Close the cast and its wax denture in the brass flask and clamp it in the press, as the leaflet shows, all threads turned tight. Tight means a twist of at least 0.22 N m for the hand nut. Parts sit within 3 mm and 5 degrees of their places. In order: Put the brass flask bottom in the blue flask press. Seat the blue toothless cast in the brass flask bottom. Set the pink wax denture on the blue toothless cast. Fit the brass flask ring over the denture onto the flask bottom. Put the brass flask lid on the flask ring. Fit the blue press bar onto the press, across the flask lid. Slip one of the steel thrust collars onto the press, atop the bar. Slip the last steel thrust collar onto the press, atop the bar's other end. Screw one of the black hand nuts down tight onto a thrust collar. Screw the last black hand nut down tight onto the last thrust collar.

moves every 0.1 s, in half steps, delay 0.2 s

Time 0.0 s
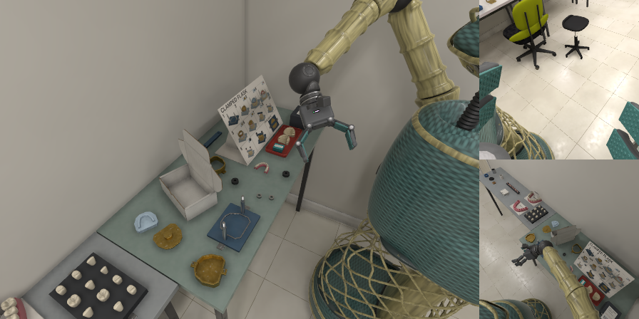C542 R559613377522558421406534498112e631541498

hold
R500498500
R500490500e500490500
R500480498e500478500
R500470498e498468500
R500462498e500462500
R500454500e502458500
R502450500e504456500
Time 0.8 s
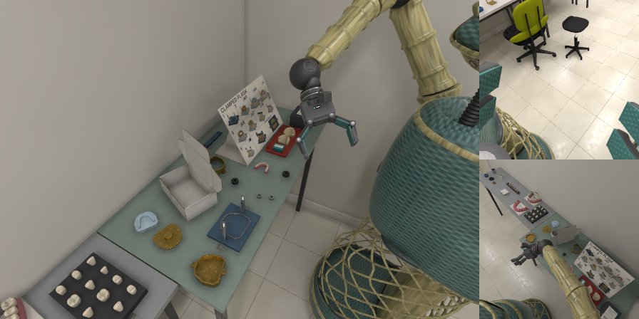C542 R559608377522557421406534498112e631534498

R502450500e504454500
R500456500e500456498
R500456500e500458500
R500458500e500458500
R500460500e500458500
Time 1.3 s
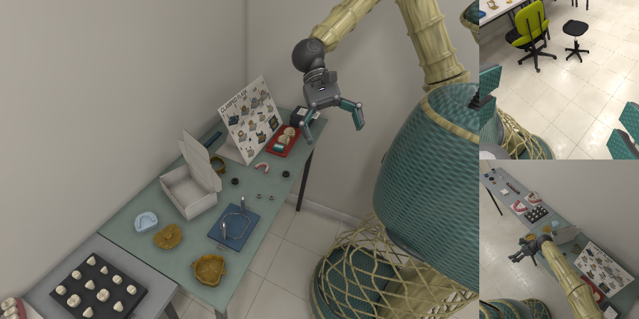C542 R559595377522558421406534498112e632522498

R500458498e500458500
R500458498e500460500
R500462500e500460500
R500460500e500458500
R500460500e498458500
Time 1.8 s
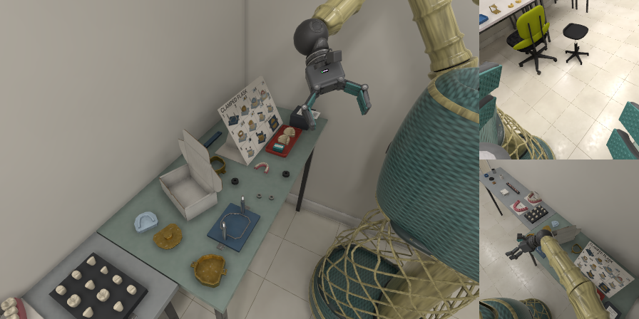C542 R559582377522558421406534498112e632511497

R500458498e498458500
R500458500e500458500
R500458500e500458500
R500456500e500458500
R500458500e500458500
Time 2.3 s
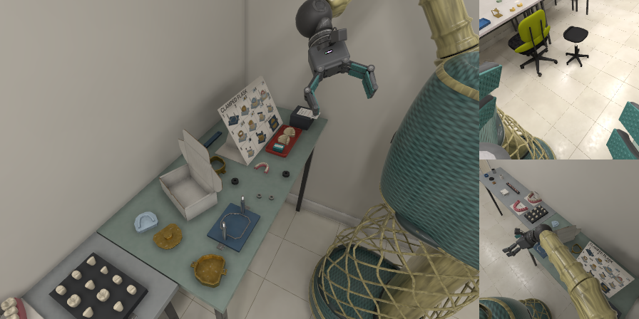C542 R559572377522558421406534498112e632500498

R500460500e500458500
R500458498e500458500
R500456498e500458500
R502460500e500460500
R502466500e498462502
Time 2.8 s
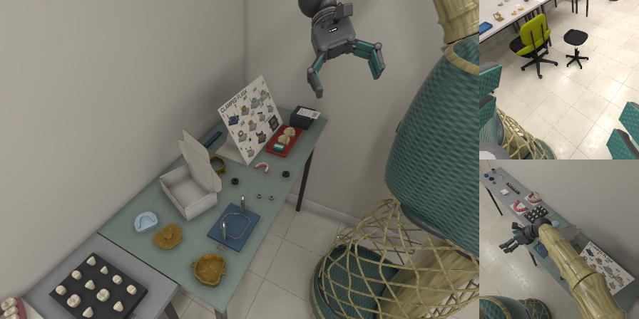C542 R559560377522558421406534498112e632489497

R500474500e494466502
R498484500e494478502
hold
hold
hold
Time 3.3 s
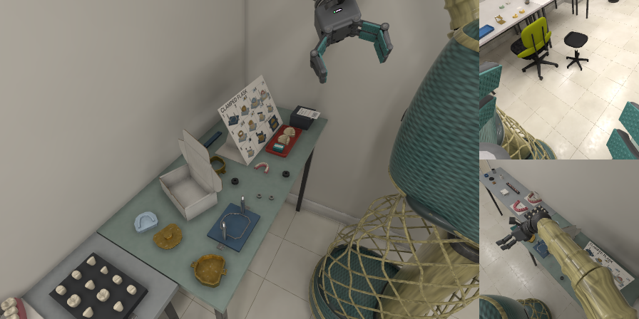C542 R559554377522558421406534498112e631481498

hold
hold
B500500501
B503500508
B507500521
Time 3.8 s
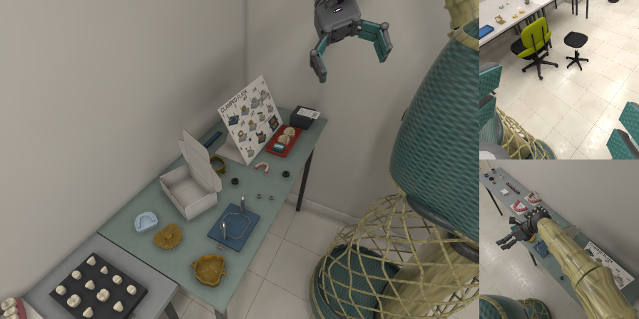C542 R559554377522557421406534498112e631482498

R498500498 B511500536
B514501548
B517501558
B520501566
B522502572
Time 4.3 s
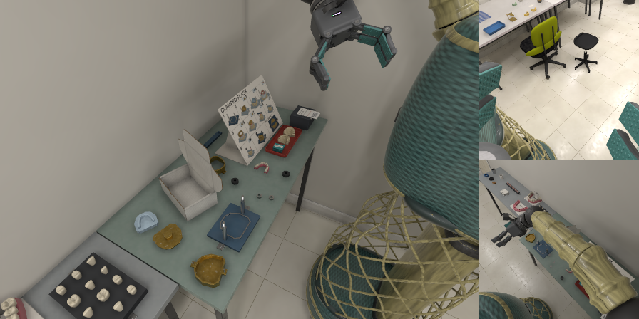C542 R557554363535558426408534483112e611481495

B523502576
R498500498 B523502574
R501500496 B522501570
B520501564
B518501556
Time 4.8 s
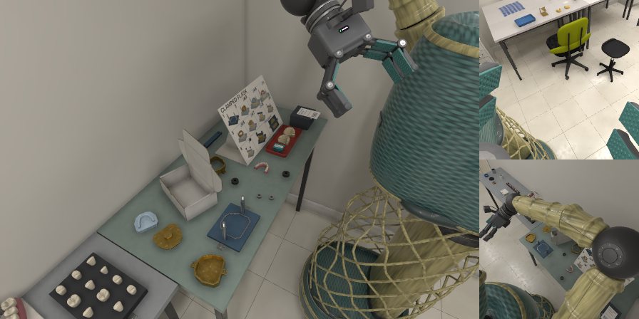C542 R559554340554558438416534458112e576481482

B514501545
B510500532
R502498501 B506500518
hold
R502498504
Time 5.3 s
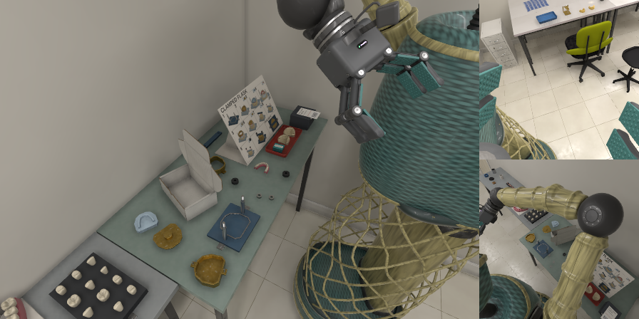C542 R561554330561558446422534448112e558481471

R501500503
hold
hold
hold
hold
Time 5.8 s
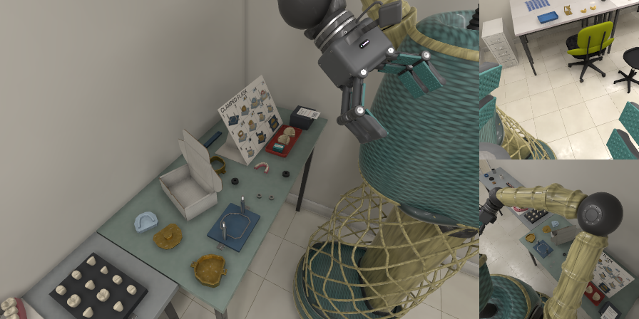C542 R561554330561557445422534448112e558482471

R492512502501500503500
R482530504504500505500
R468552505507498508500
R455570507507498511500
R448582507508498514500
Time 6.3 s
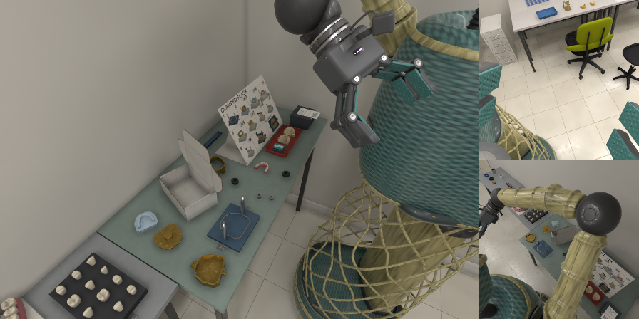C542 R558560331559561447421532448112e557482469

R444588510509498517500e480514466
R441590510509498517500
R441590510510498515500
R443592511512498516500
R444592510511496518500
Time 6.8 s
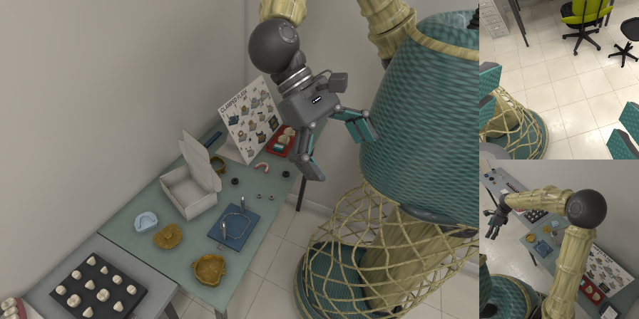C542 R543583334552572454418526449112e551487460

R442590509511496518500e482520455
R441590510512498516500e480524454
R441590510512498516500e482524451
R441590510511498518500
R444590510511498518500
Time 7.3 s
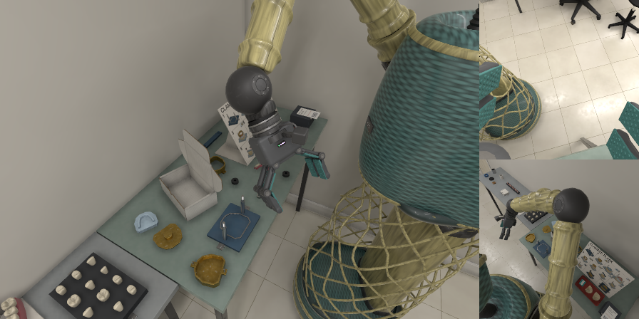C542 R525610337541583464417519448112e545493448

R442590509512498516500
R442588509512496516500
R441590510512496516500e481538448
R443592511512496516500e477544452
R443590511511498518500e467554470
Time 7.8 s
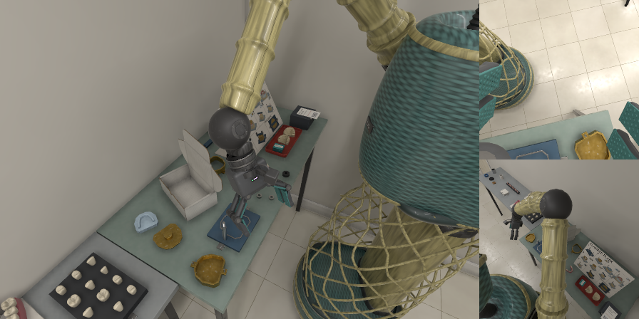C542 R510635339531592474416513447112e540502433

R441590510511498518500e454568488
R441592510512496516500e448578498
R439590509510496515500e450582499
R440590508510498515500e453586501
R442590509511498518500e458588501
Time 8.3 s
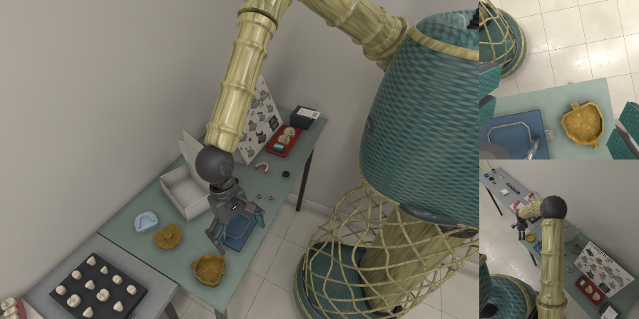C542 R495657342520596483417508445112e527521430

R442590509511496518500e460592502
R442588509512496516500e462596502
R442588509512496516500e466600504
R446584506510498515500e468604507
R450574506510498515500e473602515
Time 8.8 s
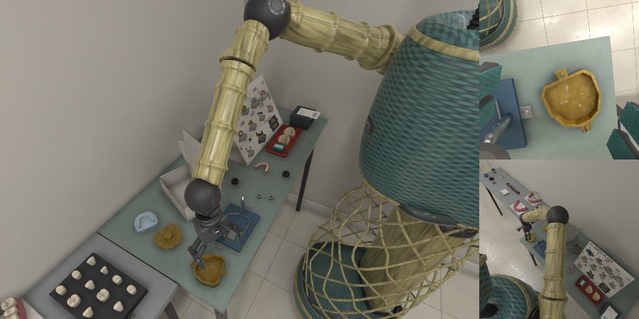C542 R480682345508600494418503443112e516548431

R464554507507498511500e481580512
R477536503505500507500e490554510
R487514502e494526506
Re498508503
hold
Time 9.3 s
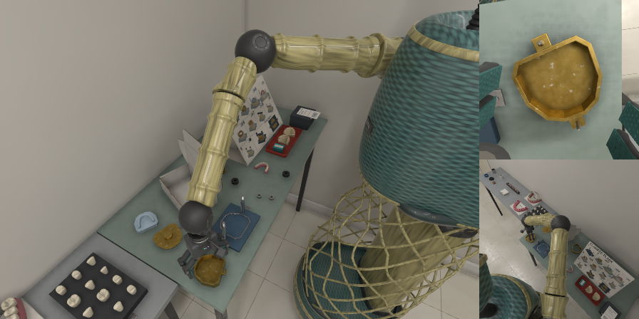C542 R471695346501600500419501442112e512566434

hold
hold
hold
R501482498
R504472498
R505492496
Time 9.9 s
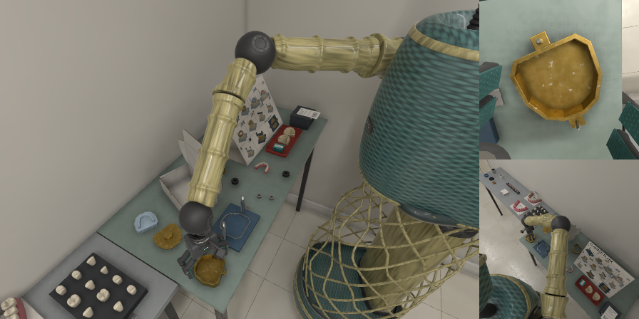C542 R471693346500600500418500442112e512565435

R505522496
R502524497
hold
hold
hold
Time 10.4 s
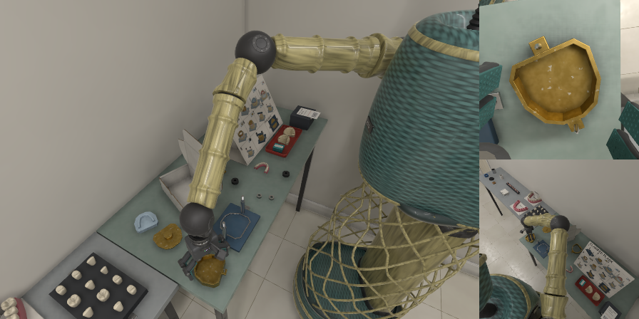C542 R472695345500600500418500442112e512566433

hold
R507514499500502500500e499510506
R514528499
R513536498
R504536498e496536502
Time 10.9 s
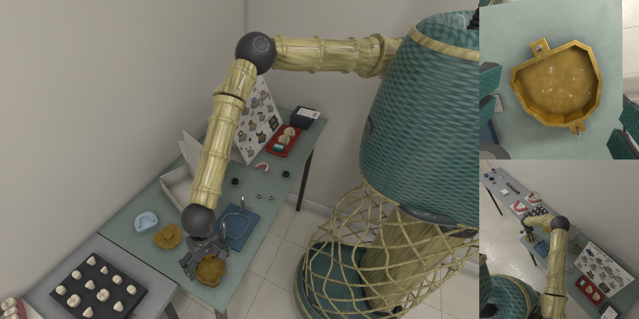C542 R474698345500600500418500443112e512568433

R501536498e494546510
R500530500e495542513
R499516502e498520508
R500504500
hold
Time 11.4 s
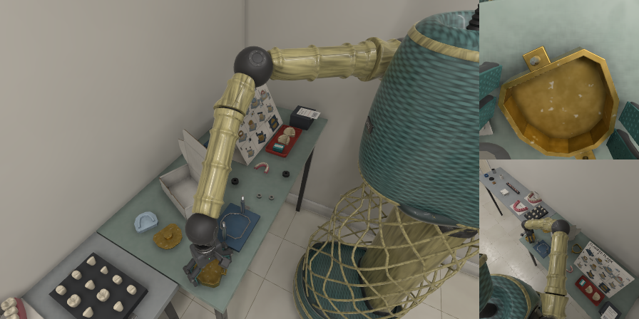C542 R474706345500600500418500443112e511577435

hold
R500500500498500499482
hold
hold
hold
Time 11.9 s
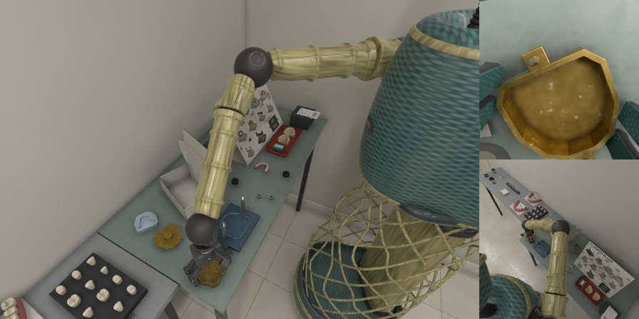C542 R474706345501600499418500443105e511577435

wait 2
R500474500
R500448500
R500418500e503440515
R502400505e503434527
R508394518500502500500e504424537
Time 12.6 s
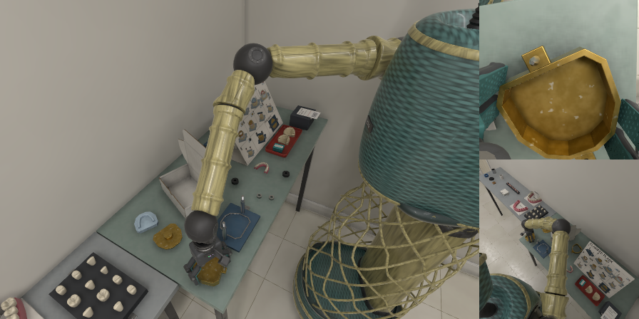C542 R474697345500600499418500443105e511570436

R513398535500506500500e507418545
R524412551500510500500e509420553
R530424568500512500500e513422567
R537442581501514498500e514430572
R539458589501514498500e516436573
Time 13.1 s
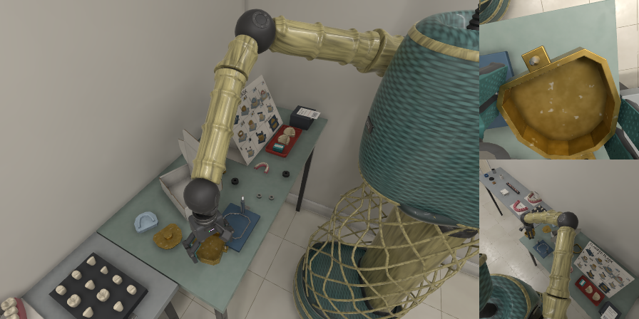C542 R478675353500600499415499447105e513549450

R542480593501516498500e516448569
R543498594501518498500e516460564
R542510588501516498500e514472556
R536516578502514501500e511480545
R527514554500510500500e507488532
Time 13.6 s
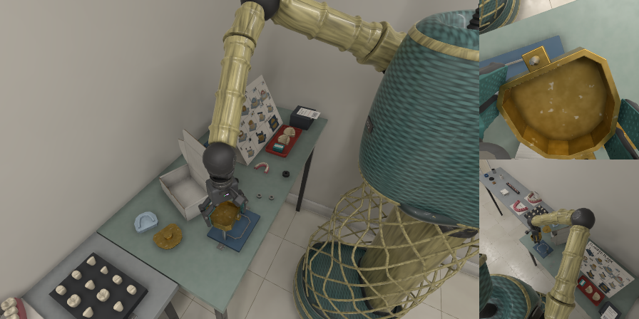C542 R489669377500600500408500460105e518535468

R515508534501506498500e505494516
R505502515
hold
hold
hold
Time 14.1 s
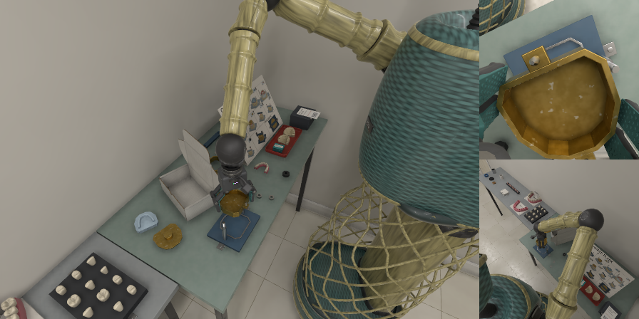C542 R493672388500600500406501466105e519534472

hold
R503520499
R503546499e487528486
R503566499e482544483
R501572498497502501500e481550480
R503574499e483548477
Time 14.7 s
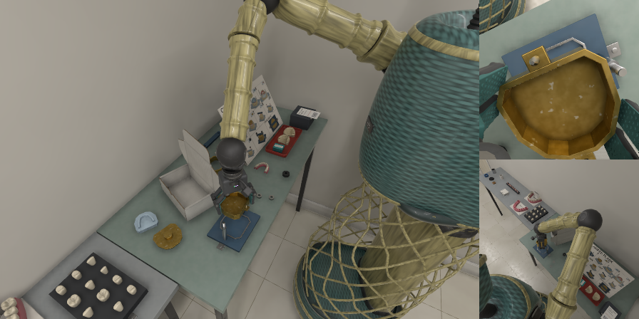C542 R494679388500600500406501466105e516539470

R504570498e484548479
R503552499
R503532499
R502512501
hold
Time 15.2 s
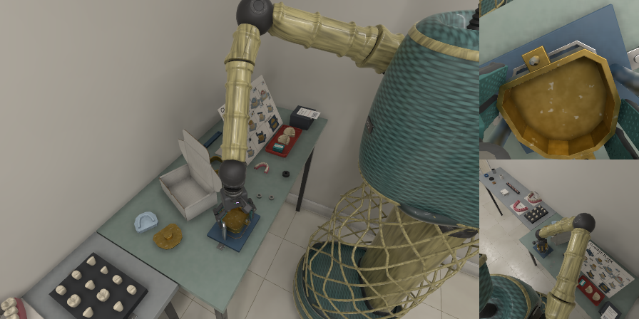C542 R494697387500600499406500467105e513550465

hold
R501496498
hold
hold
hold
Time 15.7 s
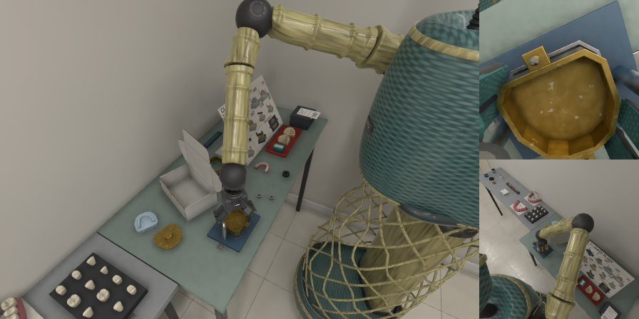C542 R494699387500600499406500467105e512551464

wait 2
R500502500
R500508500498500499500
R500510500
R499508502
R502508501
R503508499
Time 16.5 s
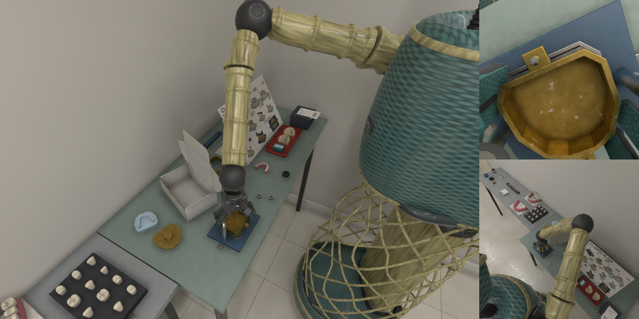C542 R494701387501600499406500467105e512553464

R501504498
R500500500
hold
hold
R502500501500500500510
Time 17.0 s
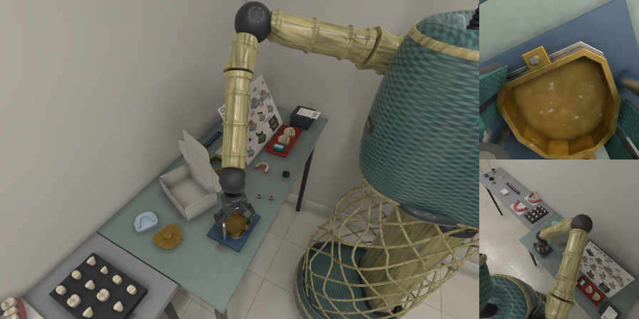C542 R494703387501600499406500467105e512554464

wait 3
R500500500
hold
hold
R500474500e504486509
R500446500e510466519
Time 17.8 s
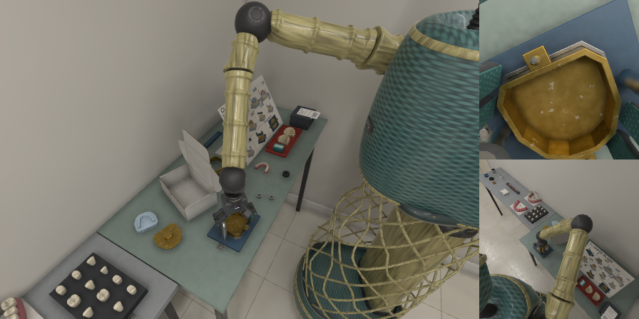C542 R494703387501600499406500467112e512554464

R500416500e516444528
R500400500e522434531
R496392500e525432533
R491394500500498500500e526438535
R482402499500484504500e524446534
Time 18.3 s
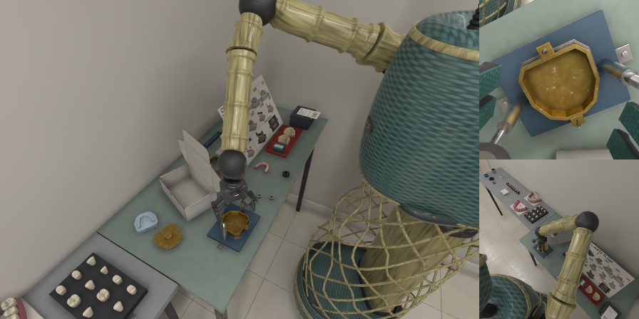C542 R494678387500600498406500467112e516539471

R474418501499466511460e522458533
R462430502497452517460e520466534
R458440501498442520460e518472533
R451444502499438522463e516474528
R449446501502438524500e516478528
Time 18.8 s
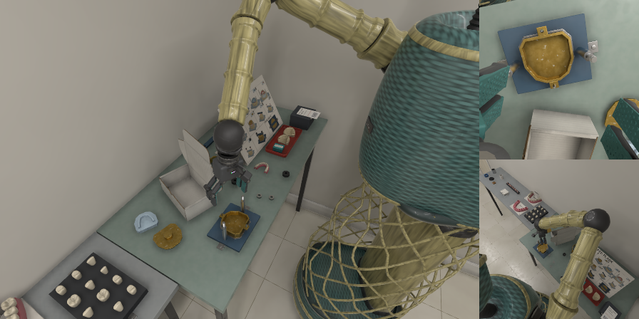C542 R485658388488599495427487433071e522528480

R449444501506438526500e517476523
R451446502508440527500e518478522
R449450501508440527500
R446452502512440528500
R444460501514442528500e510482506
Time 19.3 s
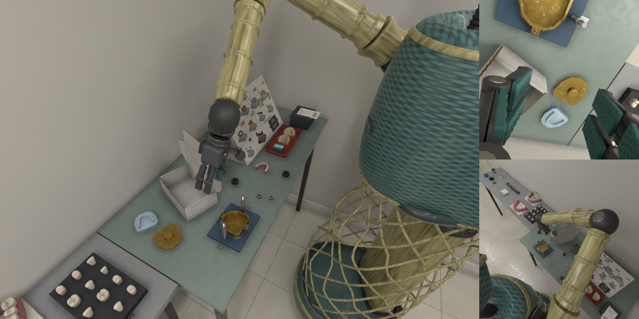C542 R471644388469594488480481404066e527522486

R444472501515442529500e506490506
R443486502519442531500e503494499
R442496504521444532500e499498490
R439508502522446533500e494504483
R439516502526448531500
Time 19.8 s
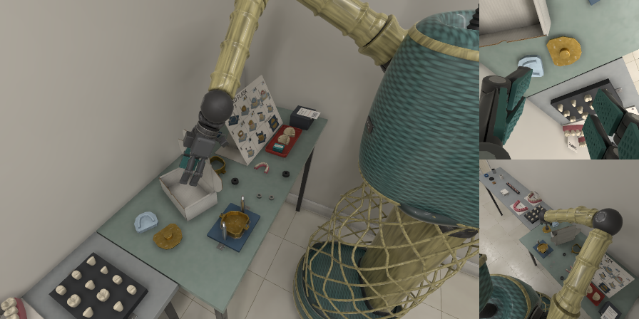C542 R457639389453587482530497405066e528519486

R448524503534452521500
R457526503543456513500
R461528501552456506500e493490411
R462530502554458503500e490502416
R461536503550458501500e486516428
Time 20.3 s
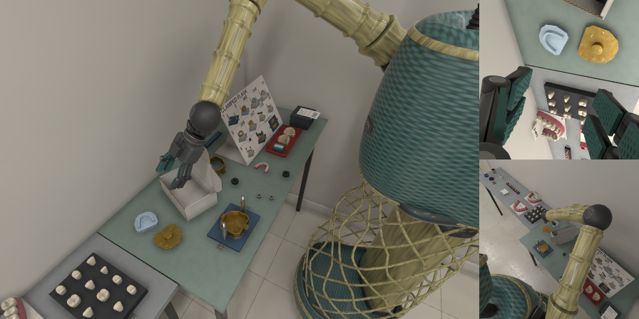C542 R443645390446583488567533434066e526518471

R460540505549456498500e483528437
R460542505550456496500e480538443
R460544502551456495500e478548446
R460550502552456493500e476556449
R460554502551456492500e475564451
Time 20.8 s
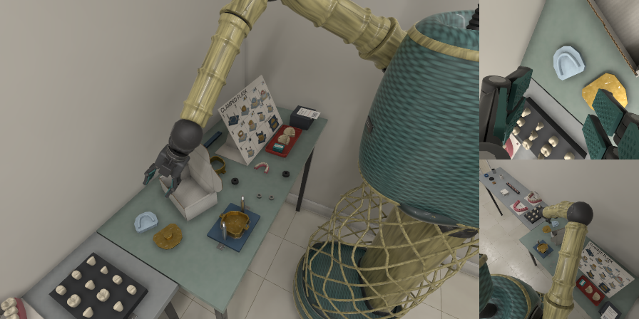C542 R431657391450586508586551492066e521527455

R457558503548454488500
R457562503547454485500
R457564503547456485500
R457568503548456484500e479596456
R456570500548456481500e477616471
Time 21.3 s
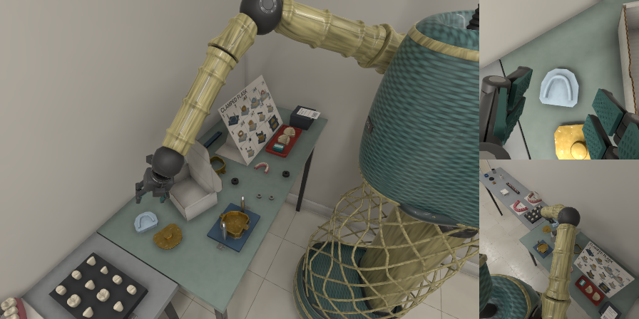C542 R419673392454585526582530548066e515546442

R459568504543460481500e483614474
R468554505534470485500e493588468
R478532502523480492500e499554477
R492514498511488497500e497528485
R497504501504496500500
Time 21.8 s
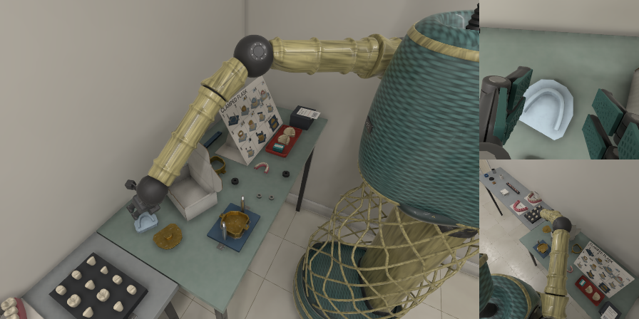C542 R411687393456581539568501573066e511572435

hold
hold
hold
hold
hold
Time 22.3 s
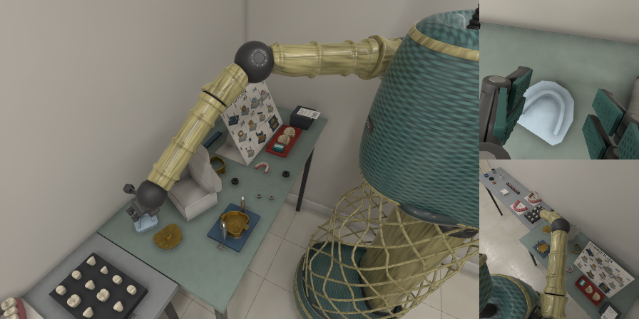C542 R410687393456580540567500575066e511572434

R504514514498500499460
R506528526498500499460
R505538524497500501464
R504538514
R502536504
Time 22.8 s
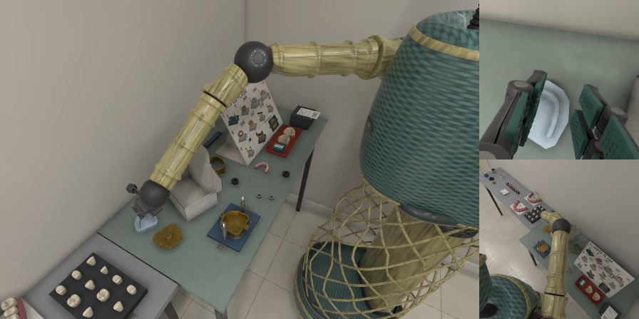C542 R411692396456581539567501575024e511574436

R500530500
R500516500
hold
R502500501500500500490
R500500500500500500476
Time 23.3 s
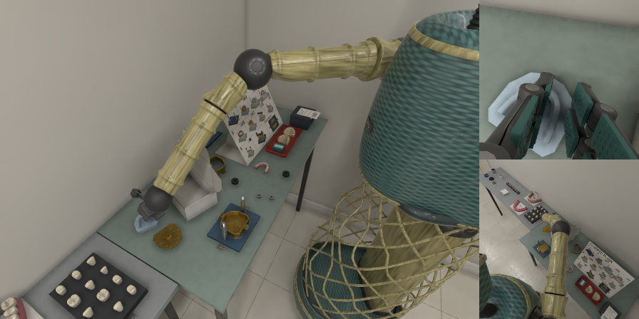C542 R411698397456581539567501575024e511578435

hold
hold
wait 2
R502474501e497484510
R504446500e498458515
R514420499500498500500e504424518
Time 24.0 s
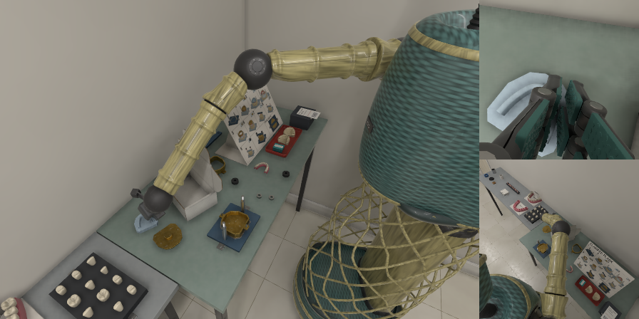C542 R412697397456581539567501575008e511577436

R533410498500496500500e507404520
R560422495500490500500e512394523
R583440496501486498500e519392523
R594448496501484498500e523396520
R595450494501484498500e527404518
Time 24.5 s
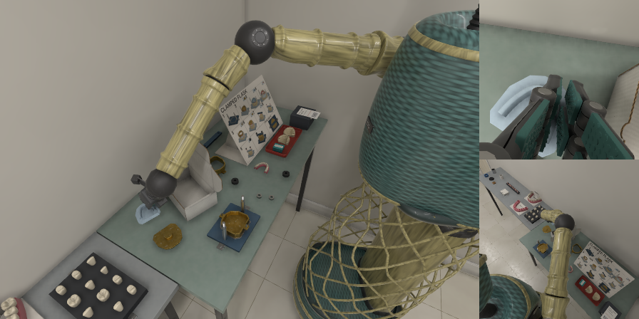C542 R423677396452580535561501579008e513552442

R597454495501484498500e529410514
R600460495501484498500e531418511
R602468494501482498500e530426508
R604476495501482498500e529434505
R607484494500482500500e529444502
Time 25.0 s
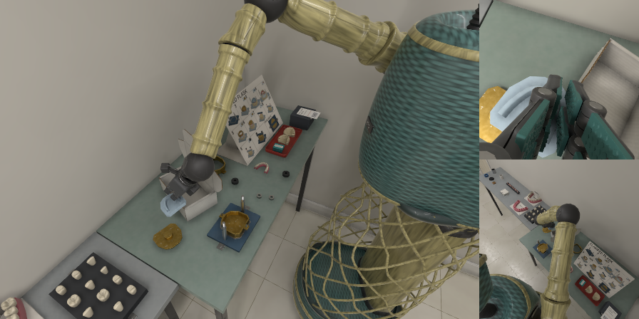C542 R450666395447580528547500588008e521528445

R608492492500482500500e525454500
R607500494501482498500e520466497
R606506496501482498500e514474496
R604516495500480500500e508486493
R598524494500480500500e501502489
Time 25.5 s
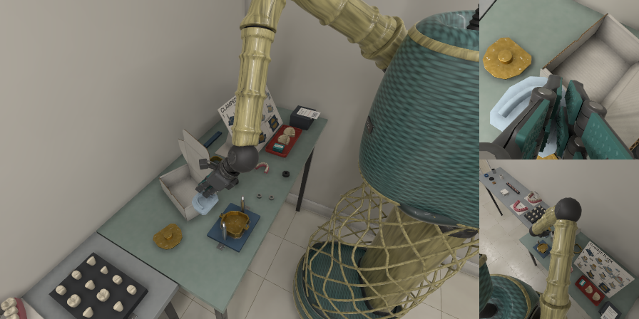C542 R475664394443580520533500594008e527517445

R569542496500488500500e481532501
R539558497e458570525
R515570497e456582521
R504572500e467572502
R503556499500498500500e478552490
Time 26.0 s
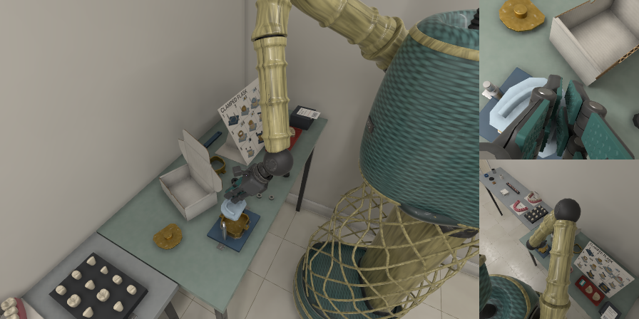C542 R494675393441580514523500597007e521528446

R504538498e486534492
R500518500
hold
hold
hold
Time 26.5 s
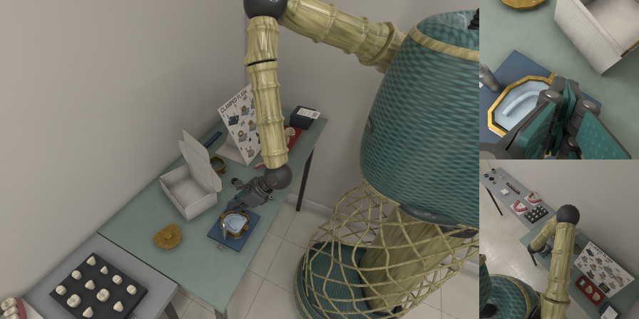C542 R494686393441580513522500598000e518536445

R501502498500500500514
R501514498e487528518
R502526497500502500500e478554536
R501530498e481550526
R501524498500502500500
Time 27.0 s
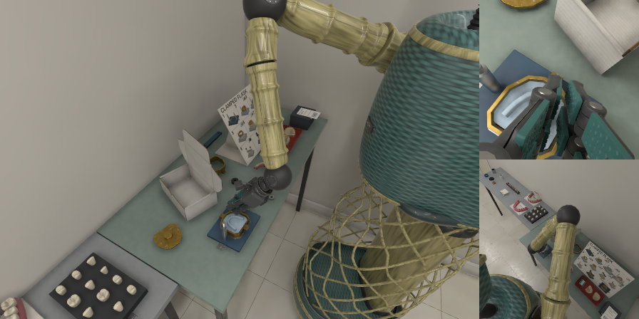C542 R494689392441580514523500597014e515542448

R502512497
hold
hold
hold
hold
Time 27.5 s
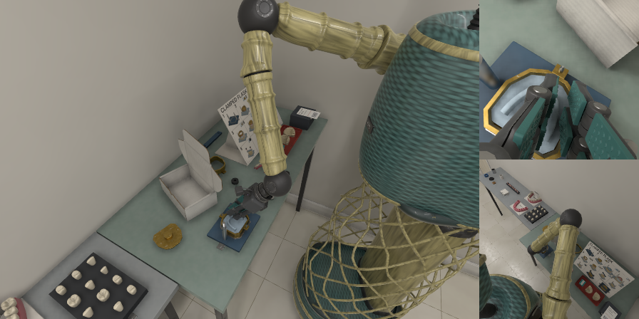C542 R494692392442580514524500597014e514546448

hold
hold
hold
R498506499
R498512499
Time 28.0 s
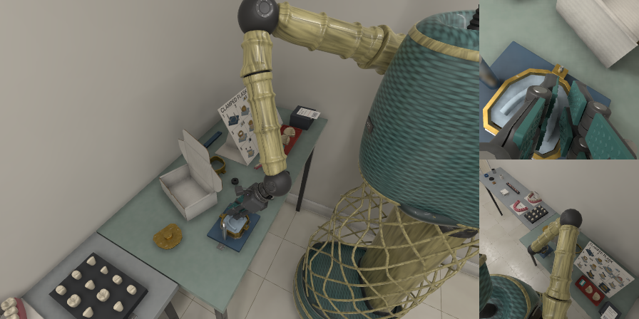C542 R494692392442580514524500597014e514546448

R500514500497500501500
R500510500
R500506500
hold
R500502500500500500486
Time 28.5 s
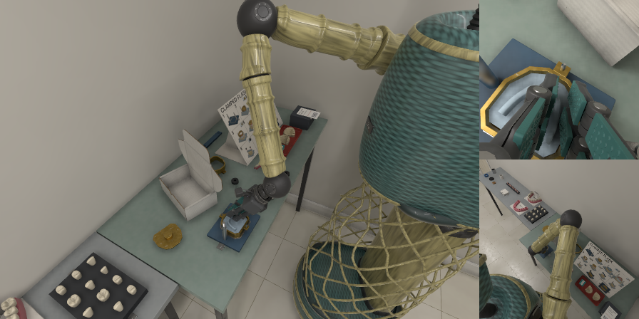C542 R494695392441580513524501597014e513548448

hold
hold
hold
hold
hold
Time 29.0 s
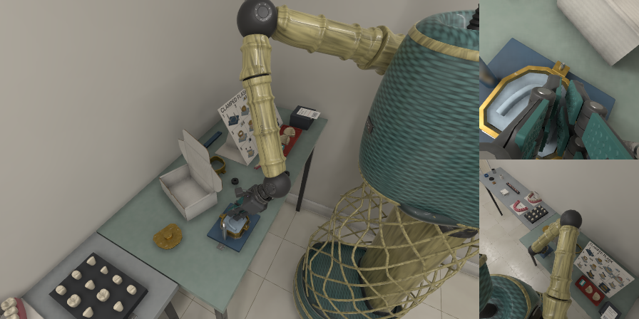C542 R494695392441580513524501597008e514548448

R500496500
R499490502500498500500
R499490502500496500500
R502498501
R502506501
R500508500
hold
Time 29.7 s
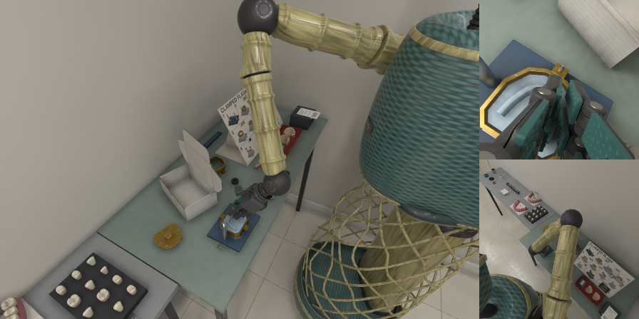C542 R494694392441580512522501598008e514547449

R500502500
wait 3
R500500500
Re499504506
R500500500500500500510
R500500500500500500506
hold
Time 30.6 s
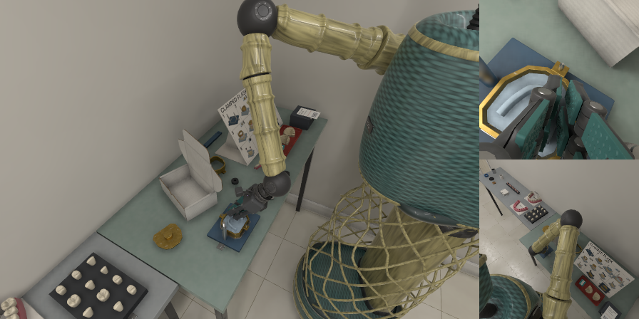C542 R494695392441580512522501598008e514548449

hold
hold
hold
R500476500
R500448500
R502422501e520432521
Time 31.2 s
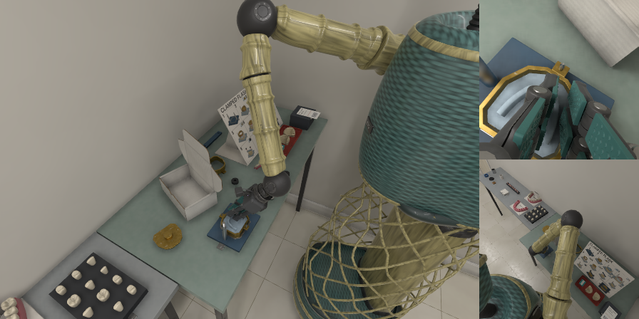C542 R494694392441580512522501598014e514546450

R505410507498502499500e525424533
R508414523489508499500e526430559
R517430539479516500500e522450591
R525456558466528499500e513486627
R529476570455538498540e511516656
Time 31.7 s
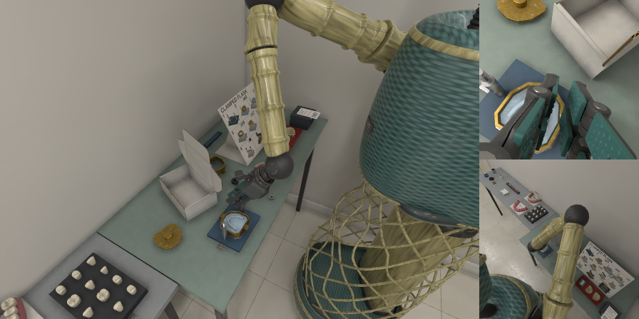C542 R496672397442581510528509596014e520529463

R532490578452542496540e518518651
R535496580455540495540e530498621
R538502583456540493523e538482600
R541510585457542491500e540488599
R540518587464542486500e539506605
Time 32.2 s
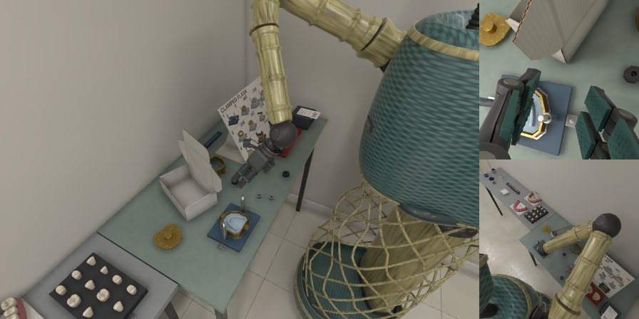C542 R504668415445584497556540573061e527529498

R536524583475542479500
R531528575489546471500
R530528565503548463500e511466488
R530528561513550461500e498450446
R530528561516552463500e492464445
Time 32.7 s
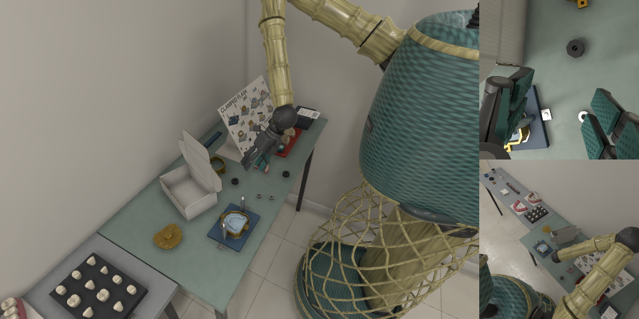C542 R514674437459591496586540532062e535528516

R530532568520552465500e486486455
R530536572522552469500e481504464
R531538571525550473500e477520471
R531538563528548475500e473530478
R523528548524536482500
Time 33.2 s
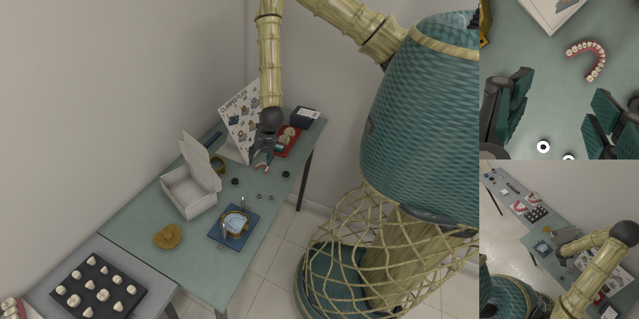C542 R522683455494597522599509490062e531526507

R515520534516524488500
R506508517508512493500
R502502504
hold
hold
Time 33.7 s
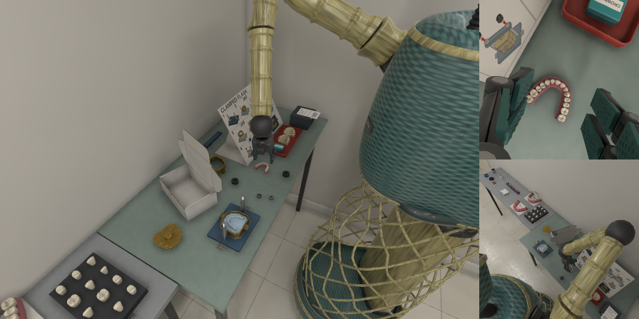C542 R526688465513593535594500466062e528531505

hold
hold
R513516501502500501462
R524532498
R524542498502500501500e479536488
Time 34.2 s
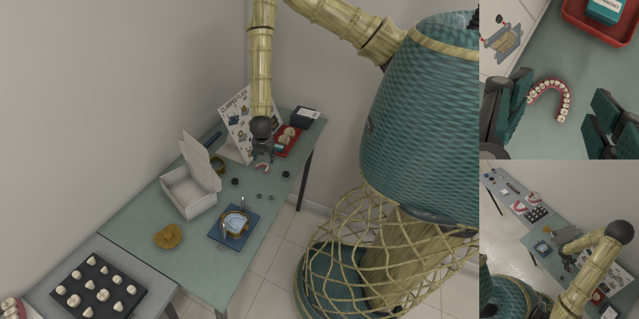C542 R527690465512593535594500467062e527532503

R515542497
R507538499
R503530499
R501516498
R500504500
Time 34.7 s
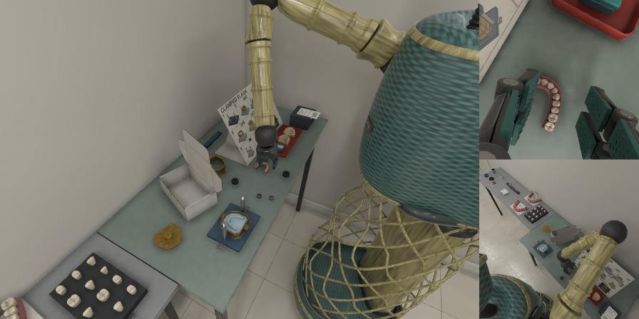C542 R531700465512592536594501467025e522541500

hold
R502500501499500502476
hold
hold
hold
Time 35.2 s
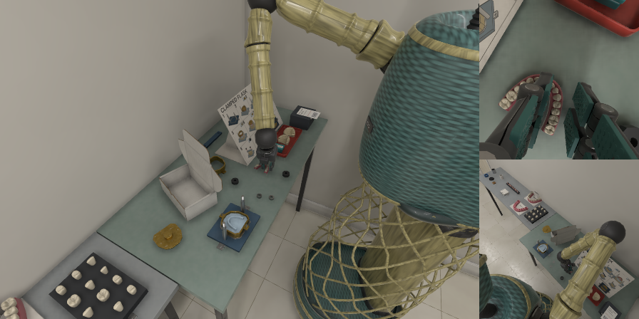C542 R531701465511593536594501467009e522541500

hold
hold
R498472496
R494446490501496498500e519454504
R482434462501478498500e515446478
R470436435500456500500e506448446
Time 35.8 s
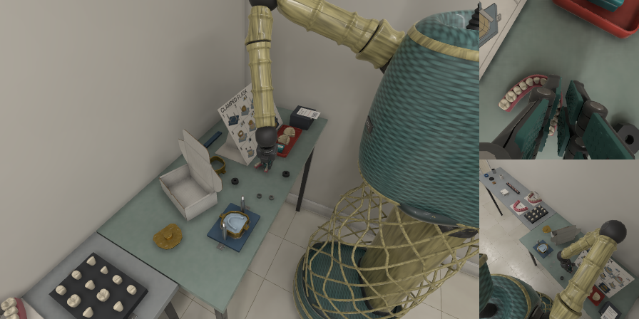C542 R530693463511593536595501470009e524536501

R459438419502446501500e501448429
R454440414500444500500e505452431
R456444415500446500500e507456435
R457448414500444500500e509460440
R455454410500442500500e509466443
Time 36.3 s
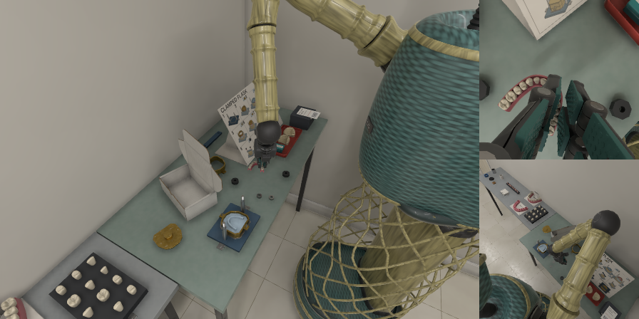C542 R520679444494592538599501514009e526522484

R452460406500440500500e507472447
R453468404500438500500e504480449
R453476404498438499500e502488453
R450486402498436499500e498498451
R451494401500436500500e493504455
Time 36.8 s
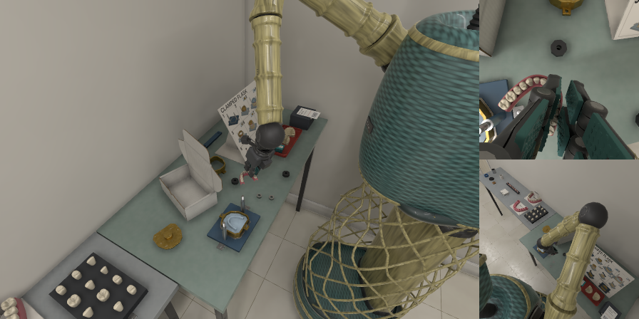C542 R506668416474593527572500569009e527516469

R452502402499434502500e491512458
R456512408497438501500e488518464
R467534433498454499500e481534469
R478554458498474499500e475550472
R490572481497488501500e472560477
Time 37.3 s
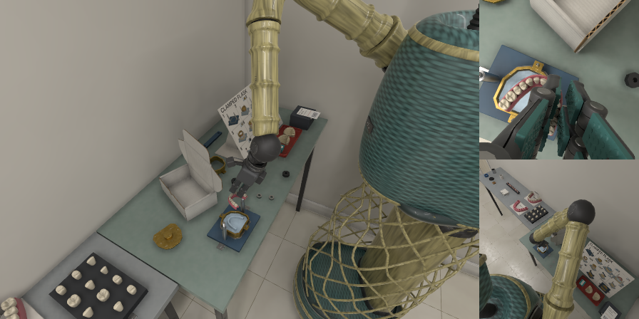C542 R496671394464593512532500595009e524520457

R496574495e471560481
R502560501e477550487
R501540503e485536494
R502520501e492520498
Re498506499
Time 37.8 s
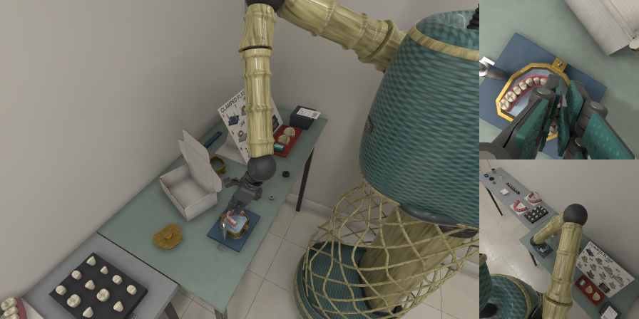C542 R495687392463593509526501596009e518533453

hold
R500500500
hold
hold
hold
hold
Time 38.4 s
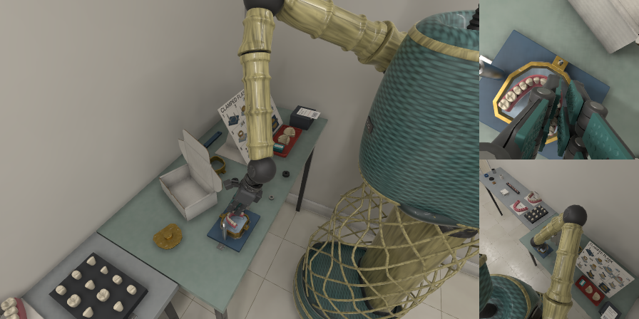C542 R495688392464593509527501596009e518534453

hold
R502506501501500503500
R501514503
R501516503
R500512500
R500512500
R500514500
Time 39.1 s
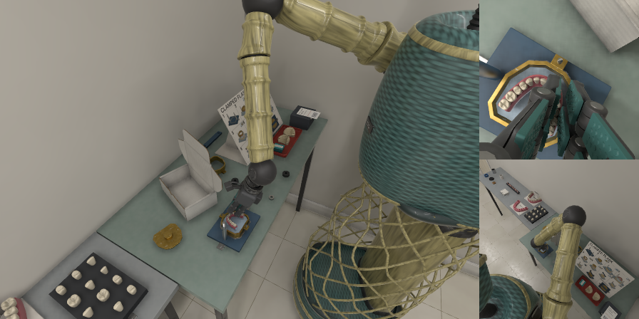C542 R495691392462592510527501596009e517536452

hold
hold
hold
R501502498499500502510
R501502498500500500507
R500502500500500500500
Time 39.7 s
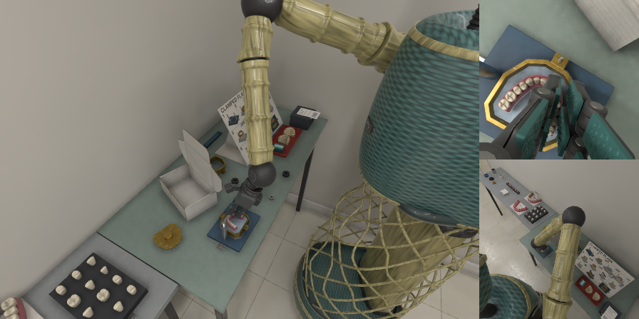C542 R495692392462592510527501596009e517538451

hold
hold
hold
R500474500e507482508
R500446500e516456516
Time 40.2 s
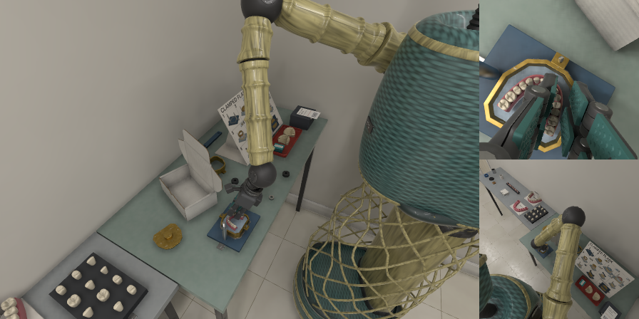C542 R495692392462592510527501596016e516538451

R502418501e528432516
R504406505e536420522
R514410524e538422538
R528430548e535434552
R542460572e527454561
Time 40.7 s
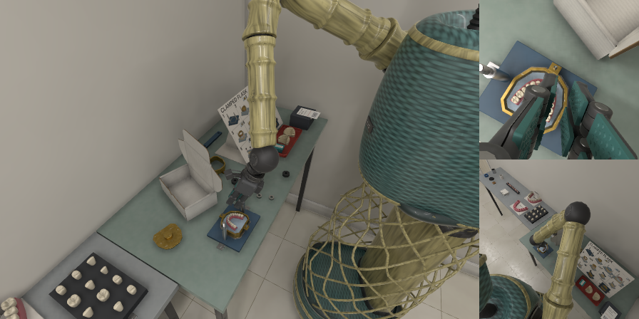C542 R497671396462592509527501596016e524521458

R550488586500500500540e520474566
R553500592500500500540e517486572
R553502592501500498540e515490575
R546502593501502498540e516494578
R536506590497504501540
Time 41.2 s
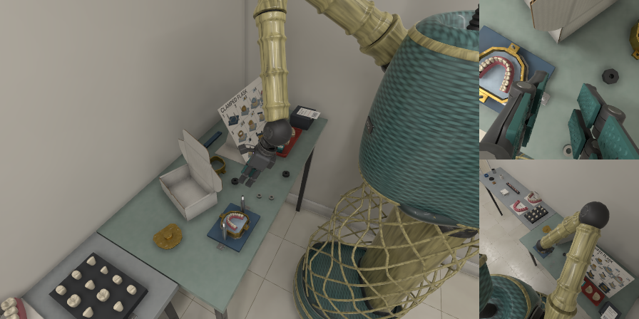C542 R509668416462592509526502596055e530514476

R511514570490512506540
R484518548481522510523
R466522536478526510500
R458522534478526510500
R454524532475524511500
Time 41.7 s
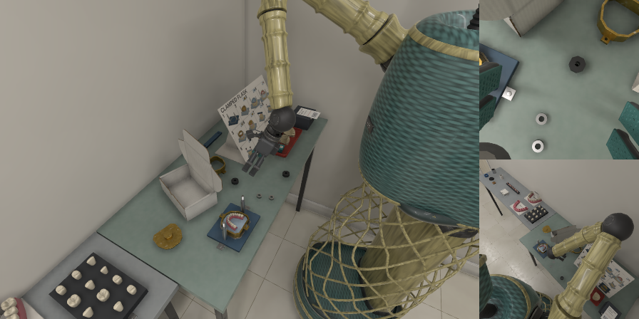C542 R509671434457590503539515591112e532522502

R454524532473524510500
R451526534473524510500e523582605
R447526537473524510500
R449528538474524506500
R451526537478524499500
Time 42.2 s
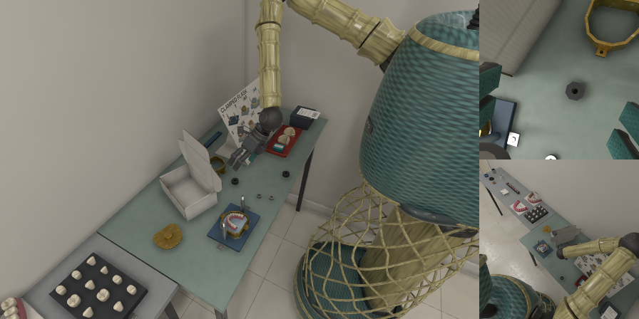C542 R495679444449585492557541571112e537541529

R460522530485522489500
R467520525491522479500
R469518522493522471500
R471518523496524470500
R470516524497524473500
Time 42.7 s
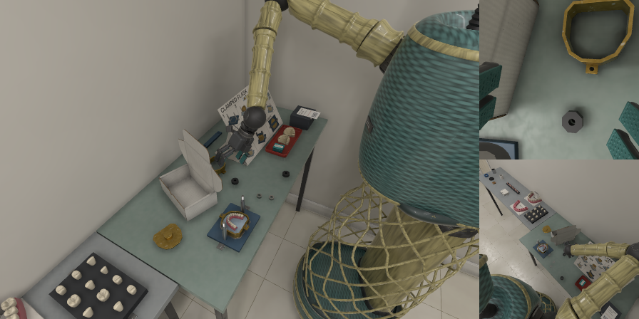C542 R486685452459591492575538554112e538544532

R468518528498524471500e477472448
R465516529500524472500
R466518527501526473500
R466520527501526473500
R469520526501524473500
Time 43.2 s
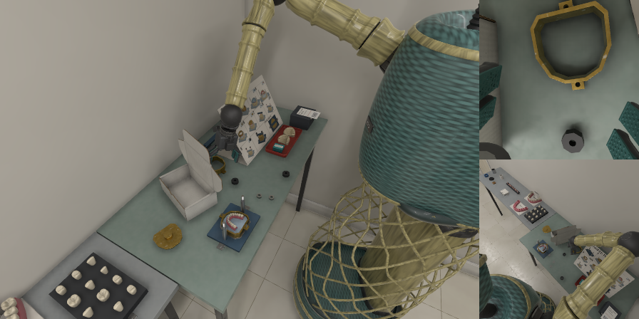C542 R476690459485599497594515531112e532539520

R474516522501522478500
R479512516503516483500
R489506507503508490500
hold
hold
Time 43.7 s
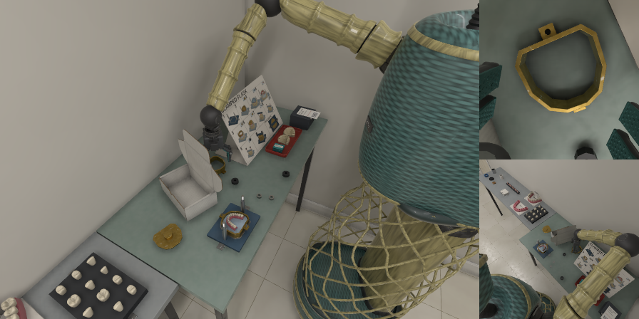C542 R470693464500600500598500518112e529548521

hold
hold
hold
hold
Re495484481
Re488466456
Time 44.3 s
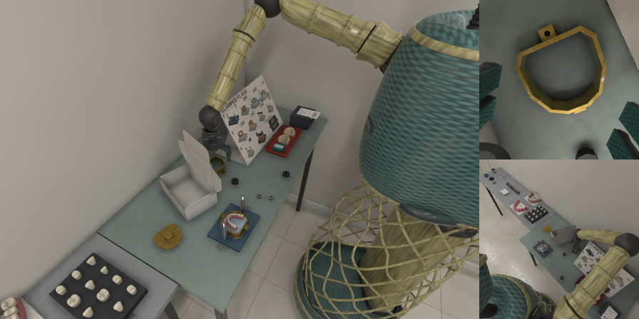C542 R470693464500600500598500518112e529548521

Re485458441
Re487460442
Re487464442
Re489466443
Re489474446
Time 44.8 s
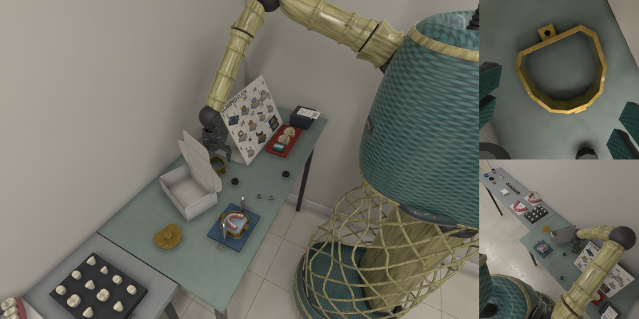C542 R470693464500600500598500518112e526538507

R500498500e495482465
Re497492485
R502500501500502500500
hold
hold
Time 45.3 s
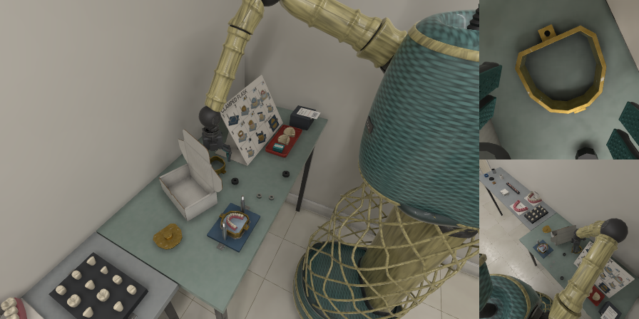C542 R470693464500600500598500517112e525534499

R493516512
R491532525502500501500
R491542525
R495542513
R500538504
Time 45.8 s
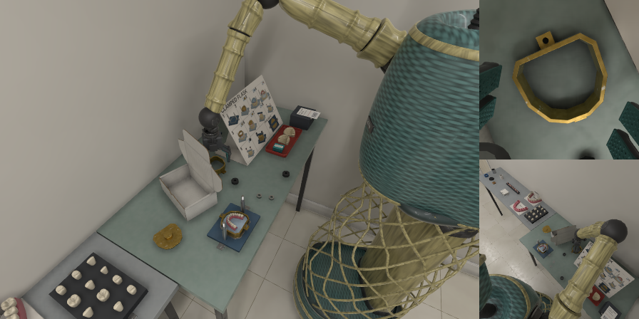C542 R469698467500600501599500517112e523539500

R500530500
R500518500
hold
hold
R501498498499500502482
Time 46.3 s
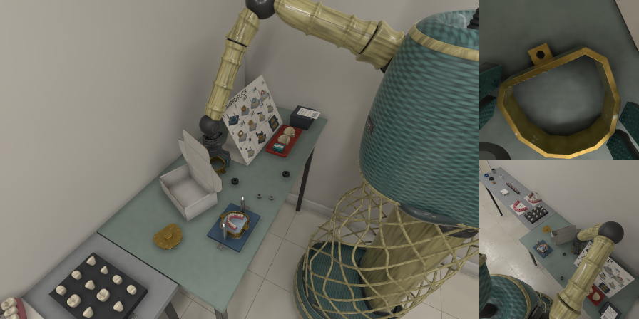C542 R468706469500600501599500517112e521544499

hold
hold
hold
hold
hold
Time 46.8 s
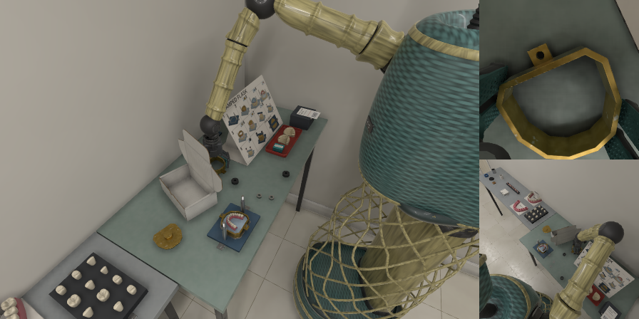C542 R469706469499600500599501517104e521544499

Re503506511
Re508516534
Re512526553
R500500500e513532558
Re515536559
Re518538561
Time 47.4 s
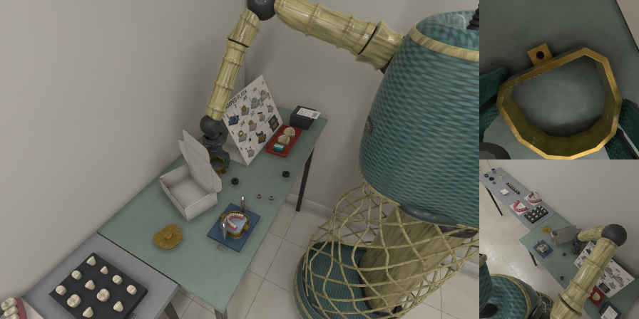C542 R469706469499600500599501517104e523548509

Re520542562
Re521544560
Re519548555
R500490500e521536549
R499468497e519502531
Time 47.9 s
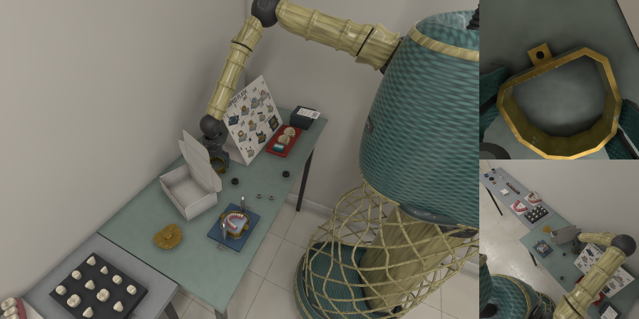C542 R469706469499600500599501517104e528559524

R502446492e516472516
R507432479e511458501
R509428473e509454496
R506416478e517448503
R510406487500508500500e525442509
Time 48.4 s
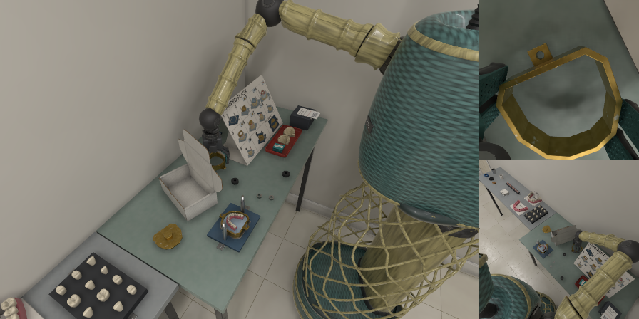C542 R470693465499600500599501517104e532553528

R525402484500522500500e528432507
R543408474501536498500e528428500
R554412462501548498500e527424490
R559420457501554498500e526422483
R561420457500558500500e530420480
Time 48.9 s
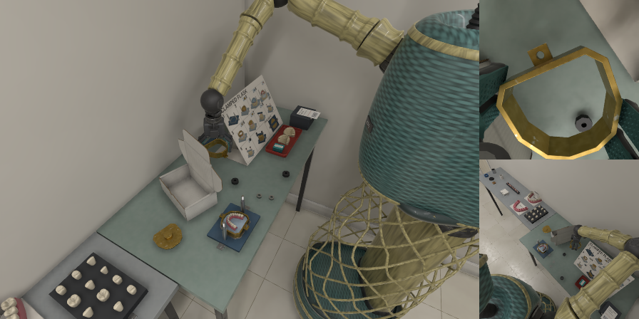C542 R478669459499600501600501492104e540535529

R565422459500558500500e532422477
R565420459498558499500e536422477
R562422455499558497500e535424471
R556428454501558498500e531428465
R552438453500558500500
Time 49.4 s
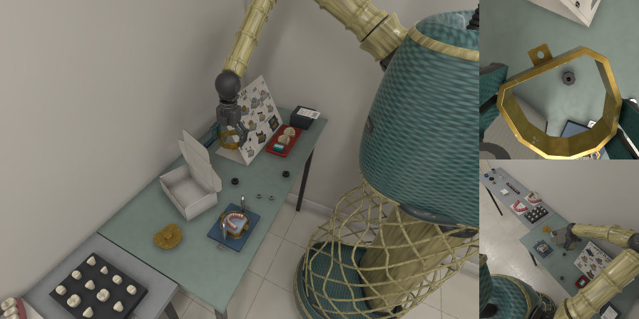C542 R494648448499600501582501443104e549513523

R546446452498558499500
R541454452498558499500
R532466452500556500500e514452443
R525476448500558500500
R516486447498556499500
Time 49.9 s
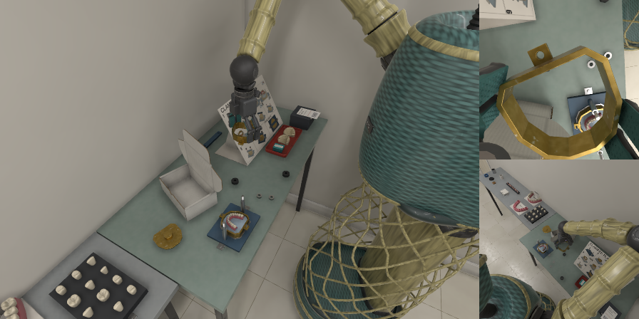C542 R505635437499600500545501411104e555496509

R513494445498556499500
R507504444500556500500e489476418
R499512444500556500500
R490522444500556500500
R484532443500556500500
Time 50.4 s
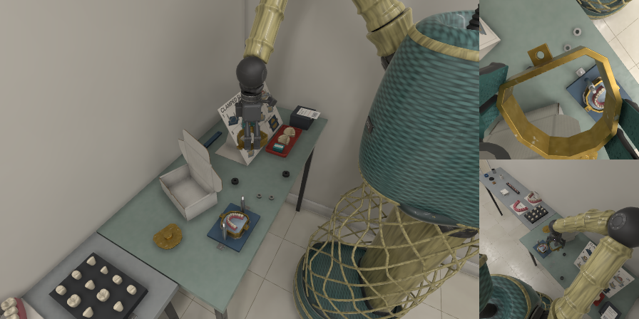C542 R509635421500600501488501401104e554488488

R481542441499556502500e471510396
R476548438499556502500e469518397
R473552439499556502500e468526399
R472554440499556502500e466536410
R472554440499556502500e469540413
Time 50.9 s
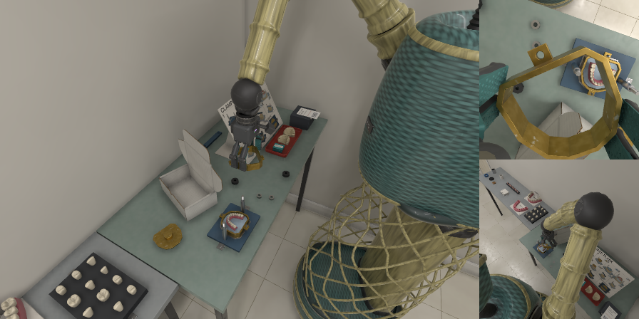C542 R504645406501600500443501418104e546492460

R474556441500556500500e473542409
R475558447499556502500e479542408
R479562456501550503500e478544416
R486566469501530503500e476548438
R492570482499512502500e467556470
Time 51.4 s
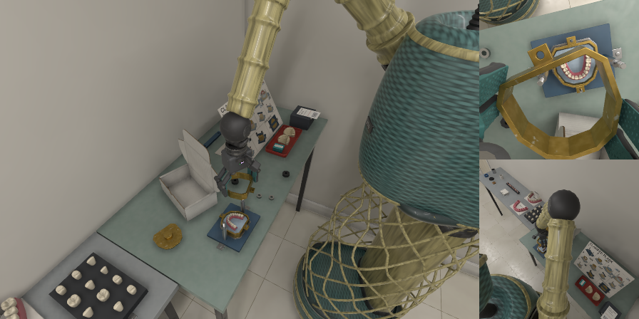C542 R496663390500600500408501462104e538503436

R496572491e463558488
R497568498e462560499
R502570501e460562510
R502564501e465558510
R502550501e476546498
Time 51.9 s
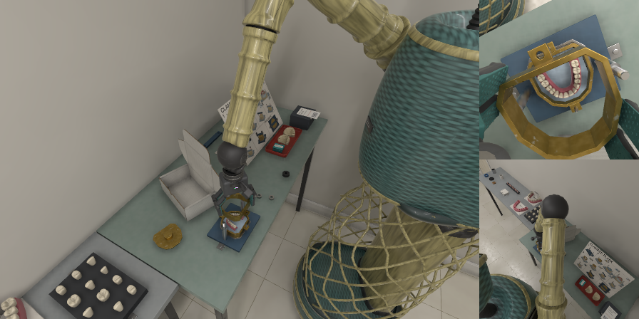C542 R494683387500600500406500467104e528519432

R502528501
R503510499
hold
hold
hold
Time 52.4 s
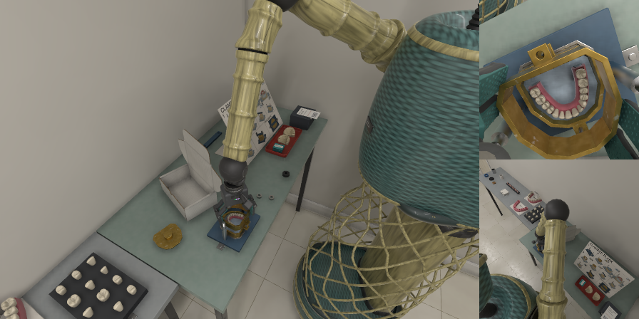C542 R494691387500600500406500467104e525526431

hold
hold
hold
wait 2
R497504501498500499500
R497510501497500498500
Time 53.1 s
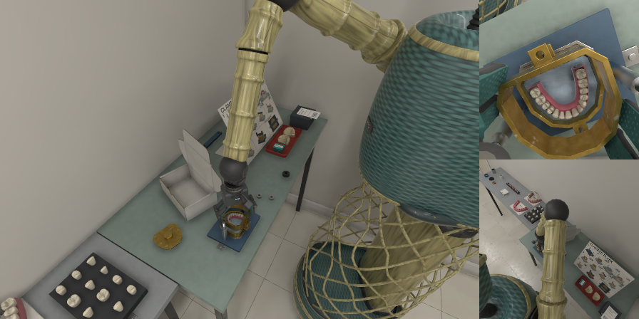C542 R494691387500600500406500467104e525526431

R497514501497500498500
R500514500
R500516500
R502518501
R502512501
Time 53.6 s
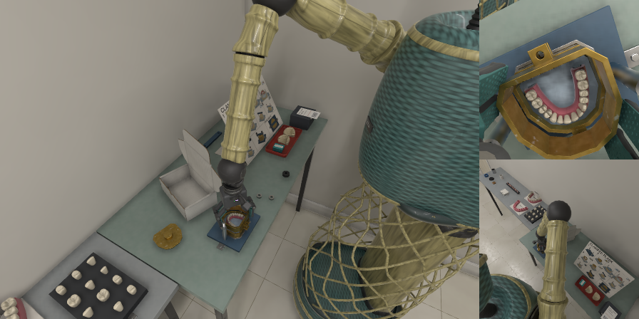C542 R494695387501600498406500467104e523530433

hold
hold
R501500498500500500510
hold
hold
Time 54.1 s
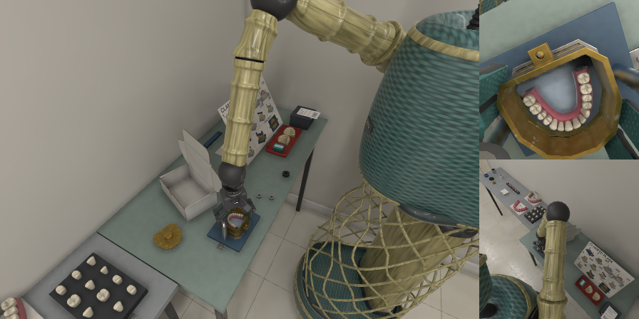C542 R494697387501600498406500467107e522531432

hold
hold
hold
R500474500
R498448499
R483426497498498499500e512456544
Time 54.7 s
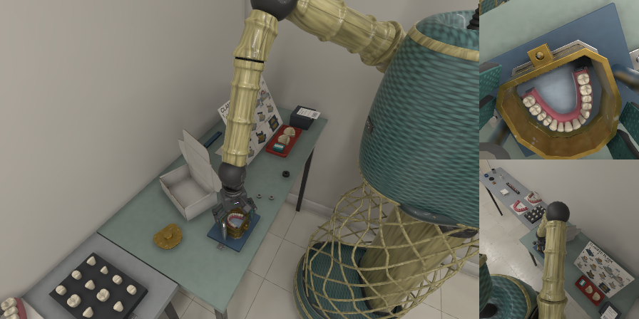C542 R494695387501600498406500466112e523529433

R464420491e505468560
R433434485497496498500e490496570
R411458479493492496500
R399478475493492496500
R397492474493494496460
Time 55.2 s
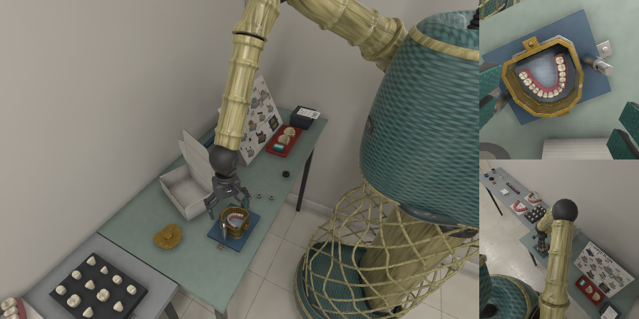C542 R481678384502600495407501463112e522525447

R400506473492494498460e466580524
R397518474492492498460e467590518
R401530476494492499463e468600505
R404538475493492501500
R413542476493492501500
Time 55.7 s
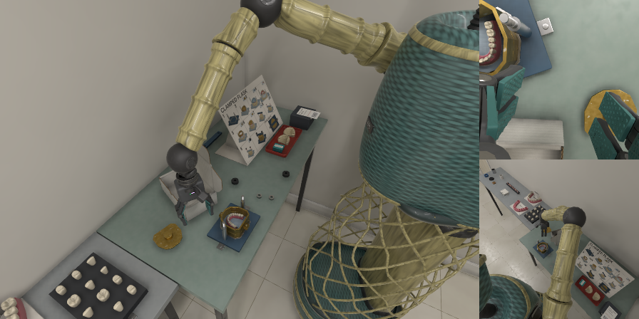C542 R454680378507599489410502457056e513547453

R423540477494494499500
R445532483496496500500
R466520490
R485508494
R498502496499500502500
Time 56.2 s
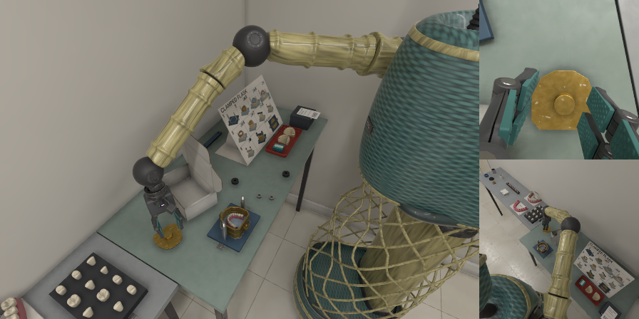C542 R436689373509598485412501452054e510569448

R501500498
hold
hold
R500516500497500501494
R498532499493500501500
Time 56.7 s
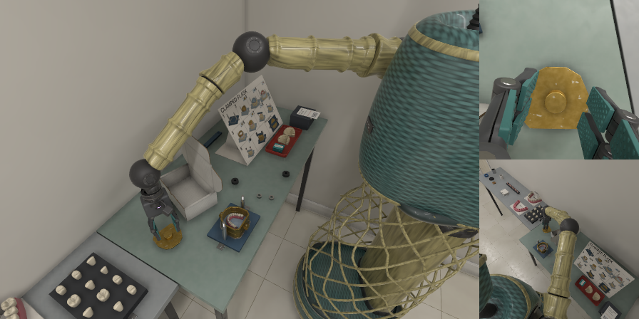C542 R435689373509598485412500452054e510570447

R498542499e494542506
R498538499e498536503
R501532498
R503524499
R503514499
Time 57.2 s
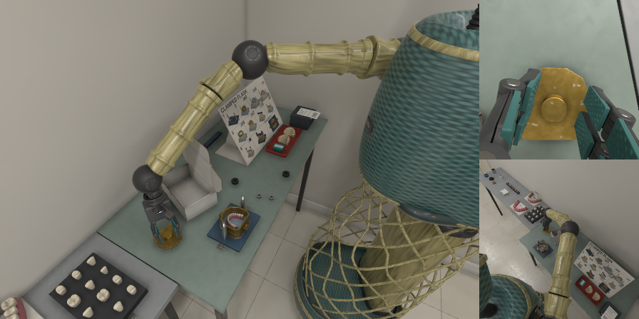C542 R435697373509598482412499452048e509578448

hold
hold
R500500500500500500471
hold
hold
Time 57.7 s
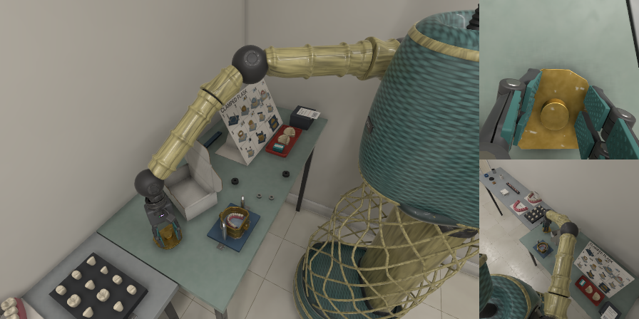C542 R435700373509598482412499452048e509580448

hold
hold
hold
R500472500
R500444500
R505418503500492500500
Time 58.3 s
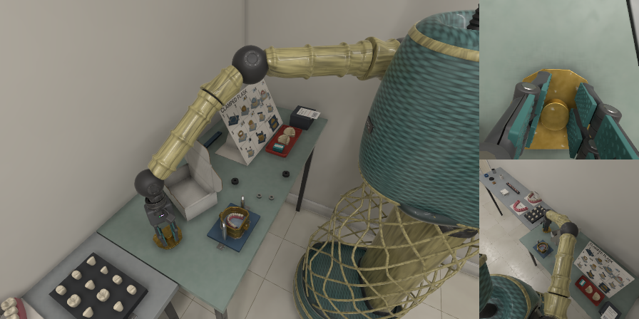C542 R435697373509598482412499452029e509578448

R516410504502480501500e503436520
R526418508502460501500
R531436511502442501500
R535446511502434501500
R537448512502432501500e504466521
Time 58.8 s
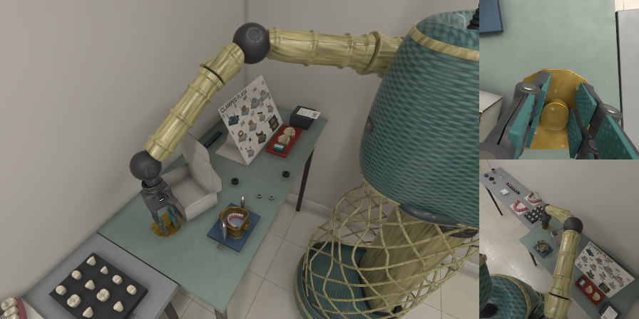C542 R441678374513598486433498426029e510563453

R539446513502432501500e504470525
R539448513502432501500
R537448512502432501500
R538452510500432500500
R538456510499432502500e507470525
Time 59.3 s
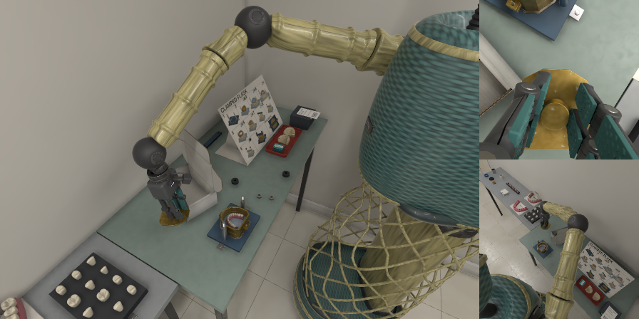C542 R451665378516599497489498401029e512553459

R539462513499432502500e506476526
R538468515499432502500e507476525
R537476512499434502500e505480519
R538482510499434502500e506482522
R538486510500434500500e506486522
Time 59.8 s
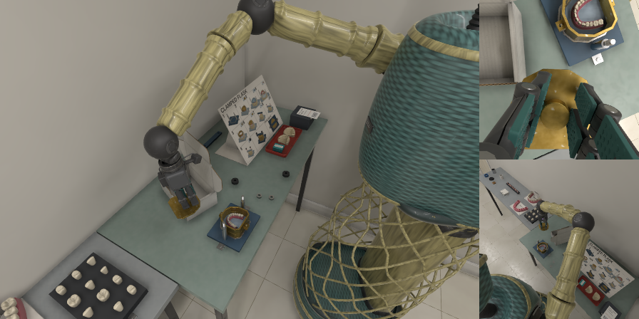C542 R460657381513599505545498411029e514546466

R538492510498432499500e505490524
R538498510497434501500e504494525
R537504512497434501500e502498524
R537510512498434499500e502502524
R538516510498434499500e501506523
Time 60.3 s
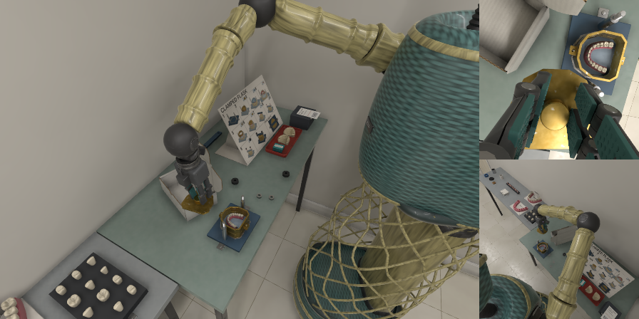C542 R470657383507599510589498454029e515544472

R538522510496434500500e501508523
R538526510496434500500e499512522
R538528510497434498500e499514522
R538528510497434498500e499516522
R538528510497434498500e499518522
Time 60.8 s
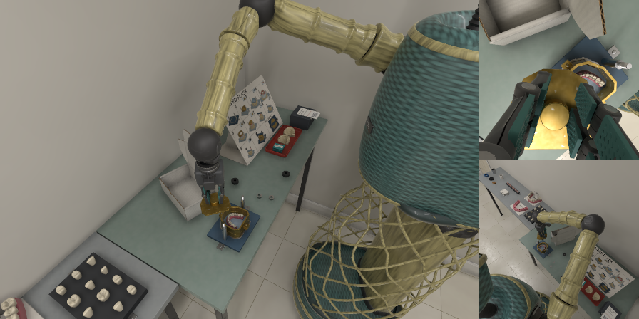C542 R481664387501599510598497521029e515546478

R536528509498434499500e499518522
R535530508498436499500e497520517
R528542507499452497500e495526509
R520552505499470497500e492534502
R511550501499486497500
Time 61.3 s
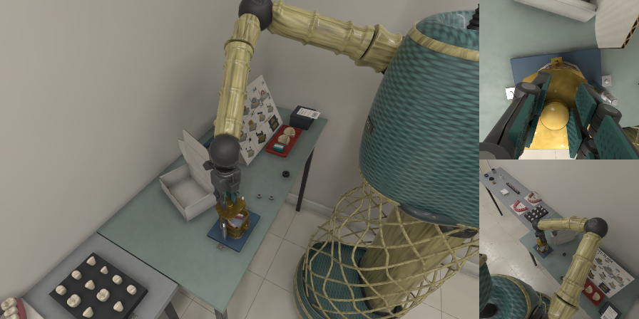C542 R489673389497600508575497566029e514551483

R502538501
R500520500
hold
hold
hold
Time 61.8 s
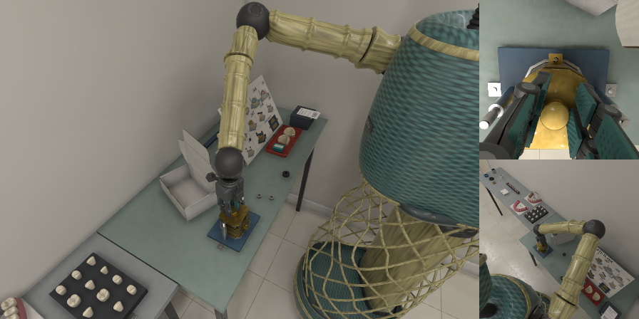C542 R490682389497600508571497570029e513557481

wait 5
R503502499499498502500
R504506500501496503500
R504510500501496503500
R503510499
R500506500
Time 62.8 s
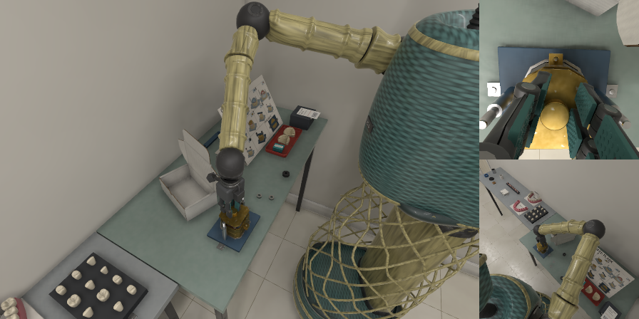C542 R491683389496600508570497572029e513557481

R497500501
R497496501
R497498501
R500500500502500504500e499500493
R504502498504500509500e499492481
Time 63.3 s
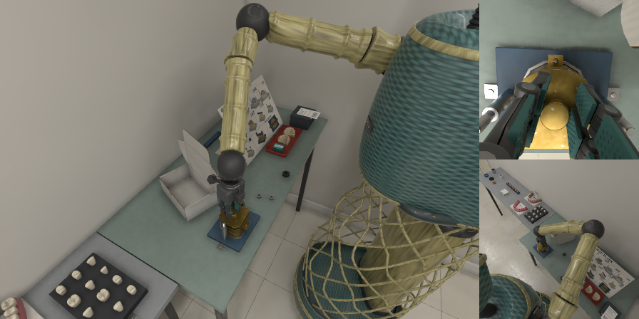C542 R490685389495600508569498572029e513558480

R505502496506500513500
R505500496506500513500
R504500498
R503500499
hold
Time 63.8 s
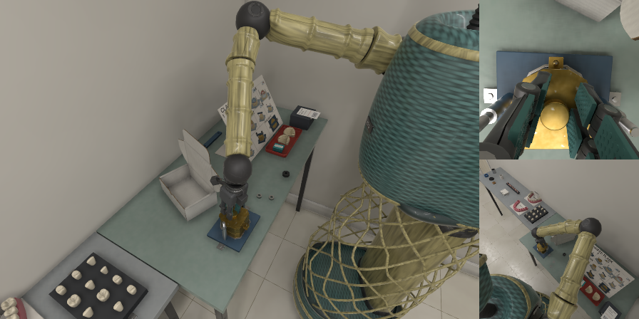C542 R491686389486598513570501572029e512555475

hold
hold
hold
hold
R500500500500500500510
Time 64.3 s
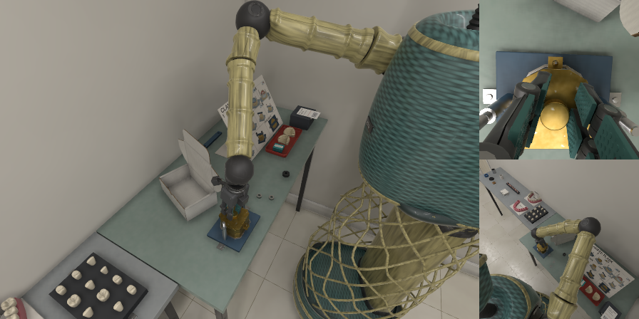C542 R491686389486598513570500572029e512555475

R500500500500500500509
hold
hold
hold
hold
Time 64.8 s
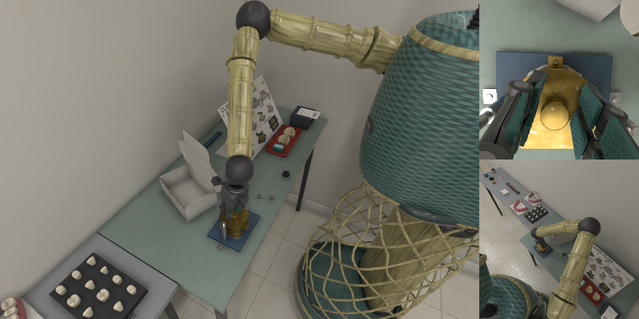C542 R491686389487598513570500572038e512555475

R500474500e504488509
R500446500e510468515
R500418500e516448516
R502400501e520438521
R500390504e525432528
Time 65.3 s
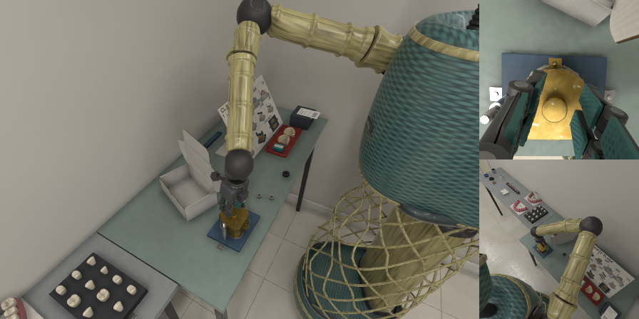C542 R491676389486598513570500572038e514549477

R501394514502502501500e529434535
R503412536498508508500e534440549
R501430558492516514500e541442569
R503450580489522519500e547450584
R503466596488526521500e550460595
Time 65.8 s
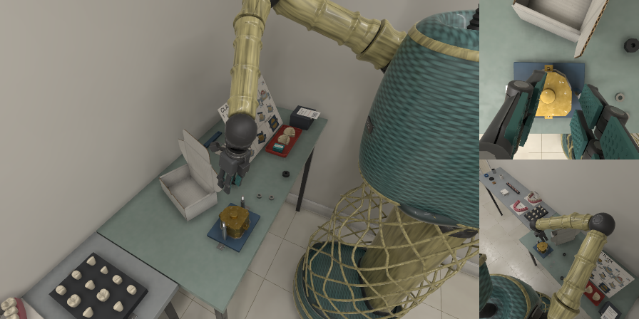C542 R491649399480597510575509566038e523531490

R502474602485528522500e555472602
R502474602485526522500e559480607
R504474603485526522500e564488610
R501472604483526522500e571496614
R496474604482526520500e574508616
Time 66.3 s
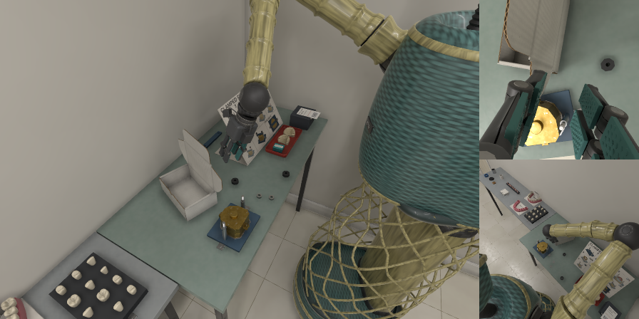C542 R492643423463593505584531545038e539524518

R492472603482526520500e581520617
R487474603481524521500e586530616
R484476601482524520500e588532608
R480476599487524502500e577518578
R479478594494526487500e562500549
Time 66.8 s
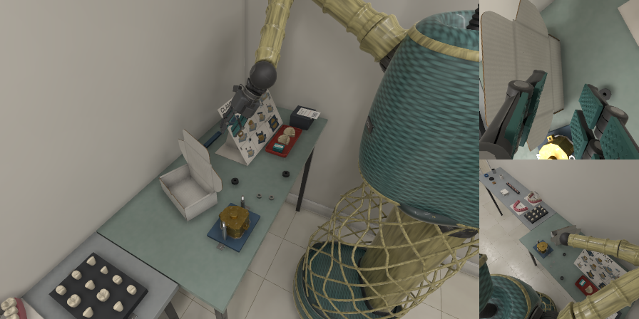C542 R489636452447585499583552518038e561530549

R476478587499526477500e542490526
R473478588501526473500
R468476588502526471500
R467478590502528471500e507490499
R463478589504528472500e497494494
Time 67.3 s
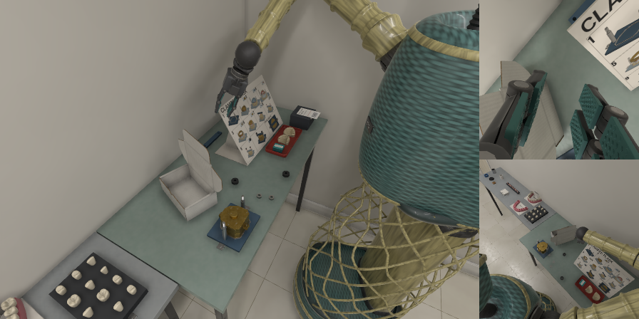C542 R482629479467594508594533493038e573528558

R460478587508528474500e488494489
R458476586510528474500e478496483
R458478586510528474500
R457478588510528474500
R458480586513528477500
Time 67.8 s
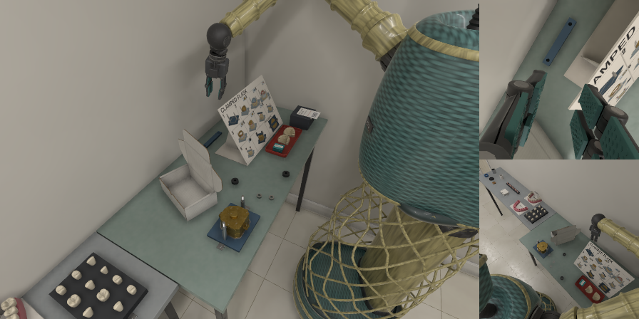C542 R472624501491598517595513472038e570527555

R464490576515528478500e454500464
R469506563515526478500e449512464
R477534544511516485500e457522475
R484558528e469528489
R492572514e478532499
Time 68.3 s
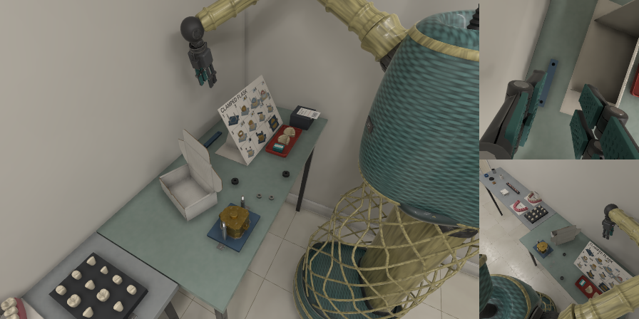C542 R463626521516595526587499451038e560529548

R498574503e479532500
R499576497e480532498
R500576496e480532498
R500574496e480534498
R501576498e480536498
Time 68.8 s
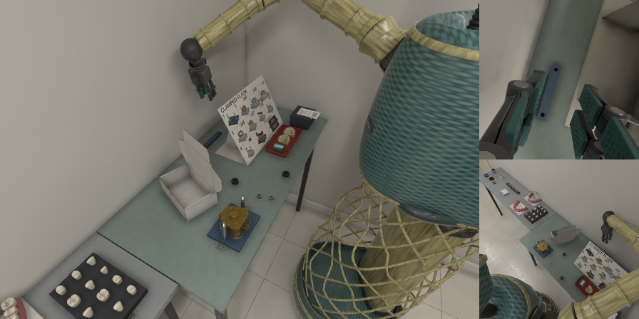C542 R462647522516595527587500451038e554538547

R501576498e480538498
R501574498
R501574498
R501574498e480540495
R501574498e481542496
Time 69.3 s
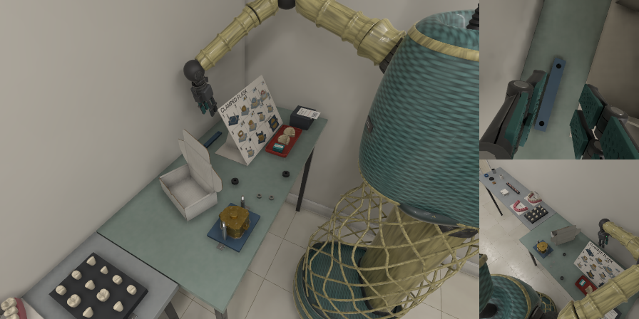C542 R462668522516595527587500451038e548548546

R500576500e481542494
R500574500e482540492
R501570498e483540493
R501556498
R501538498
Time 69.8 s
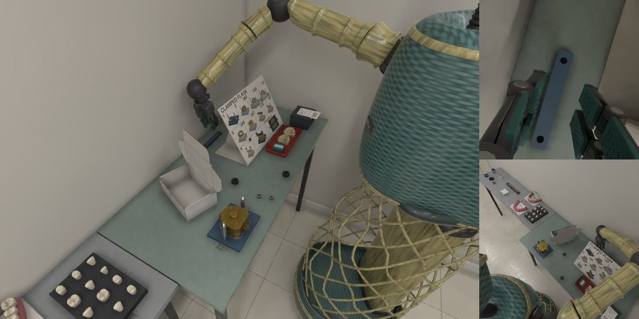C542 R462687522516595527587499451038e542559544

R501518498
hold
hold
hold
hold
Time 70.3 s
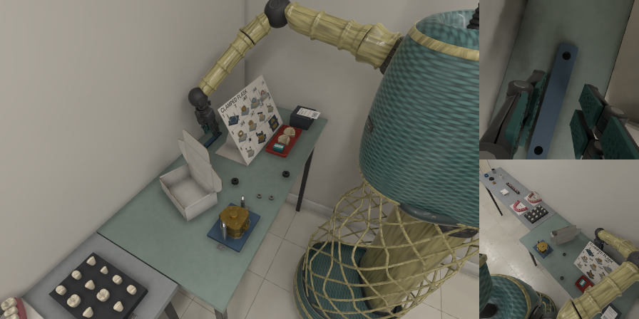C542 R462691522515595527587500451038e541562543

R500516504500500500497
R502532508500502500500
R502540508e496528500
R500538504e496528500
R502534501
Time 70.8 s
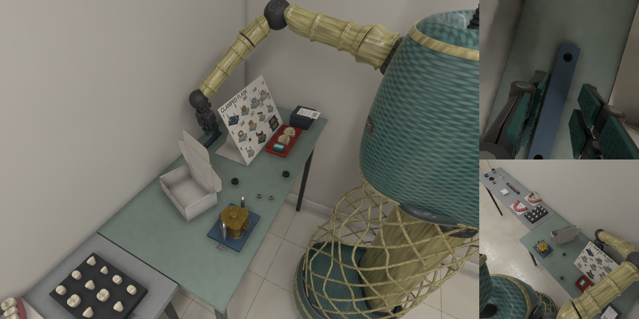C542 R463698524516595527587500450035e540566542

R501524498
R501514498
R501504498
hold
R501498498500500500480
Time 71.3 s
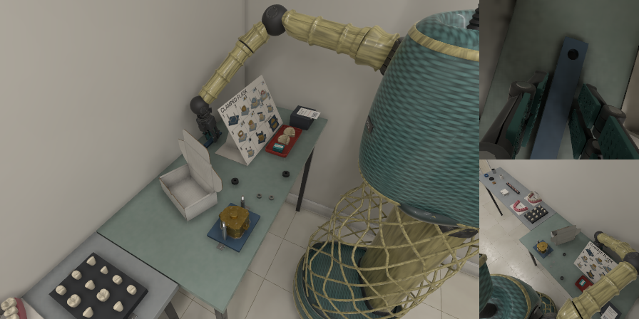C542 R463703524516595527587500451035e539570542

R500498500
hold
hold
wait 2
R501476498
R501450498
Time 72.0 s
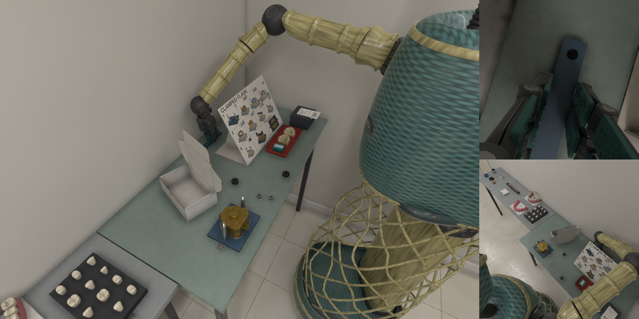C542 R463703524516595527587500451026e539570542

R498418499e522456517
R498396499e529448521
R499384497
R501384498
R501384498e532440513
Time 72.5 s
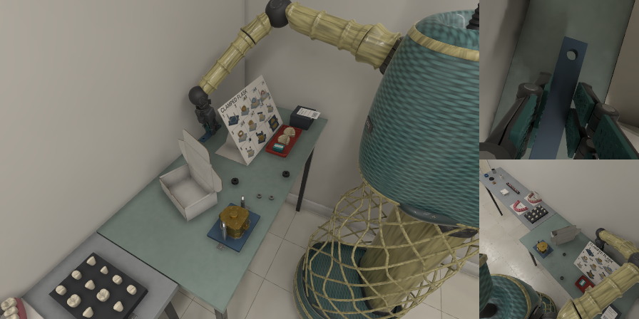C542 R463685524515595527587500451026e544557545

R499386497e533444512
R498384499e532446509
R498382499e531446506
R501384498e529446502
R502384497e528446500
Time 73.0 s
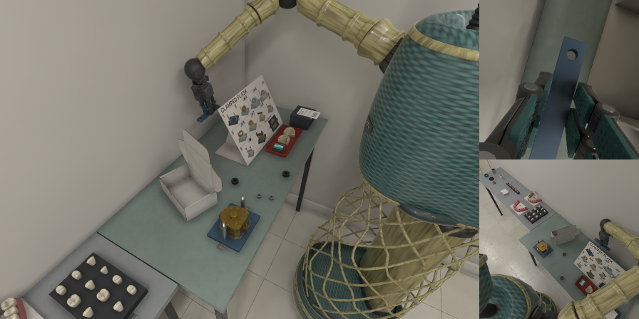C542 R463654524515595527587500451026e553542548

R502386492e528450500
R508390486500498500500e528452500
R523412463500478500500e531454502
R539440439500458500500e534462505
R551470418501446498500e531472506
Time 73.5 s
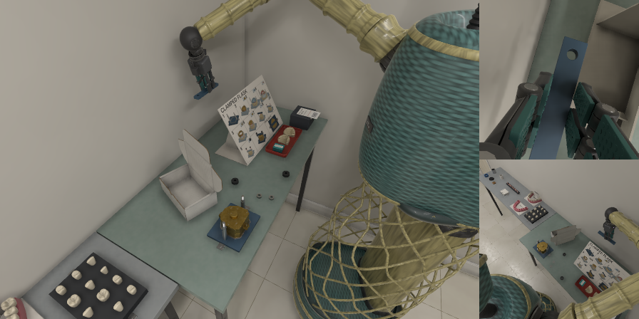C542 R464625522514595527588500453026e562528549

R557486408499440497500
R558498406499438497500
R559500405498438499500e518486505
R561500404498438499500e513490505
R561500404498438499500e509490500
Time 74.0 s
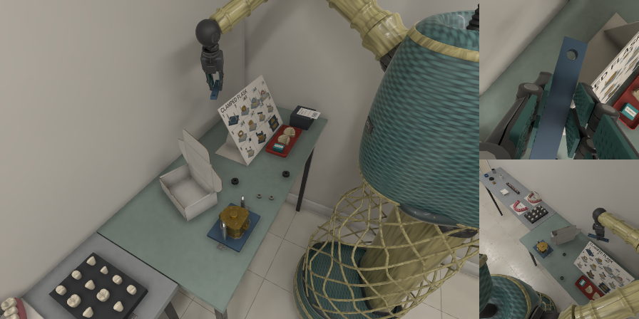C542 R478620500499595532600500505026e568522550

R556504401498438499500e501492494
R550508400498438499500e493496489
R545514397499434497500e483498486
R540518396499434497500e473500478
R532522394498434499500e466502474
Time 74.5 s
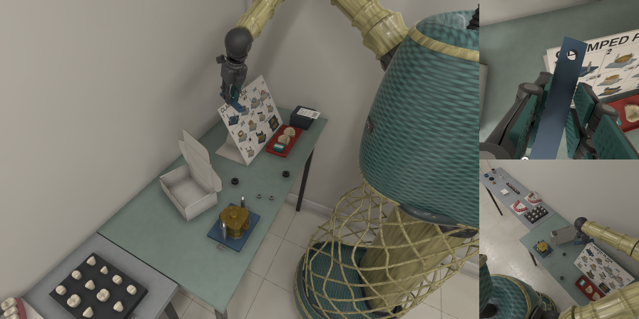C542 R493622474482595526581500559026e567520548

R526528393498432499500e458508469
R517534393498432499500e450514462
R511538391498432499500e446518458
R506542393498432499500e442524456
R499544396498434499500e438530451
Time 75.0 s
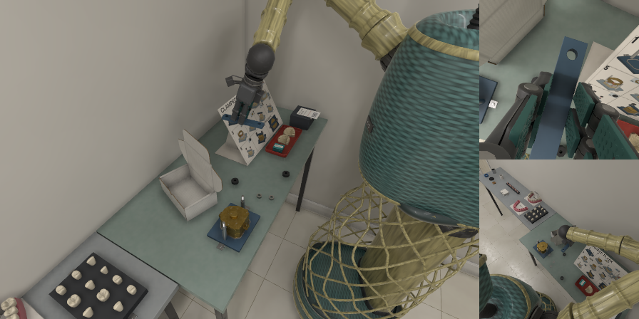C542 R501631443470595509524499597026e555521538

R491548398498436499500e437534446
R486552400498436499500e438538444
R481554400498438499500e438544444
R480554401498440499500e440544440
R479556403498440499500e442546437
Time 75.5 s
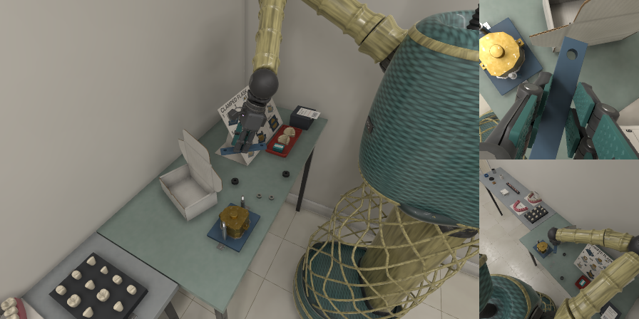C542 R499644416471595490466499594026e538530523

R479556403500438500500e444550436
R479556403499438502500e446552433
R479556408497442501500e452554431
R483560428498456499500e459554442
R490566453500470500500e467554456
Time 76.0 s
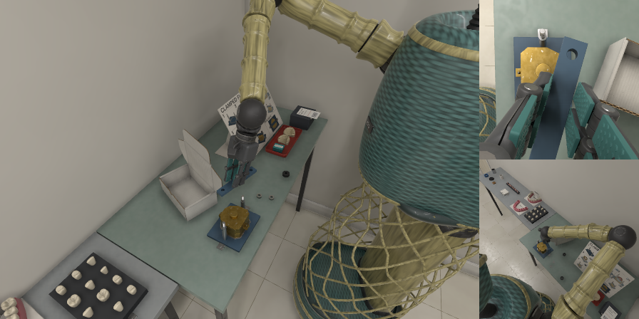C542 R493659390480595476421499561026e524543505

R494558478499486502500e479546476
R498544495e487536490
R499524502e494518494
hold
hold
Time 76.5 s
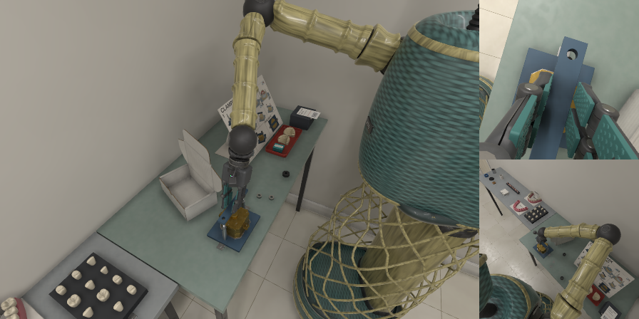C542 R492673384484595473413499550026e518553499

hold
hold
hold
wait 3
R502504501498500499500
R501510503497500498500
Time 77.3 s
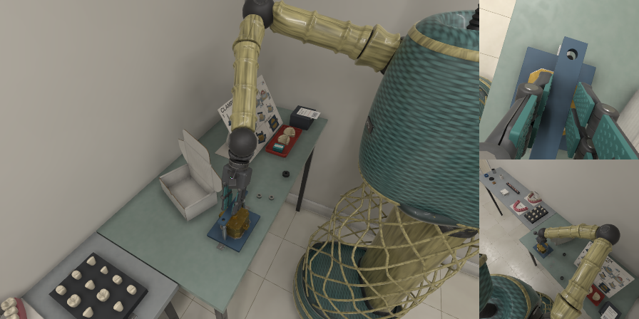C542 R492673384483595473413499550026e518553499

R501514503497500498500
R499514502
R500520500
R501524498e495522497
R503526499
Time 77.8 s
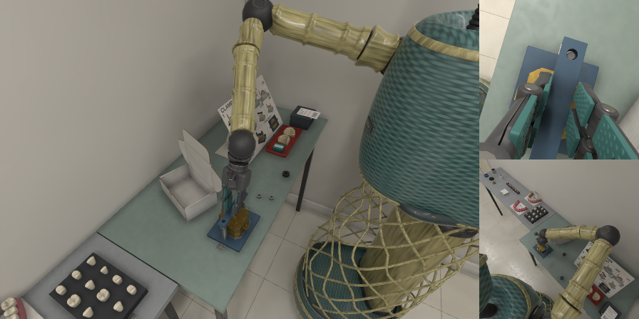C542 R492677384485595471413501550026e518556500

R502522501
R502514501
hold
hold
R501508503500500496500
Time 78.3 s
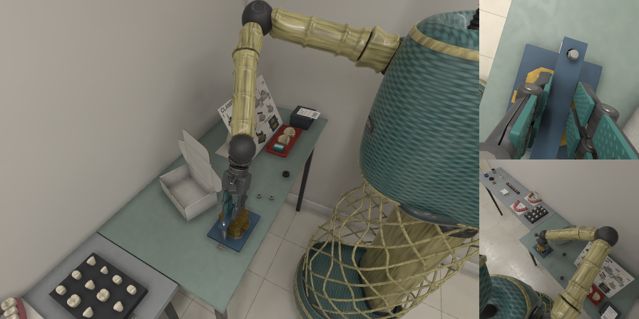C542 R492680384484594471413501550026e517559499

R499502502
hold
R500498500501498498500
R502502501
R501508498
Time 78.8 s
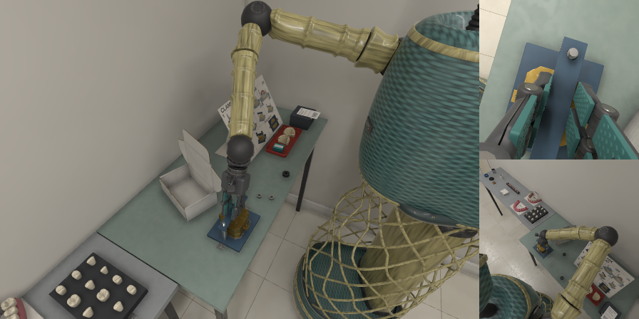C542 R492681385487595471413503549026e517559499

R501508498
hold
hold
R500502500500500500510
R500502500500500500507
hold
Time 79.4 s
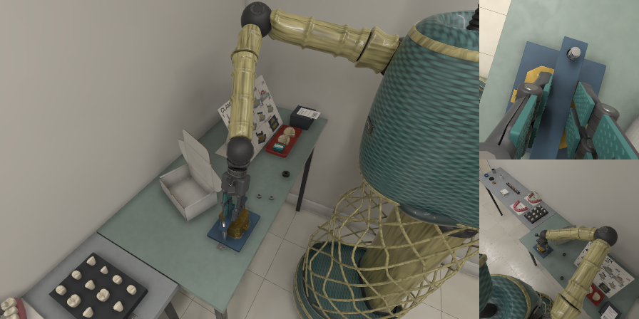C542 R492682384486595471413502549026e517560499

hold
hold
hold
hold
hold
R500472500e506486510
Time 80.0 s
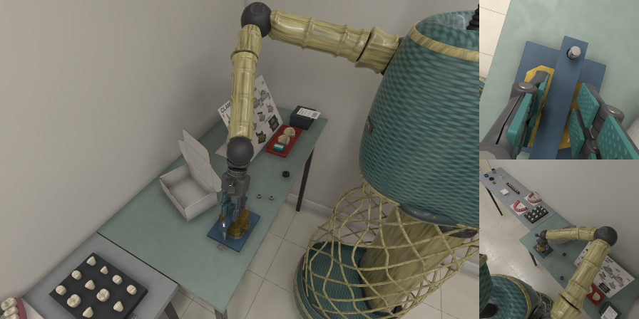C542 R492683385487595471413503549033e517560499

R502444504e513468521
R514428524e524454539
R528432548500500500521
R539456573
R550484590e546478586
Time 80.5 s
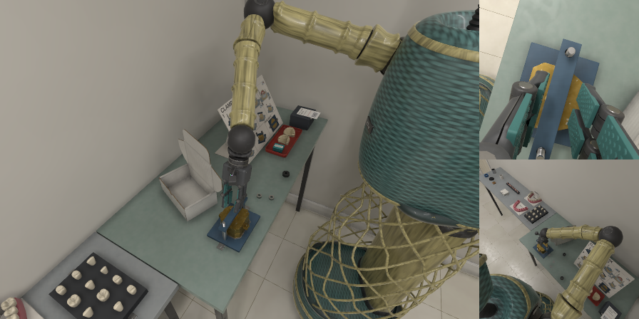C542 R494669390486595471413502549033e521551506

R555500598e550494595
R555504598e553496592
R553510592500502500500e555500586
R550520581499506502500e550514579
R539534552497518505500e532542562
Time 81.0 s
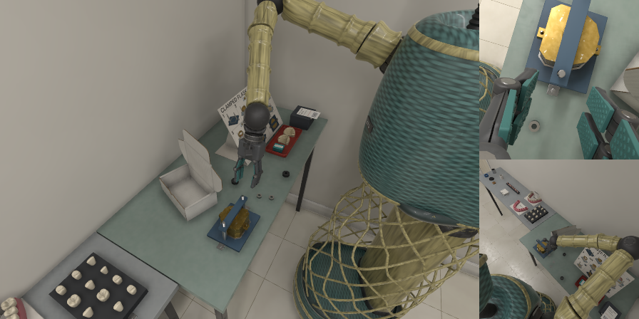C542 R508668415485595471413502550054e535548530

R525546525494528510500e516574548
R516554509490534513500e510604543
R513558501489534515500e510622540
R516560500487534515500e515628538
R515558502484534516500
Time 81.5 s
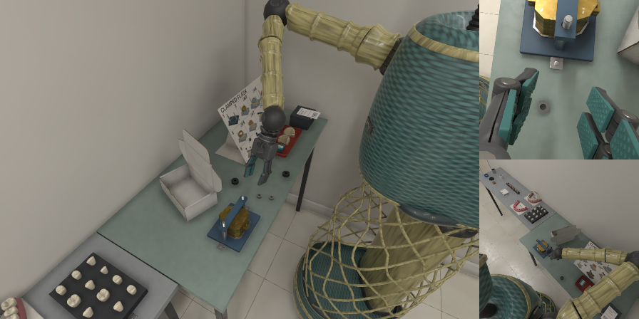C542 R516682422468590470430499571054e541569544

R513548501488528514500
R509536500490520510500
R504520498494510506500
hold
R500500500
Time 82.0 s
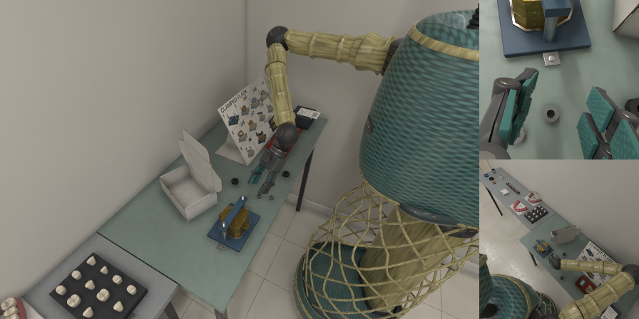C542 R518692423455584470445500583054e545593549

hold
hold
hold
R497514498499500502484e503518502
R495530497e503530499
R497538498e502534497
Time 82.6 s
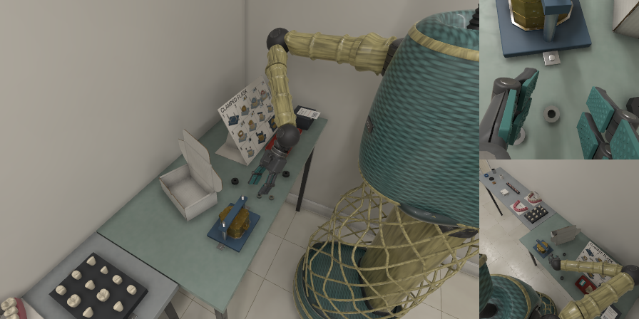C542 R518694423454583469445500583049e546595550

R497534498
R499530497
R499522497
R501512498
hold
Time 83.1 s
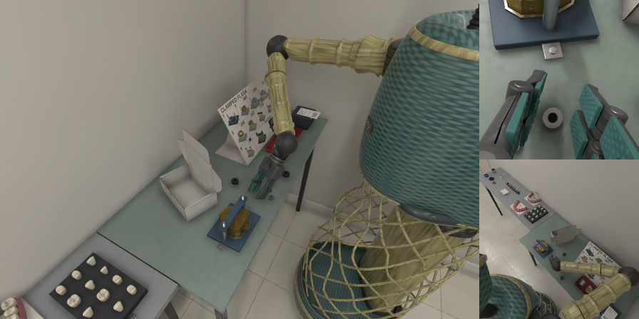C542 R517701422454583469445500583038e546601548

hold
R500500500500500500475
R500500500
hold
hold
hold
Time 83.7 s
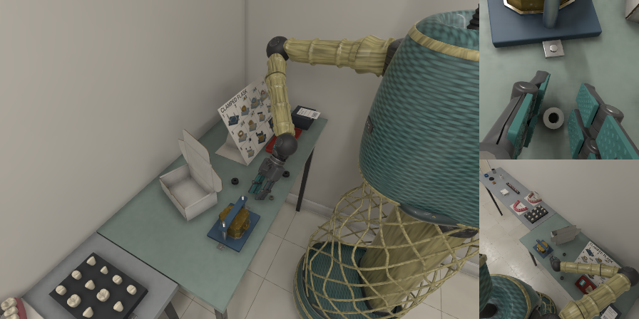C542 R517702423454583469445500583021e546602548

hold
R501476498
R501448498e501466507
R499420497e501446510
R496406495e499432506
R486404480e485424494
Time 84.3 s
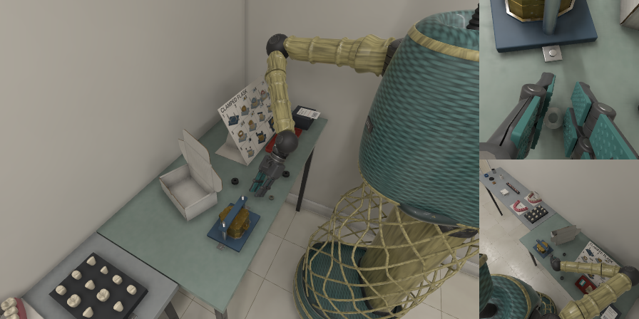C542 R517692422454583469445500583021e546595550

R473410462e468430471
R459426442500502500500e451444449
R452442427500502500500e443452431
R447458419500502500500e441466423
R444468416502502501500e441480414
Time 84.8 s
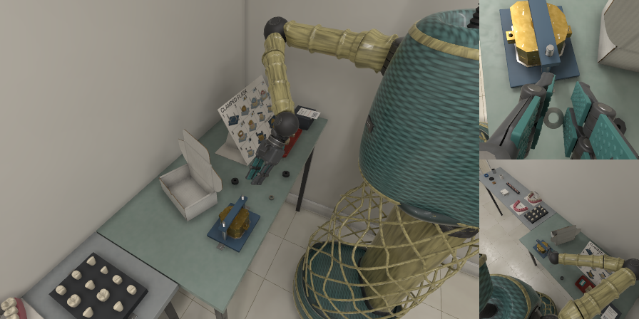C542 R511672413454583469445500584021e537578540

R444484416502502501500e444490416
R444496413500502500500e448502413
R444506413500504500500e452510411
R444518416e456518411
R446522421e464524418
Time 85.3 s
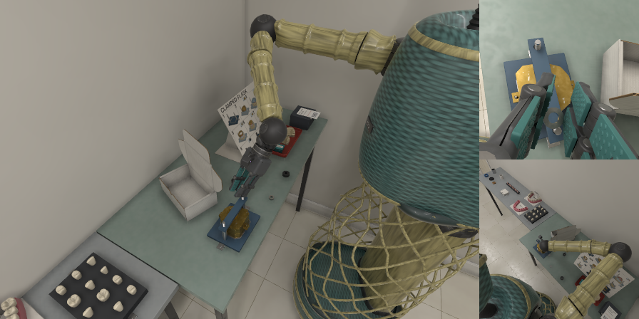C542 R494667388454584472448500585021e522576516

R451522428499502502500e471524430
R467520449e479518447
R481512469e488510468
R491508488e495510484
Re500506500
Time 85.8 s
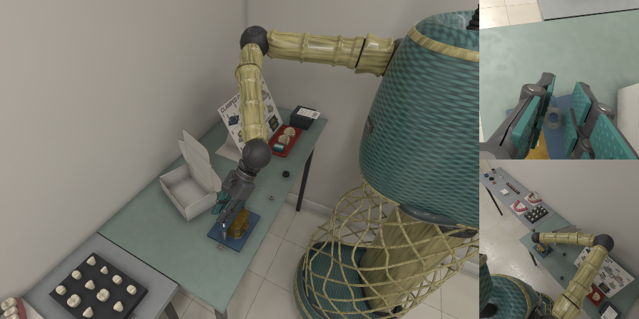C542 R483672372453584473449499586021e515580499

R502502501500500500500
hold
R501498498
hold
hold
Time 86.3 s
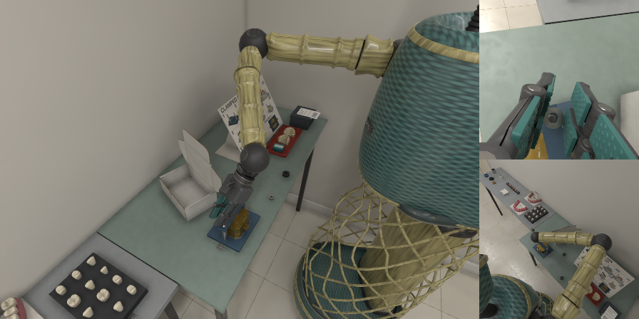C542 R483672371453584473449499586021e515581499

hold
hold
hold
R502508501
R503514502499500502500
R502516501
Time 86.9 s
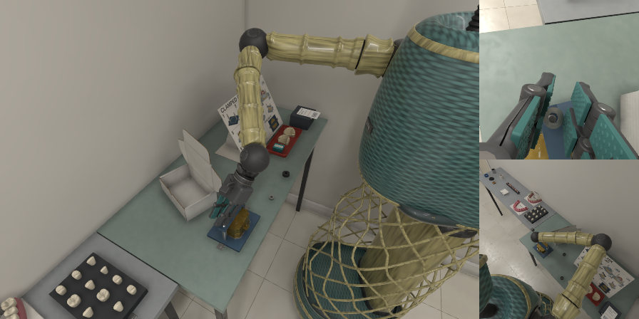C542 R483673371453584473449499586021e515581499

R500516500
R500520500
R501524498e500522500
R500516500e501518503
hold
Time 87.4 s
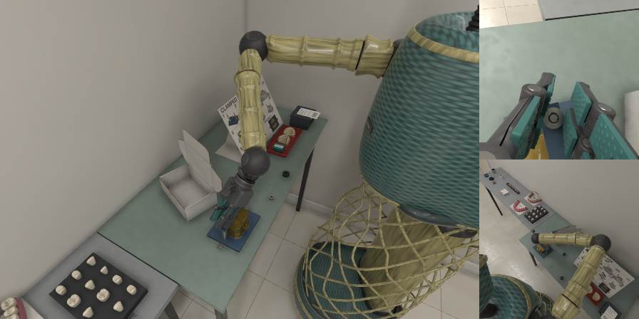C542 R483678371452583472449499586021e515585499

hold
hold
R501500498500500500510
R500500500500500500508
hold
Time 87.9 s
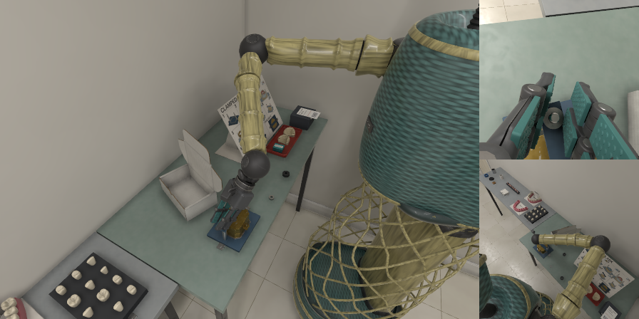C542 R483679372452583472449499586021e515585499

hold
hold
hold
R500472500
R503444502
R524428511e509454526
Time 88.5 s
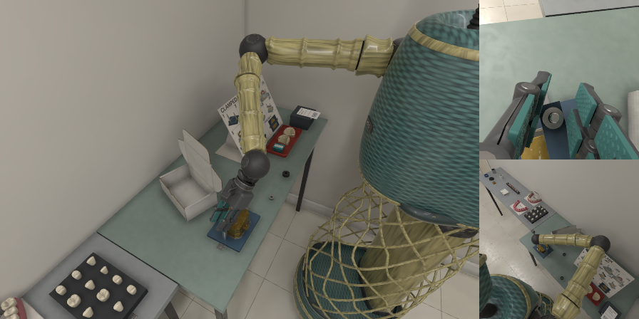C542 R483677372452583472449499586029e515584499

R550432526e515466538
R573458541e518476549
R590484551500500500525e520488550
R597500555e521500549
R597502555e522510547
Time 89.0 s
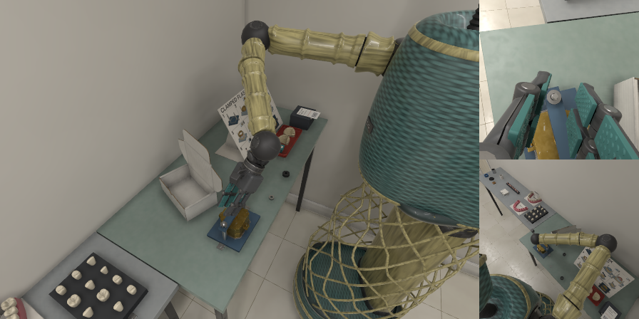C542 R495663378452583472449499586029e518575509

R595508559e523516548
R588520564e526520556
R568542571501498498500
R548564573502496497500
R535576575500496496500
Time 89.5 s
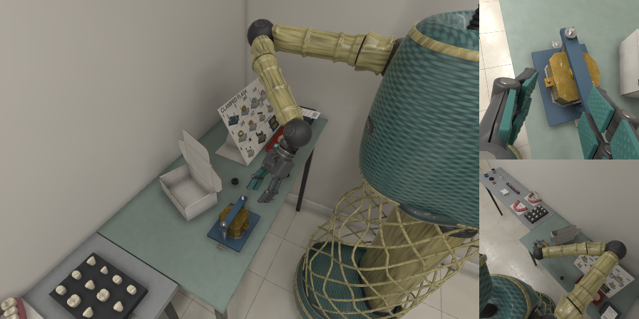C542 R521668397452583472448499586054e525580523

R528576576500496496500e555556577
R528574573e558558576
R526568568501496498500e553540565
R518550549e539522545
R511530529e524512527
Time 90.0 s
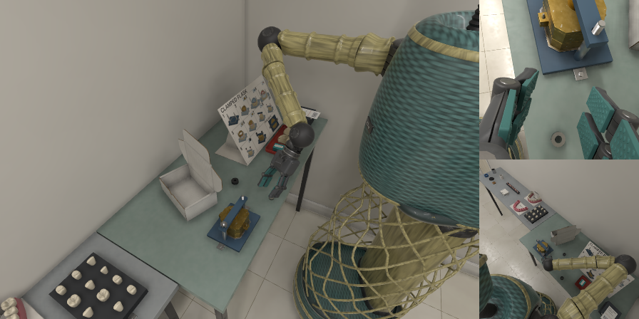C542 R528686415455584471446500584054e539592543

R505514512e508504509
R502504504501500498500e503502499
Re501502498
hold
hold
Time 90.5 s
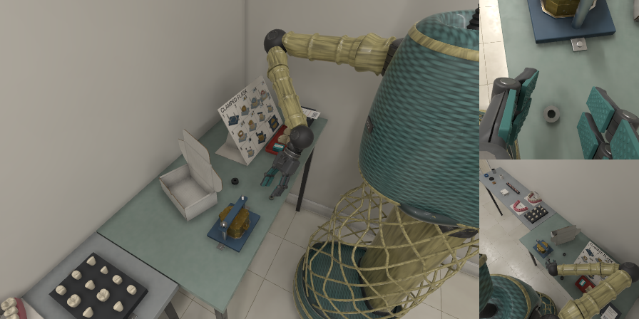C542 R531692420456585471445500583054e542594546

hold
R498516496500500500484
R496530495501500503500
R495536497
R497534498e503530499
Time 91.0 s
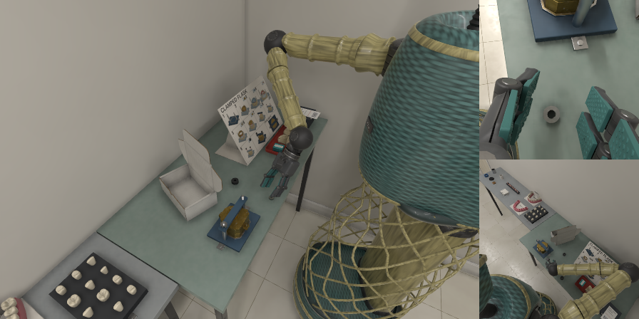C542 R530695420455585471445500583039e542596545

R498530499
R503524499
R501512498
hold
R500500500
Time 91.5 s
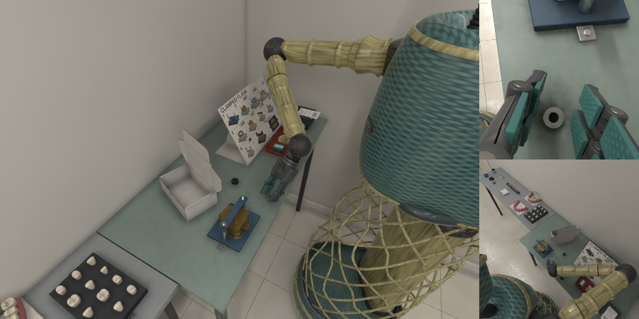C542 R530702420455584471445499583038e542602544

R500500500500500500475
hold
hold
hold
hold
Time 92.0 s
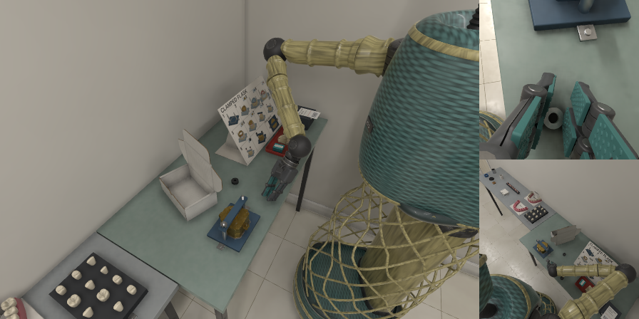C542 R530702420455584471445499583020e542602544

R500500500500500500492
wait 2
R498476499
R495450497
R480428486e487442495
R465420473500502500500e477436480
R451418465e471430470
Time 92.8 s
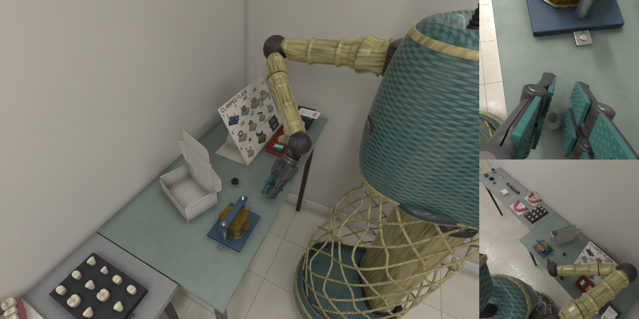C542 R529695420455584471445500583020e541594544

R443422463501504498500e469432466
R436436459501504498500e469442457
R430448453502504501500e465450452
R425468450502504501500e463464444
R426484451500506500500e466482446
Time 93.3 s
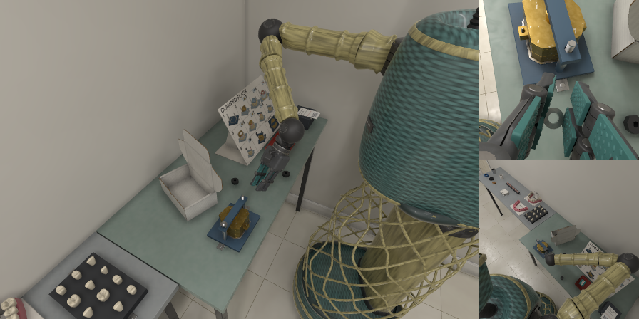C542 R514675410455585473447499585020e532578534

R445498464500504500500e475494458
R466502479e485500473
R486500492e495504493
hold
hold
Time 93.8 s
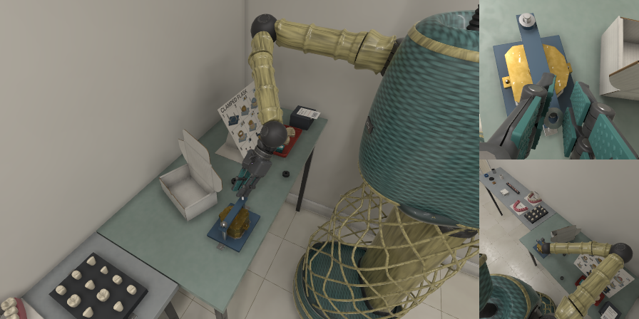C542 R499673400454585475450499587020e526575525

hold
hold
hold
hold
hold
hold
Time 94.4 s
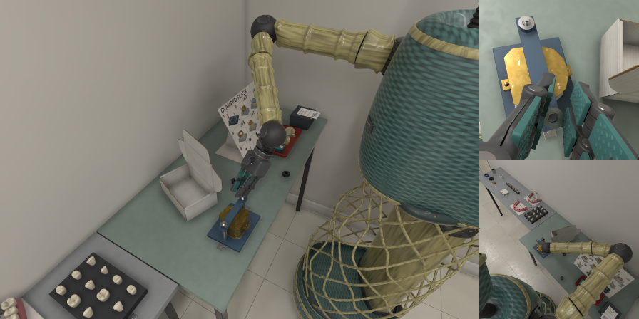C542 R499673400454585474450499587020e527575525

R500508500
R500514500499502502500
R500516500
R498516499
R501520498
R501522498
R500514500e500514500
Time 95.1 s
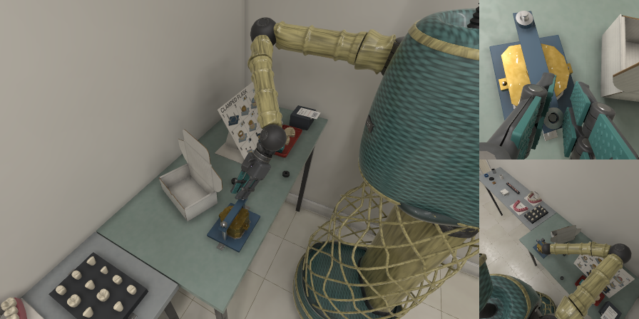C542 R499676400453585474451499587020e526579524

R500506500e499512502
hold
hold
R500502500500500500510
R500502500500500500509
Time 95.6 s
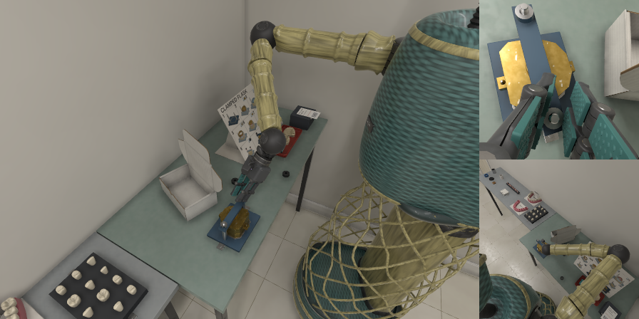C542 R499679400453584474451499587020e526581524

hold
hold
hold
hold
R500476500
R501452503501500498500e505456507
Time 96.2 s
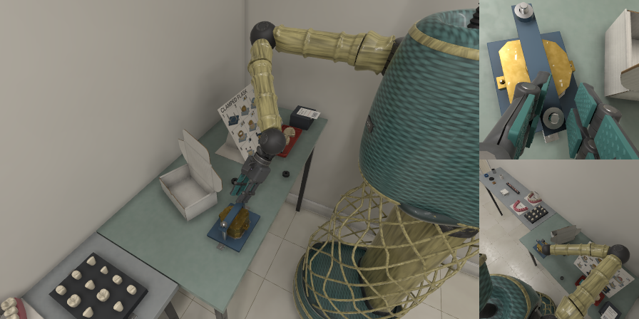C542 R499679400453584474451499587029e526581525

R498442515503498495500e513442514
R495452534509498489500e518434524
R490490559513496482500e522442526
R488532578517496475525e521466524
R487554587519496471500e518478522
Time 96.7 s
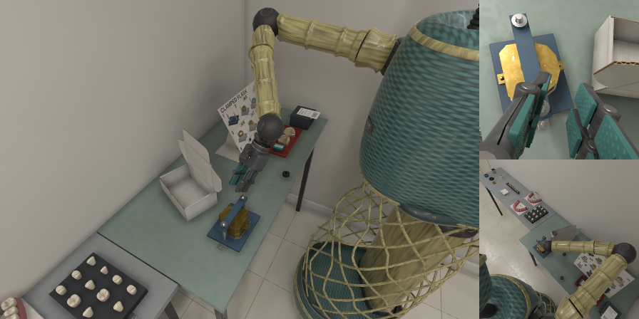C542 R498669407460589478449498586029e530567529

R486556589520494470500e513484517
R487554587519494471500e509492512
R488554585517494470500e507500511
R490550579516496472500e506506510
R489544572516496477500e501512503
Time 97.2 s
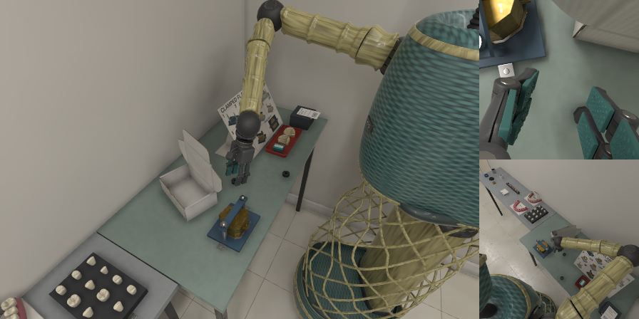C542 R494685433488599493444500583054e533564534

R493532553512496484500
R497520530507498488500
R501510514
R500502504
hold
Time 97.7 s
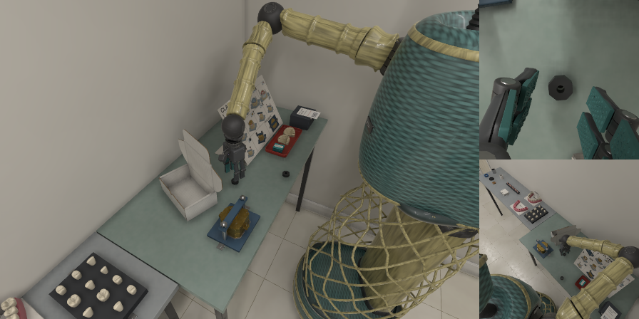C542 R493691443500600499442501581054e534566534

hold
hold
R501518498499500502490
R500534500499502502500
R500540500e493528496
R500536500e496528500
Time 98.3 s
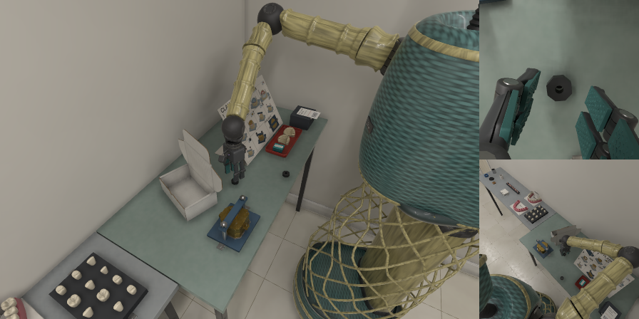C542 R493696443500600499443500582044e533568534

R503532499
R500526500
R498514499
hold
hold
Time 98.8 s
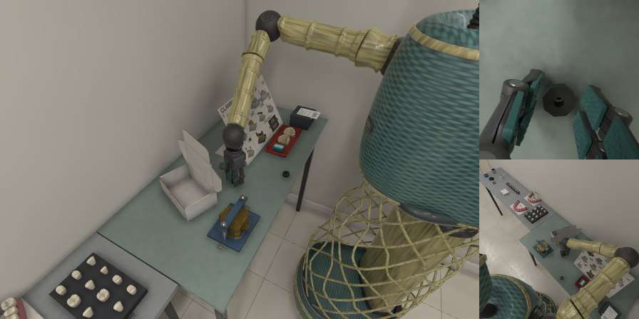C542 R493703443499600499443500582044e532573533

R503500499499500502475
hold
hold
hold
hold
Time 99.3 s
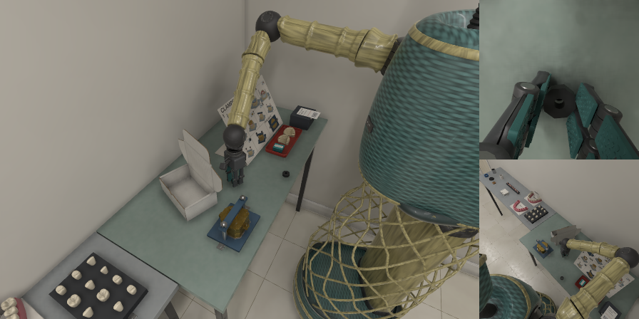C542 R493703443499600499443500582029e532574533

hold
R500472500
R500442500e511464509
R500412496e517450514
R505398487501500498500e518440513
R514400464501494498500e505442491
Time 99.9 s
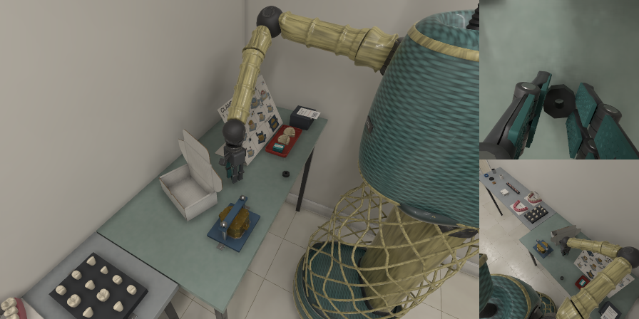C542 R493689443498600499443500582029e534567535

R527420437501486498500e488454468
R533442413503480499500e473466450
R536464401501478498500e463480435
R525472392500478500500e457486422
R509474390500480500500e455492417
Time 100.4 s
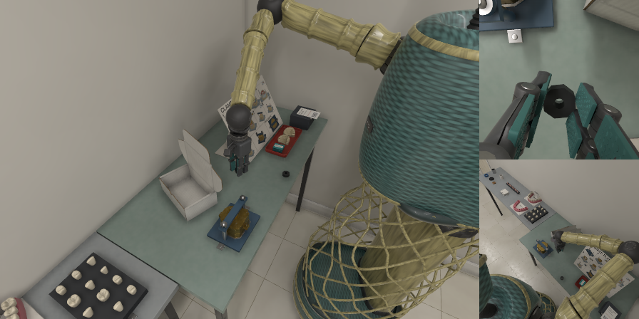C542 R500673426499600500432500574029e530556526

R492476389500480500500e456494411
R476478392498482499500e460498408
R463478394498482499500e464504410
R455480396500484500500e467508412
R453482400500484500500e470514414
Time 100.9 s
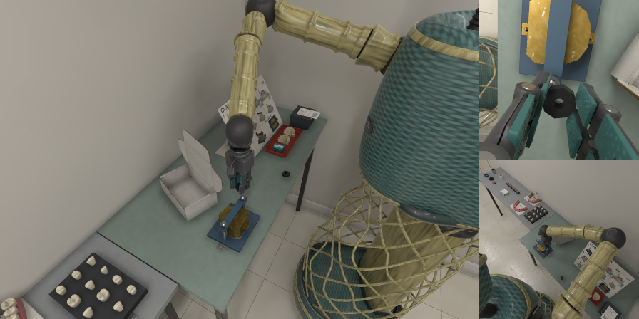C542 R496666394500600500419500559029e519554502

R452486402499484502500e475512414
R460504420499488502500e480518426
R472528445499492502500e483530444
R485540471e488532468
R495542493499498502500e494526487
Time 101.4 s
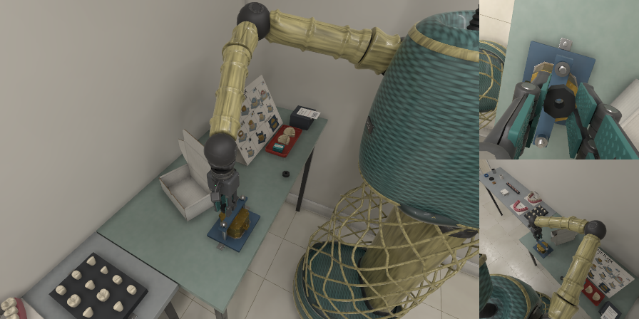C542 R486666374500600500413500550029e512559480

R501526503
hold
hold
R500500500
hold
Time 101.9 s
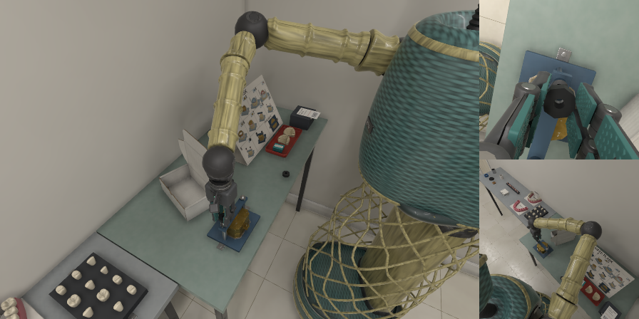C542 R486672373500600500413500549029e511563479

hold
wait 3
R500506500
R500512500497502501500
R501514498
R501512498
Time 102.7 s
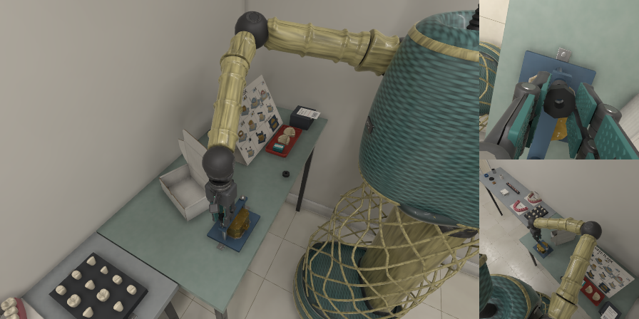C542 R485673373500600500413500549029e511564479

R500512500
R500510500
R500506500
hold
hold
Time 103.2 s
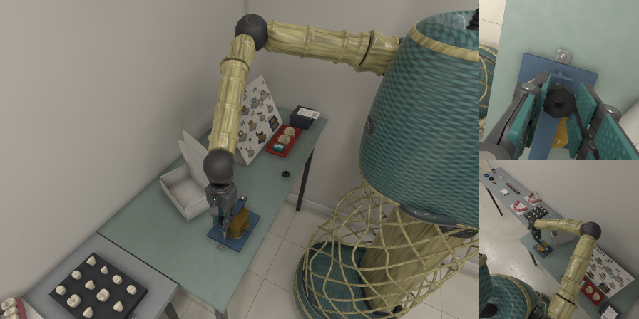C542 R485676373499600498413500550029e511565478

R502504501498542499500e500500500
R502504501498586499500e500498500
R502504501498602499500
R502502501498606499500e500488491
R502502501499606497500
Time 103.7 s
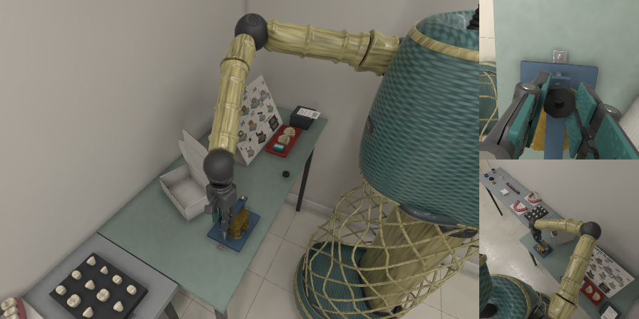C542 R485676373499600498447501585029e511563478

R502502501498604496500e501488494
R502502501498604499500e501488494
R502502501498606499500
R502502501498606499500e502482492
R502502501498604499500
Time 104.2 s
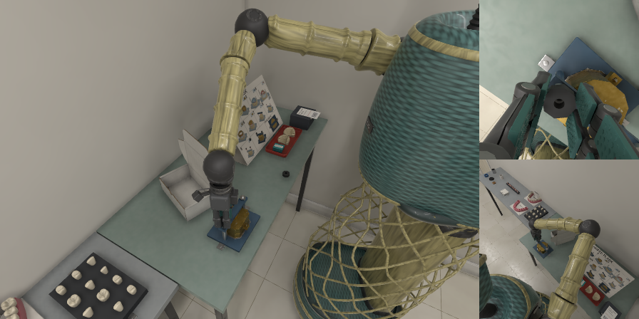C542 R485676373499600498531502595029e512559475

R502502501498604499500e502482488
R502502501498604499500
R502502501498604499500e503478486
R502502501498604499500
R502502501499606497500e504476484
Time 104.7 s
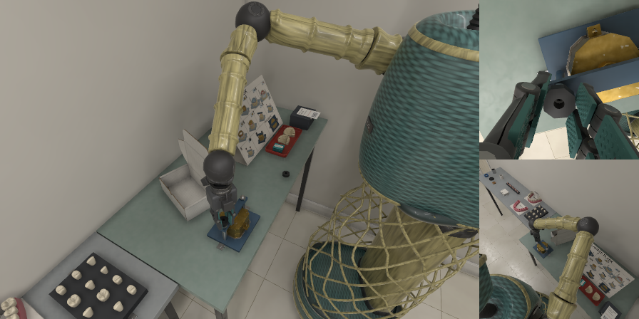C542 R485676373499600498596502528029e512553471

R502502501499606497500
R502502501499604497500e506474481
R502502501499606497500
R502502501499608497500e508472474
R502502501499608497500
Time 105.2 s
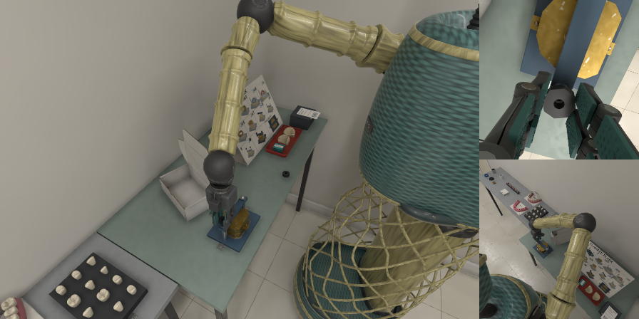C542 R485676373499600498570500429029e514545465

R503500502499610497500e511466469
R503500502498610499500
R503500502498608499500e515462462
R503500502499610497500
R503500502499610497500e517464454
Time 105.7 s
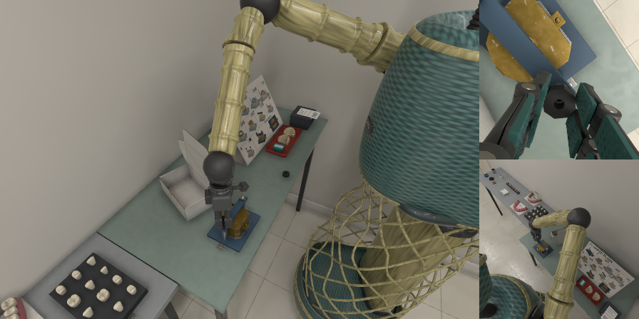C542 R485676372499600498477498403029e517536455

R503500502498610499500
R503500502498608499500e523462444
R503500502499610497500
R503500502499608497500e527466440
R503500502501610498500
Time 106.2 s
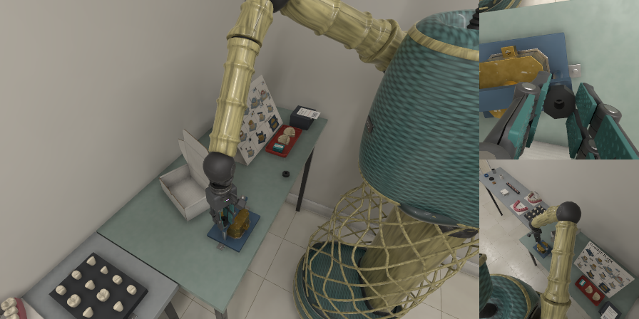C542 R485676372499600498409498459029e523526441

R503500502501596498500e526476441
R503500502501556498500
R502498504501518498500
hold
hold
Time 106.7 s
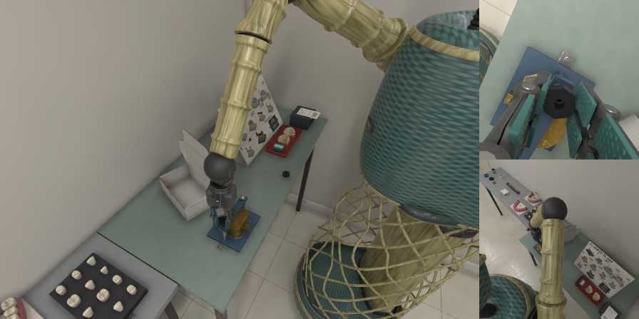C542 R485676372498600498405499533029e528521429

R502498501
R500500500501498498515
hold
hold
hold
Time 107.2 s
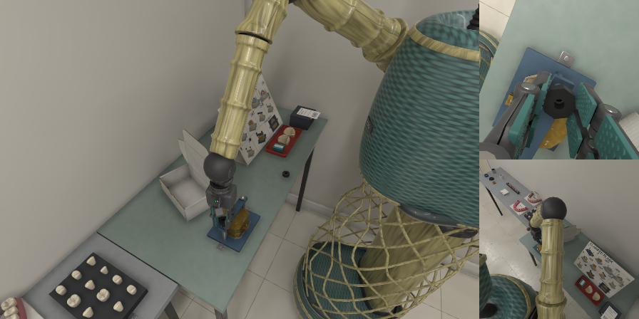C542 R485676373499600498405500532044e528521429

R500498500500494500500
R500498500500458500500
R500500500500416500500e476522551
R500502500502396501500e471530564
R499500502501394503500
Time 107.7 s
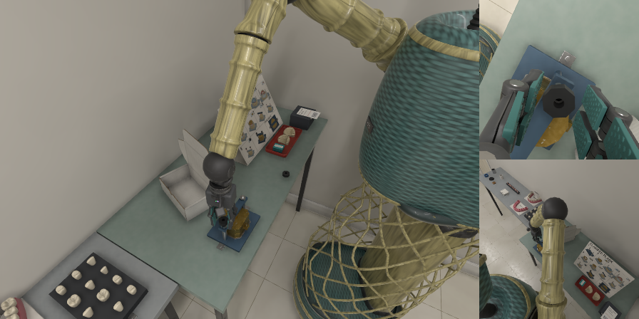C542 R485676372499600498401499512044e525523435

R500500500499396502500e474536561
R503500499502396501500e474540561
R503500499502394501500
R500500500502396501500e481538549
R500500500500396500500
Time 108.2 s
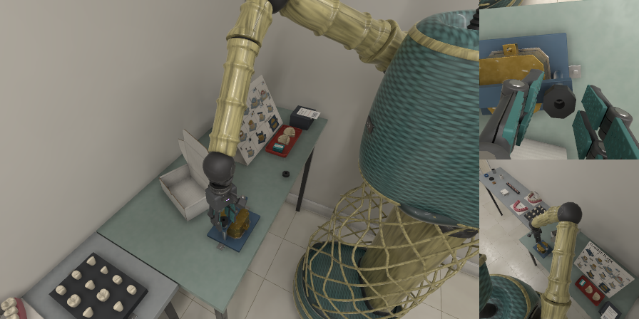C542 R485676372499600498436498423044e519533451

R501500498500396500500e484540544
R500500500501394503500e486538540
R500500500501394503500
R501500498502394501500e490536534
R500500500502394501500
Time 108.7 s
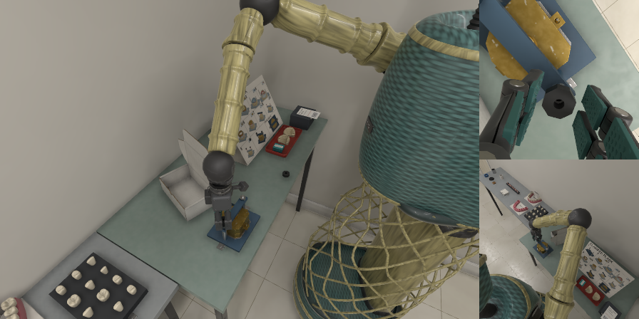C542 R485676373499600498527499404044e515543462

R501502498500394500500e491534527
R500500500499396502500e493530528
R500500500501394503500e493532524
R501500498501394503500
R501500498502394501500e495526520
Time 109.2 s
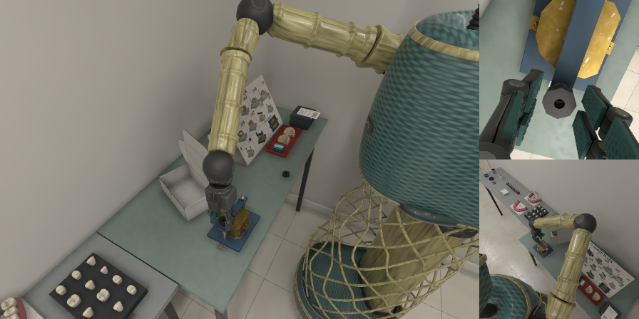C542 R485676373499600498598501479044e513551470

R501500498502396501500
R500500500502396501500e496526519
R502500501501394503500
R502500501501394503500e497524517
R500500500502394501500
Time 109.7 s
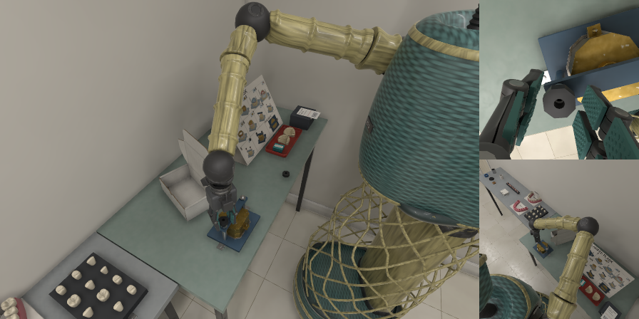C542 R485676373499600498572502569044e512558474

R500502500502394501500e498522512
R500498500502396501500
R500500500502394501500e499518511
R501500498502394501500
R502500501500396500500e499520511
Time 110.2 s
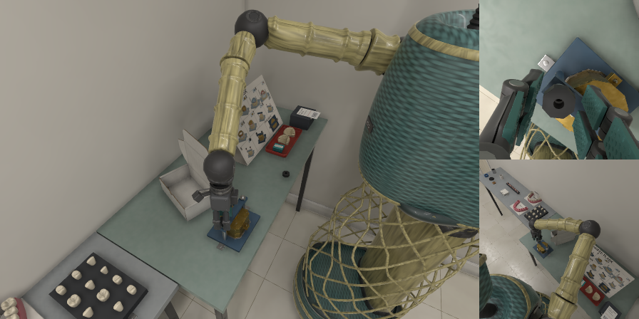C542 R485676373499600498482501598044e511563477

R500498500500396500500e499520513
R500500500501394503500
R501500498501402503500e500510504
R501500498500438500500
R500500500500478500500
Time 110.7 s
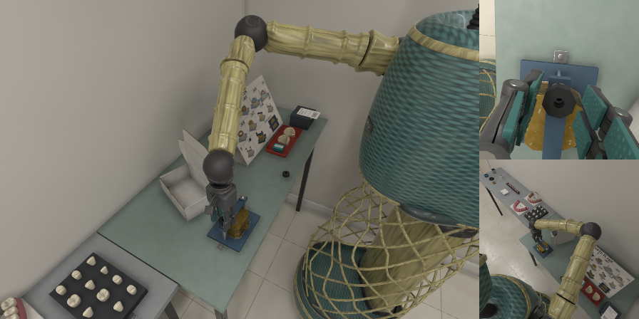C542 R485676373499600498413500549044e511566479

hold
R503500499500500500475
hold
R500500500
R500500500
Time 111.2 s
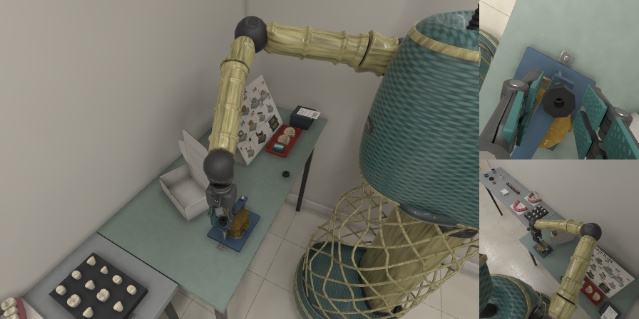C542 R485676373499600498405500532031e511567479

hold
hold
R500500500500542500500e499500497
R500500500499584497500e501478487
R500500500499602497500
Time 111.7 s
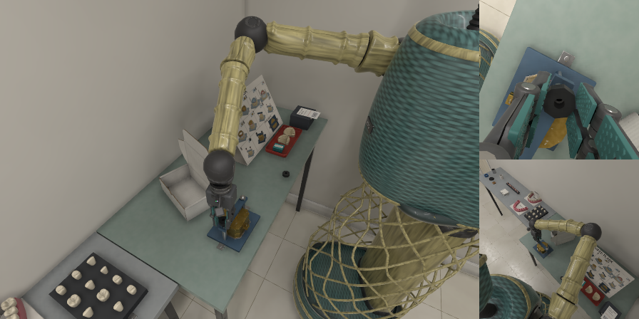C542 R485676373499600498409500543029e511567479

R500500500498602499500e502474485
R500500500498602499500
R500500500498602499500e501484489
R500500500498602499500
R500500500498604499500e502484492
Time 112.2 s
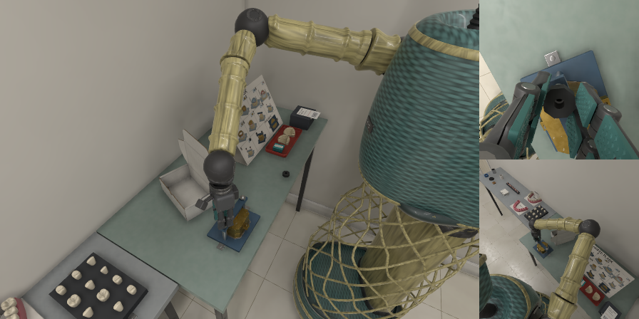C542 R485676373499600498491502600029e511559475

R500500500497602498500
R500500500497604498500e503480490
R500500500498606499500
R500500500498606499500e504476484
R500500500498608499500
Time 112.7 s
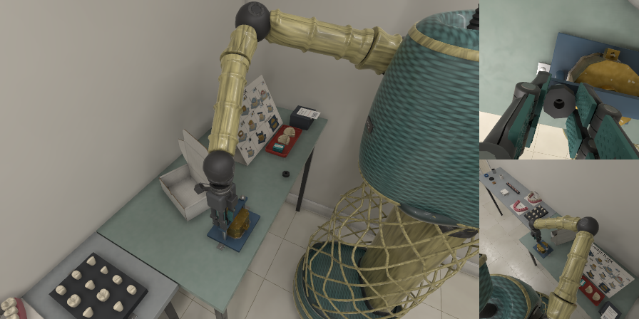C542 R485676373499600498570502571029e512554471

R500500500498608499500e505474480
R500500500498608499500
R500500500499606497500e507472476
R500500500499606497500e508472474
R502500501499606497500e509470473
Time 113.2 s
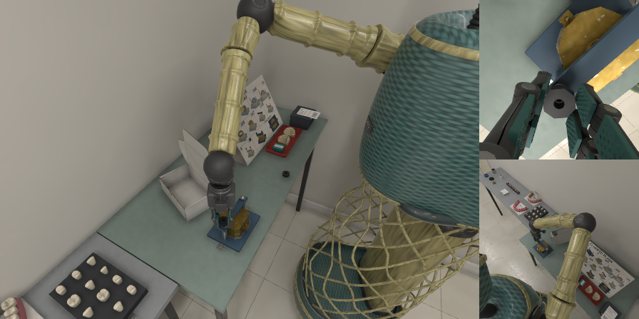C542 R485676372499600498598501479029e514546465

R502500501499608497500
R502500501499608497500e512466463
R502500501499610497500
R502500501499612497500e515466458
R502500501499612497500
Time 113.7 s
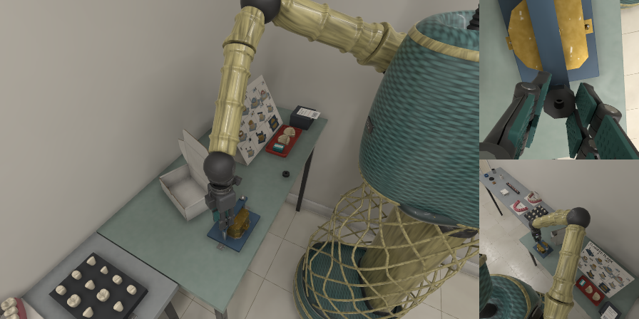C542 R485677372499600498525499403029e517536455

R502500501499612497500e519464451
R502500501499612497500
R502500501498614499500e525464440
R502500501498614499500
R502500501498606499500
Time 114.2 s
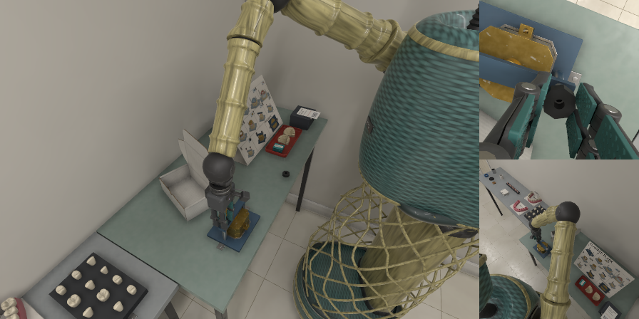C542 R485677372499600498429498430029e522527441

R502498501501598498500e526474441
R500498500501596498500e519484458
R500498500501594498500e507494483
R500498500501590498500e502498497
R500498500499560497500
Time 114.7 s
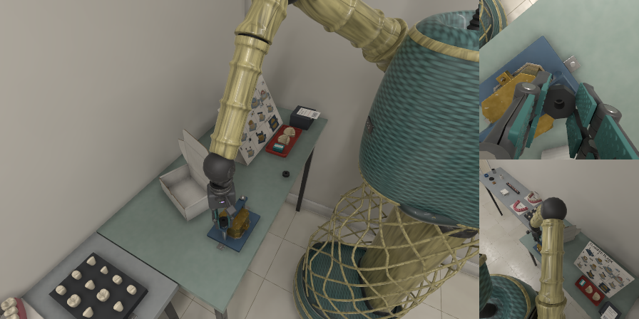C542 R485677372499600498400499504029e528521429

hold
hold
R500498500500500500500
hold
R500498500500500500515
hold
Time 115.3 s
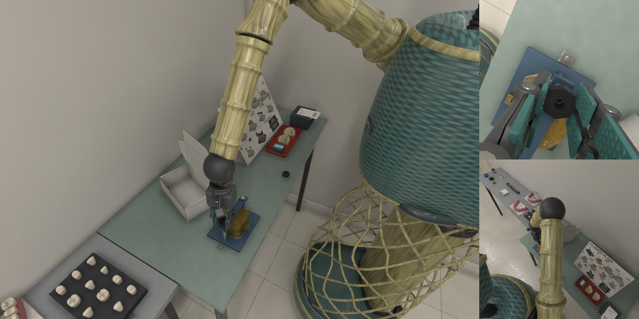C542 R485677372499600498405500531029e528521428

hold
hold
R502502501500480500500e491508520
R502502501500438500500
R500500500500408500500e473526560
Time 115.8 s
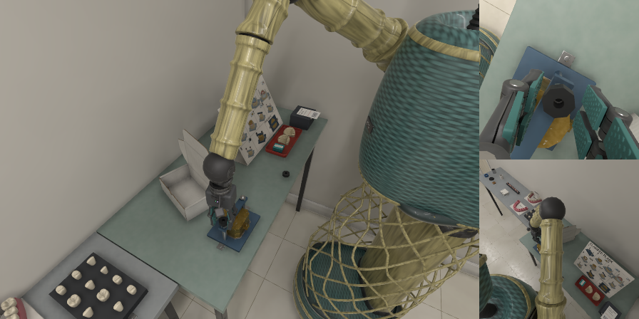C542 R485677372499600498403499525044e528521429

R500498500500396500500
R500500500502394501500e472534562
R500500500501396503500
R500500500499396502500e476536558
R500500500500396500500e477540556
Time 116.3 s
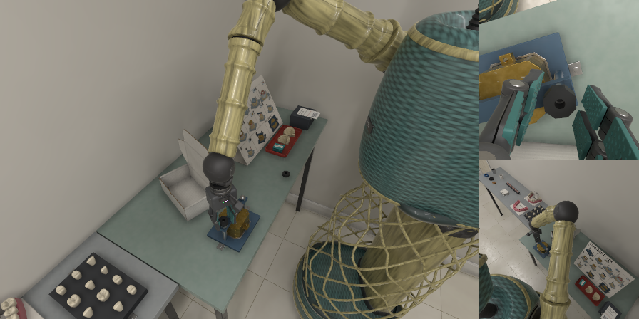C542 R485677372499600498422498438044e521529445

R500500500502396501500e480542551
R501500498501394503500
R501500498501394503500e485538542
R501500498502396501500
R500502500502396501500e488538537
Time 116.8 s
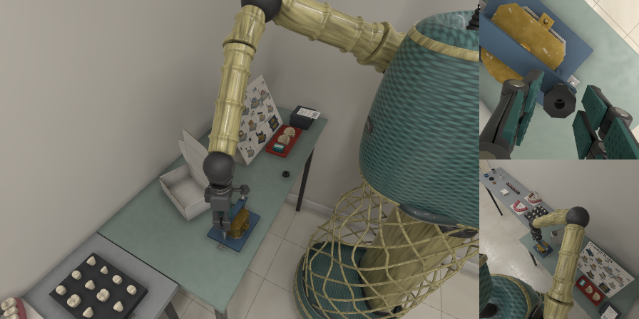C542 R485676372499600498518498402044e516539458

R500502500500396500500
R502500501502396501500e490536534
R503498499501394503500
R500500500501394503500e494528527
R500500500502394501500
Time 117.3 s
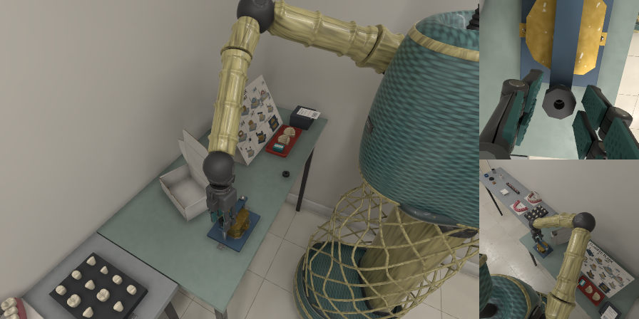C542 R485676373499600498587500451044e513549467

R500500500502396501500e495528520
R500500500502394501500
R501502498500394500500e495528520
R501498498500394500500e496526519
R500502500501394503500e497524517
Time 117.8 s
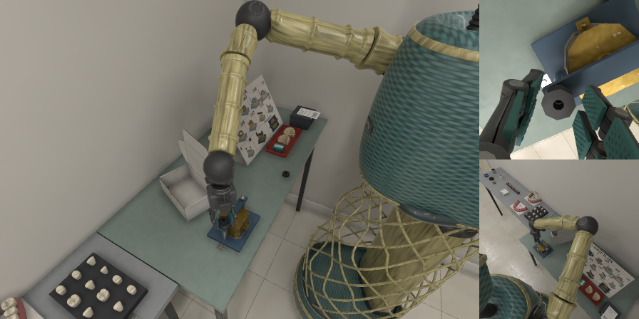C542 R485676373499600498589502546044e512556472

R500500500501394503500e498520515
R502500501502396501500e498520512
R503500499502396501500
R501500498502394501500e499516511
R500500500501394503500
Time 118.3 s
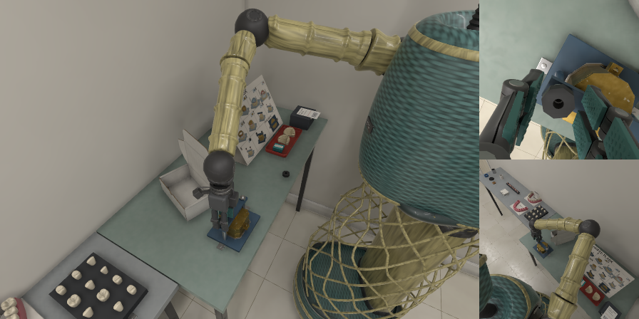C542 R485677373499600498502502600044e511561476

R500500500501394503500e499518513
R500498500502394501500
R500500500502396501500e500516509
R498500499502396501500e500514509
R500500500500414500500
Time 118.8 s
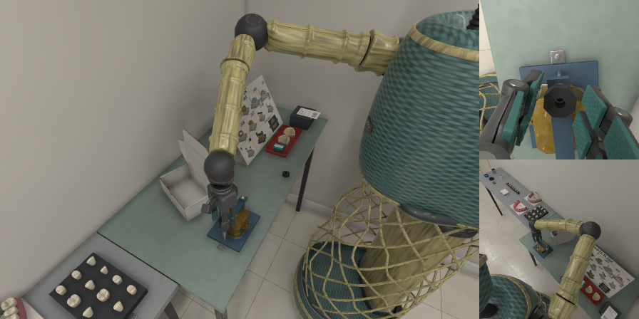C542 R485677373499600498418500557044e511565478

R500498500500454500500
hold
hold
R501500498500500500475
hold
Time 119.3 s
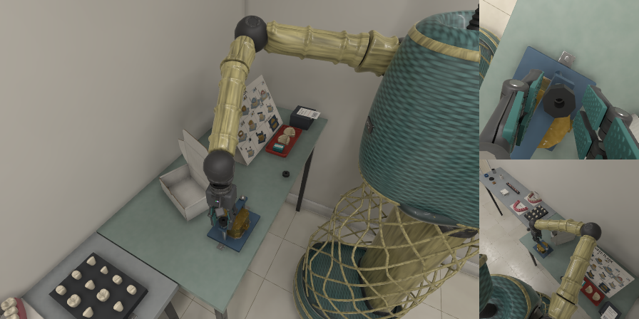C542 R485677373499600498405500530044e511566479

hold
hold
hold
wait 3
R502500501500542500500e500500500
R502500501498586499500e501478489
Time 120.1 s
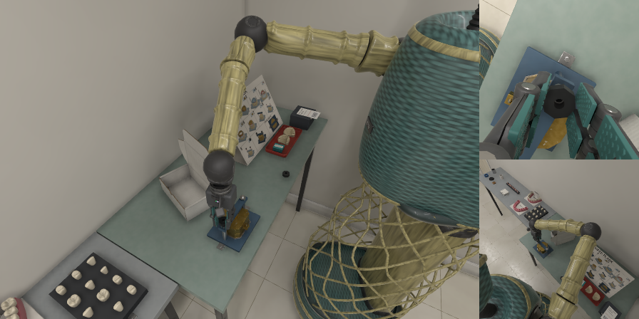C542 R485677373499600498406500533029e511566479

R502500501499602497500
R502500501499602497500e502476485
R500500500499602497500
R500500500499602497500e501484489
R502500501498604499500e501486494
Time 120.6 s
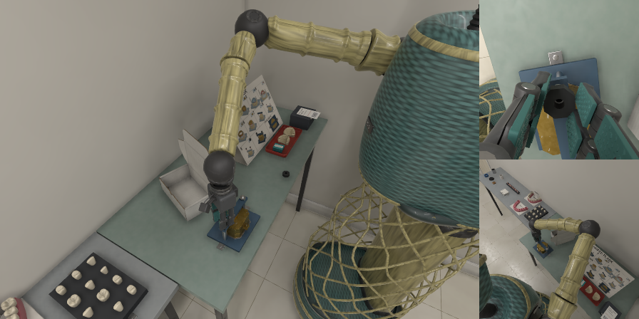C542 R485677373499600498470501596029e511560475

R502500501498606499500
R500500500497606498500e503480490
R500500500497608498500e503482490
R500500500498608499500
R502500501498608499500e504474484
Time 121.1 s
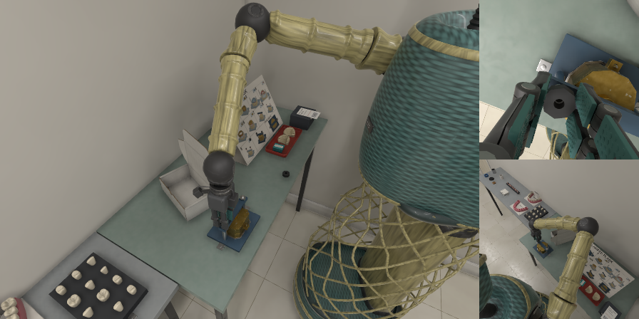C542 R485677373499600498555502583029e512555472

R500500500498608499500
R500500500498608499500e505476480
R500500500498606499500
R500500500498608499500e508470474
R500500500499608497500
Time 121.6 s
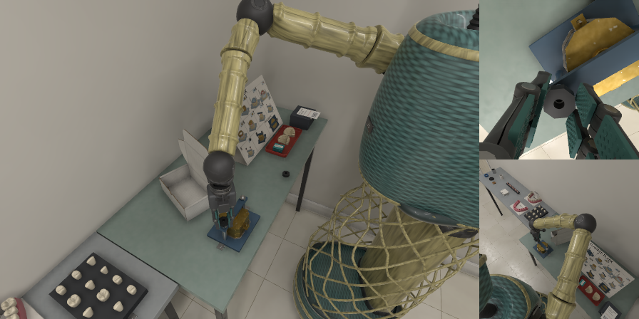C542 R485677373499600498599501489029e513548466

R500500500499608497500e509468468
R500500500499606497500e509470468
R500500500499608497500
R500500500499610497500e514464460
R502500501499612497500
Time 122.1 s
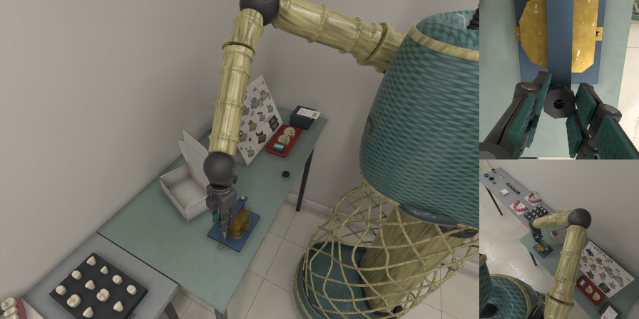C542 R485677372499600498553499415029e516538457

R502500501498612499500e518464453
R502500501498612499500
R502500501499612497500
R502500501499610497500e525466440
R502500501501612498500
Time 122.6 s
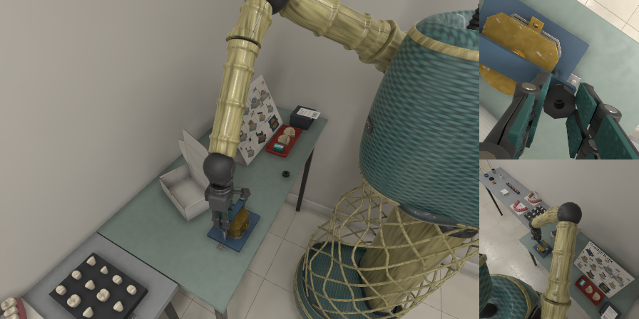C542 R485677372499600498445498416029e522528443

R502500501501608498500e528470438
R502500501501598498500
R502500501501594498500e513488468
R500500500501594498500e503498490
R500500500501588498500e497502505
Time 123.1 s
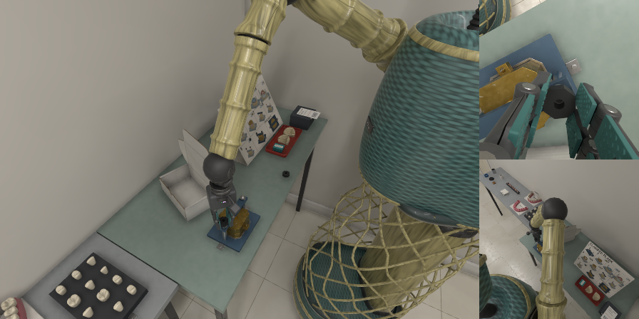C542 R485677372499600498400499496029e528521429

R500500500499554497500
hold
hold
R500500500500500500515
hold
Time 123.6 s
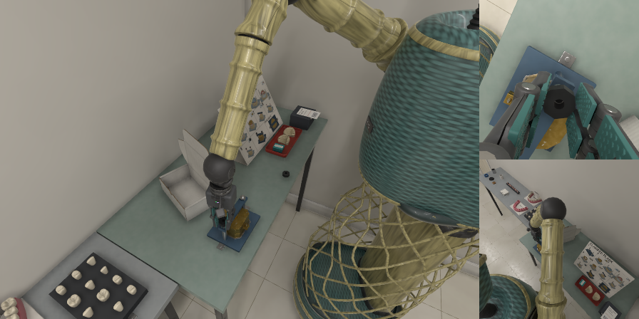C542 R485677372499600498404499529029e528521429

hold
hold
R502498501500494500500
R502498501500456500500e485514535
R500500500500416500500
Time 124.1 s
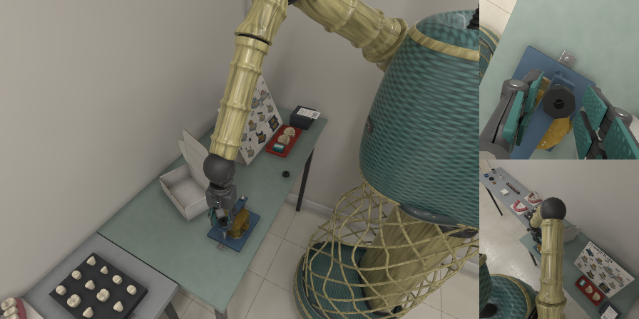C542 R485677372499600498403499523044e528521429

R499502502500400500500e471532564
R499500502502396501500e471534564
R501500498501396503500
R501500498501394503500e476538558
R501500498502396501500
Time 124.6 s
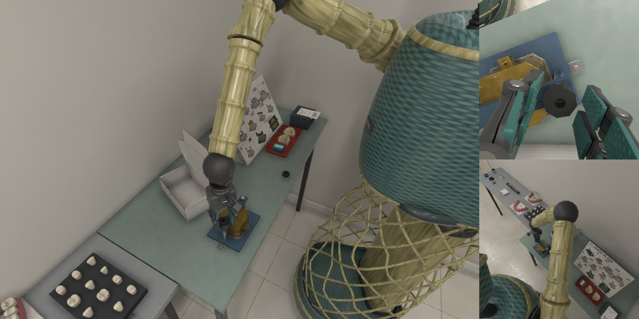C542 R485677372499600498424498435044e521529445

R500500500500394500500e480540551
R500500500500394500500e481542549
R500502500502396501500
R501500498501396503500e487538539
R501498498501394503500
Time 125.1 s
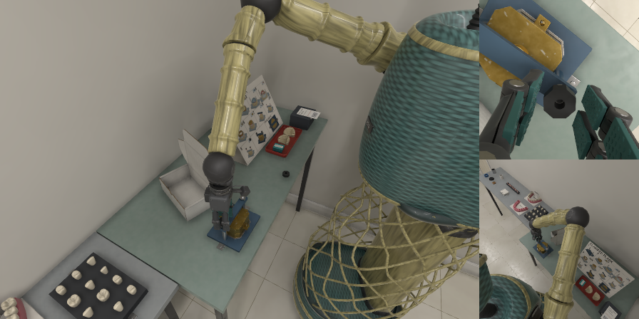C542 R485677373499600498512498401044e516539458

R502500501502394501500e489536535
R499500502502396501500
R501502498500396500500e491534527
R501500498500394500500e493534528
R500500500501396503500e493532524
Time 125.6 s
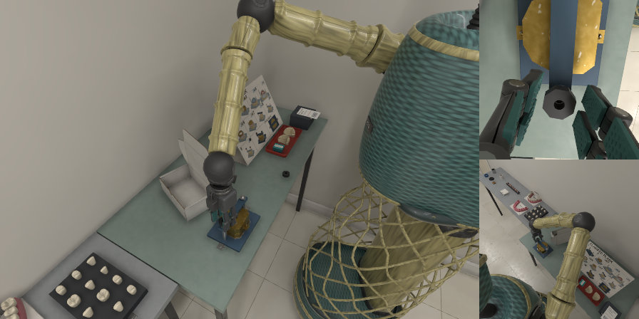C542 R485677372499600498589500455044e513548467

R500500500501396503500
R502500501502396501500e495528520
R501500498502394501500
R500500500502394501500e497522517
R500500500501394503500
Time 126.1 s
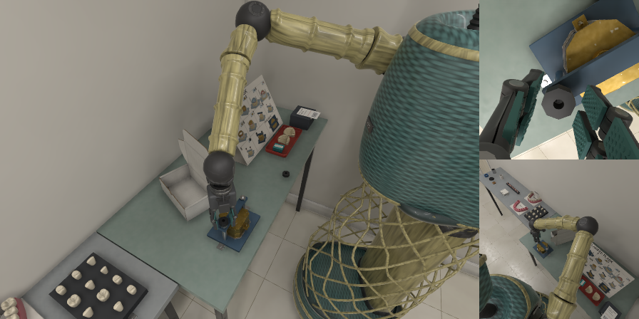C542 R485677373499600498592501540044e512556472

R500500500499394502500e497522517
R501500498502396501500e497526517
R502502501502396501500
R501500498502396501500e499518511
R501498498502394501500
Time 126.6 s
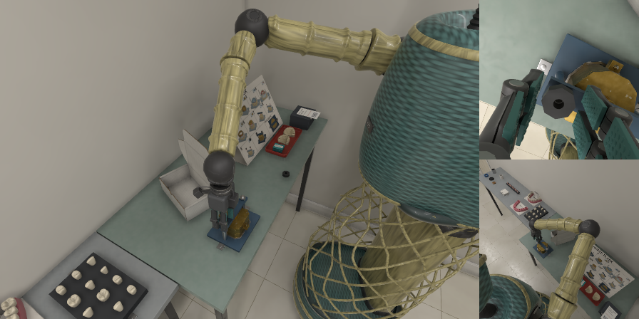C542 R485677373499600498517502598044e511561476

R500500500502394501500e499518511
R500500500499394502500
R500500500500394500500e500514509
R500500500502396501500e500516509
R500500500501402503500
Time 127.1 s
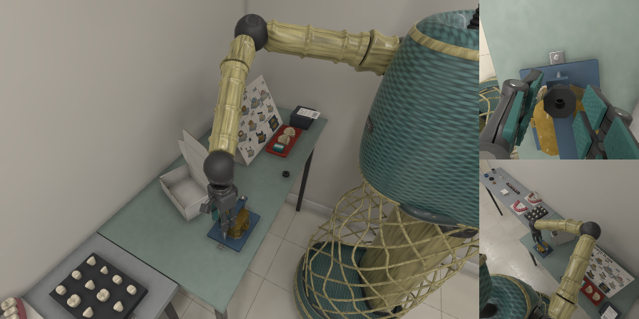C542 R485677373500600498421501562044e511565478

R500500500501438503500
R500498500500476500500
R503500499
R501500498500502500475
Re499508502
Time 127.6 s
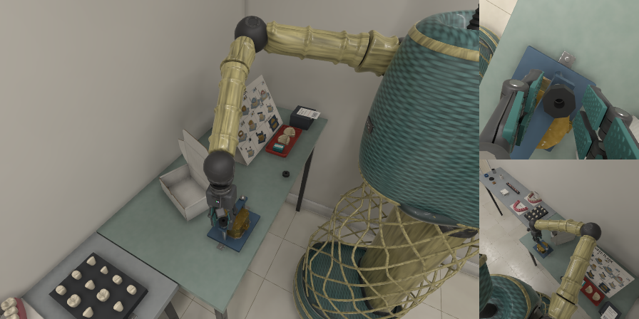C542 R485677373499600498404500528044e511567479

hold
R502500501
hold
hold
R502500501501542498500
R502500501499584497500
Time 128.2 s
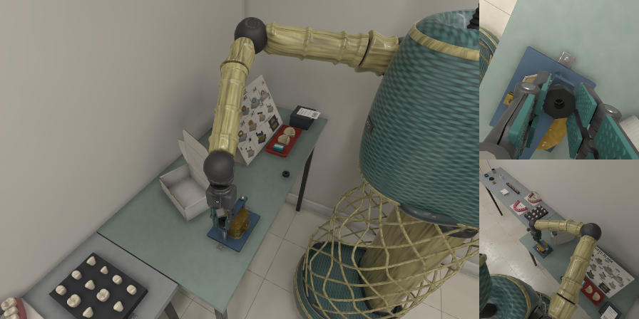C542 R485677373499600498404500529029e511567479

R502500501499600497500
R502500501499602497500
R502500501499604497500e502478488
R502500501498606499500
R502500501498604499500e502482492
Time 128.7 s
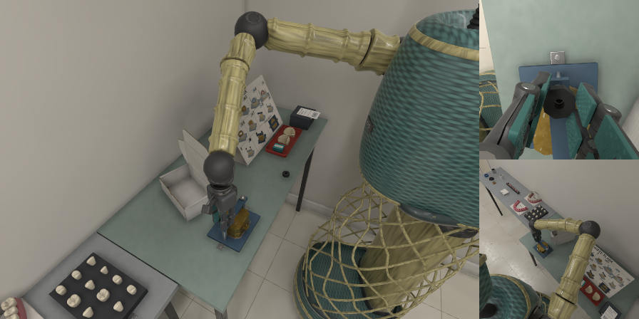C542 R485677373499600499460501592029e511561475

R502500501497606498500
R502500501497608498500e502484492
R502500501497606498500
R502500501498606499500e503478486
R500500500498606499500
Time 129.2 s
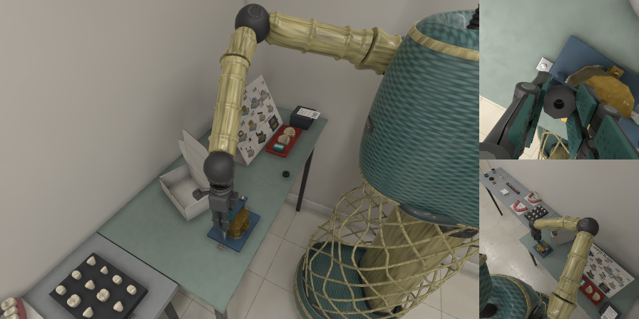C542 R485677373499600498554502584029e512555472

R500500500498608499500e504478481
R500500500498608499500
R500500500498606499500e506472478
R500500500499606497500
R500500500499608497500e509468473
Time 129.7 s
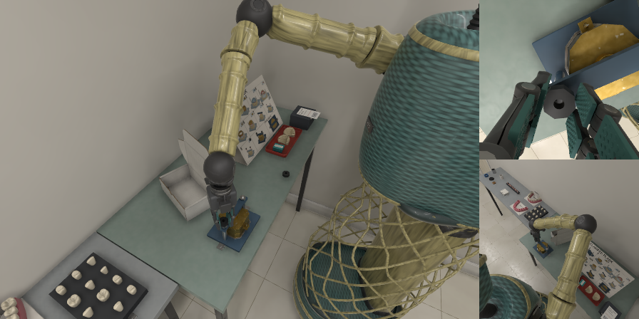C542 R485677373499600498600501501029e513548466

R500500500499608497500
R500500500499608497500e511468469
R500500500498608499500
R500500500498610499500e513464461
R500500500498612499500
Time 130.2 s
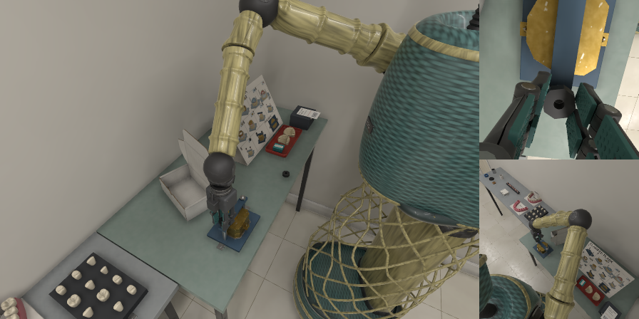C542 R485677372499600498563499422029e516539457

R500500500499614497500e518462453
R500500500499614497500
R502500501498612499500e523462447
R502500501498612499500
R502500501498612499500e527466440
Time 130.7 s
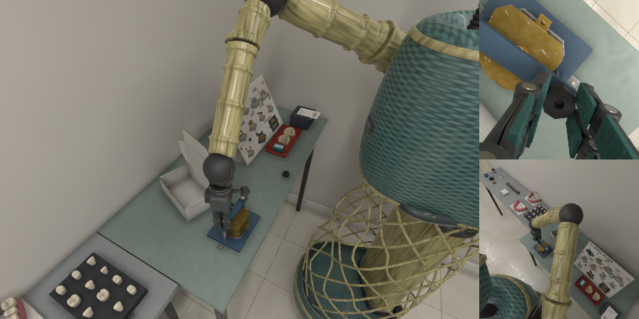C542 R485677372499600498465498406029e521529443

R502500501500608500500
R502500501501598498500e525476443
R500500500501594498500e517484462
R500500500501594498500e506494485
R500500500499586497500e501500498
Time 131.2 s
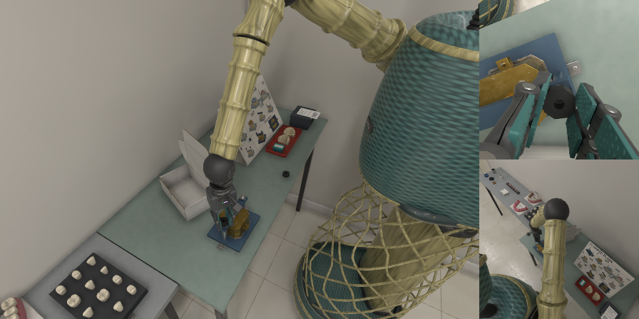C542 R485677372499600498401499486029e528522429

R500498500499554497500e499500502
R500498500501520498500
hold
hold
hold
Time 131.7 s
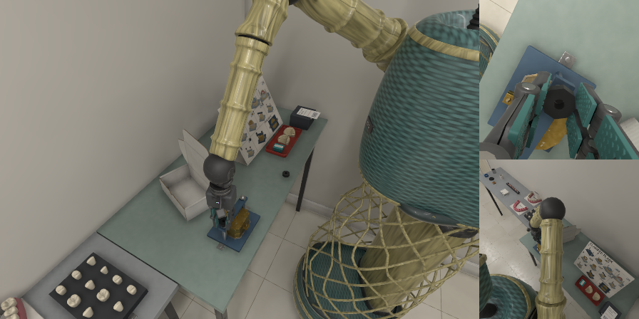C542 R485677372499600498404499527029e528521428

hold
hold
R502498501
hold
hold
R502496501500500500515
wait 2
R500500500
R500502500500476500500e489510524
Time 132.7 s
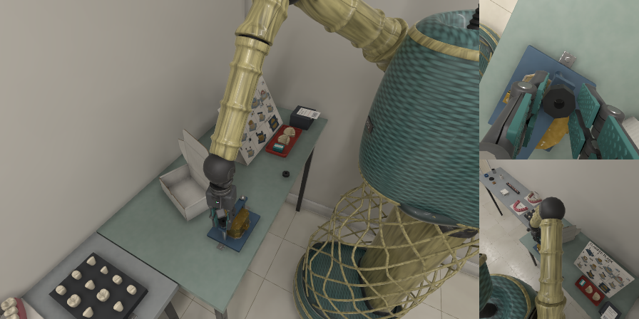C542 R485677372499600498404499527044e528521428

R500502500500434500500
R499500502500406500500e473526560
R500498500500396500500
R500500500501396503500e473534563
R501500498501394503500
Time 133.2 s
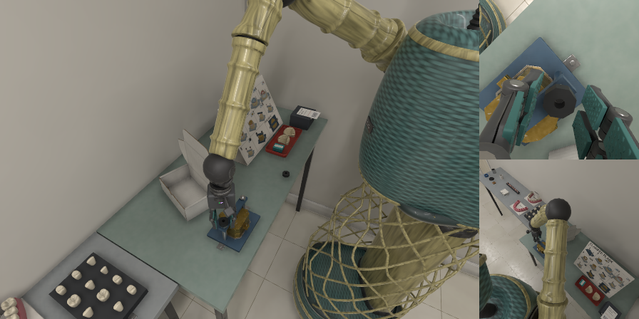C542 R485677373499600498403499477044e523526439

R500500500502396501500e476538558
R500500500500396500500
R500502500500418500500
R500500500500460500500
hold
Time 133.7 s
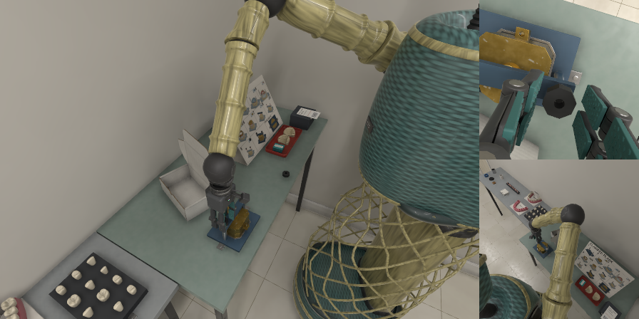C542 R485677373499600498464498407044e517535453

hold
R500500500500500500475
hold
hold
hold
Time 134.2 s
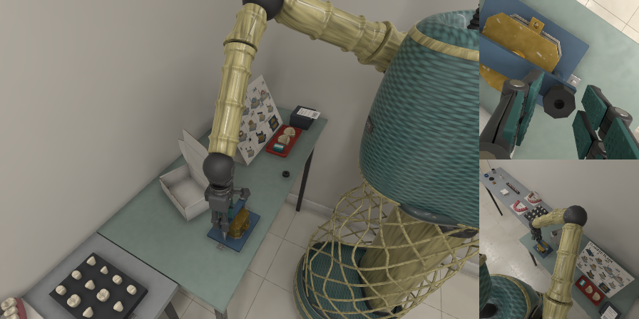C542 R485677373500600498473498404031e517536453

R502500501500520500500e503494495
R502500501500552500500
R502500501500576500500e514474464
R502500501500586500500
R500500500500568500500
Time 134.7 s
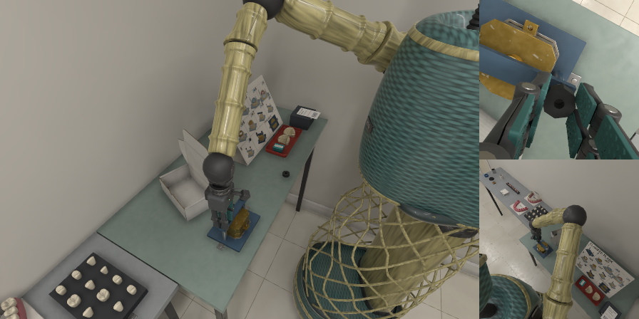C542 R485677372499600498451498413029e519533449

R500500500500534500500
R500500500500512500500
hold
hold
hold
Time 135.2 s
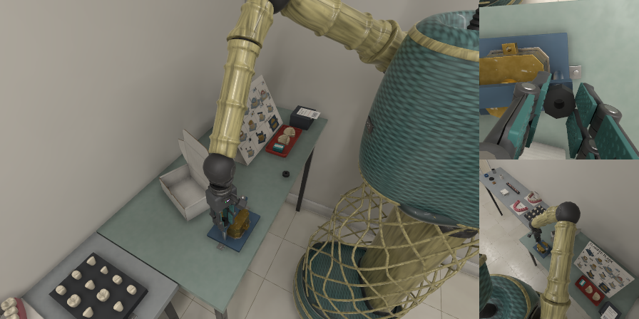C542 R485677372499600498422498437029e521529444

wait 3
R502500501500502500510
hold
hold
R500500500
hold
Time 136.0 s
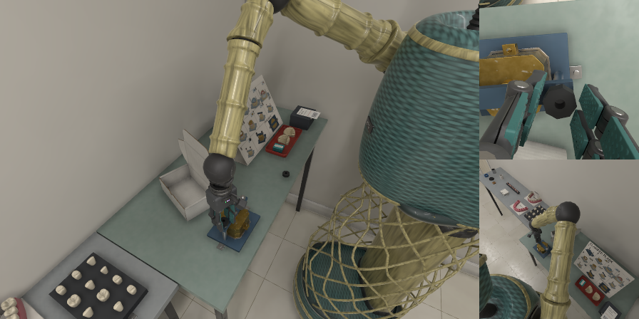C542 R485677373499600498422498438039e521529444

hold
R501476498e504488514
R502450501e512470523
R504432514498498503500e524448527
R508432523498496508500e528440532
R506456517e511470541
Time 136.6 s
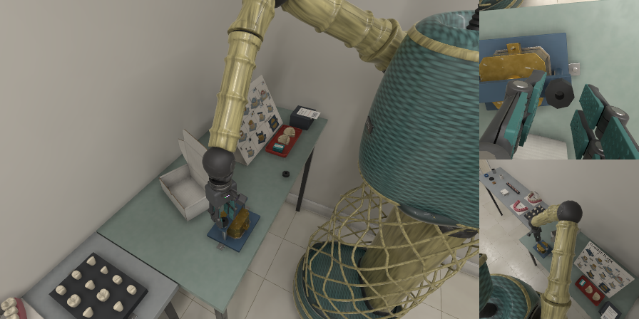C542 R485669374498600498422497437039e524523448

R503486506499500502500e489514547
Re479538550
Re478542552
Re479544550
Re480546548
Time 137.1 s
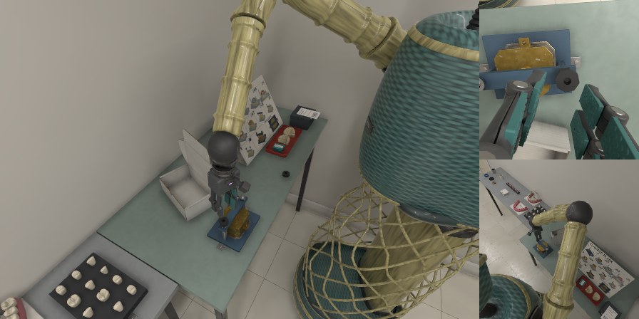C542 R486663376495600497423494437039e522524460

R501500498e481550549
Re481554549
R498502499e482556547
Re483558546
Re486560545
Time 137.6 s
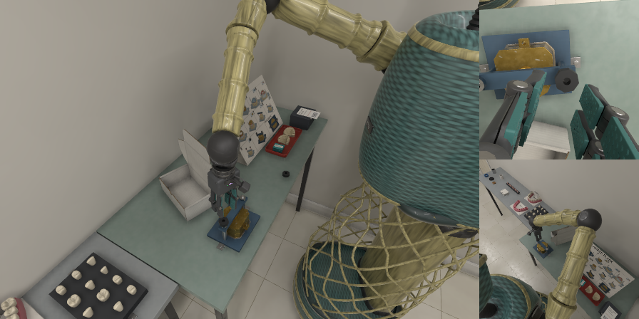C542 R486663376495600497423494437039e517538473

Re488562541
Re489566540
R501500498e490568538
R501500498499500502500e492568535
R502500501499500502515e495564534
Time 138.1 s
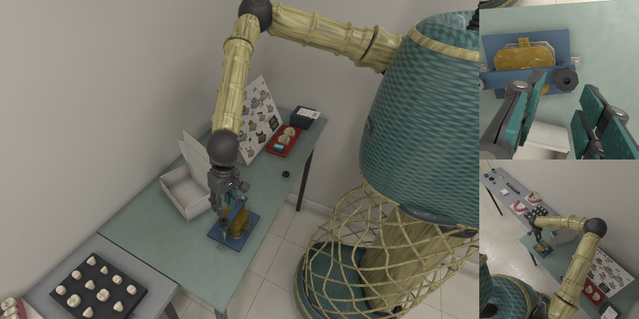C542 R486663376495600497423494437039e514555484

R507498525498496512500e506530550
R516494548492490526500e520492574
R524492567490486534500e530472581
R529494571490486534500e533476583
R534504574493488533500e536490587
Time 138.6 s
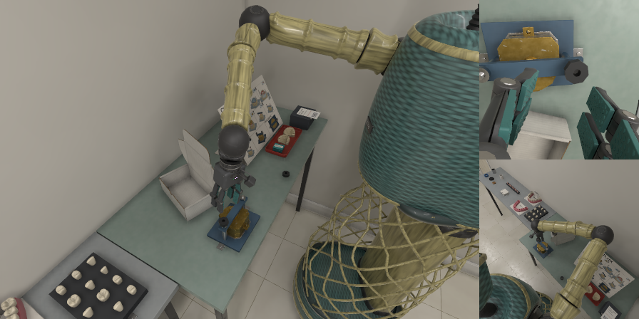C542 R489662385480598492429479433054e517560500

R542512577494488531500e538502591
R554520579495488529500e539516589
R560522580497490526500e540528587
R565528576501492510500
R567532573507490495500
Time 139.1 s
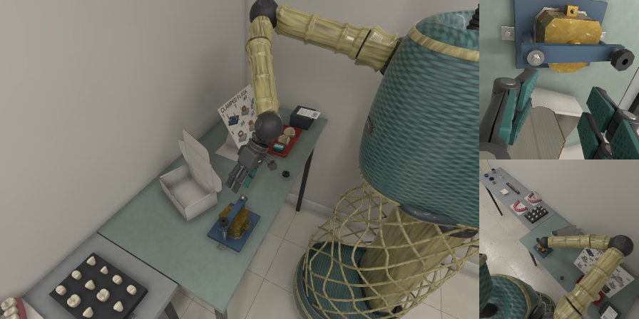C542 R501666406455587483446458428054e527562523

R567534572514490483500
R568534571516490477500
R571534570515490474500
R572536571515490474500
R572538568514490476500e520474521
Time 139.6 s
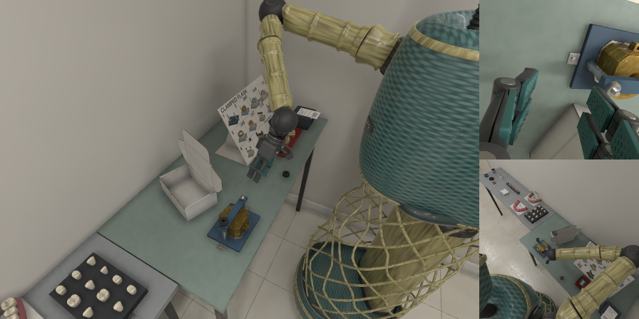C542 R522676427470595488448474418054e536560537

R573540567512492475500e518474517
R571538566511492476500e520486518
R573538567511492476500e521498524
R569538565510492478500e522508526
R561534558510494483500e516504521
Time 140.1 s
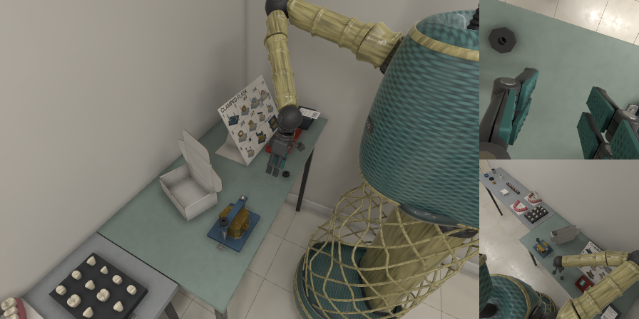C542 R542686445491600496452492413054e543557544

R545526542508496486500e509502512
R530516524506496490500
R515508511
hold
hold
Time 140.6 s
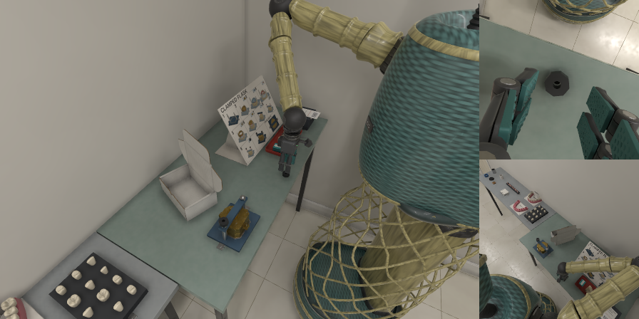C542 R551691454500600500455500411054e546559547

hold
hold
hold
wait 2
R500516500498500499490
R500534500497500498500
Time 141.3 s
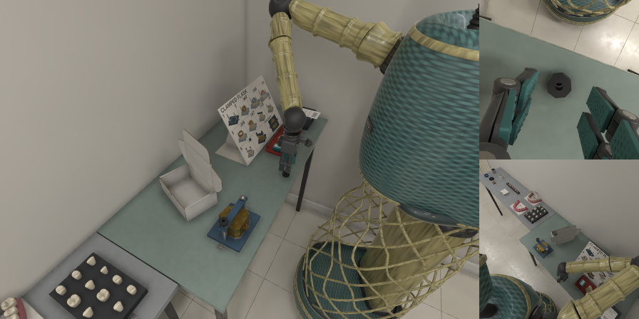C542 R551691454500600500455500411054e546558547

R502542501
R500540500
R501532498
R501524498
R500514500
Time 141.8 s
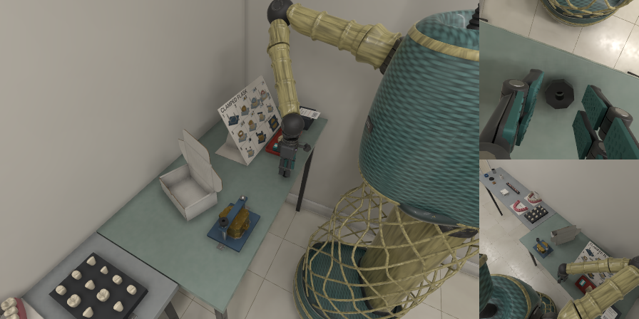C542 R551701454501600499455499411044e544566547

hold
hold
R501500498500500500475
R501500498
hold
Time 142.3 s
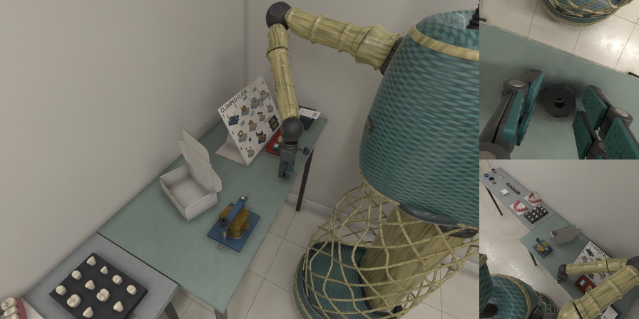C542 R551703454501600499455499411042e543568547

hold
hold
hold
R499474497
R498450492500498500500
R490442469500486500500
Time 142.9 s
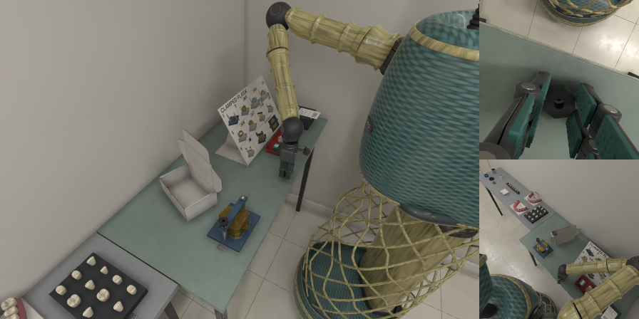C542 R551702454501600499455499411029e544567547

R481448443500472500500
R470454428501466498500e451452424
R459458422503466499500
R449462423502470501500
R439464426500472500500
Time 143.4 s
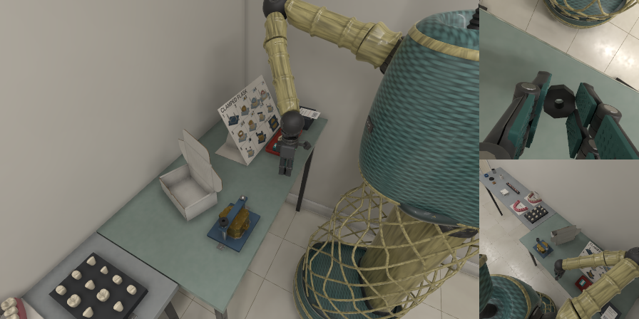C542 R545687439501600500476500403029e534553531

R432468429500472500500e471468433
R427470431500472500500e475476442
R425472434500474500500e478482446
R422472435499474502500e480484445
R422476435499476502500e480494450
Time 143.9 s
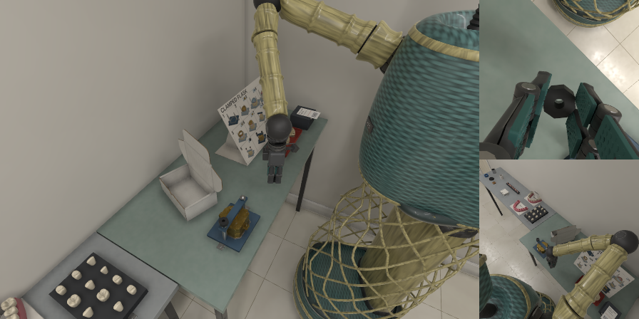C542 R526679420501600501502501400029e526544512

R421476437499478502500e481500452
R422478442500480500500e483504458
R432480450499482502500e485506462
R450486462501488503500e488506472
R470490476499494502500e492506482
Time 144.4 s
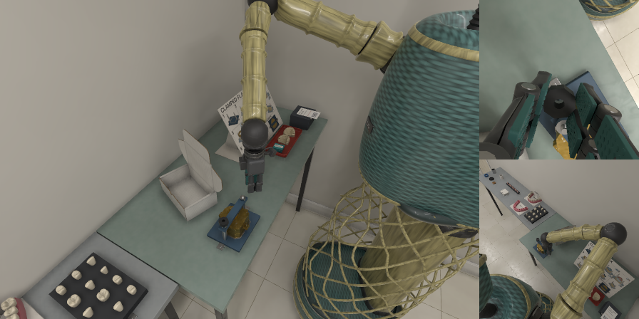C542 R507673405501600501521501402029e521544500

R487496490500496500500
R497498498
hold
hold
hold
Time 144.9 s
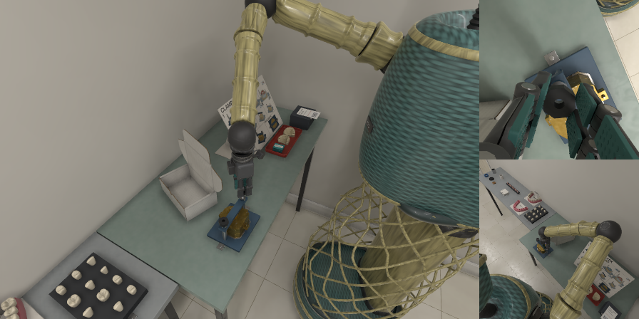C542 R502671401501600501526501403029e520544497

hold
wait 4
R500506500
R500514500
R500518500498500499500
R498516499
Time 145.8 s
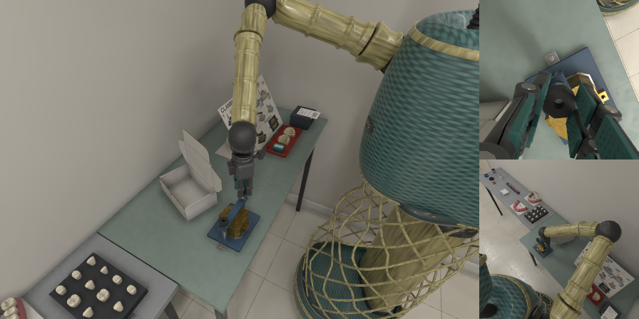C542 R502673401501600501526501403029e520545497

R497514501
R500512500
hold
hold
R502504501500544500500e499502497
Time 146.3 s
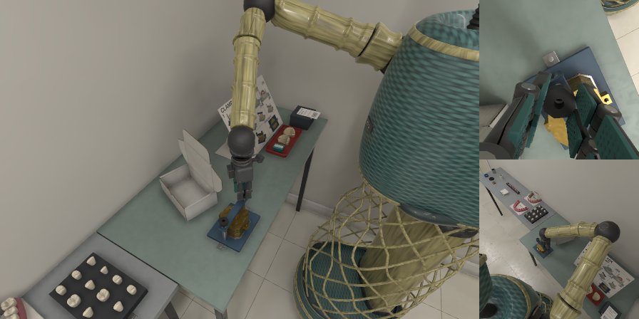C542 R501676401501600500526500403029e519547496

R502504501502586501500e499494493
R502504501502602501500e500488488
R502504501502602501500e501486487
R502504501502604501500
R502502501502604501500e501482482
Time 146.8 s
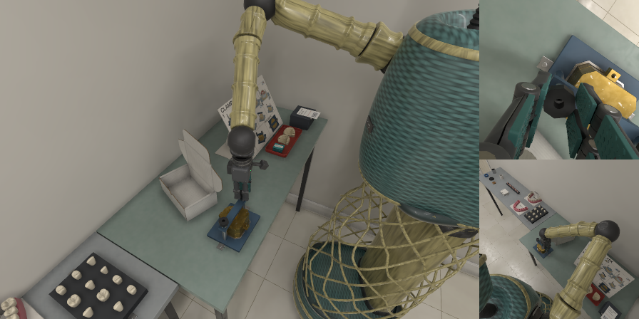C542 R501676401501600500450500413029e519545495

R502502501502606501500
R503502499502606501500e503462463
R502502501502588501500e506450448
R502502501502560501500e508448445
R502502501501546498500e510446437
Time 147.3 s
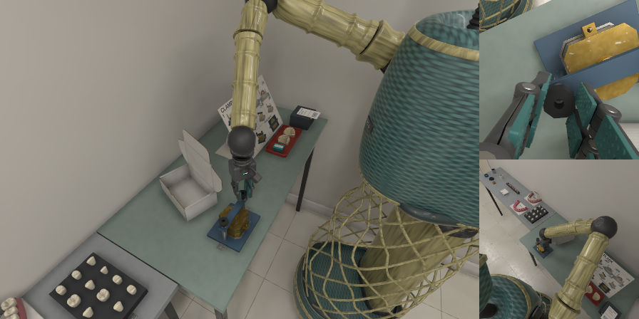C542 R501676401500600500403500478029e520536487

R504502500501540498500e519424402
R504502500503540499500e532406359
R504502500503542499500e540410341
R504502500504550500500e547426336
R503502502504560500500e548444346
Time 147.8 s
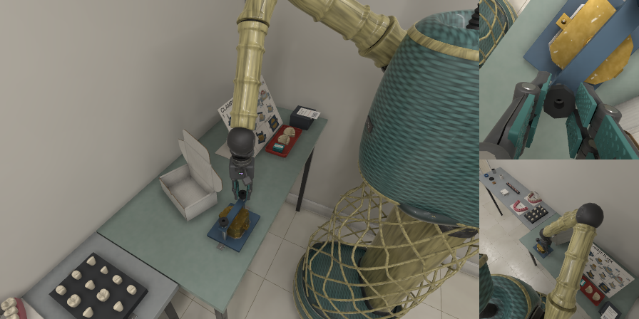C542 R501676401501600499401501517029e526517460

R503502502503564499500e545464369
R503500502502546501500
hold
R503500502503504499500
hold
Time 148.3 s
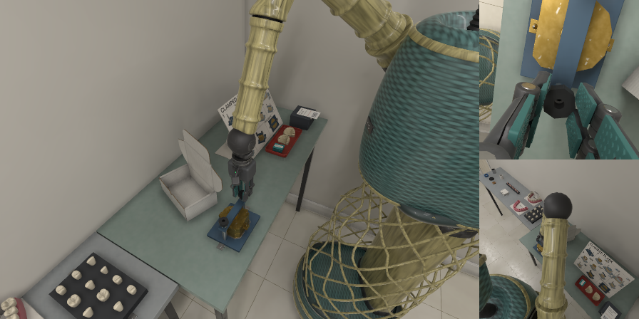C542 R501676401500600499417501556029e535508435

hold
R502500501e503498486
R502500501503500499515e504498481
R500500500e503500486
Re502500492
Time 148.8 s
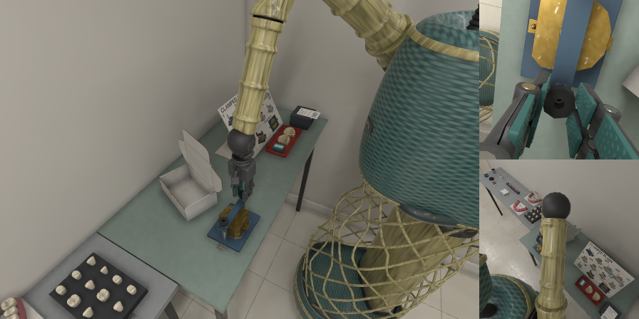C542 R501676401501600500417501556034e535508433

hold
R501500498500498500500
R501500498498468499500
R500500500498426499500
R499500502498402499500e480512555
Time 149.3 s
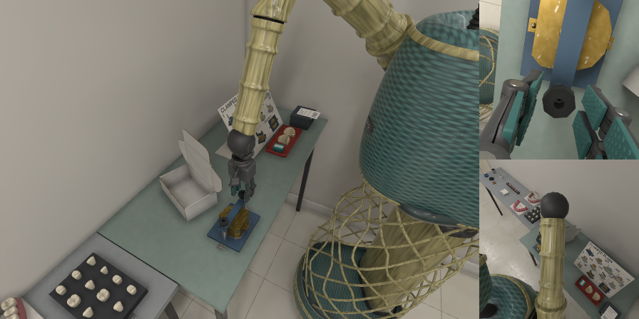C542 R501676401501600500409501541044e535508434

R502502501498396499500e478516563
R503500499498396499500e477520570
R500500500500396500500e477524570
R500500500500396500500
R500500500498396499500e478532575
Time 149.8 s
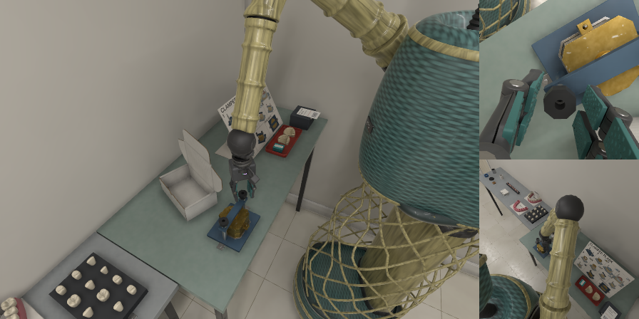C542 R501676401501600500410501457044e529513451

R500500500498396499500
R500500500498396499500e480538572
R502500501498396499500
R503502499498396499500e484540560
R501500498500394500500e486540557
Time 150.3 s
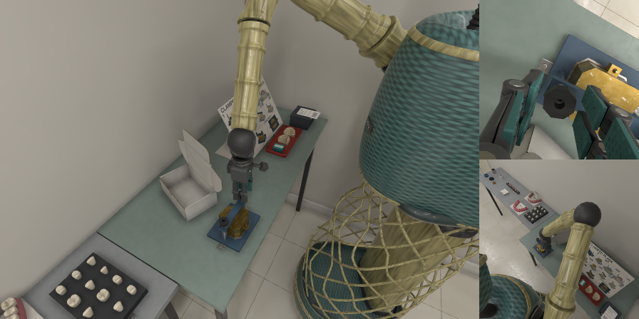C542 R501676401501600500495500400044e524522469

R500500500500394500500
R500500500498394499500e491534543
R501500498498396499500e492534542
R503502499500394500500
R502500501500396500500e494528531
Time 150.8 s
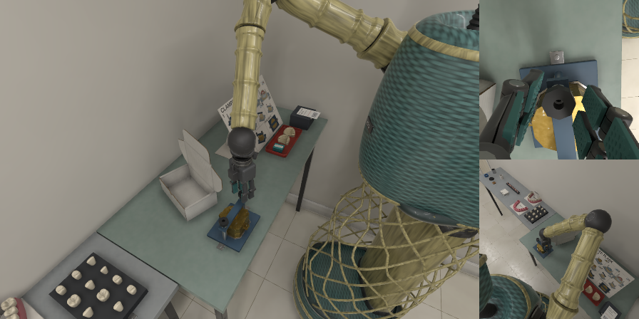C542 R502676401501600500575499433044e521532482

R503500499498394499500
R500500500498394499500e496528528
R500500500500394500500e497526526
R501500498500396500500
R502500501500396500500e498522520
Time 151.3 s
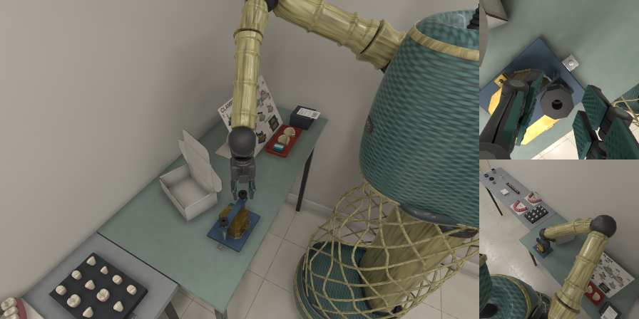C542 R502676401501600500597499525044e520539490

R503500499500396500500
R502500501498394499500e498522520
R500500500499392497500e498522520
R500500500500394500500e498520515
R501500498500396500500e498518515
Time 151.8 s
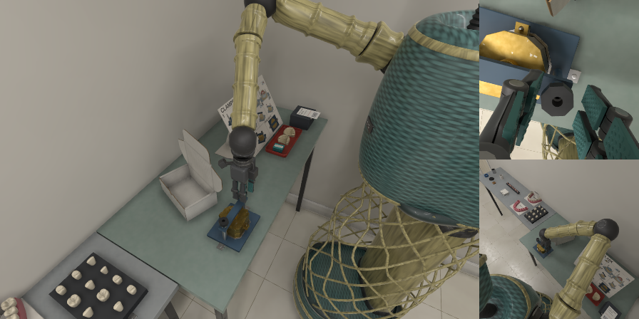C542 R502676402501600500533500594044e519544494

R501500498500396500500
R500500500498394499500e500514509
R502500501498394499500e501514514
R502500501500396500500e499516513
R502500501500426500500
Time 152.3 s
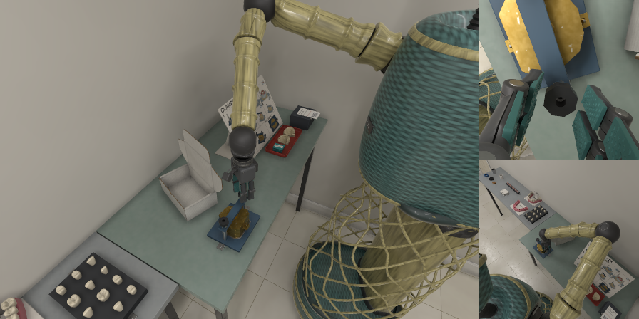C542 R502676402501600500433501574044e519548498

R501500498500468500500
hold
R498498499500500500475
hold
R500500500
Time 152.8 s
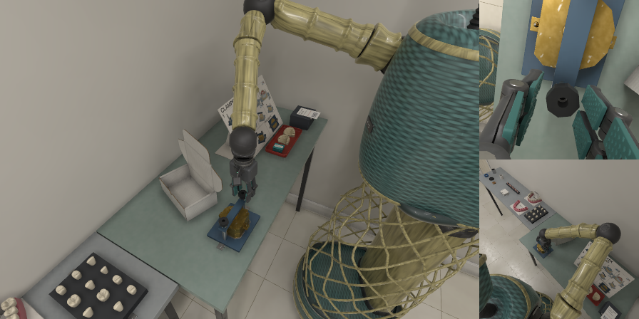C542 R502676402501600500417500556044e519550498

hold
hold
hold
R504500500501542498500e501478482
R504500500501584498500
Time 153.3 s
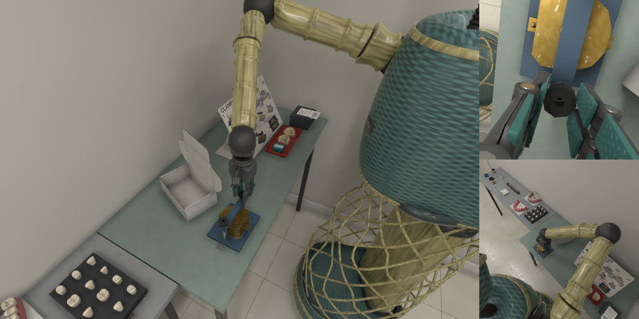C542 R502676402500600500419500558030e519549498

R504500500502602501500e502476480
R504500500502604501500
R504500500500604500500e501484487
R504500500500604500500
R503500502500606500500e502482485
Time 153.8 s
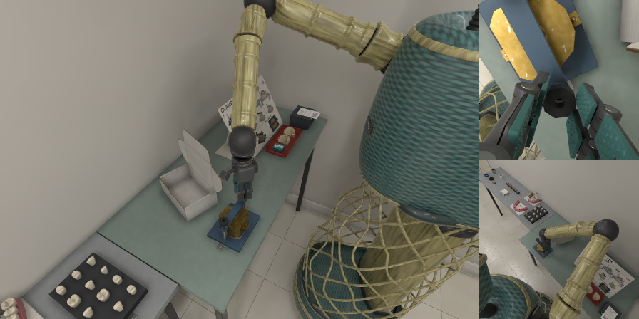C542 R502676401500600500498500600029e519543493

R503500502501606498500
R503500502501608498500e502480480
R503500502503610499500e502478476
R503500502502610501500
R503500502502608501500e504472472
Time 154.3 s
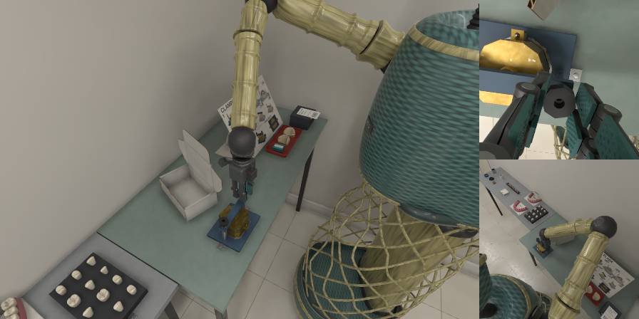C542 R501676401500600500576500565029e520538488

R503498502503608499500
R503498502501608498500e506472469
R503498502503610499500e507468463
R503498502503610499500
R503498502503610499500e510464455
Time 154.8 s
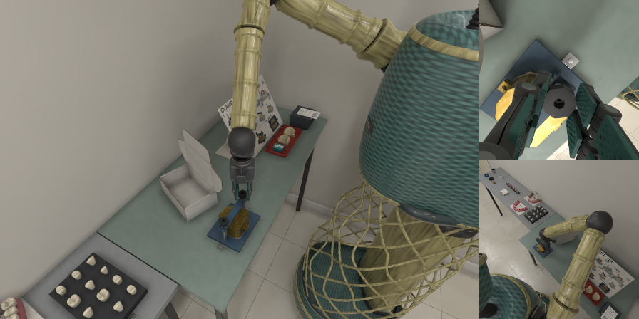C542 R501676401500600499596500472029e521530480

R503498502502612501500
R503498502502612501500e513462445
R503498502503614499500
R503498502503614499500
R503498502503616499500e522460425
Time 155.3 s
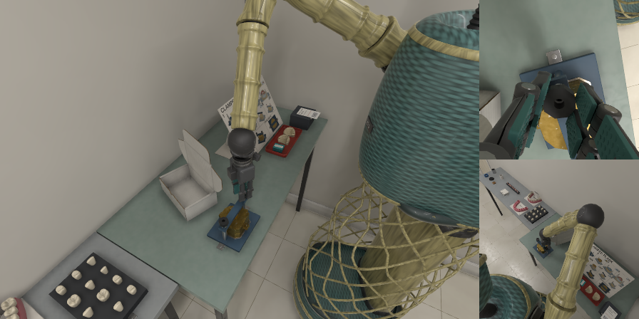C542 R501676401500600499527499404029e524521467

R504498500503614499500
R504498500503614499500e524468422
R504498500504614500500
R503498499504616500500e526476423
R503498499503614499500
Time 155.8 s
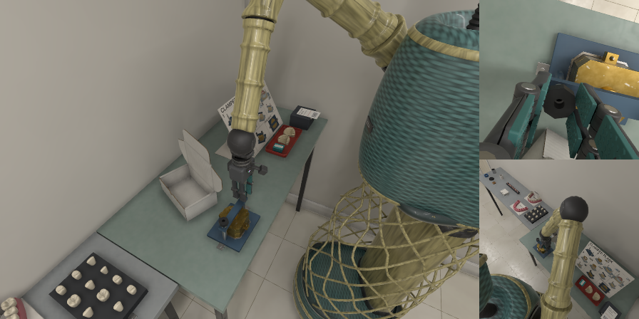C542 R501677401500600499423500436029e530511447

R503498499503610499500
R502498501503604499500e522488441
R503498499503600499500e512494467
R500498500503600499500e504498489
R500498500502584501500e501498494
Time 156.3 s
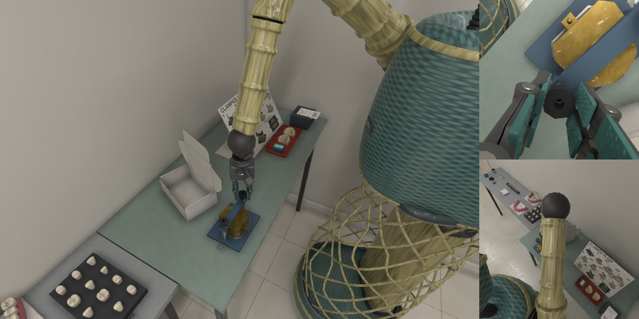C542 R501677401501600500404501527029e535508432

R500498500500548500500
R500498500500514500500
hold
hold
hold
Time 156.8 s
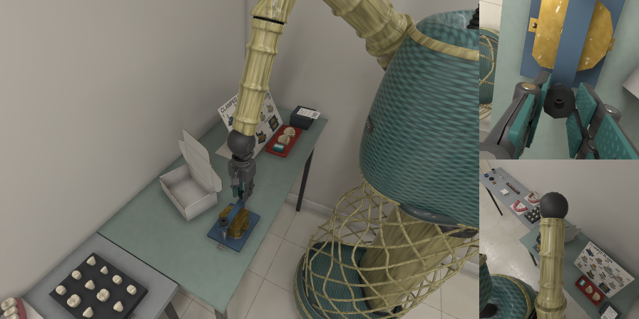C542 R501677401501600500416501555029e535508432

hold
R502496501
hold
hold
R502496501500500500515
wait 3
R500502500500484500500
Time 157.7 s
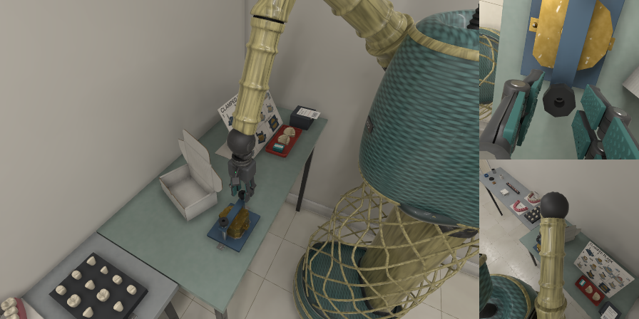C542 R501676401501600500416501555044e536508432

R500502500500444500500
R500500500500410500500e483510550
R500498500498396499500
R502500501498394499500
R500500500498396499500e476522567
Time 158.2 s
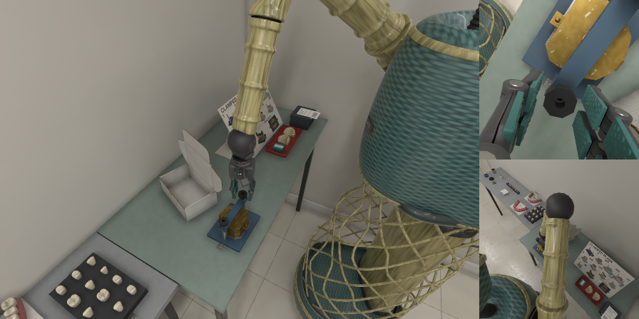C542 R501676401501600500400501491044e532510441

R501500498500396500500e476526574
R500500500500396500500
R502502501498394499500e477534572
R502500501498396499500e479536573
R500500500498396499500
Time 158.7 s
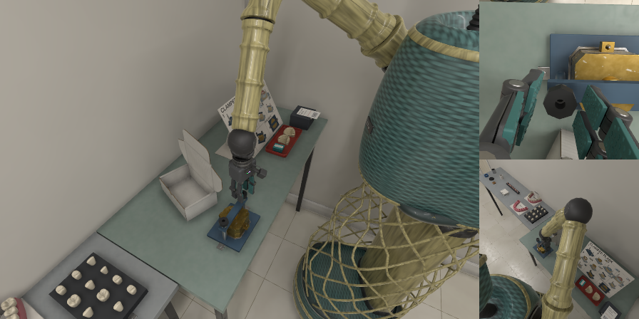C542 R502676401501600500444500417044e526517460

R500500500500396500500e484538560
R500500500500396500500
R503500499500396500500e487538550
R503500499498396499500
R502500501498394499500e491536543
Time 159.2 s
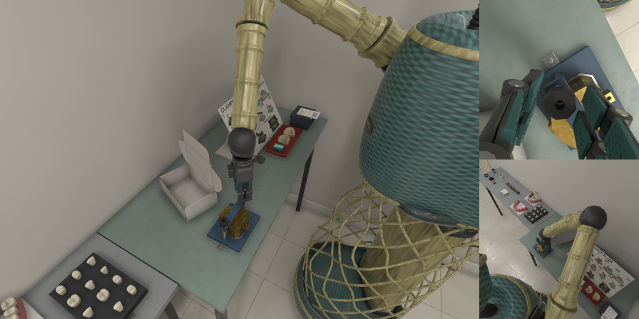C542 R502676401500600500546500411044e522527476

R500500500500394500500e493532537
R501500498500394500500
R501500498500396500500e495530529
R503500499498396499500
R502500501498394499500e496528528
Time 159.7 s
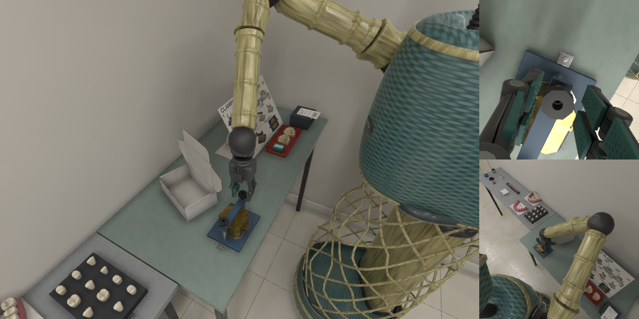C542 R502676401500600500599500489044e520535486

R500500500500394500500e496526523
R500500500500396500500
R500500500501396498500e497522521
R501500498500394500500
R502502501498396499500e498518515
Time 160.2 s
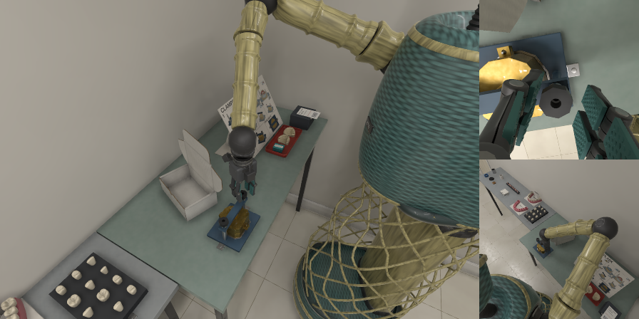C542 R502676402501600500571499570044e520542492

R502500501498394499500e499520518
R503498499500394500500e499520518
R501500498500396500500
R500500500500394500500e499516511
R500500500498394499500
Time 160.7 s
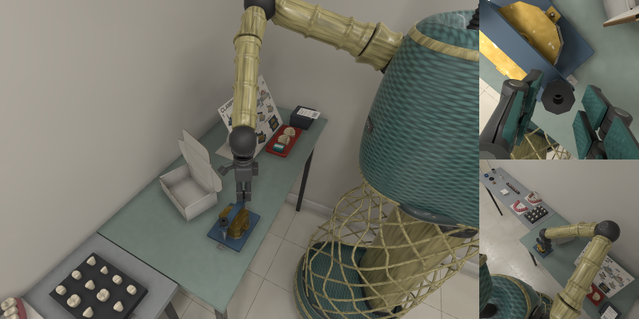C542 R502676402501600500482500598044e519546496

R502500501498394499500e500514512
R502500501500412500500e500514509
R500500500500452500500
hold
R501500498500498500500
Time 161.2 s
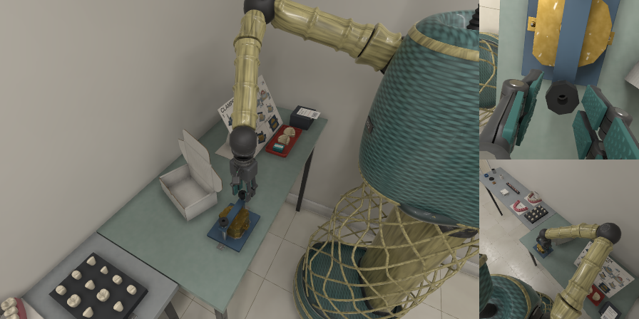C542 R502676402501600500417501555044e519550499

R501498498500500500475
hold
hold
hold
hold
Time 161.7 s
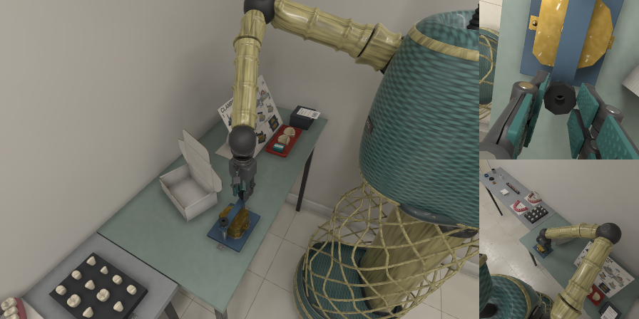C542 R502676402500600500416500554031e519549499

hold
R505500498501542498500e500482484
R504500500501584498500
R504500500503602499500
R504500500502604501500e501480482
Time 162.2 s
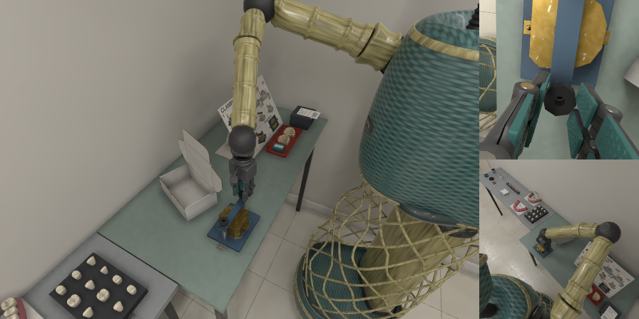C542 R502676402501600500443501582030e519546496

R503500502502604501500
R503500502500604500500e502484485
R503500502500604500500
R502500504503606499500e502480480
R502500504503608499500
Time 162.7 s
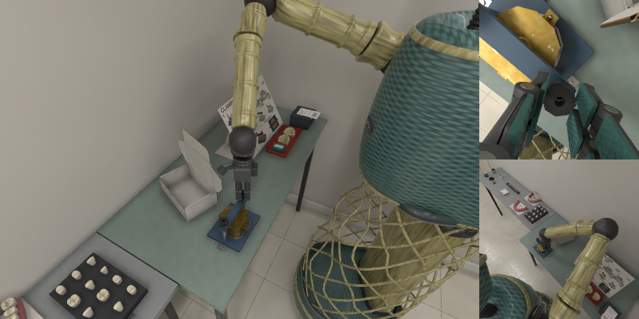C542 R502676401500600499534501594030e520541492

R505500503503608499500e503478479
R505500503501608498500
R505500503501608498500e504474472
R505500503503608499500e504472468
R505500503503610499500
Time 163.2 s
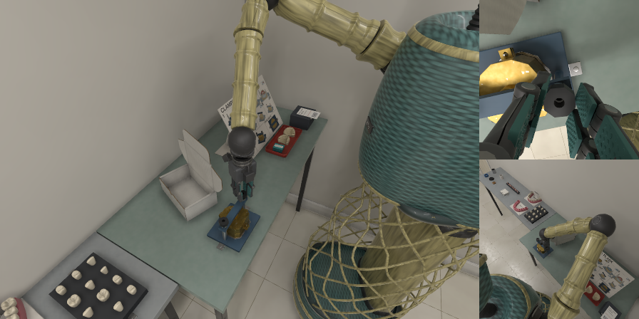C542 R501676401500600499597500523029e521535485

R505500503503610499500e506468462
R505500503503610499500
R505500503503610499500e509468457
R505500503503612499500
R505500503503612499500
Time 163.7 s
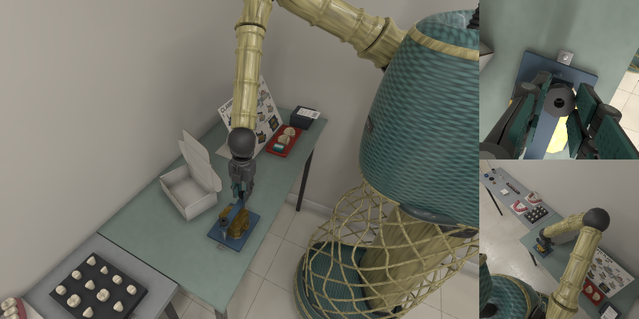C542 R501676401500600499579500438029e522526475

R505500503503612499500e515462437
R505500503503614499500
R505500503503616499500e519464426
R505500503503614499500
R503500502503614499500e525468420
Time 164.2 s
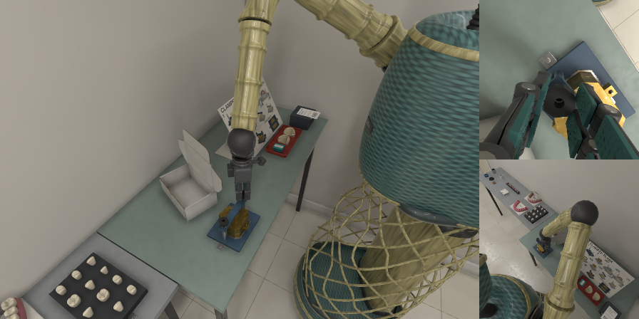C542 R501676401500600499487499401029e527516459

R503500502504614500500e525472420
R503500502504616500500
R503500502503614499500
R503500502503608499500
R503500502503602499500e518492448
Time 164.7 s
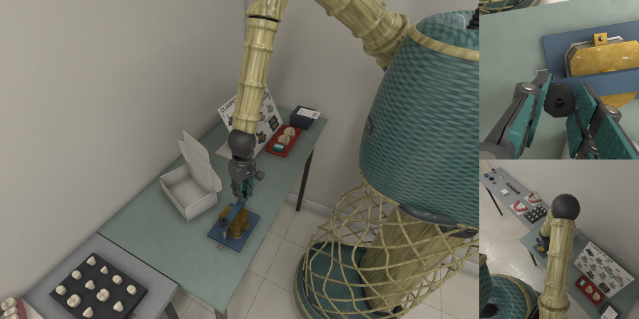C542 R501676401500600499404500471029e533509439

R502500501503600499500e510496471
R502500501503600499500e503500490
R502500501503584499500e500502500
R502500501501548498500
hold
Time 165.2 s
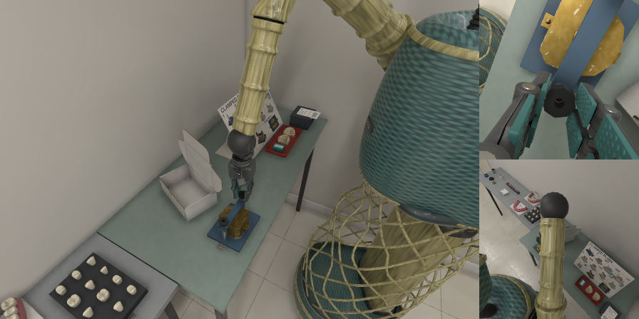C542 R501677401500600500414501551029e535508432

hold
R502500501500500500515
hold
hold
hold
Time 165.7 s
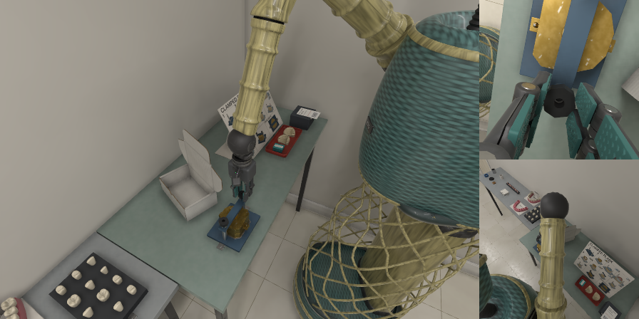C542 R501677401500600500415500553044e536508432

R500500500501498498500
R500500500500466500500
R500500500500424500500e483508543
R502500501498400499500
R499500502498394499500
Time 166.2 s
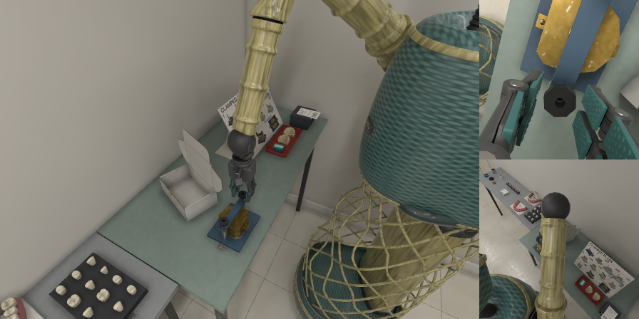C542 R502677401501600500404501528044e534509437

R500500500498396499500e478522568
R501498498500394500500e476526574
R503500499500394500500
R500500500498396499500e477532572
R500502500498396499500e478538575
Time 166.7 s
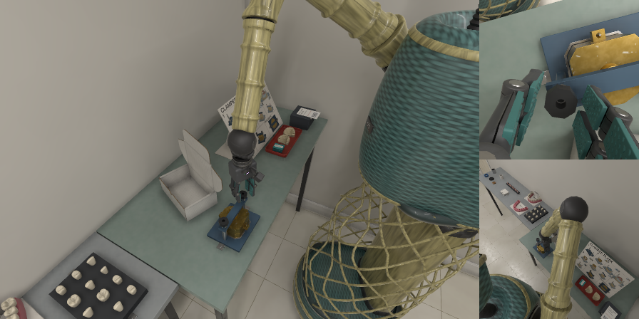C542 R502676401500600500424501435044e528515455

R500500500498396499500
R502500501500396500500e485538563
R500500500500396500500
R501500498498396499500e487538552
R501500498498394499500e488536549
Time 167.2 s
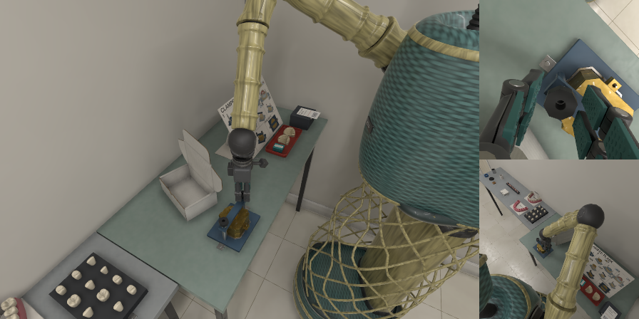C542 R502677402500600500521500402044e523525472

R502502501500396500500e490536545
R502500501500394500500
R503500499500394500500e495530534
R501498498498396499500
R503502499499394497500e495530529
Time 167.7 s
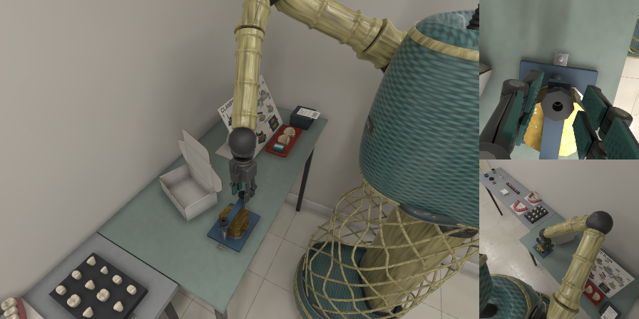C542 R502676402500600500589500454044e521533484

R500500500500394500500e495526525
R500500500500396500500e496526523
R501498498500394500500
R502500501500394500500e498522520
R502500501498396499500
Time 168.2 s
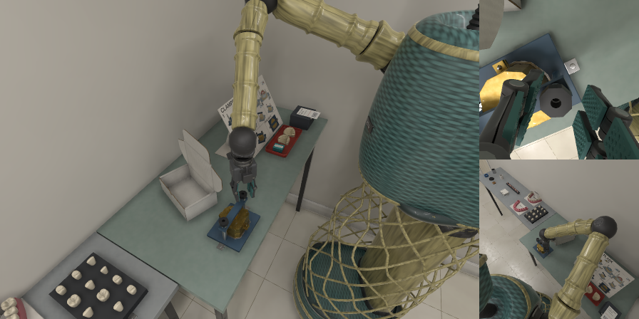C542 R502676402500600500582500557044e520540490

R500502500499394497500e497524521
R500500500500396500500
R501500498500396500500e498518515
R501498498500396500500
R502500501498394499500e499518513
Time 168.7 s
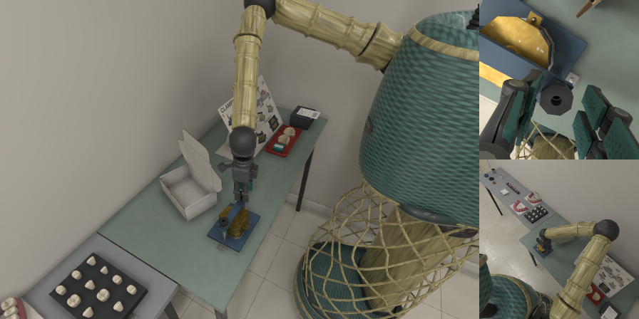C542 R502676402500600500509500600044e519545495

R500500500498394499500e499516513
R502500501500394500500e499518513
R500500500500398500500
R501500498501430498500
R501500498500470500500
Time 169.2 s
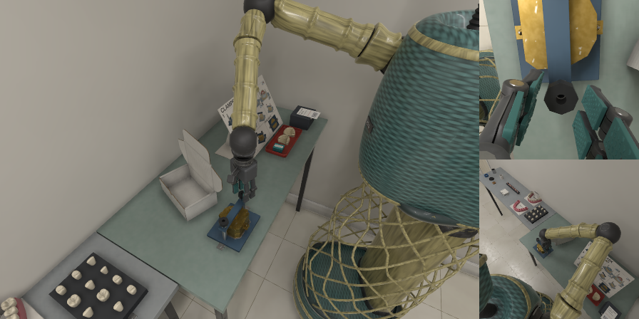C542 R502677402500600500423500563044e519549498

Re500508504
R500500500500500500475
R499500502
hold
hold
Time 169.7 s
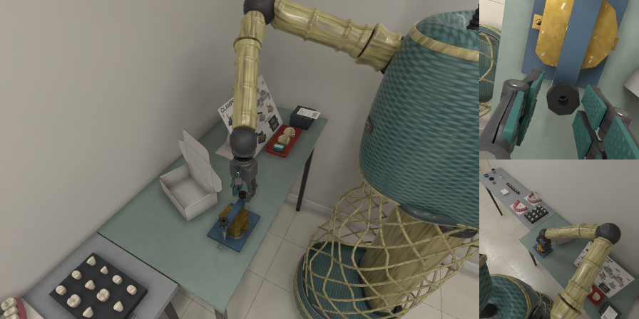C542 R502677402500600500415500553033e519550499

hold
hold
R505500498500542500500e501476482
R505500498500586500500
R504500500501604498500
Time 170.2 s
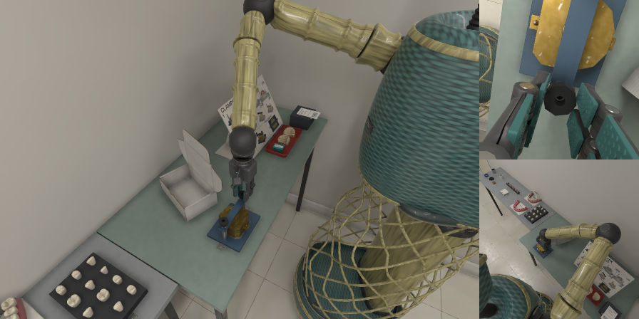C542 R502677402500600500421500562031e519548497

R504500500501602498500e501482487
R503500502500602500500e501486487
R503500502502604501500e502484485
R503500502503604499500
R502500504503608499500e502478480
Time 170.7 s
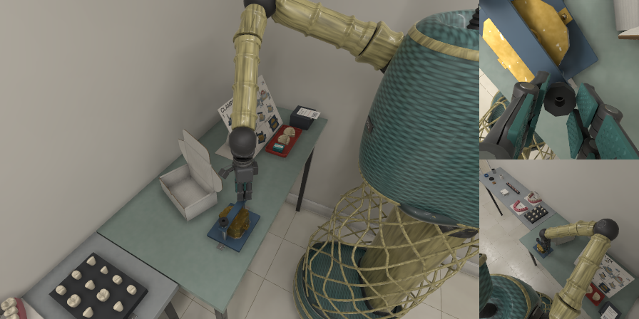C542 R502677401500600499503501600030e519543493

R502500504503608499500
R504500505500610500500e503476479
R505500503500610500500
R505500503503610499500e504474472
R505498503503608499500
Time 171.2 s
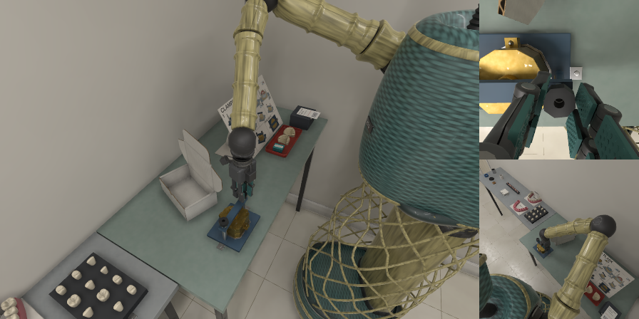C542 R501677401500600499585501552029e520536487

R505498503503608499500e506472469
R505498503503608499500
R504498505501608498500
R505498503501608498500e509464459
R505498503503612499500e511466453
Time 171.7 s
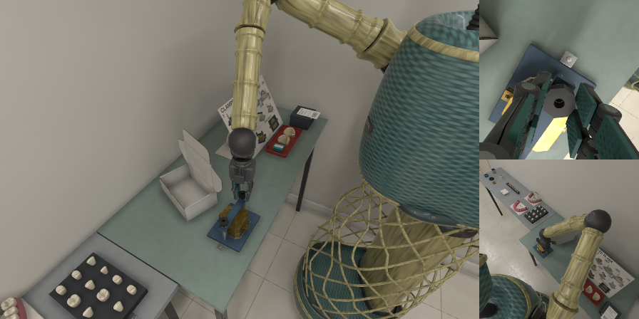C542 R501677401500600499590500457029e522528478

R505498503503614499500
R505498503503614499500
R505498503503614499500e517462434
R505498503503614499500
R505498503503614499500
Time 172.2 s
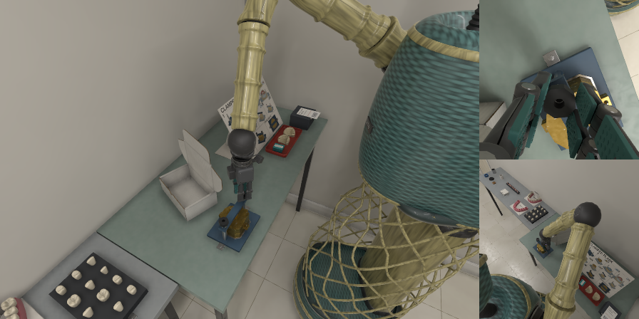C542 R501677401500600499510499400029e525519463

R505498503503614499500e523468423
R505498503503614499500
R503498502503616499500
R503498502504614498500e524480426
R503498502504608498500
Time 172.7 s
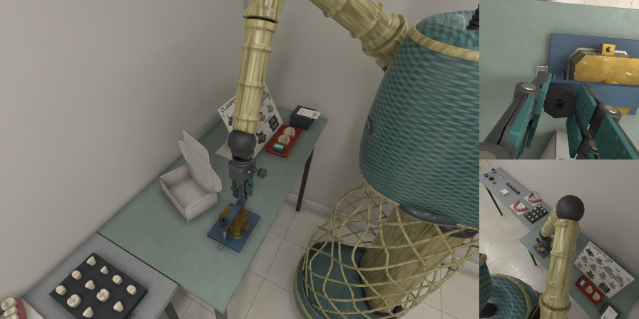C542 R501677401500600499419499442029e531511443

R503498502503602499500e520488445
R503498502504600500500e513494468
R503498502503600499500e507498483
R503498502503584499500e502498492
R503498502503546499500
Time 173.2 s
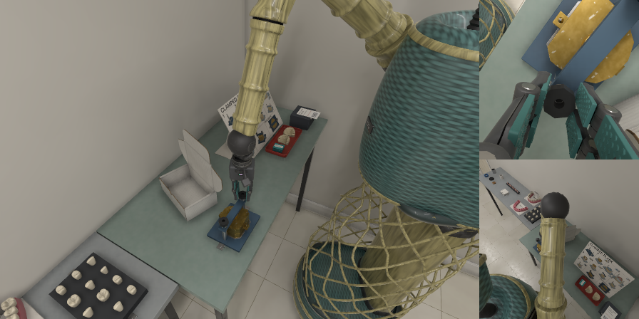C542 R501677401500600499408501539029e535508432

hold
R503498502500504500500
hold
hold
R503498502501500498515
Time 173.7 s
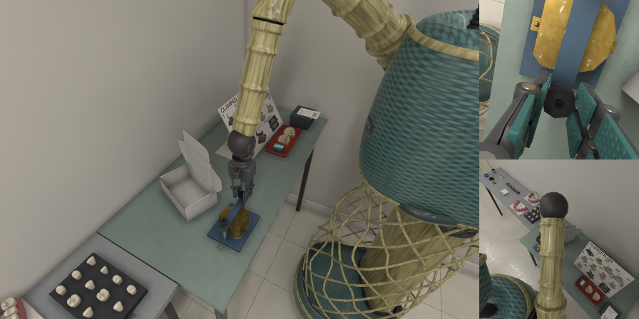C542 R501677401500600500414501551029e535508432

hold
hold
hold
R498500499500484500500
R498500499500444500500
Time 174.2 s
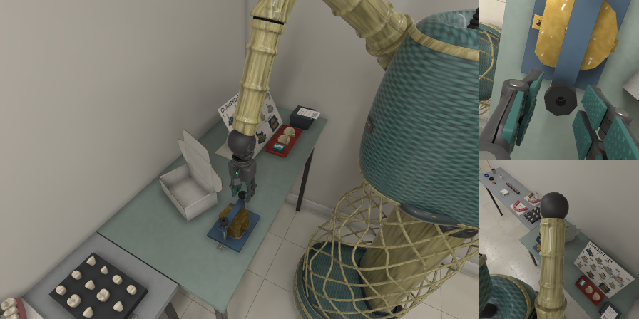C542 R502677401501600500414501551044e535508432

R500500500500410500500e482510552
R502500501498398499500
R502500501498396499500
R500500500498396499500e477522570
R501500498498396499500
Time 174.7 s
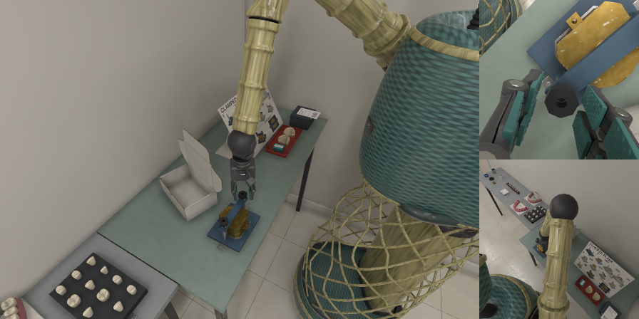C542 R502677401501600500405501468044e531511444

R500500500498396499500e477532577
R502500501498396499500e479534573
R500500500500394500500e480536571
R500500500500394500500
R501502498498396499500e484538560
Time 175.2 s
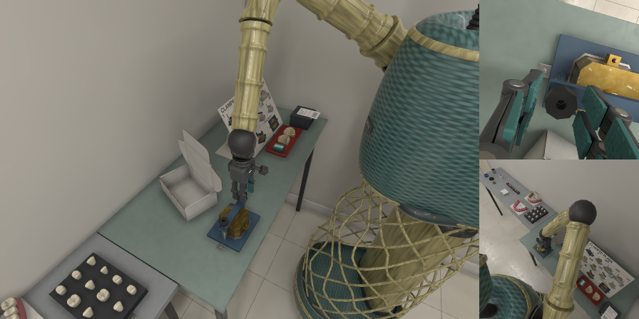C542 R502677401501600500466500406044e525519464

R502500501498396499500e486538557
R502500501498396499500e488536553
R500500500500396500500e490534545
R501502498500394500500
R501500498500396500500e493530537
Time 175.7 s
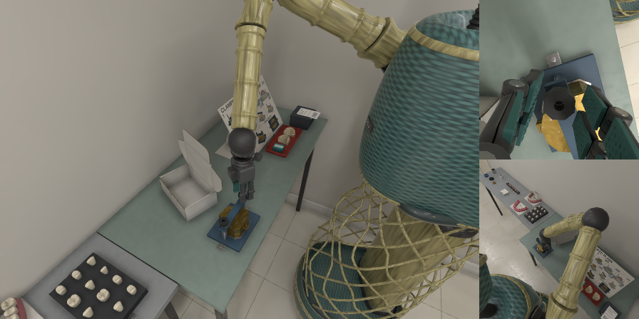C542 R502677402500600500566500425044e521529479

R503500499498396499500
R502500501498396499500e496528532
R502500501500394500500e496528528
R500498500500394500500
R501500498500394500500e497522521
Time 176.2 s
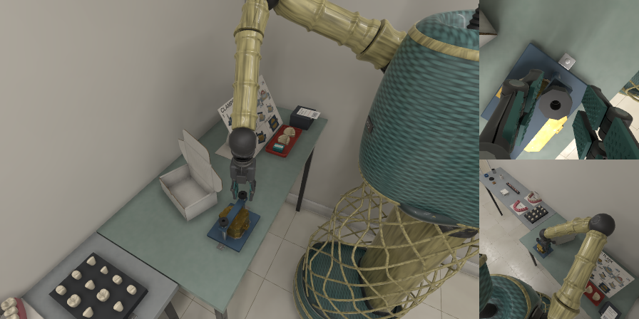C542 R502677402500600500600500503044e520537487

R501500498498394499500e497526521
R502500501499396497500e497524521
R500500500500396500500e498522520
R501500498500394500500
R502500501500394500500e499514513
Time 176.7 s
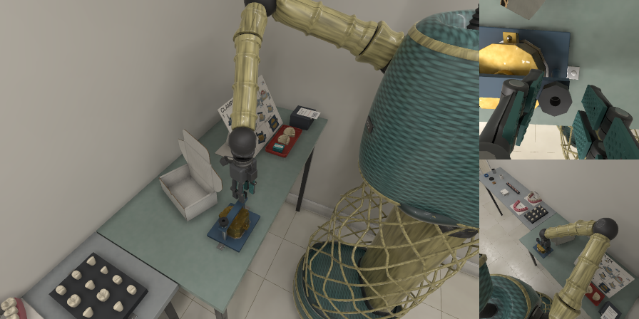C542 R502677402500600500544500590044e519543493

R500500500498394499500e499518518
R502500501498412499500
R500500500500452500500e499508506
hold
hold
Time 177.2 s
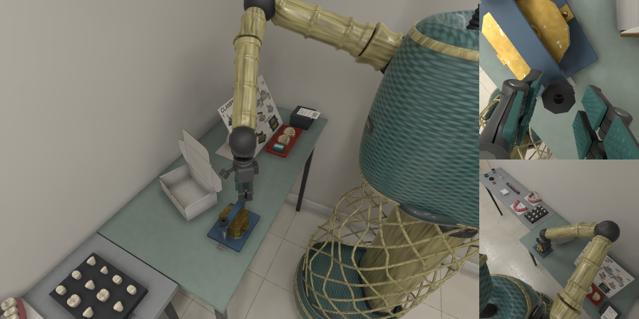C542 R502677402501600500476500597044e519546496

R501500498500500500475
R502500501
hold
hold
R501500503500516500500
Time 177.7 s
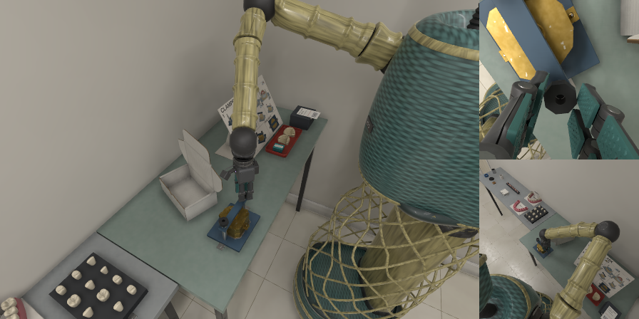C542 R502677402500600500475500597032e519547496

R502500501500556500500e501492494
R502500501503590499500
R501500503503604499500e501484487
R501500503502608501500
R502500504500608500500e502484488
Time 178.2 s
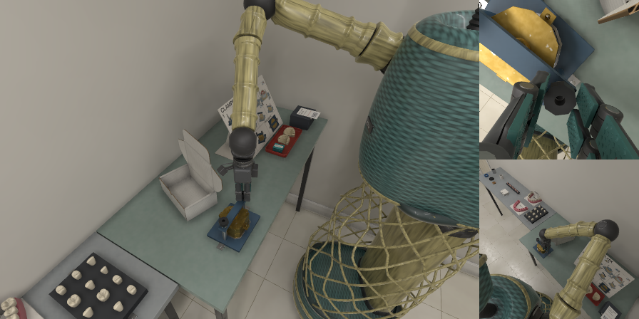C542 R502677401500600500529500596031e519544494

R504500505501608498500
R505500503501606498500e503482483
R505500503503606499500e502480480
R505500503503608499500
R505500503503606499500e502476476
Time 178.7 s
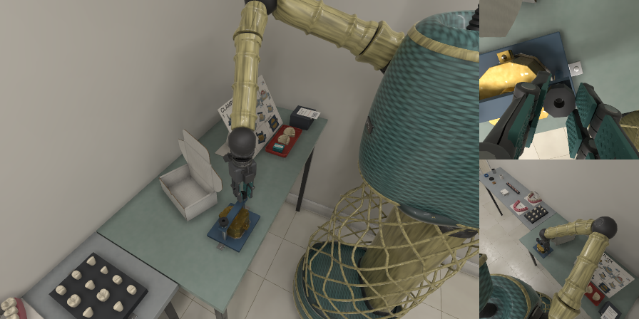C542 R501677401500600499598500519029e520539489

R505500503503606499500
R505500503501606498500e504474472
R505500503501608498500
R505500503503608499500e506470465
R505500503503608499500
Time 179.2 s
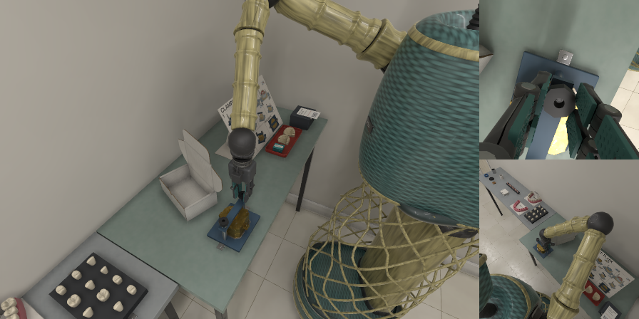C542 R501677401500600499578499437029e521532482

R505500503503608499500e509468457
R505500503503606499500
R505500503503606499500e512464447
R505500503503608499500
R505500503503606499500e515464437
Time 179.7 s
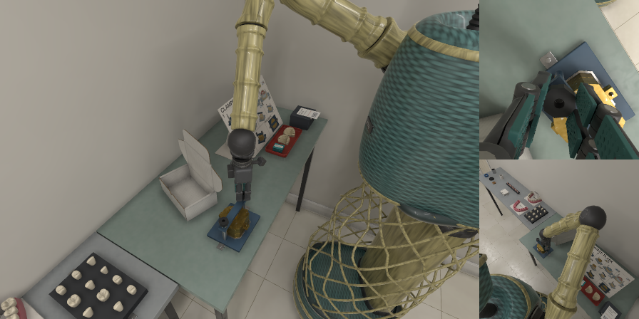C542 R501677401500600499481499402029e523523470

R503500502503606499500
R503500502503592499500e516472440
R503500502503552499500
hold
hold
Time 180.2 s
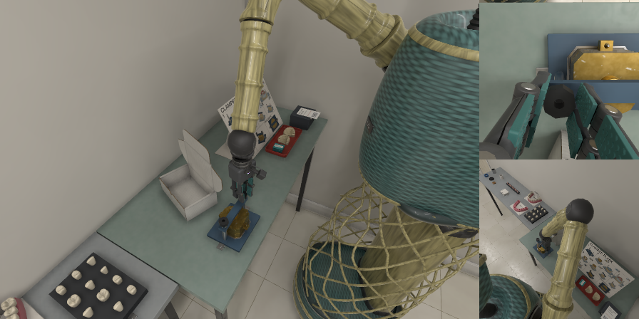C542 R501677401500600500423500436029e527516456

R503500502501504498510
hold
hold
hold
hold
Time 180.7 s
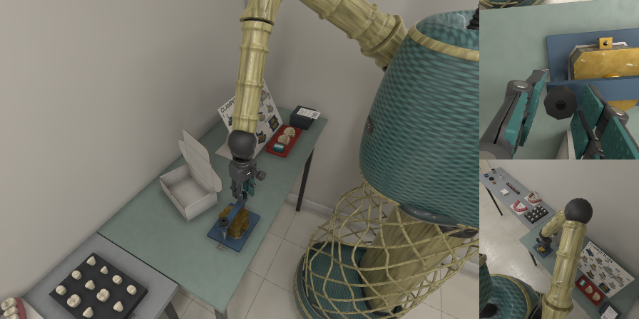C542 R502677401501600500422501438039e527516456

hold
R500498500
hold
R500482500
R500462500
R500466500e508486534
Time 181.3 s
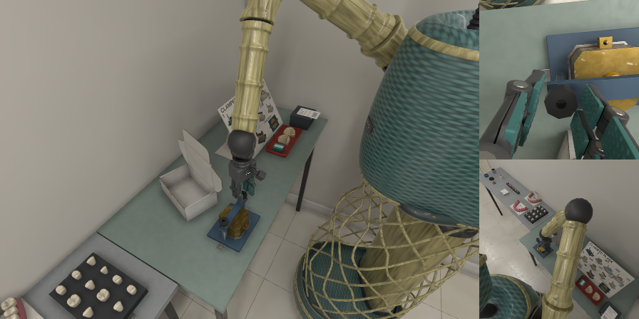C542 R502676401501600500422501438039e527515457

R503484499e493512549
R502500501e486528554
R497502501e485532556
Re484538557
Re484540557
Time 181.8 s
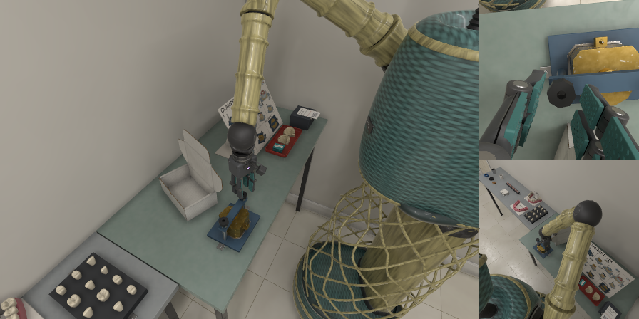C542 R502672401501600500422501438039e526517468

Re485542558
Re486546557
Re488550558
Re489552556
R501500498499500502500e490554554
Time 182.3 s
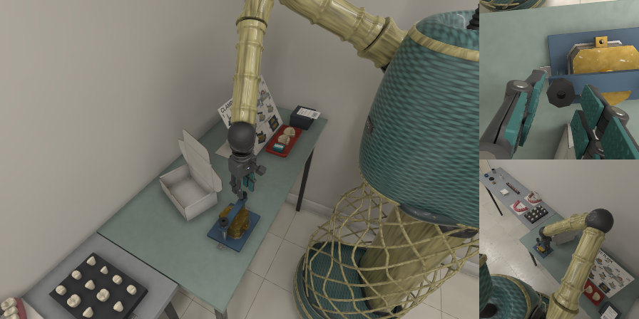C542 R502671401501600500422501438039e523529484

Re491556552
Re492560551
Re493564549
Re495564545
Re496568544
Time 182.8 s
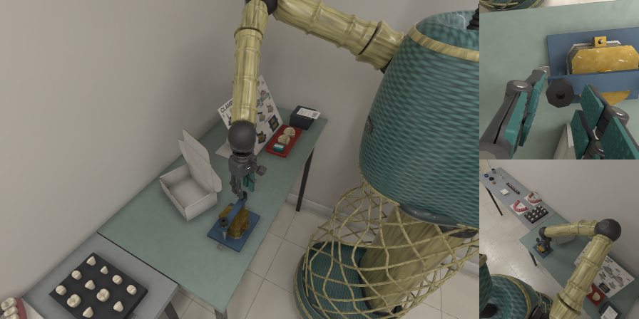C542 R502671401501600500422500438039e520545498

Re497566537
Re499566534
Re501570535
R501500498e502572533
Re503572527
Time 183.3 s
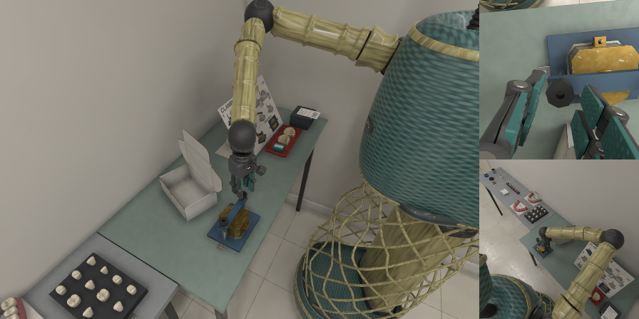C542 R502671401501600500422501438039e520563509

R501502498500500500521e504572525
R504482500498500503500e509542526
R511450504497500510500e514494531
R521432507494500519500e521464540
R530436512490500526500e527458545
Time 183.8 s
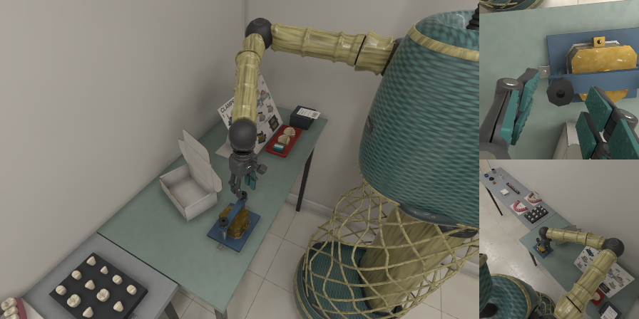C542 R503665402496600498422496438060e522575516

R534444513488500530500e530466549
R533448514486500529500
R528456511489500524500
R521468507493500517500
R512482502497500510500
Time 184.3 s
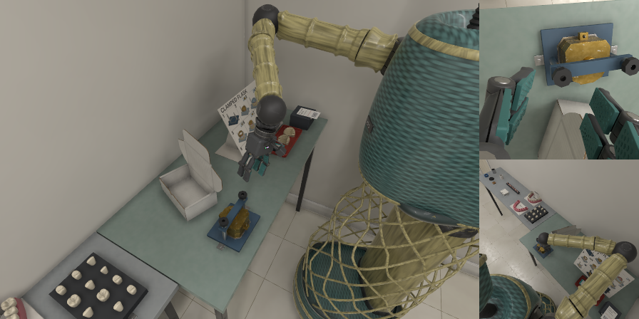C542 R511652406473596488426472440060e529566528

R504494500
hold
hold
hold
hold
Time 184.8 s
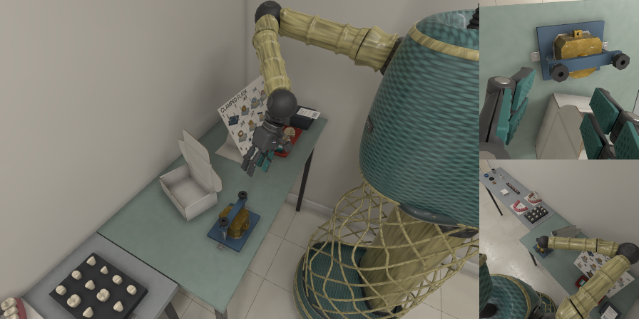C542 R513650406469594487427467440060e531564530

hold
R498502499
hold
hold
hold
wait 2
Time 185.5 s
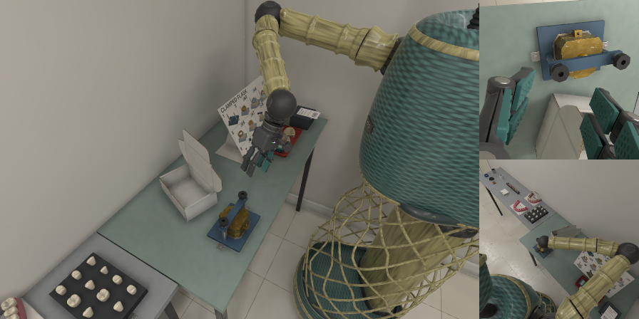C542 R512650406469594487427468440060e531565529

hold
hold
hold
hold
hold
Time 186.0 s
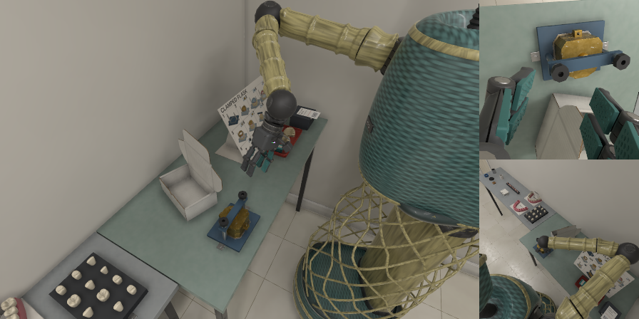C542 R512650406469594487427468440060e530565529

done
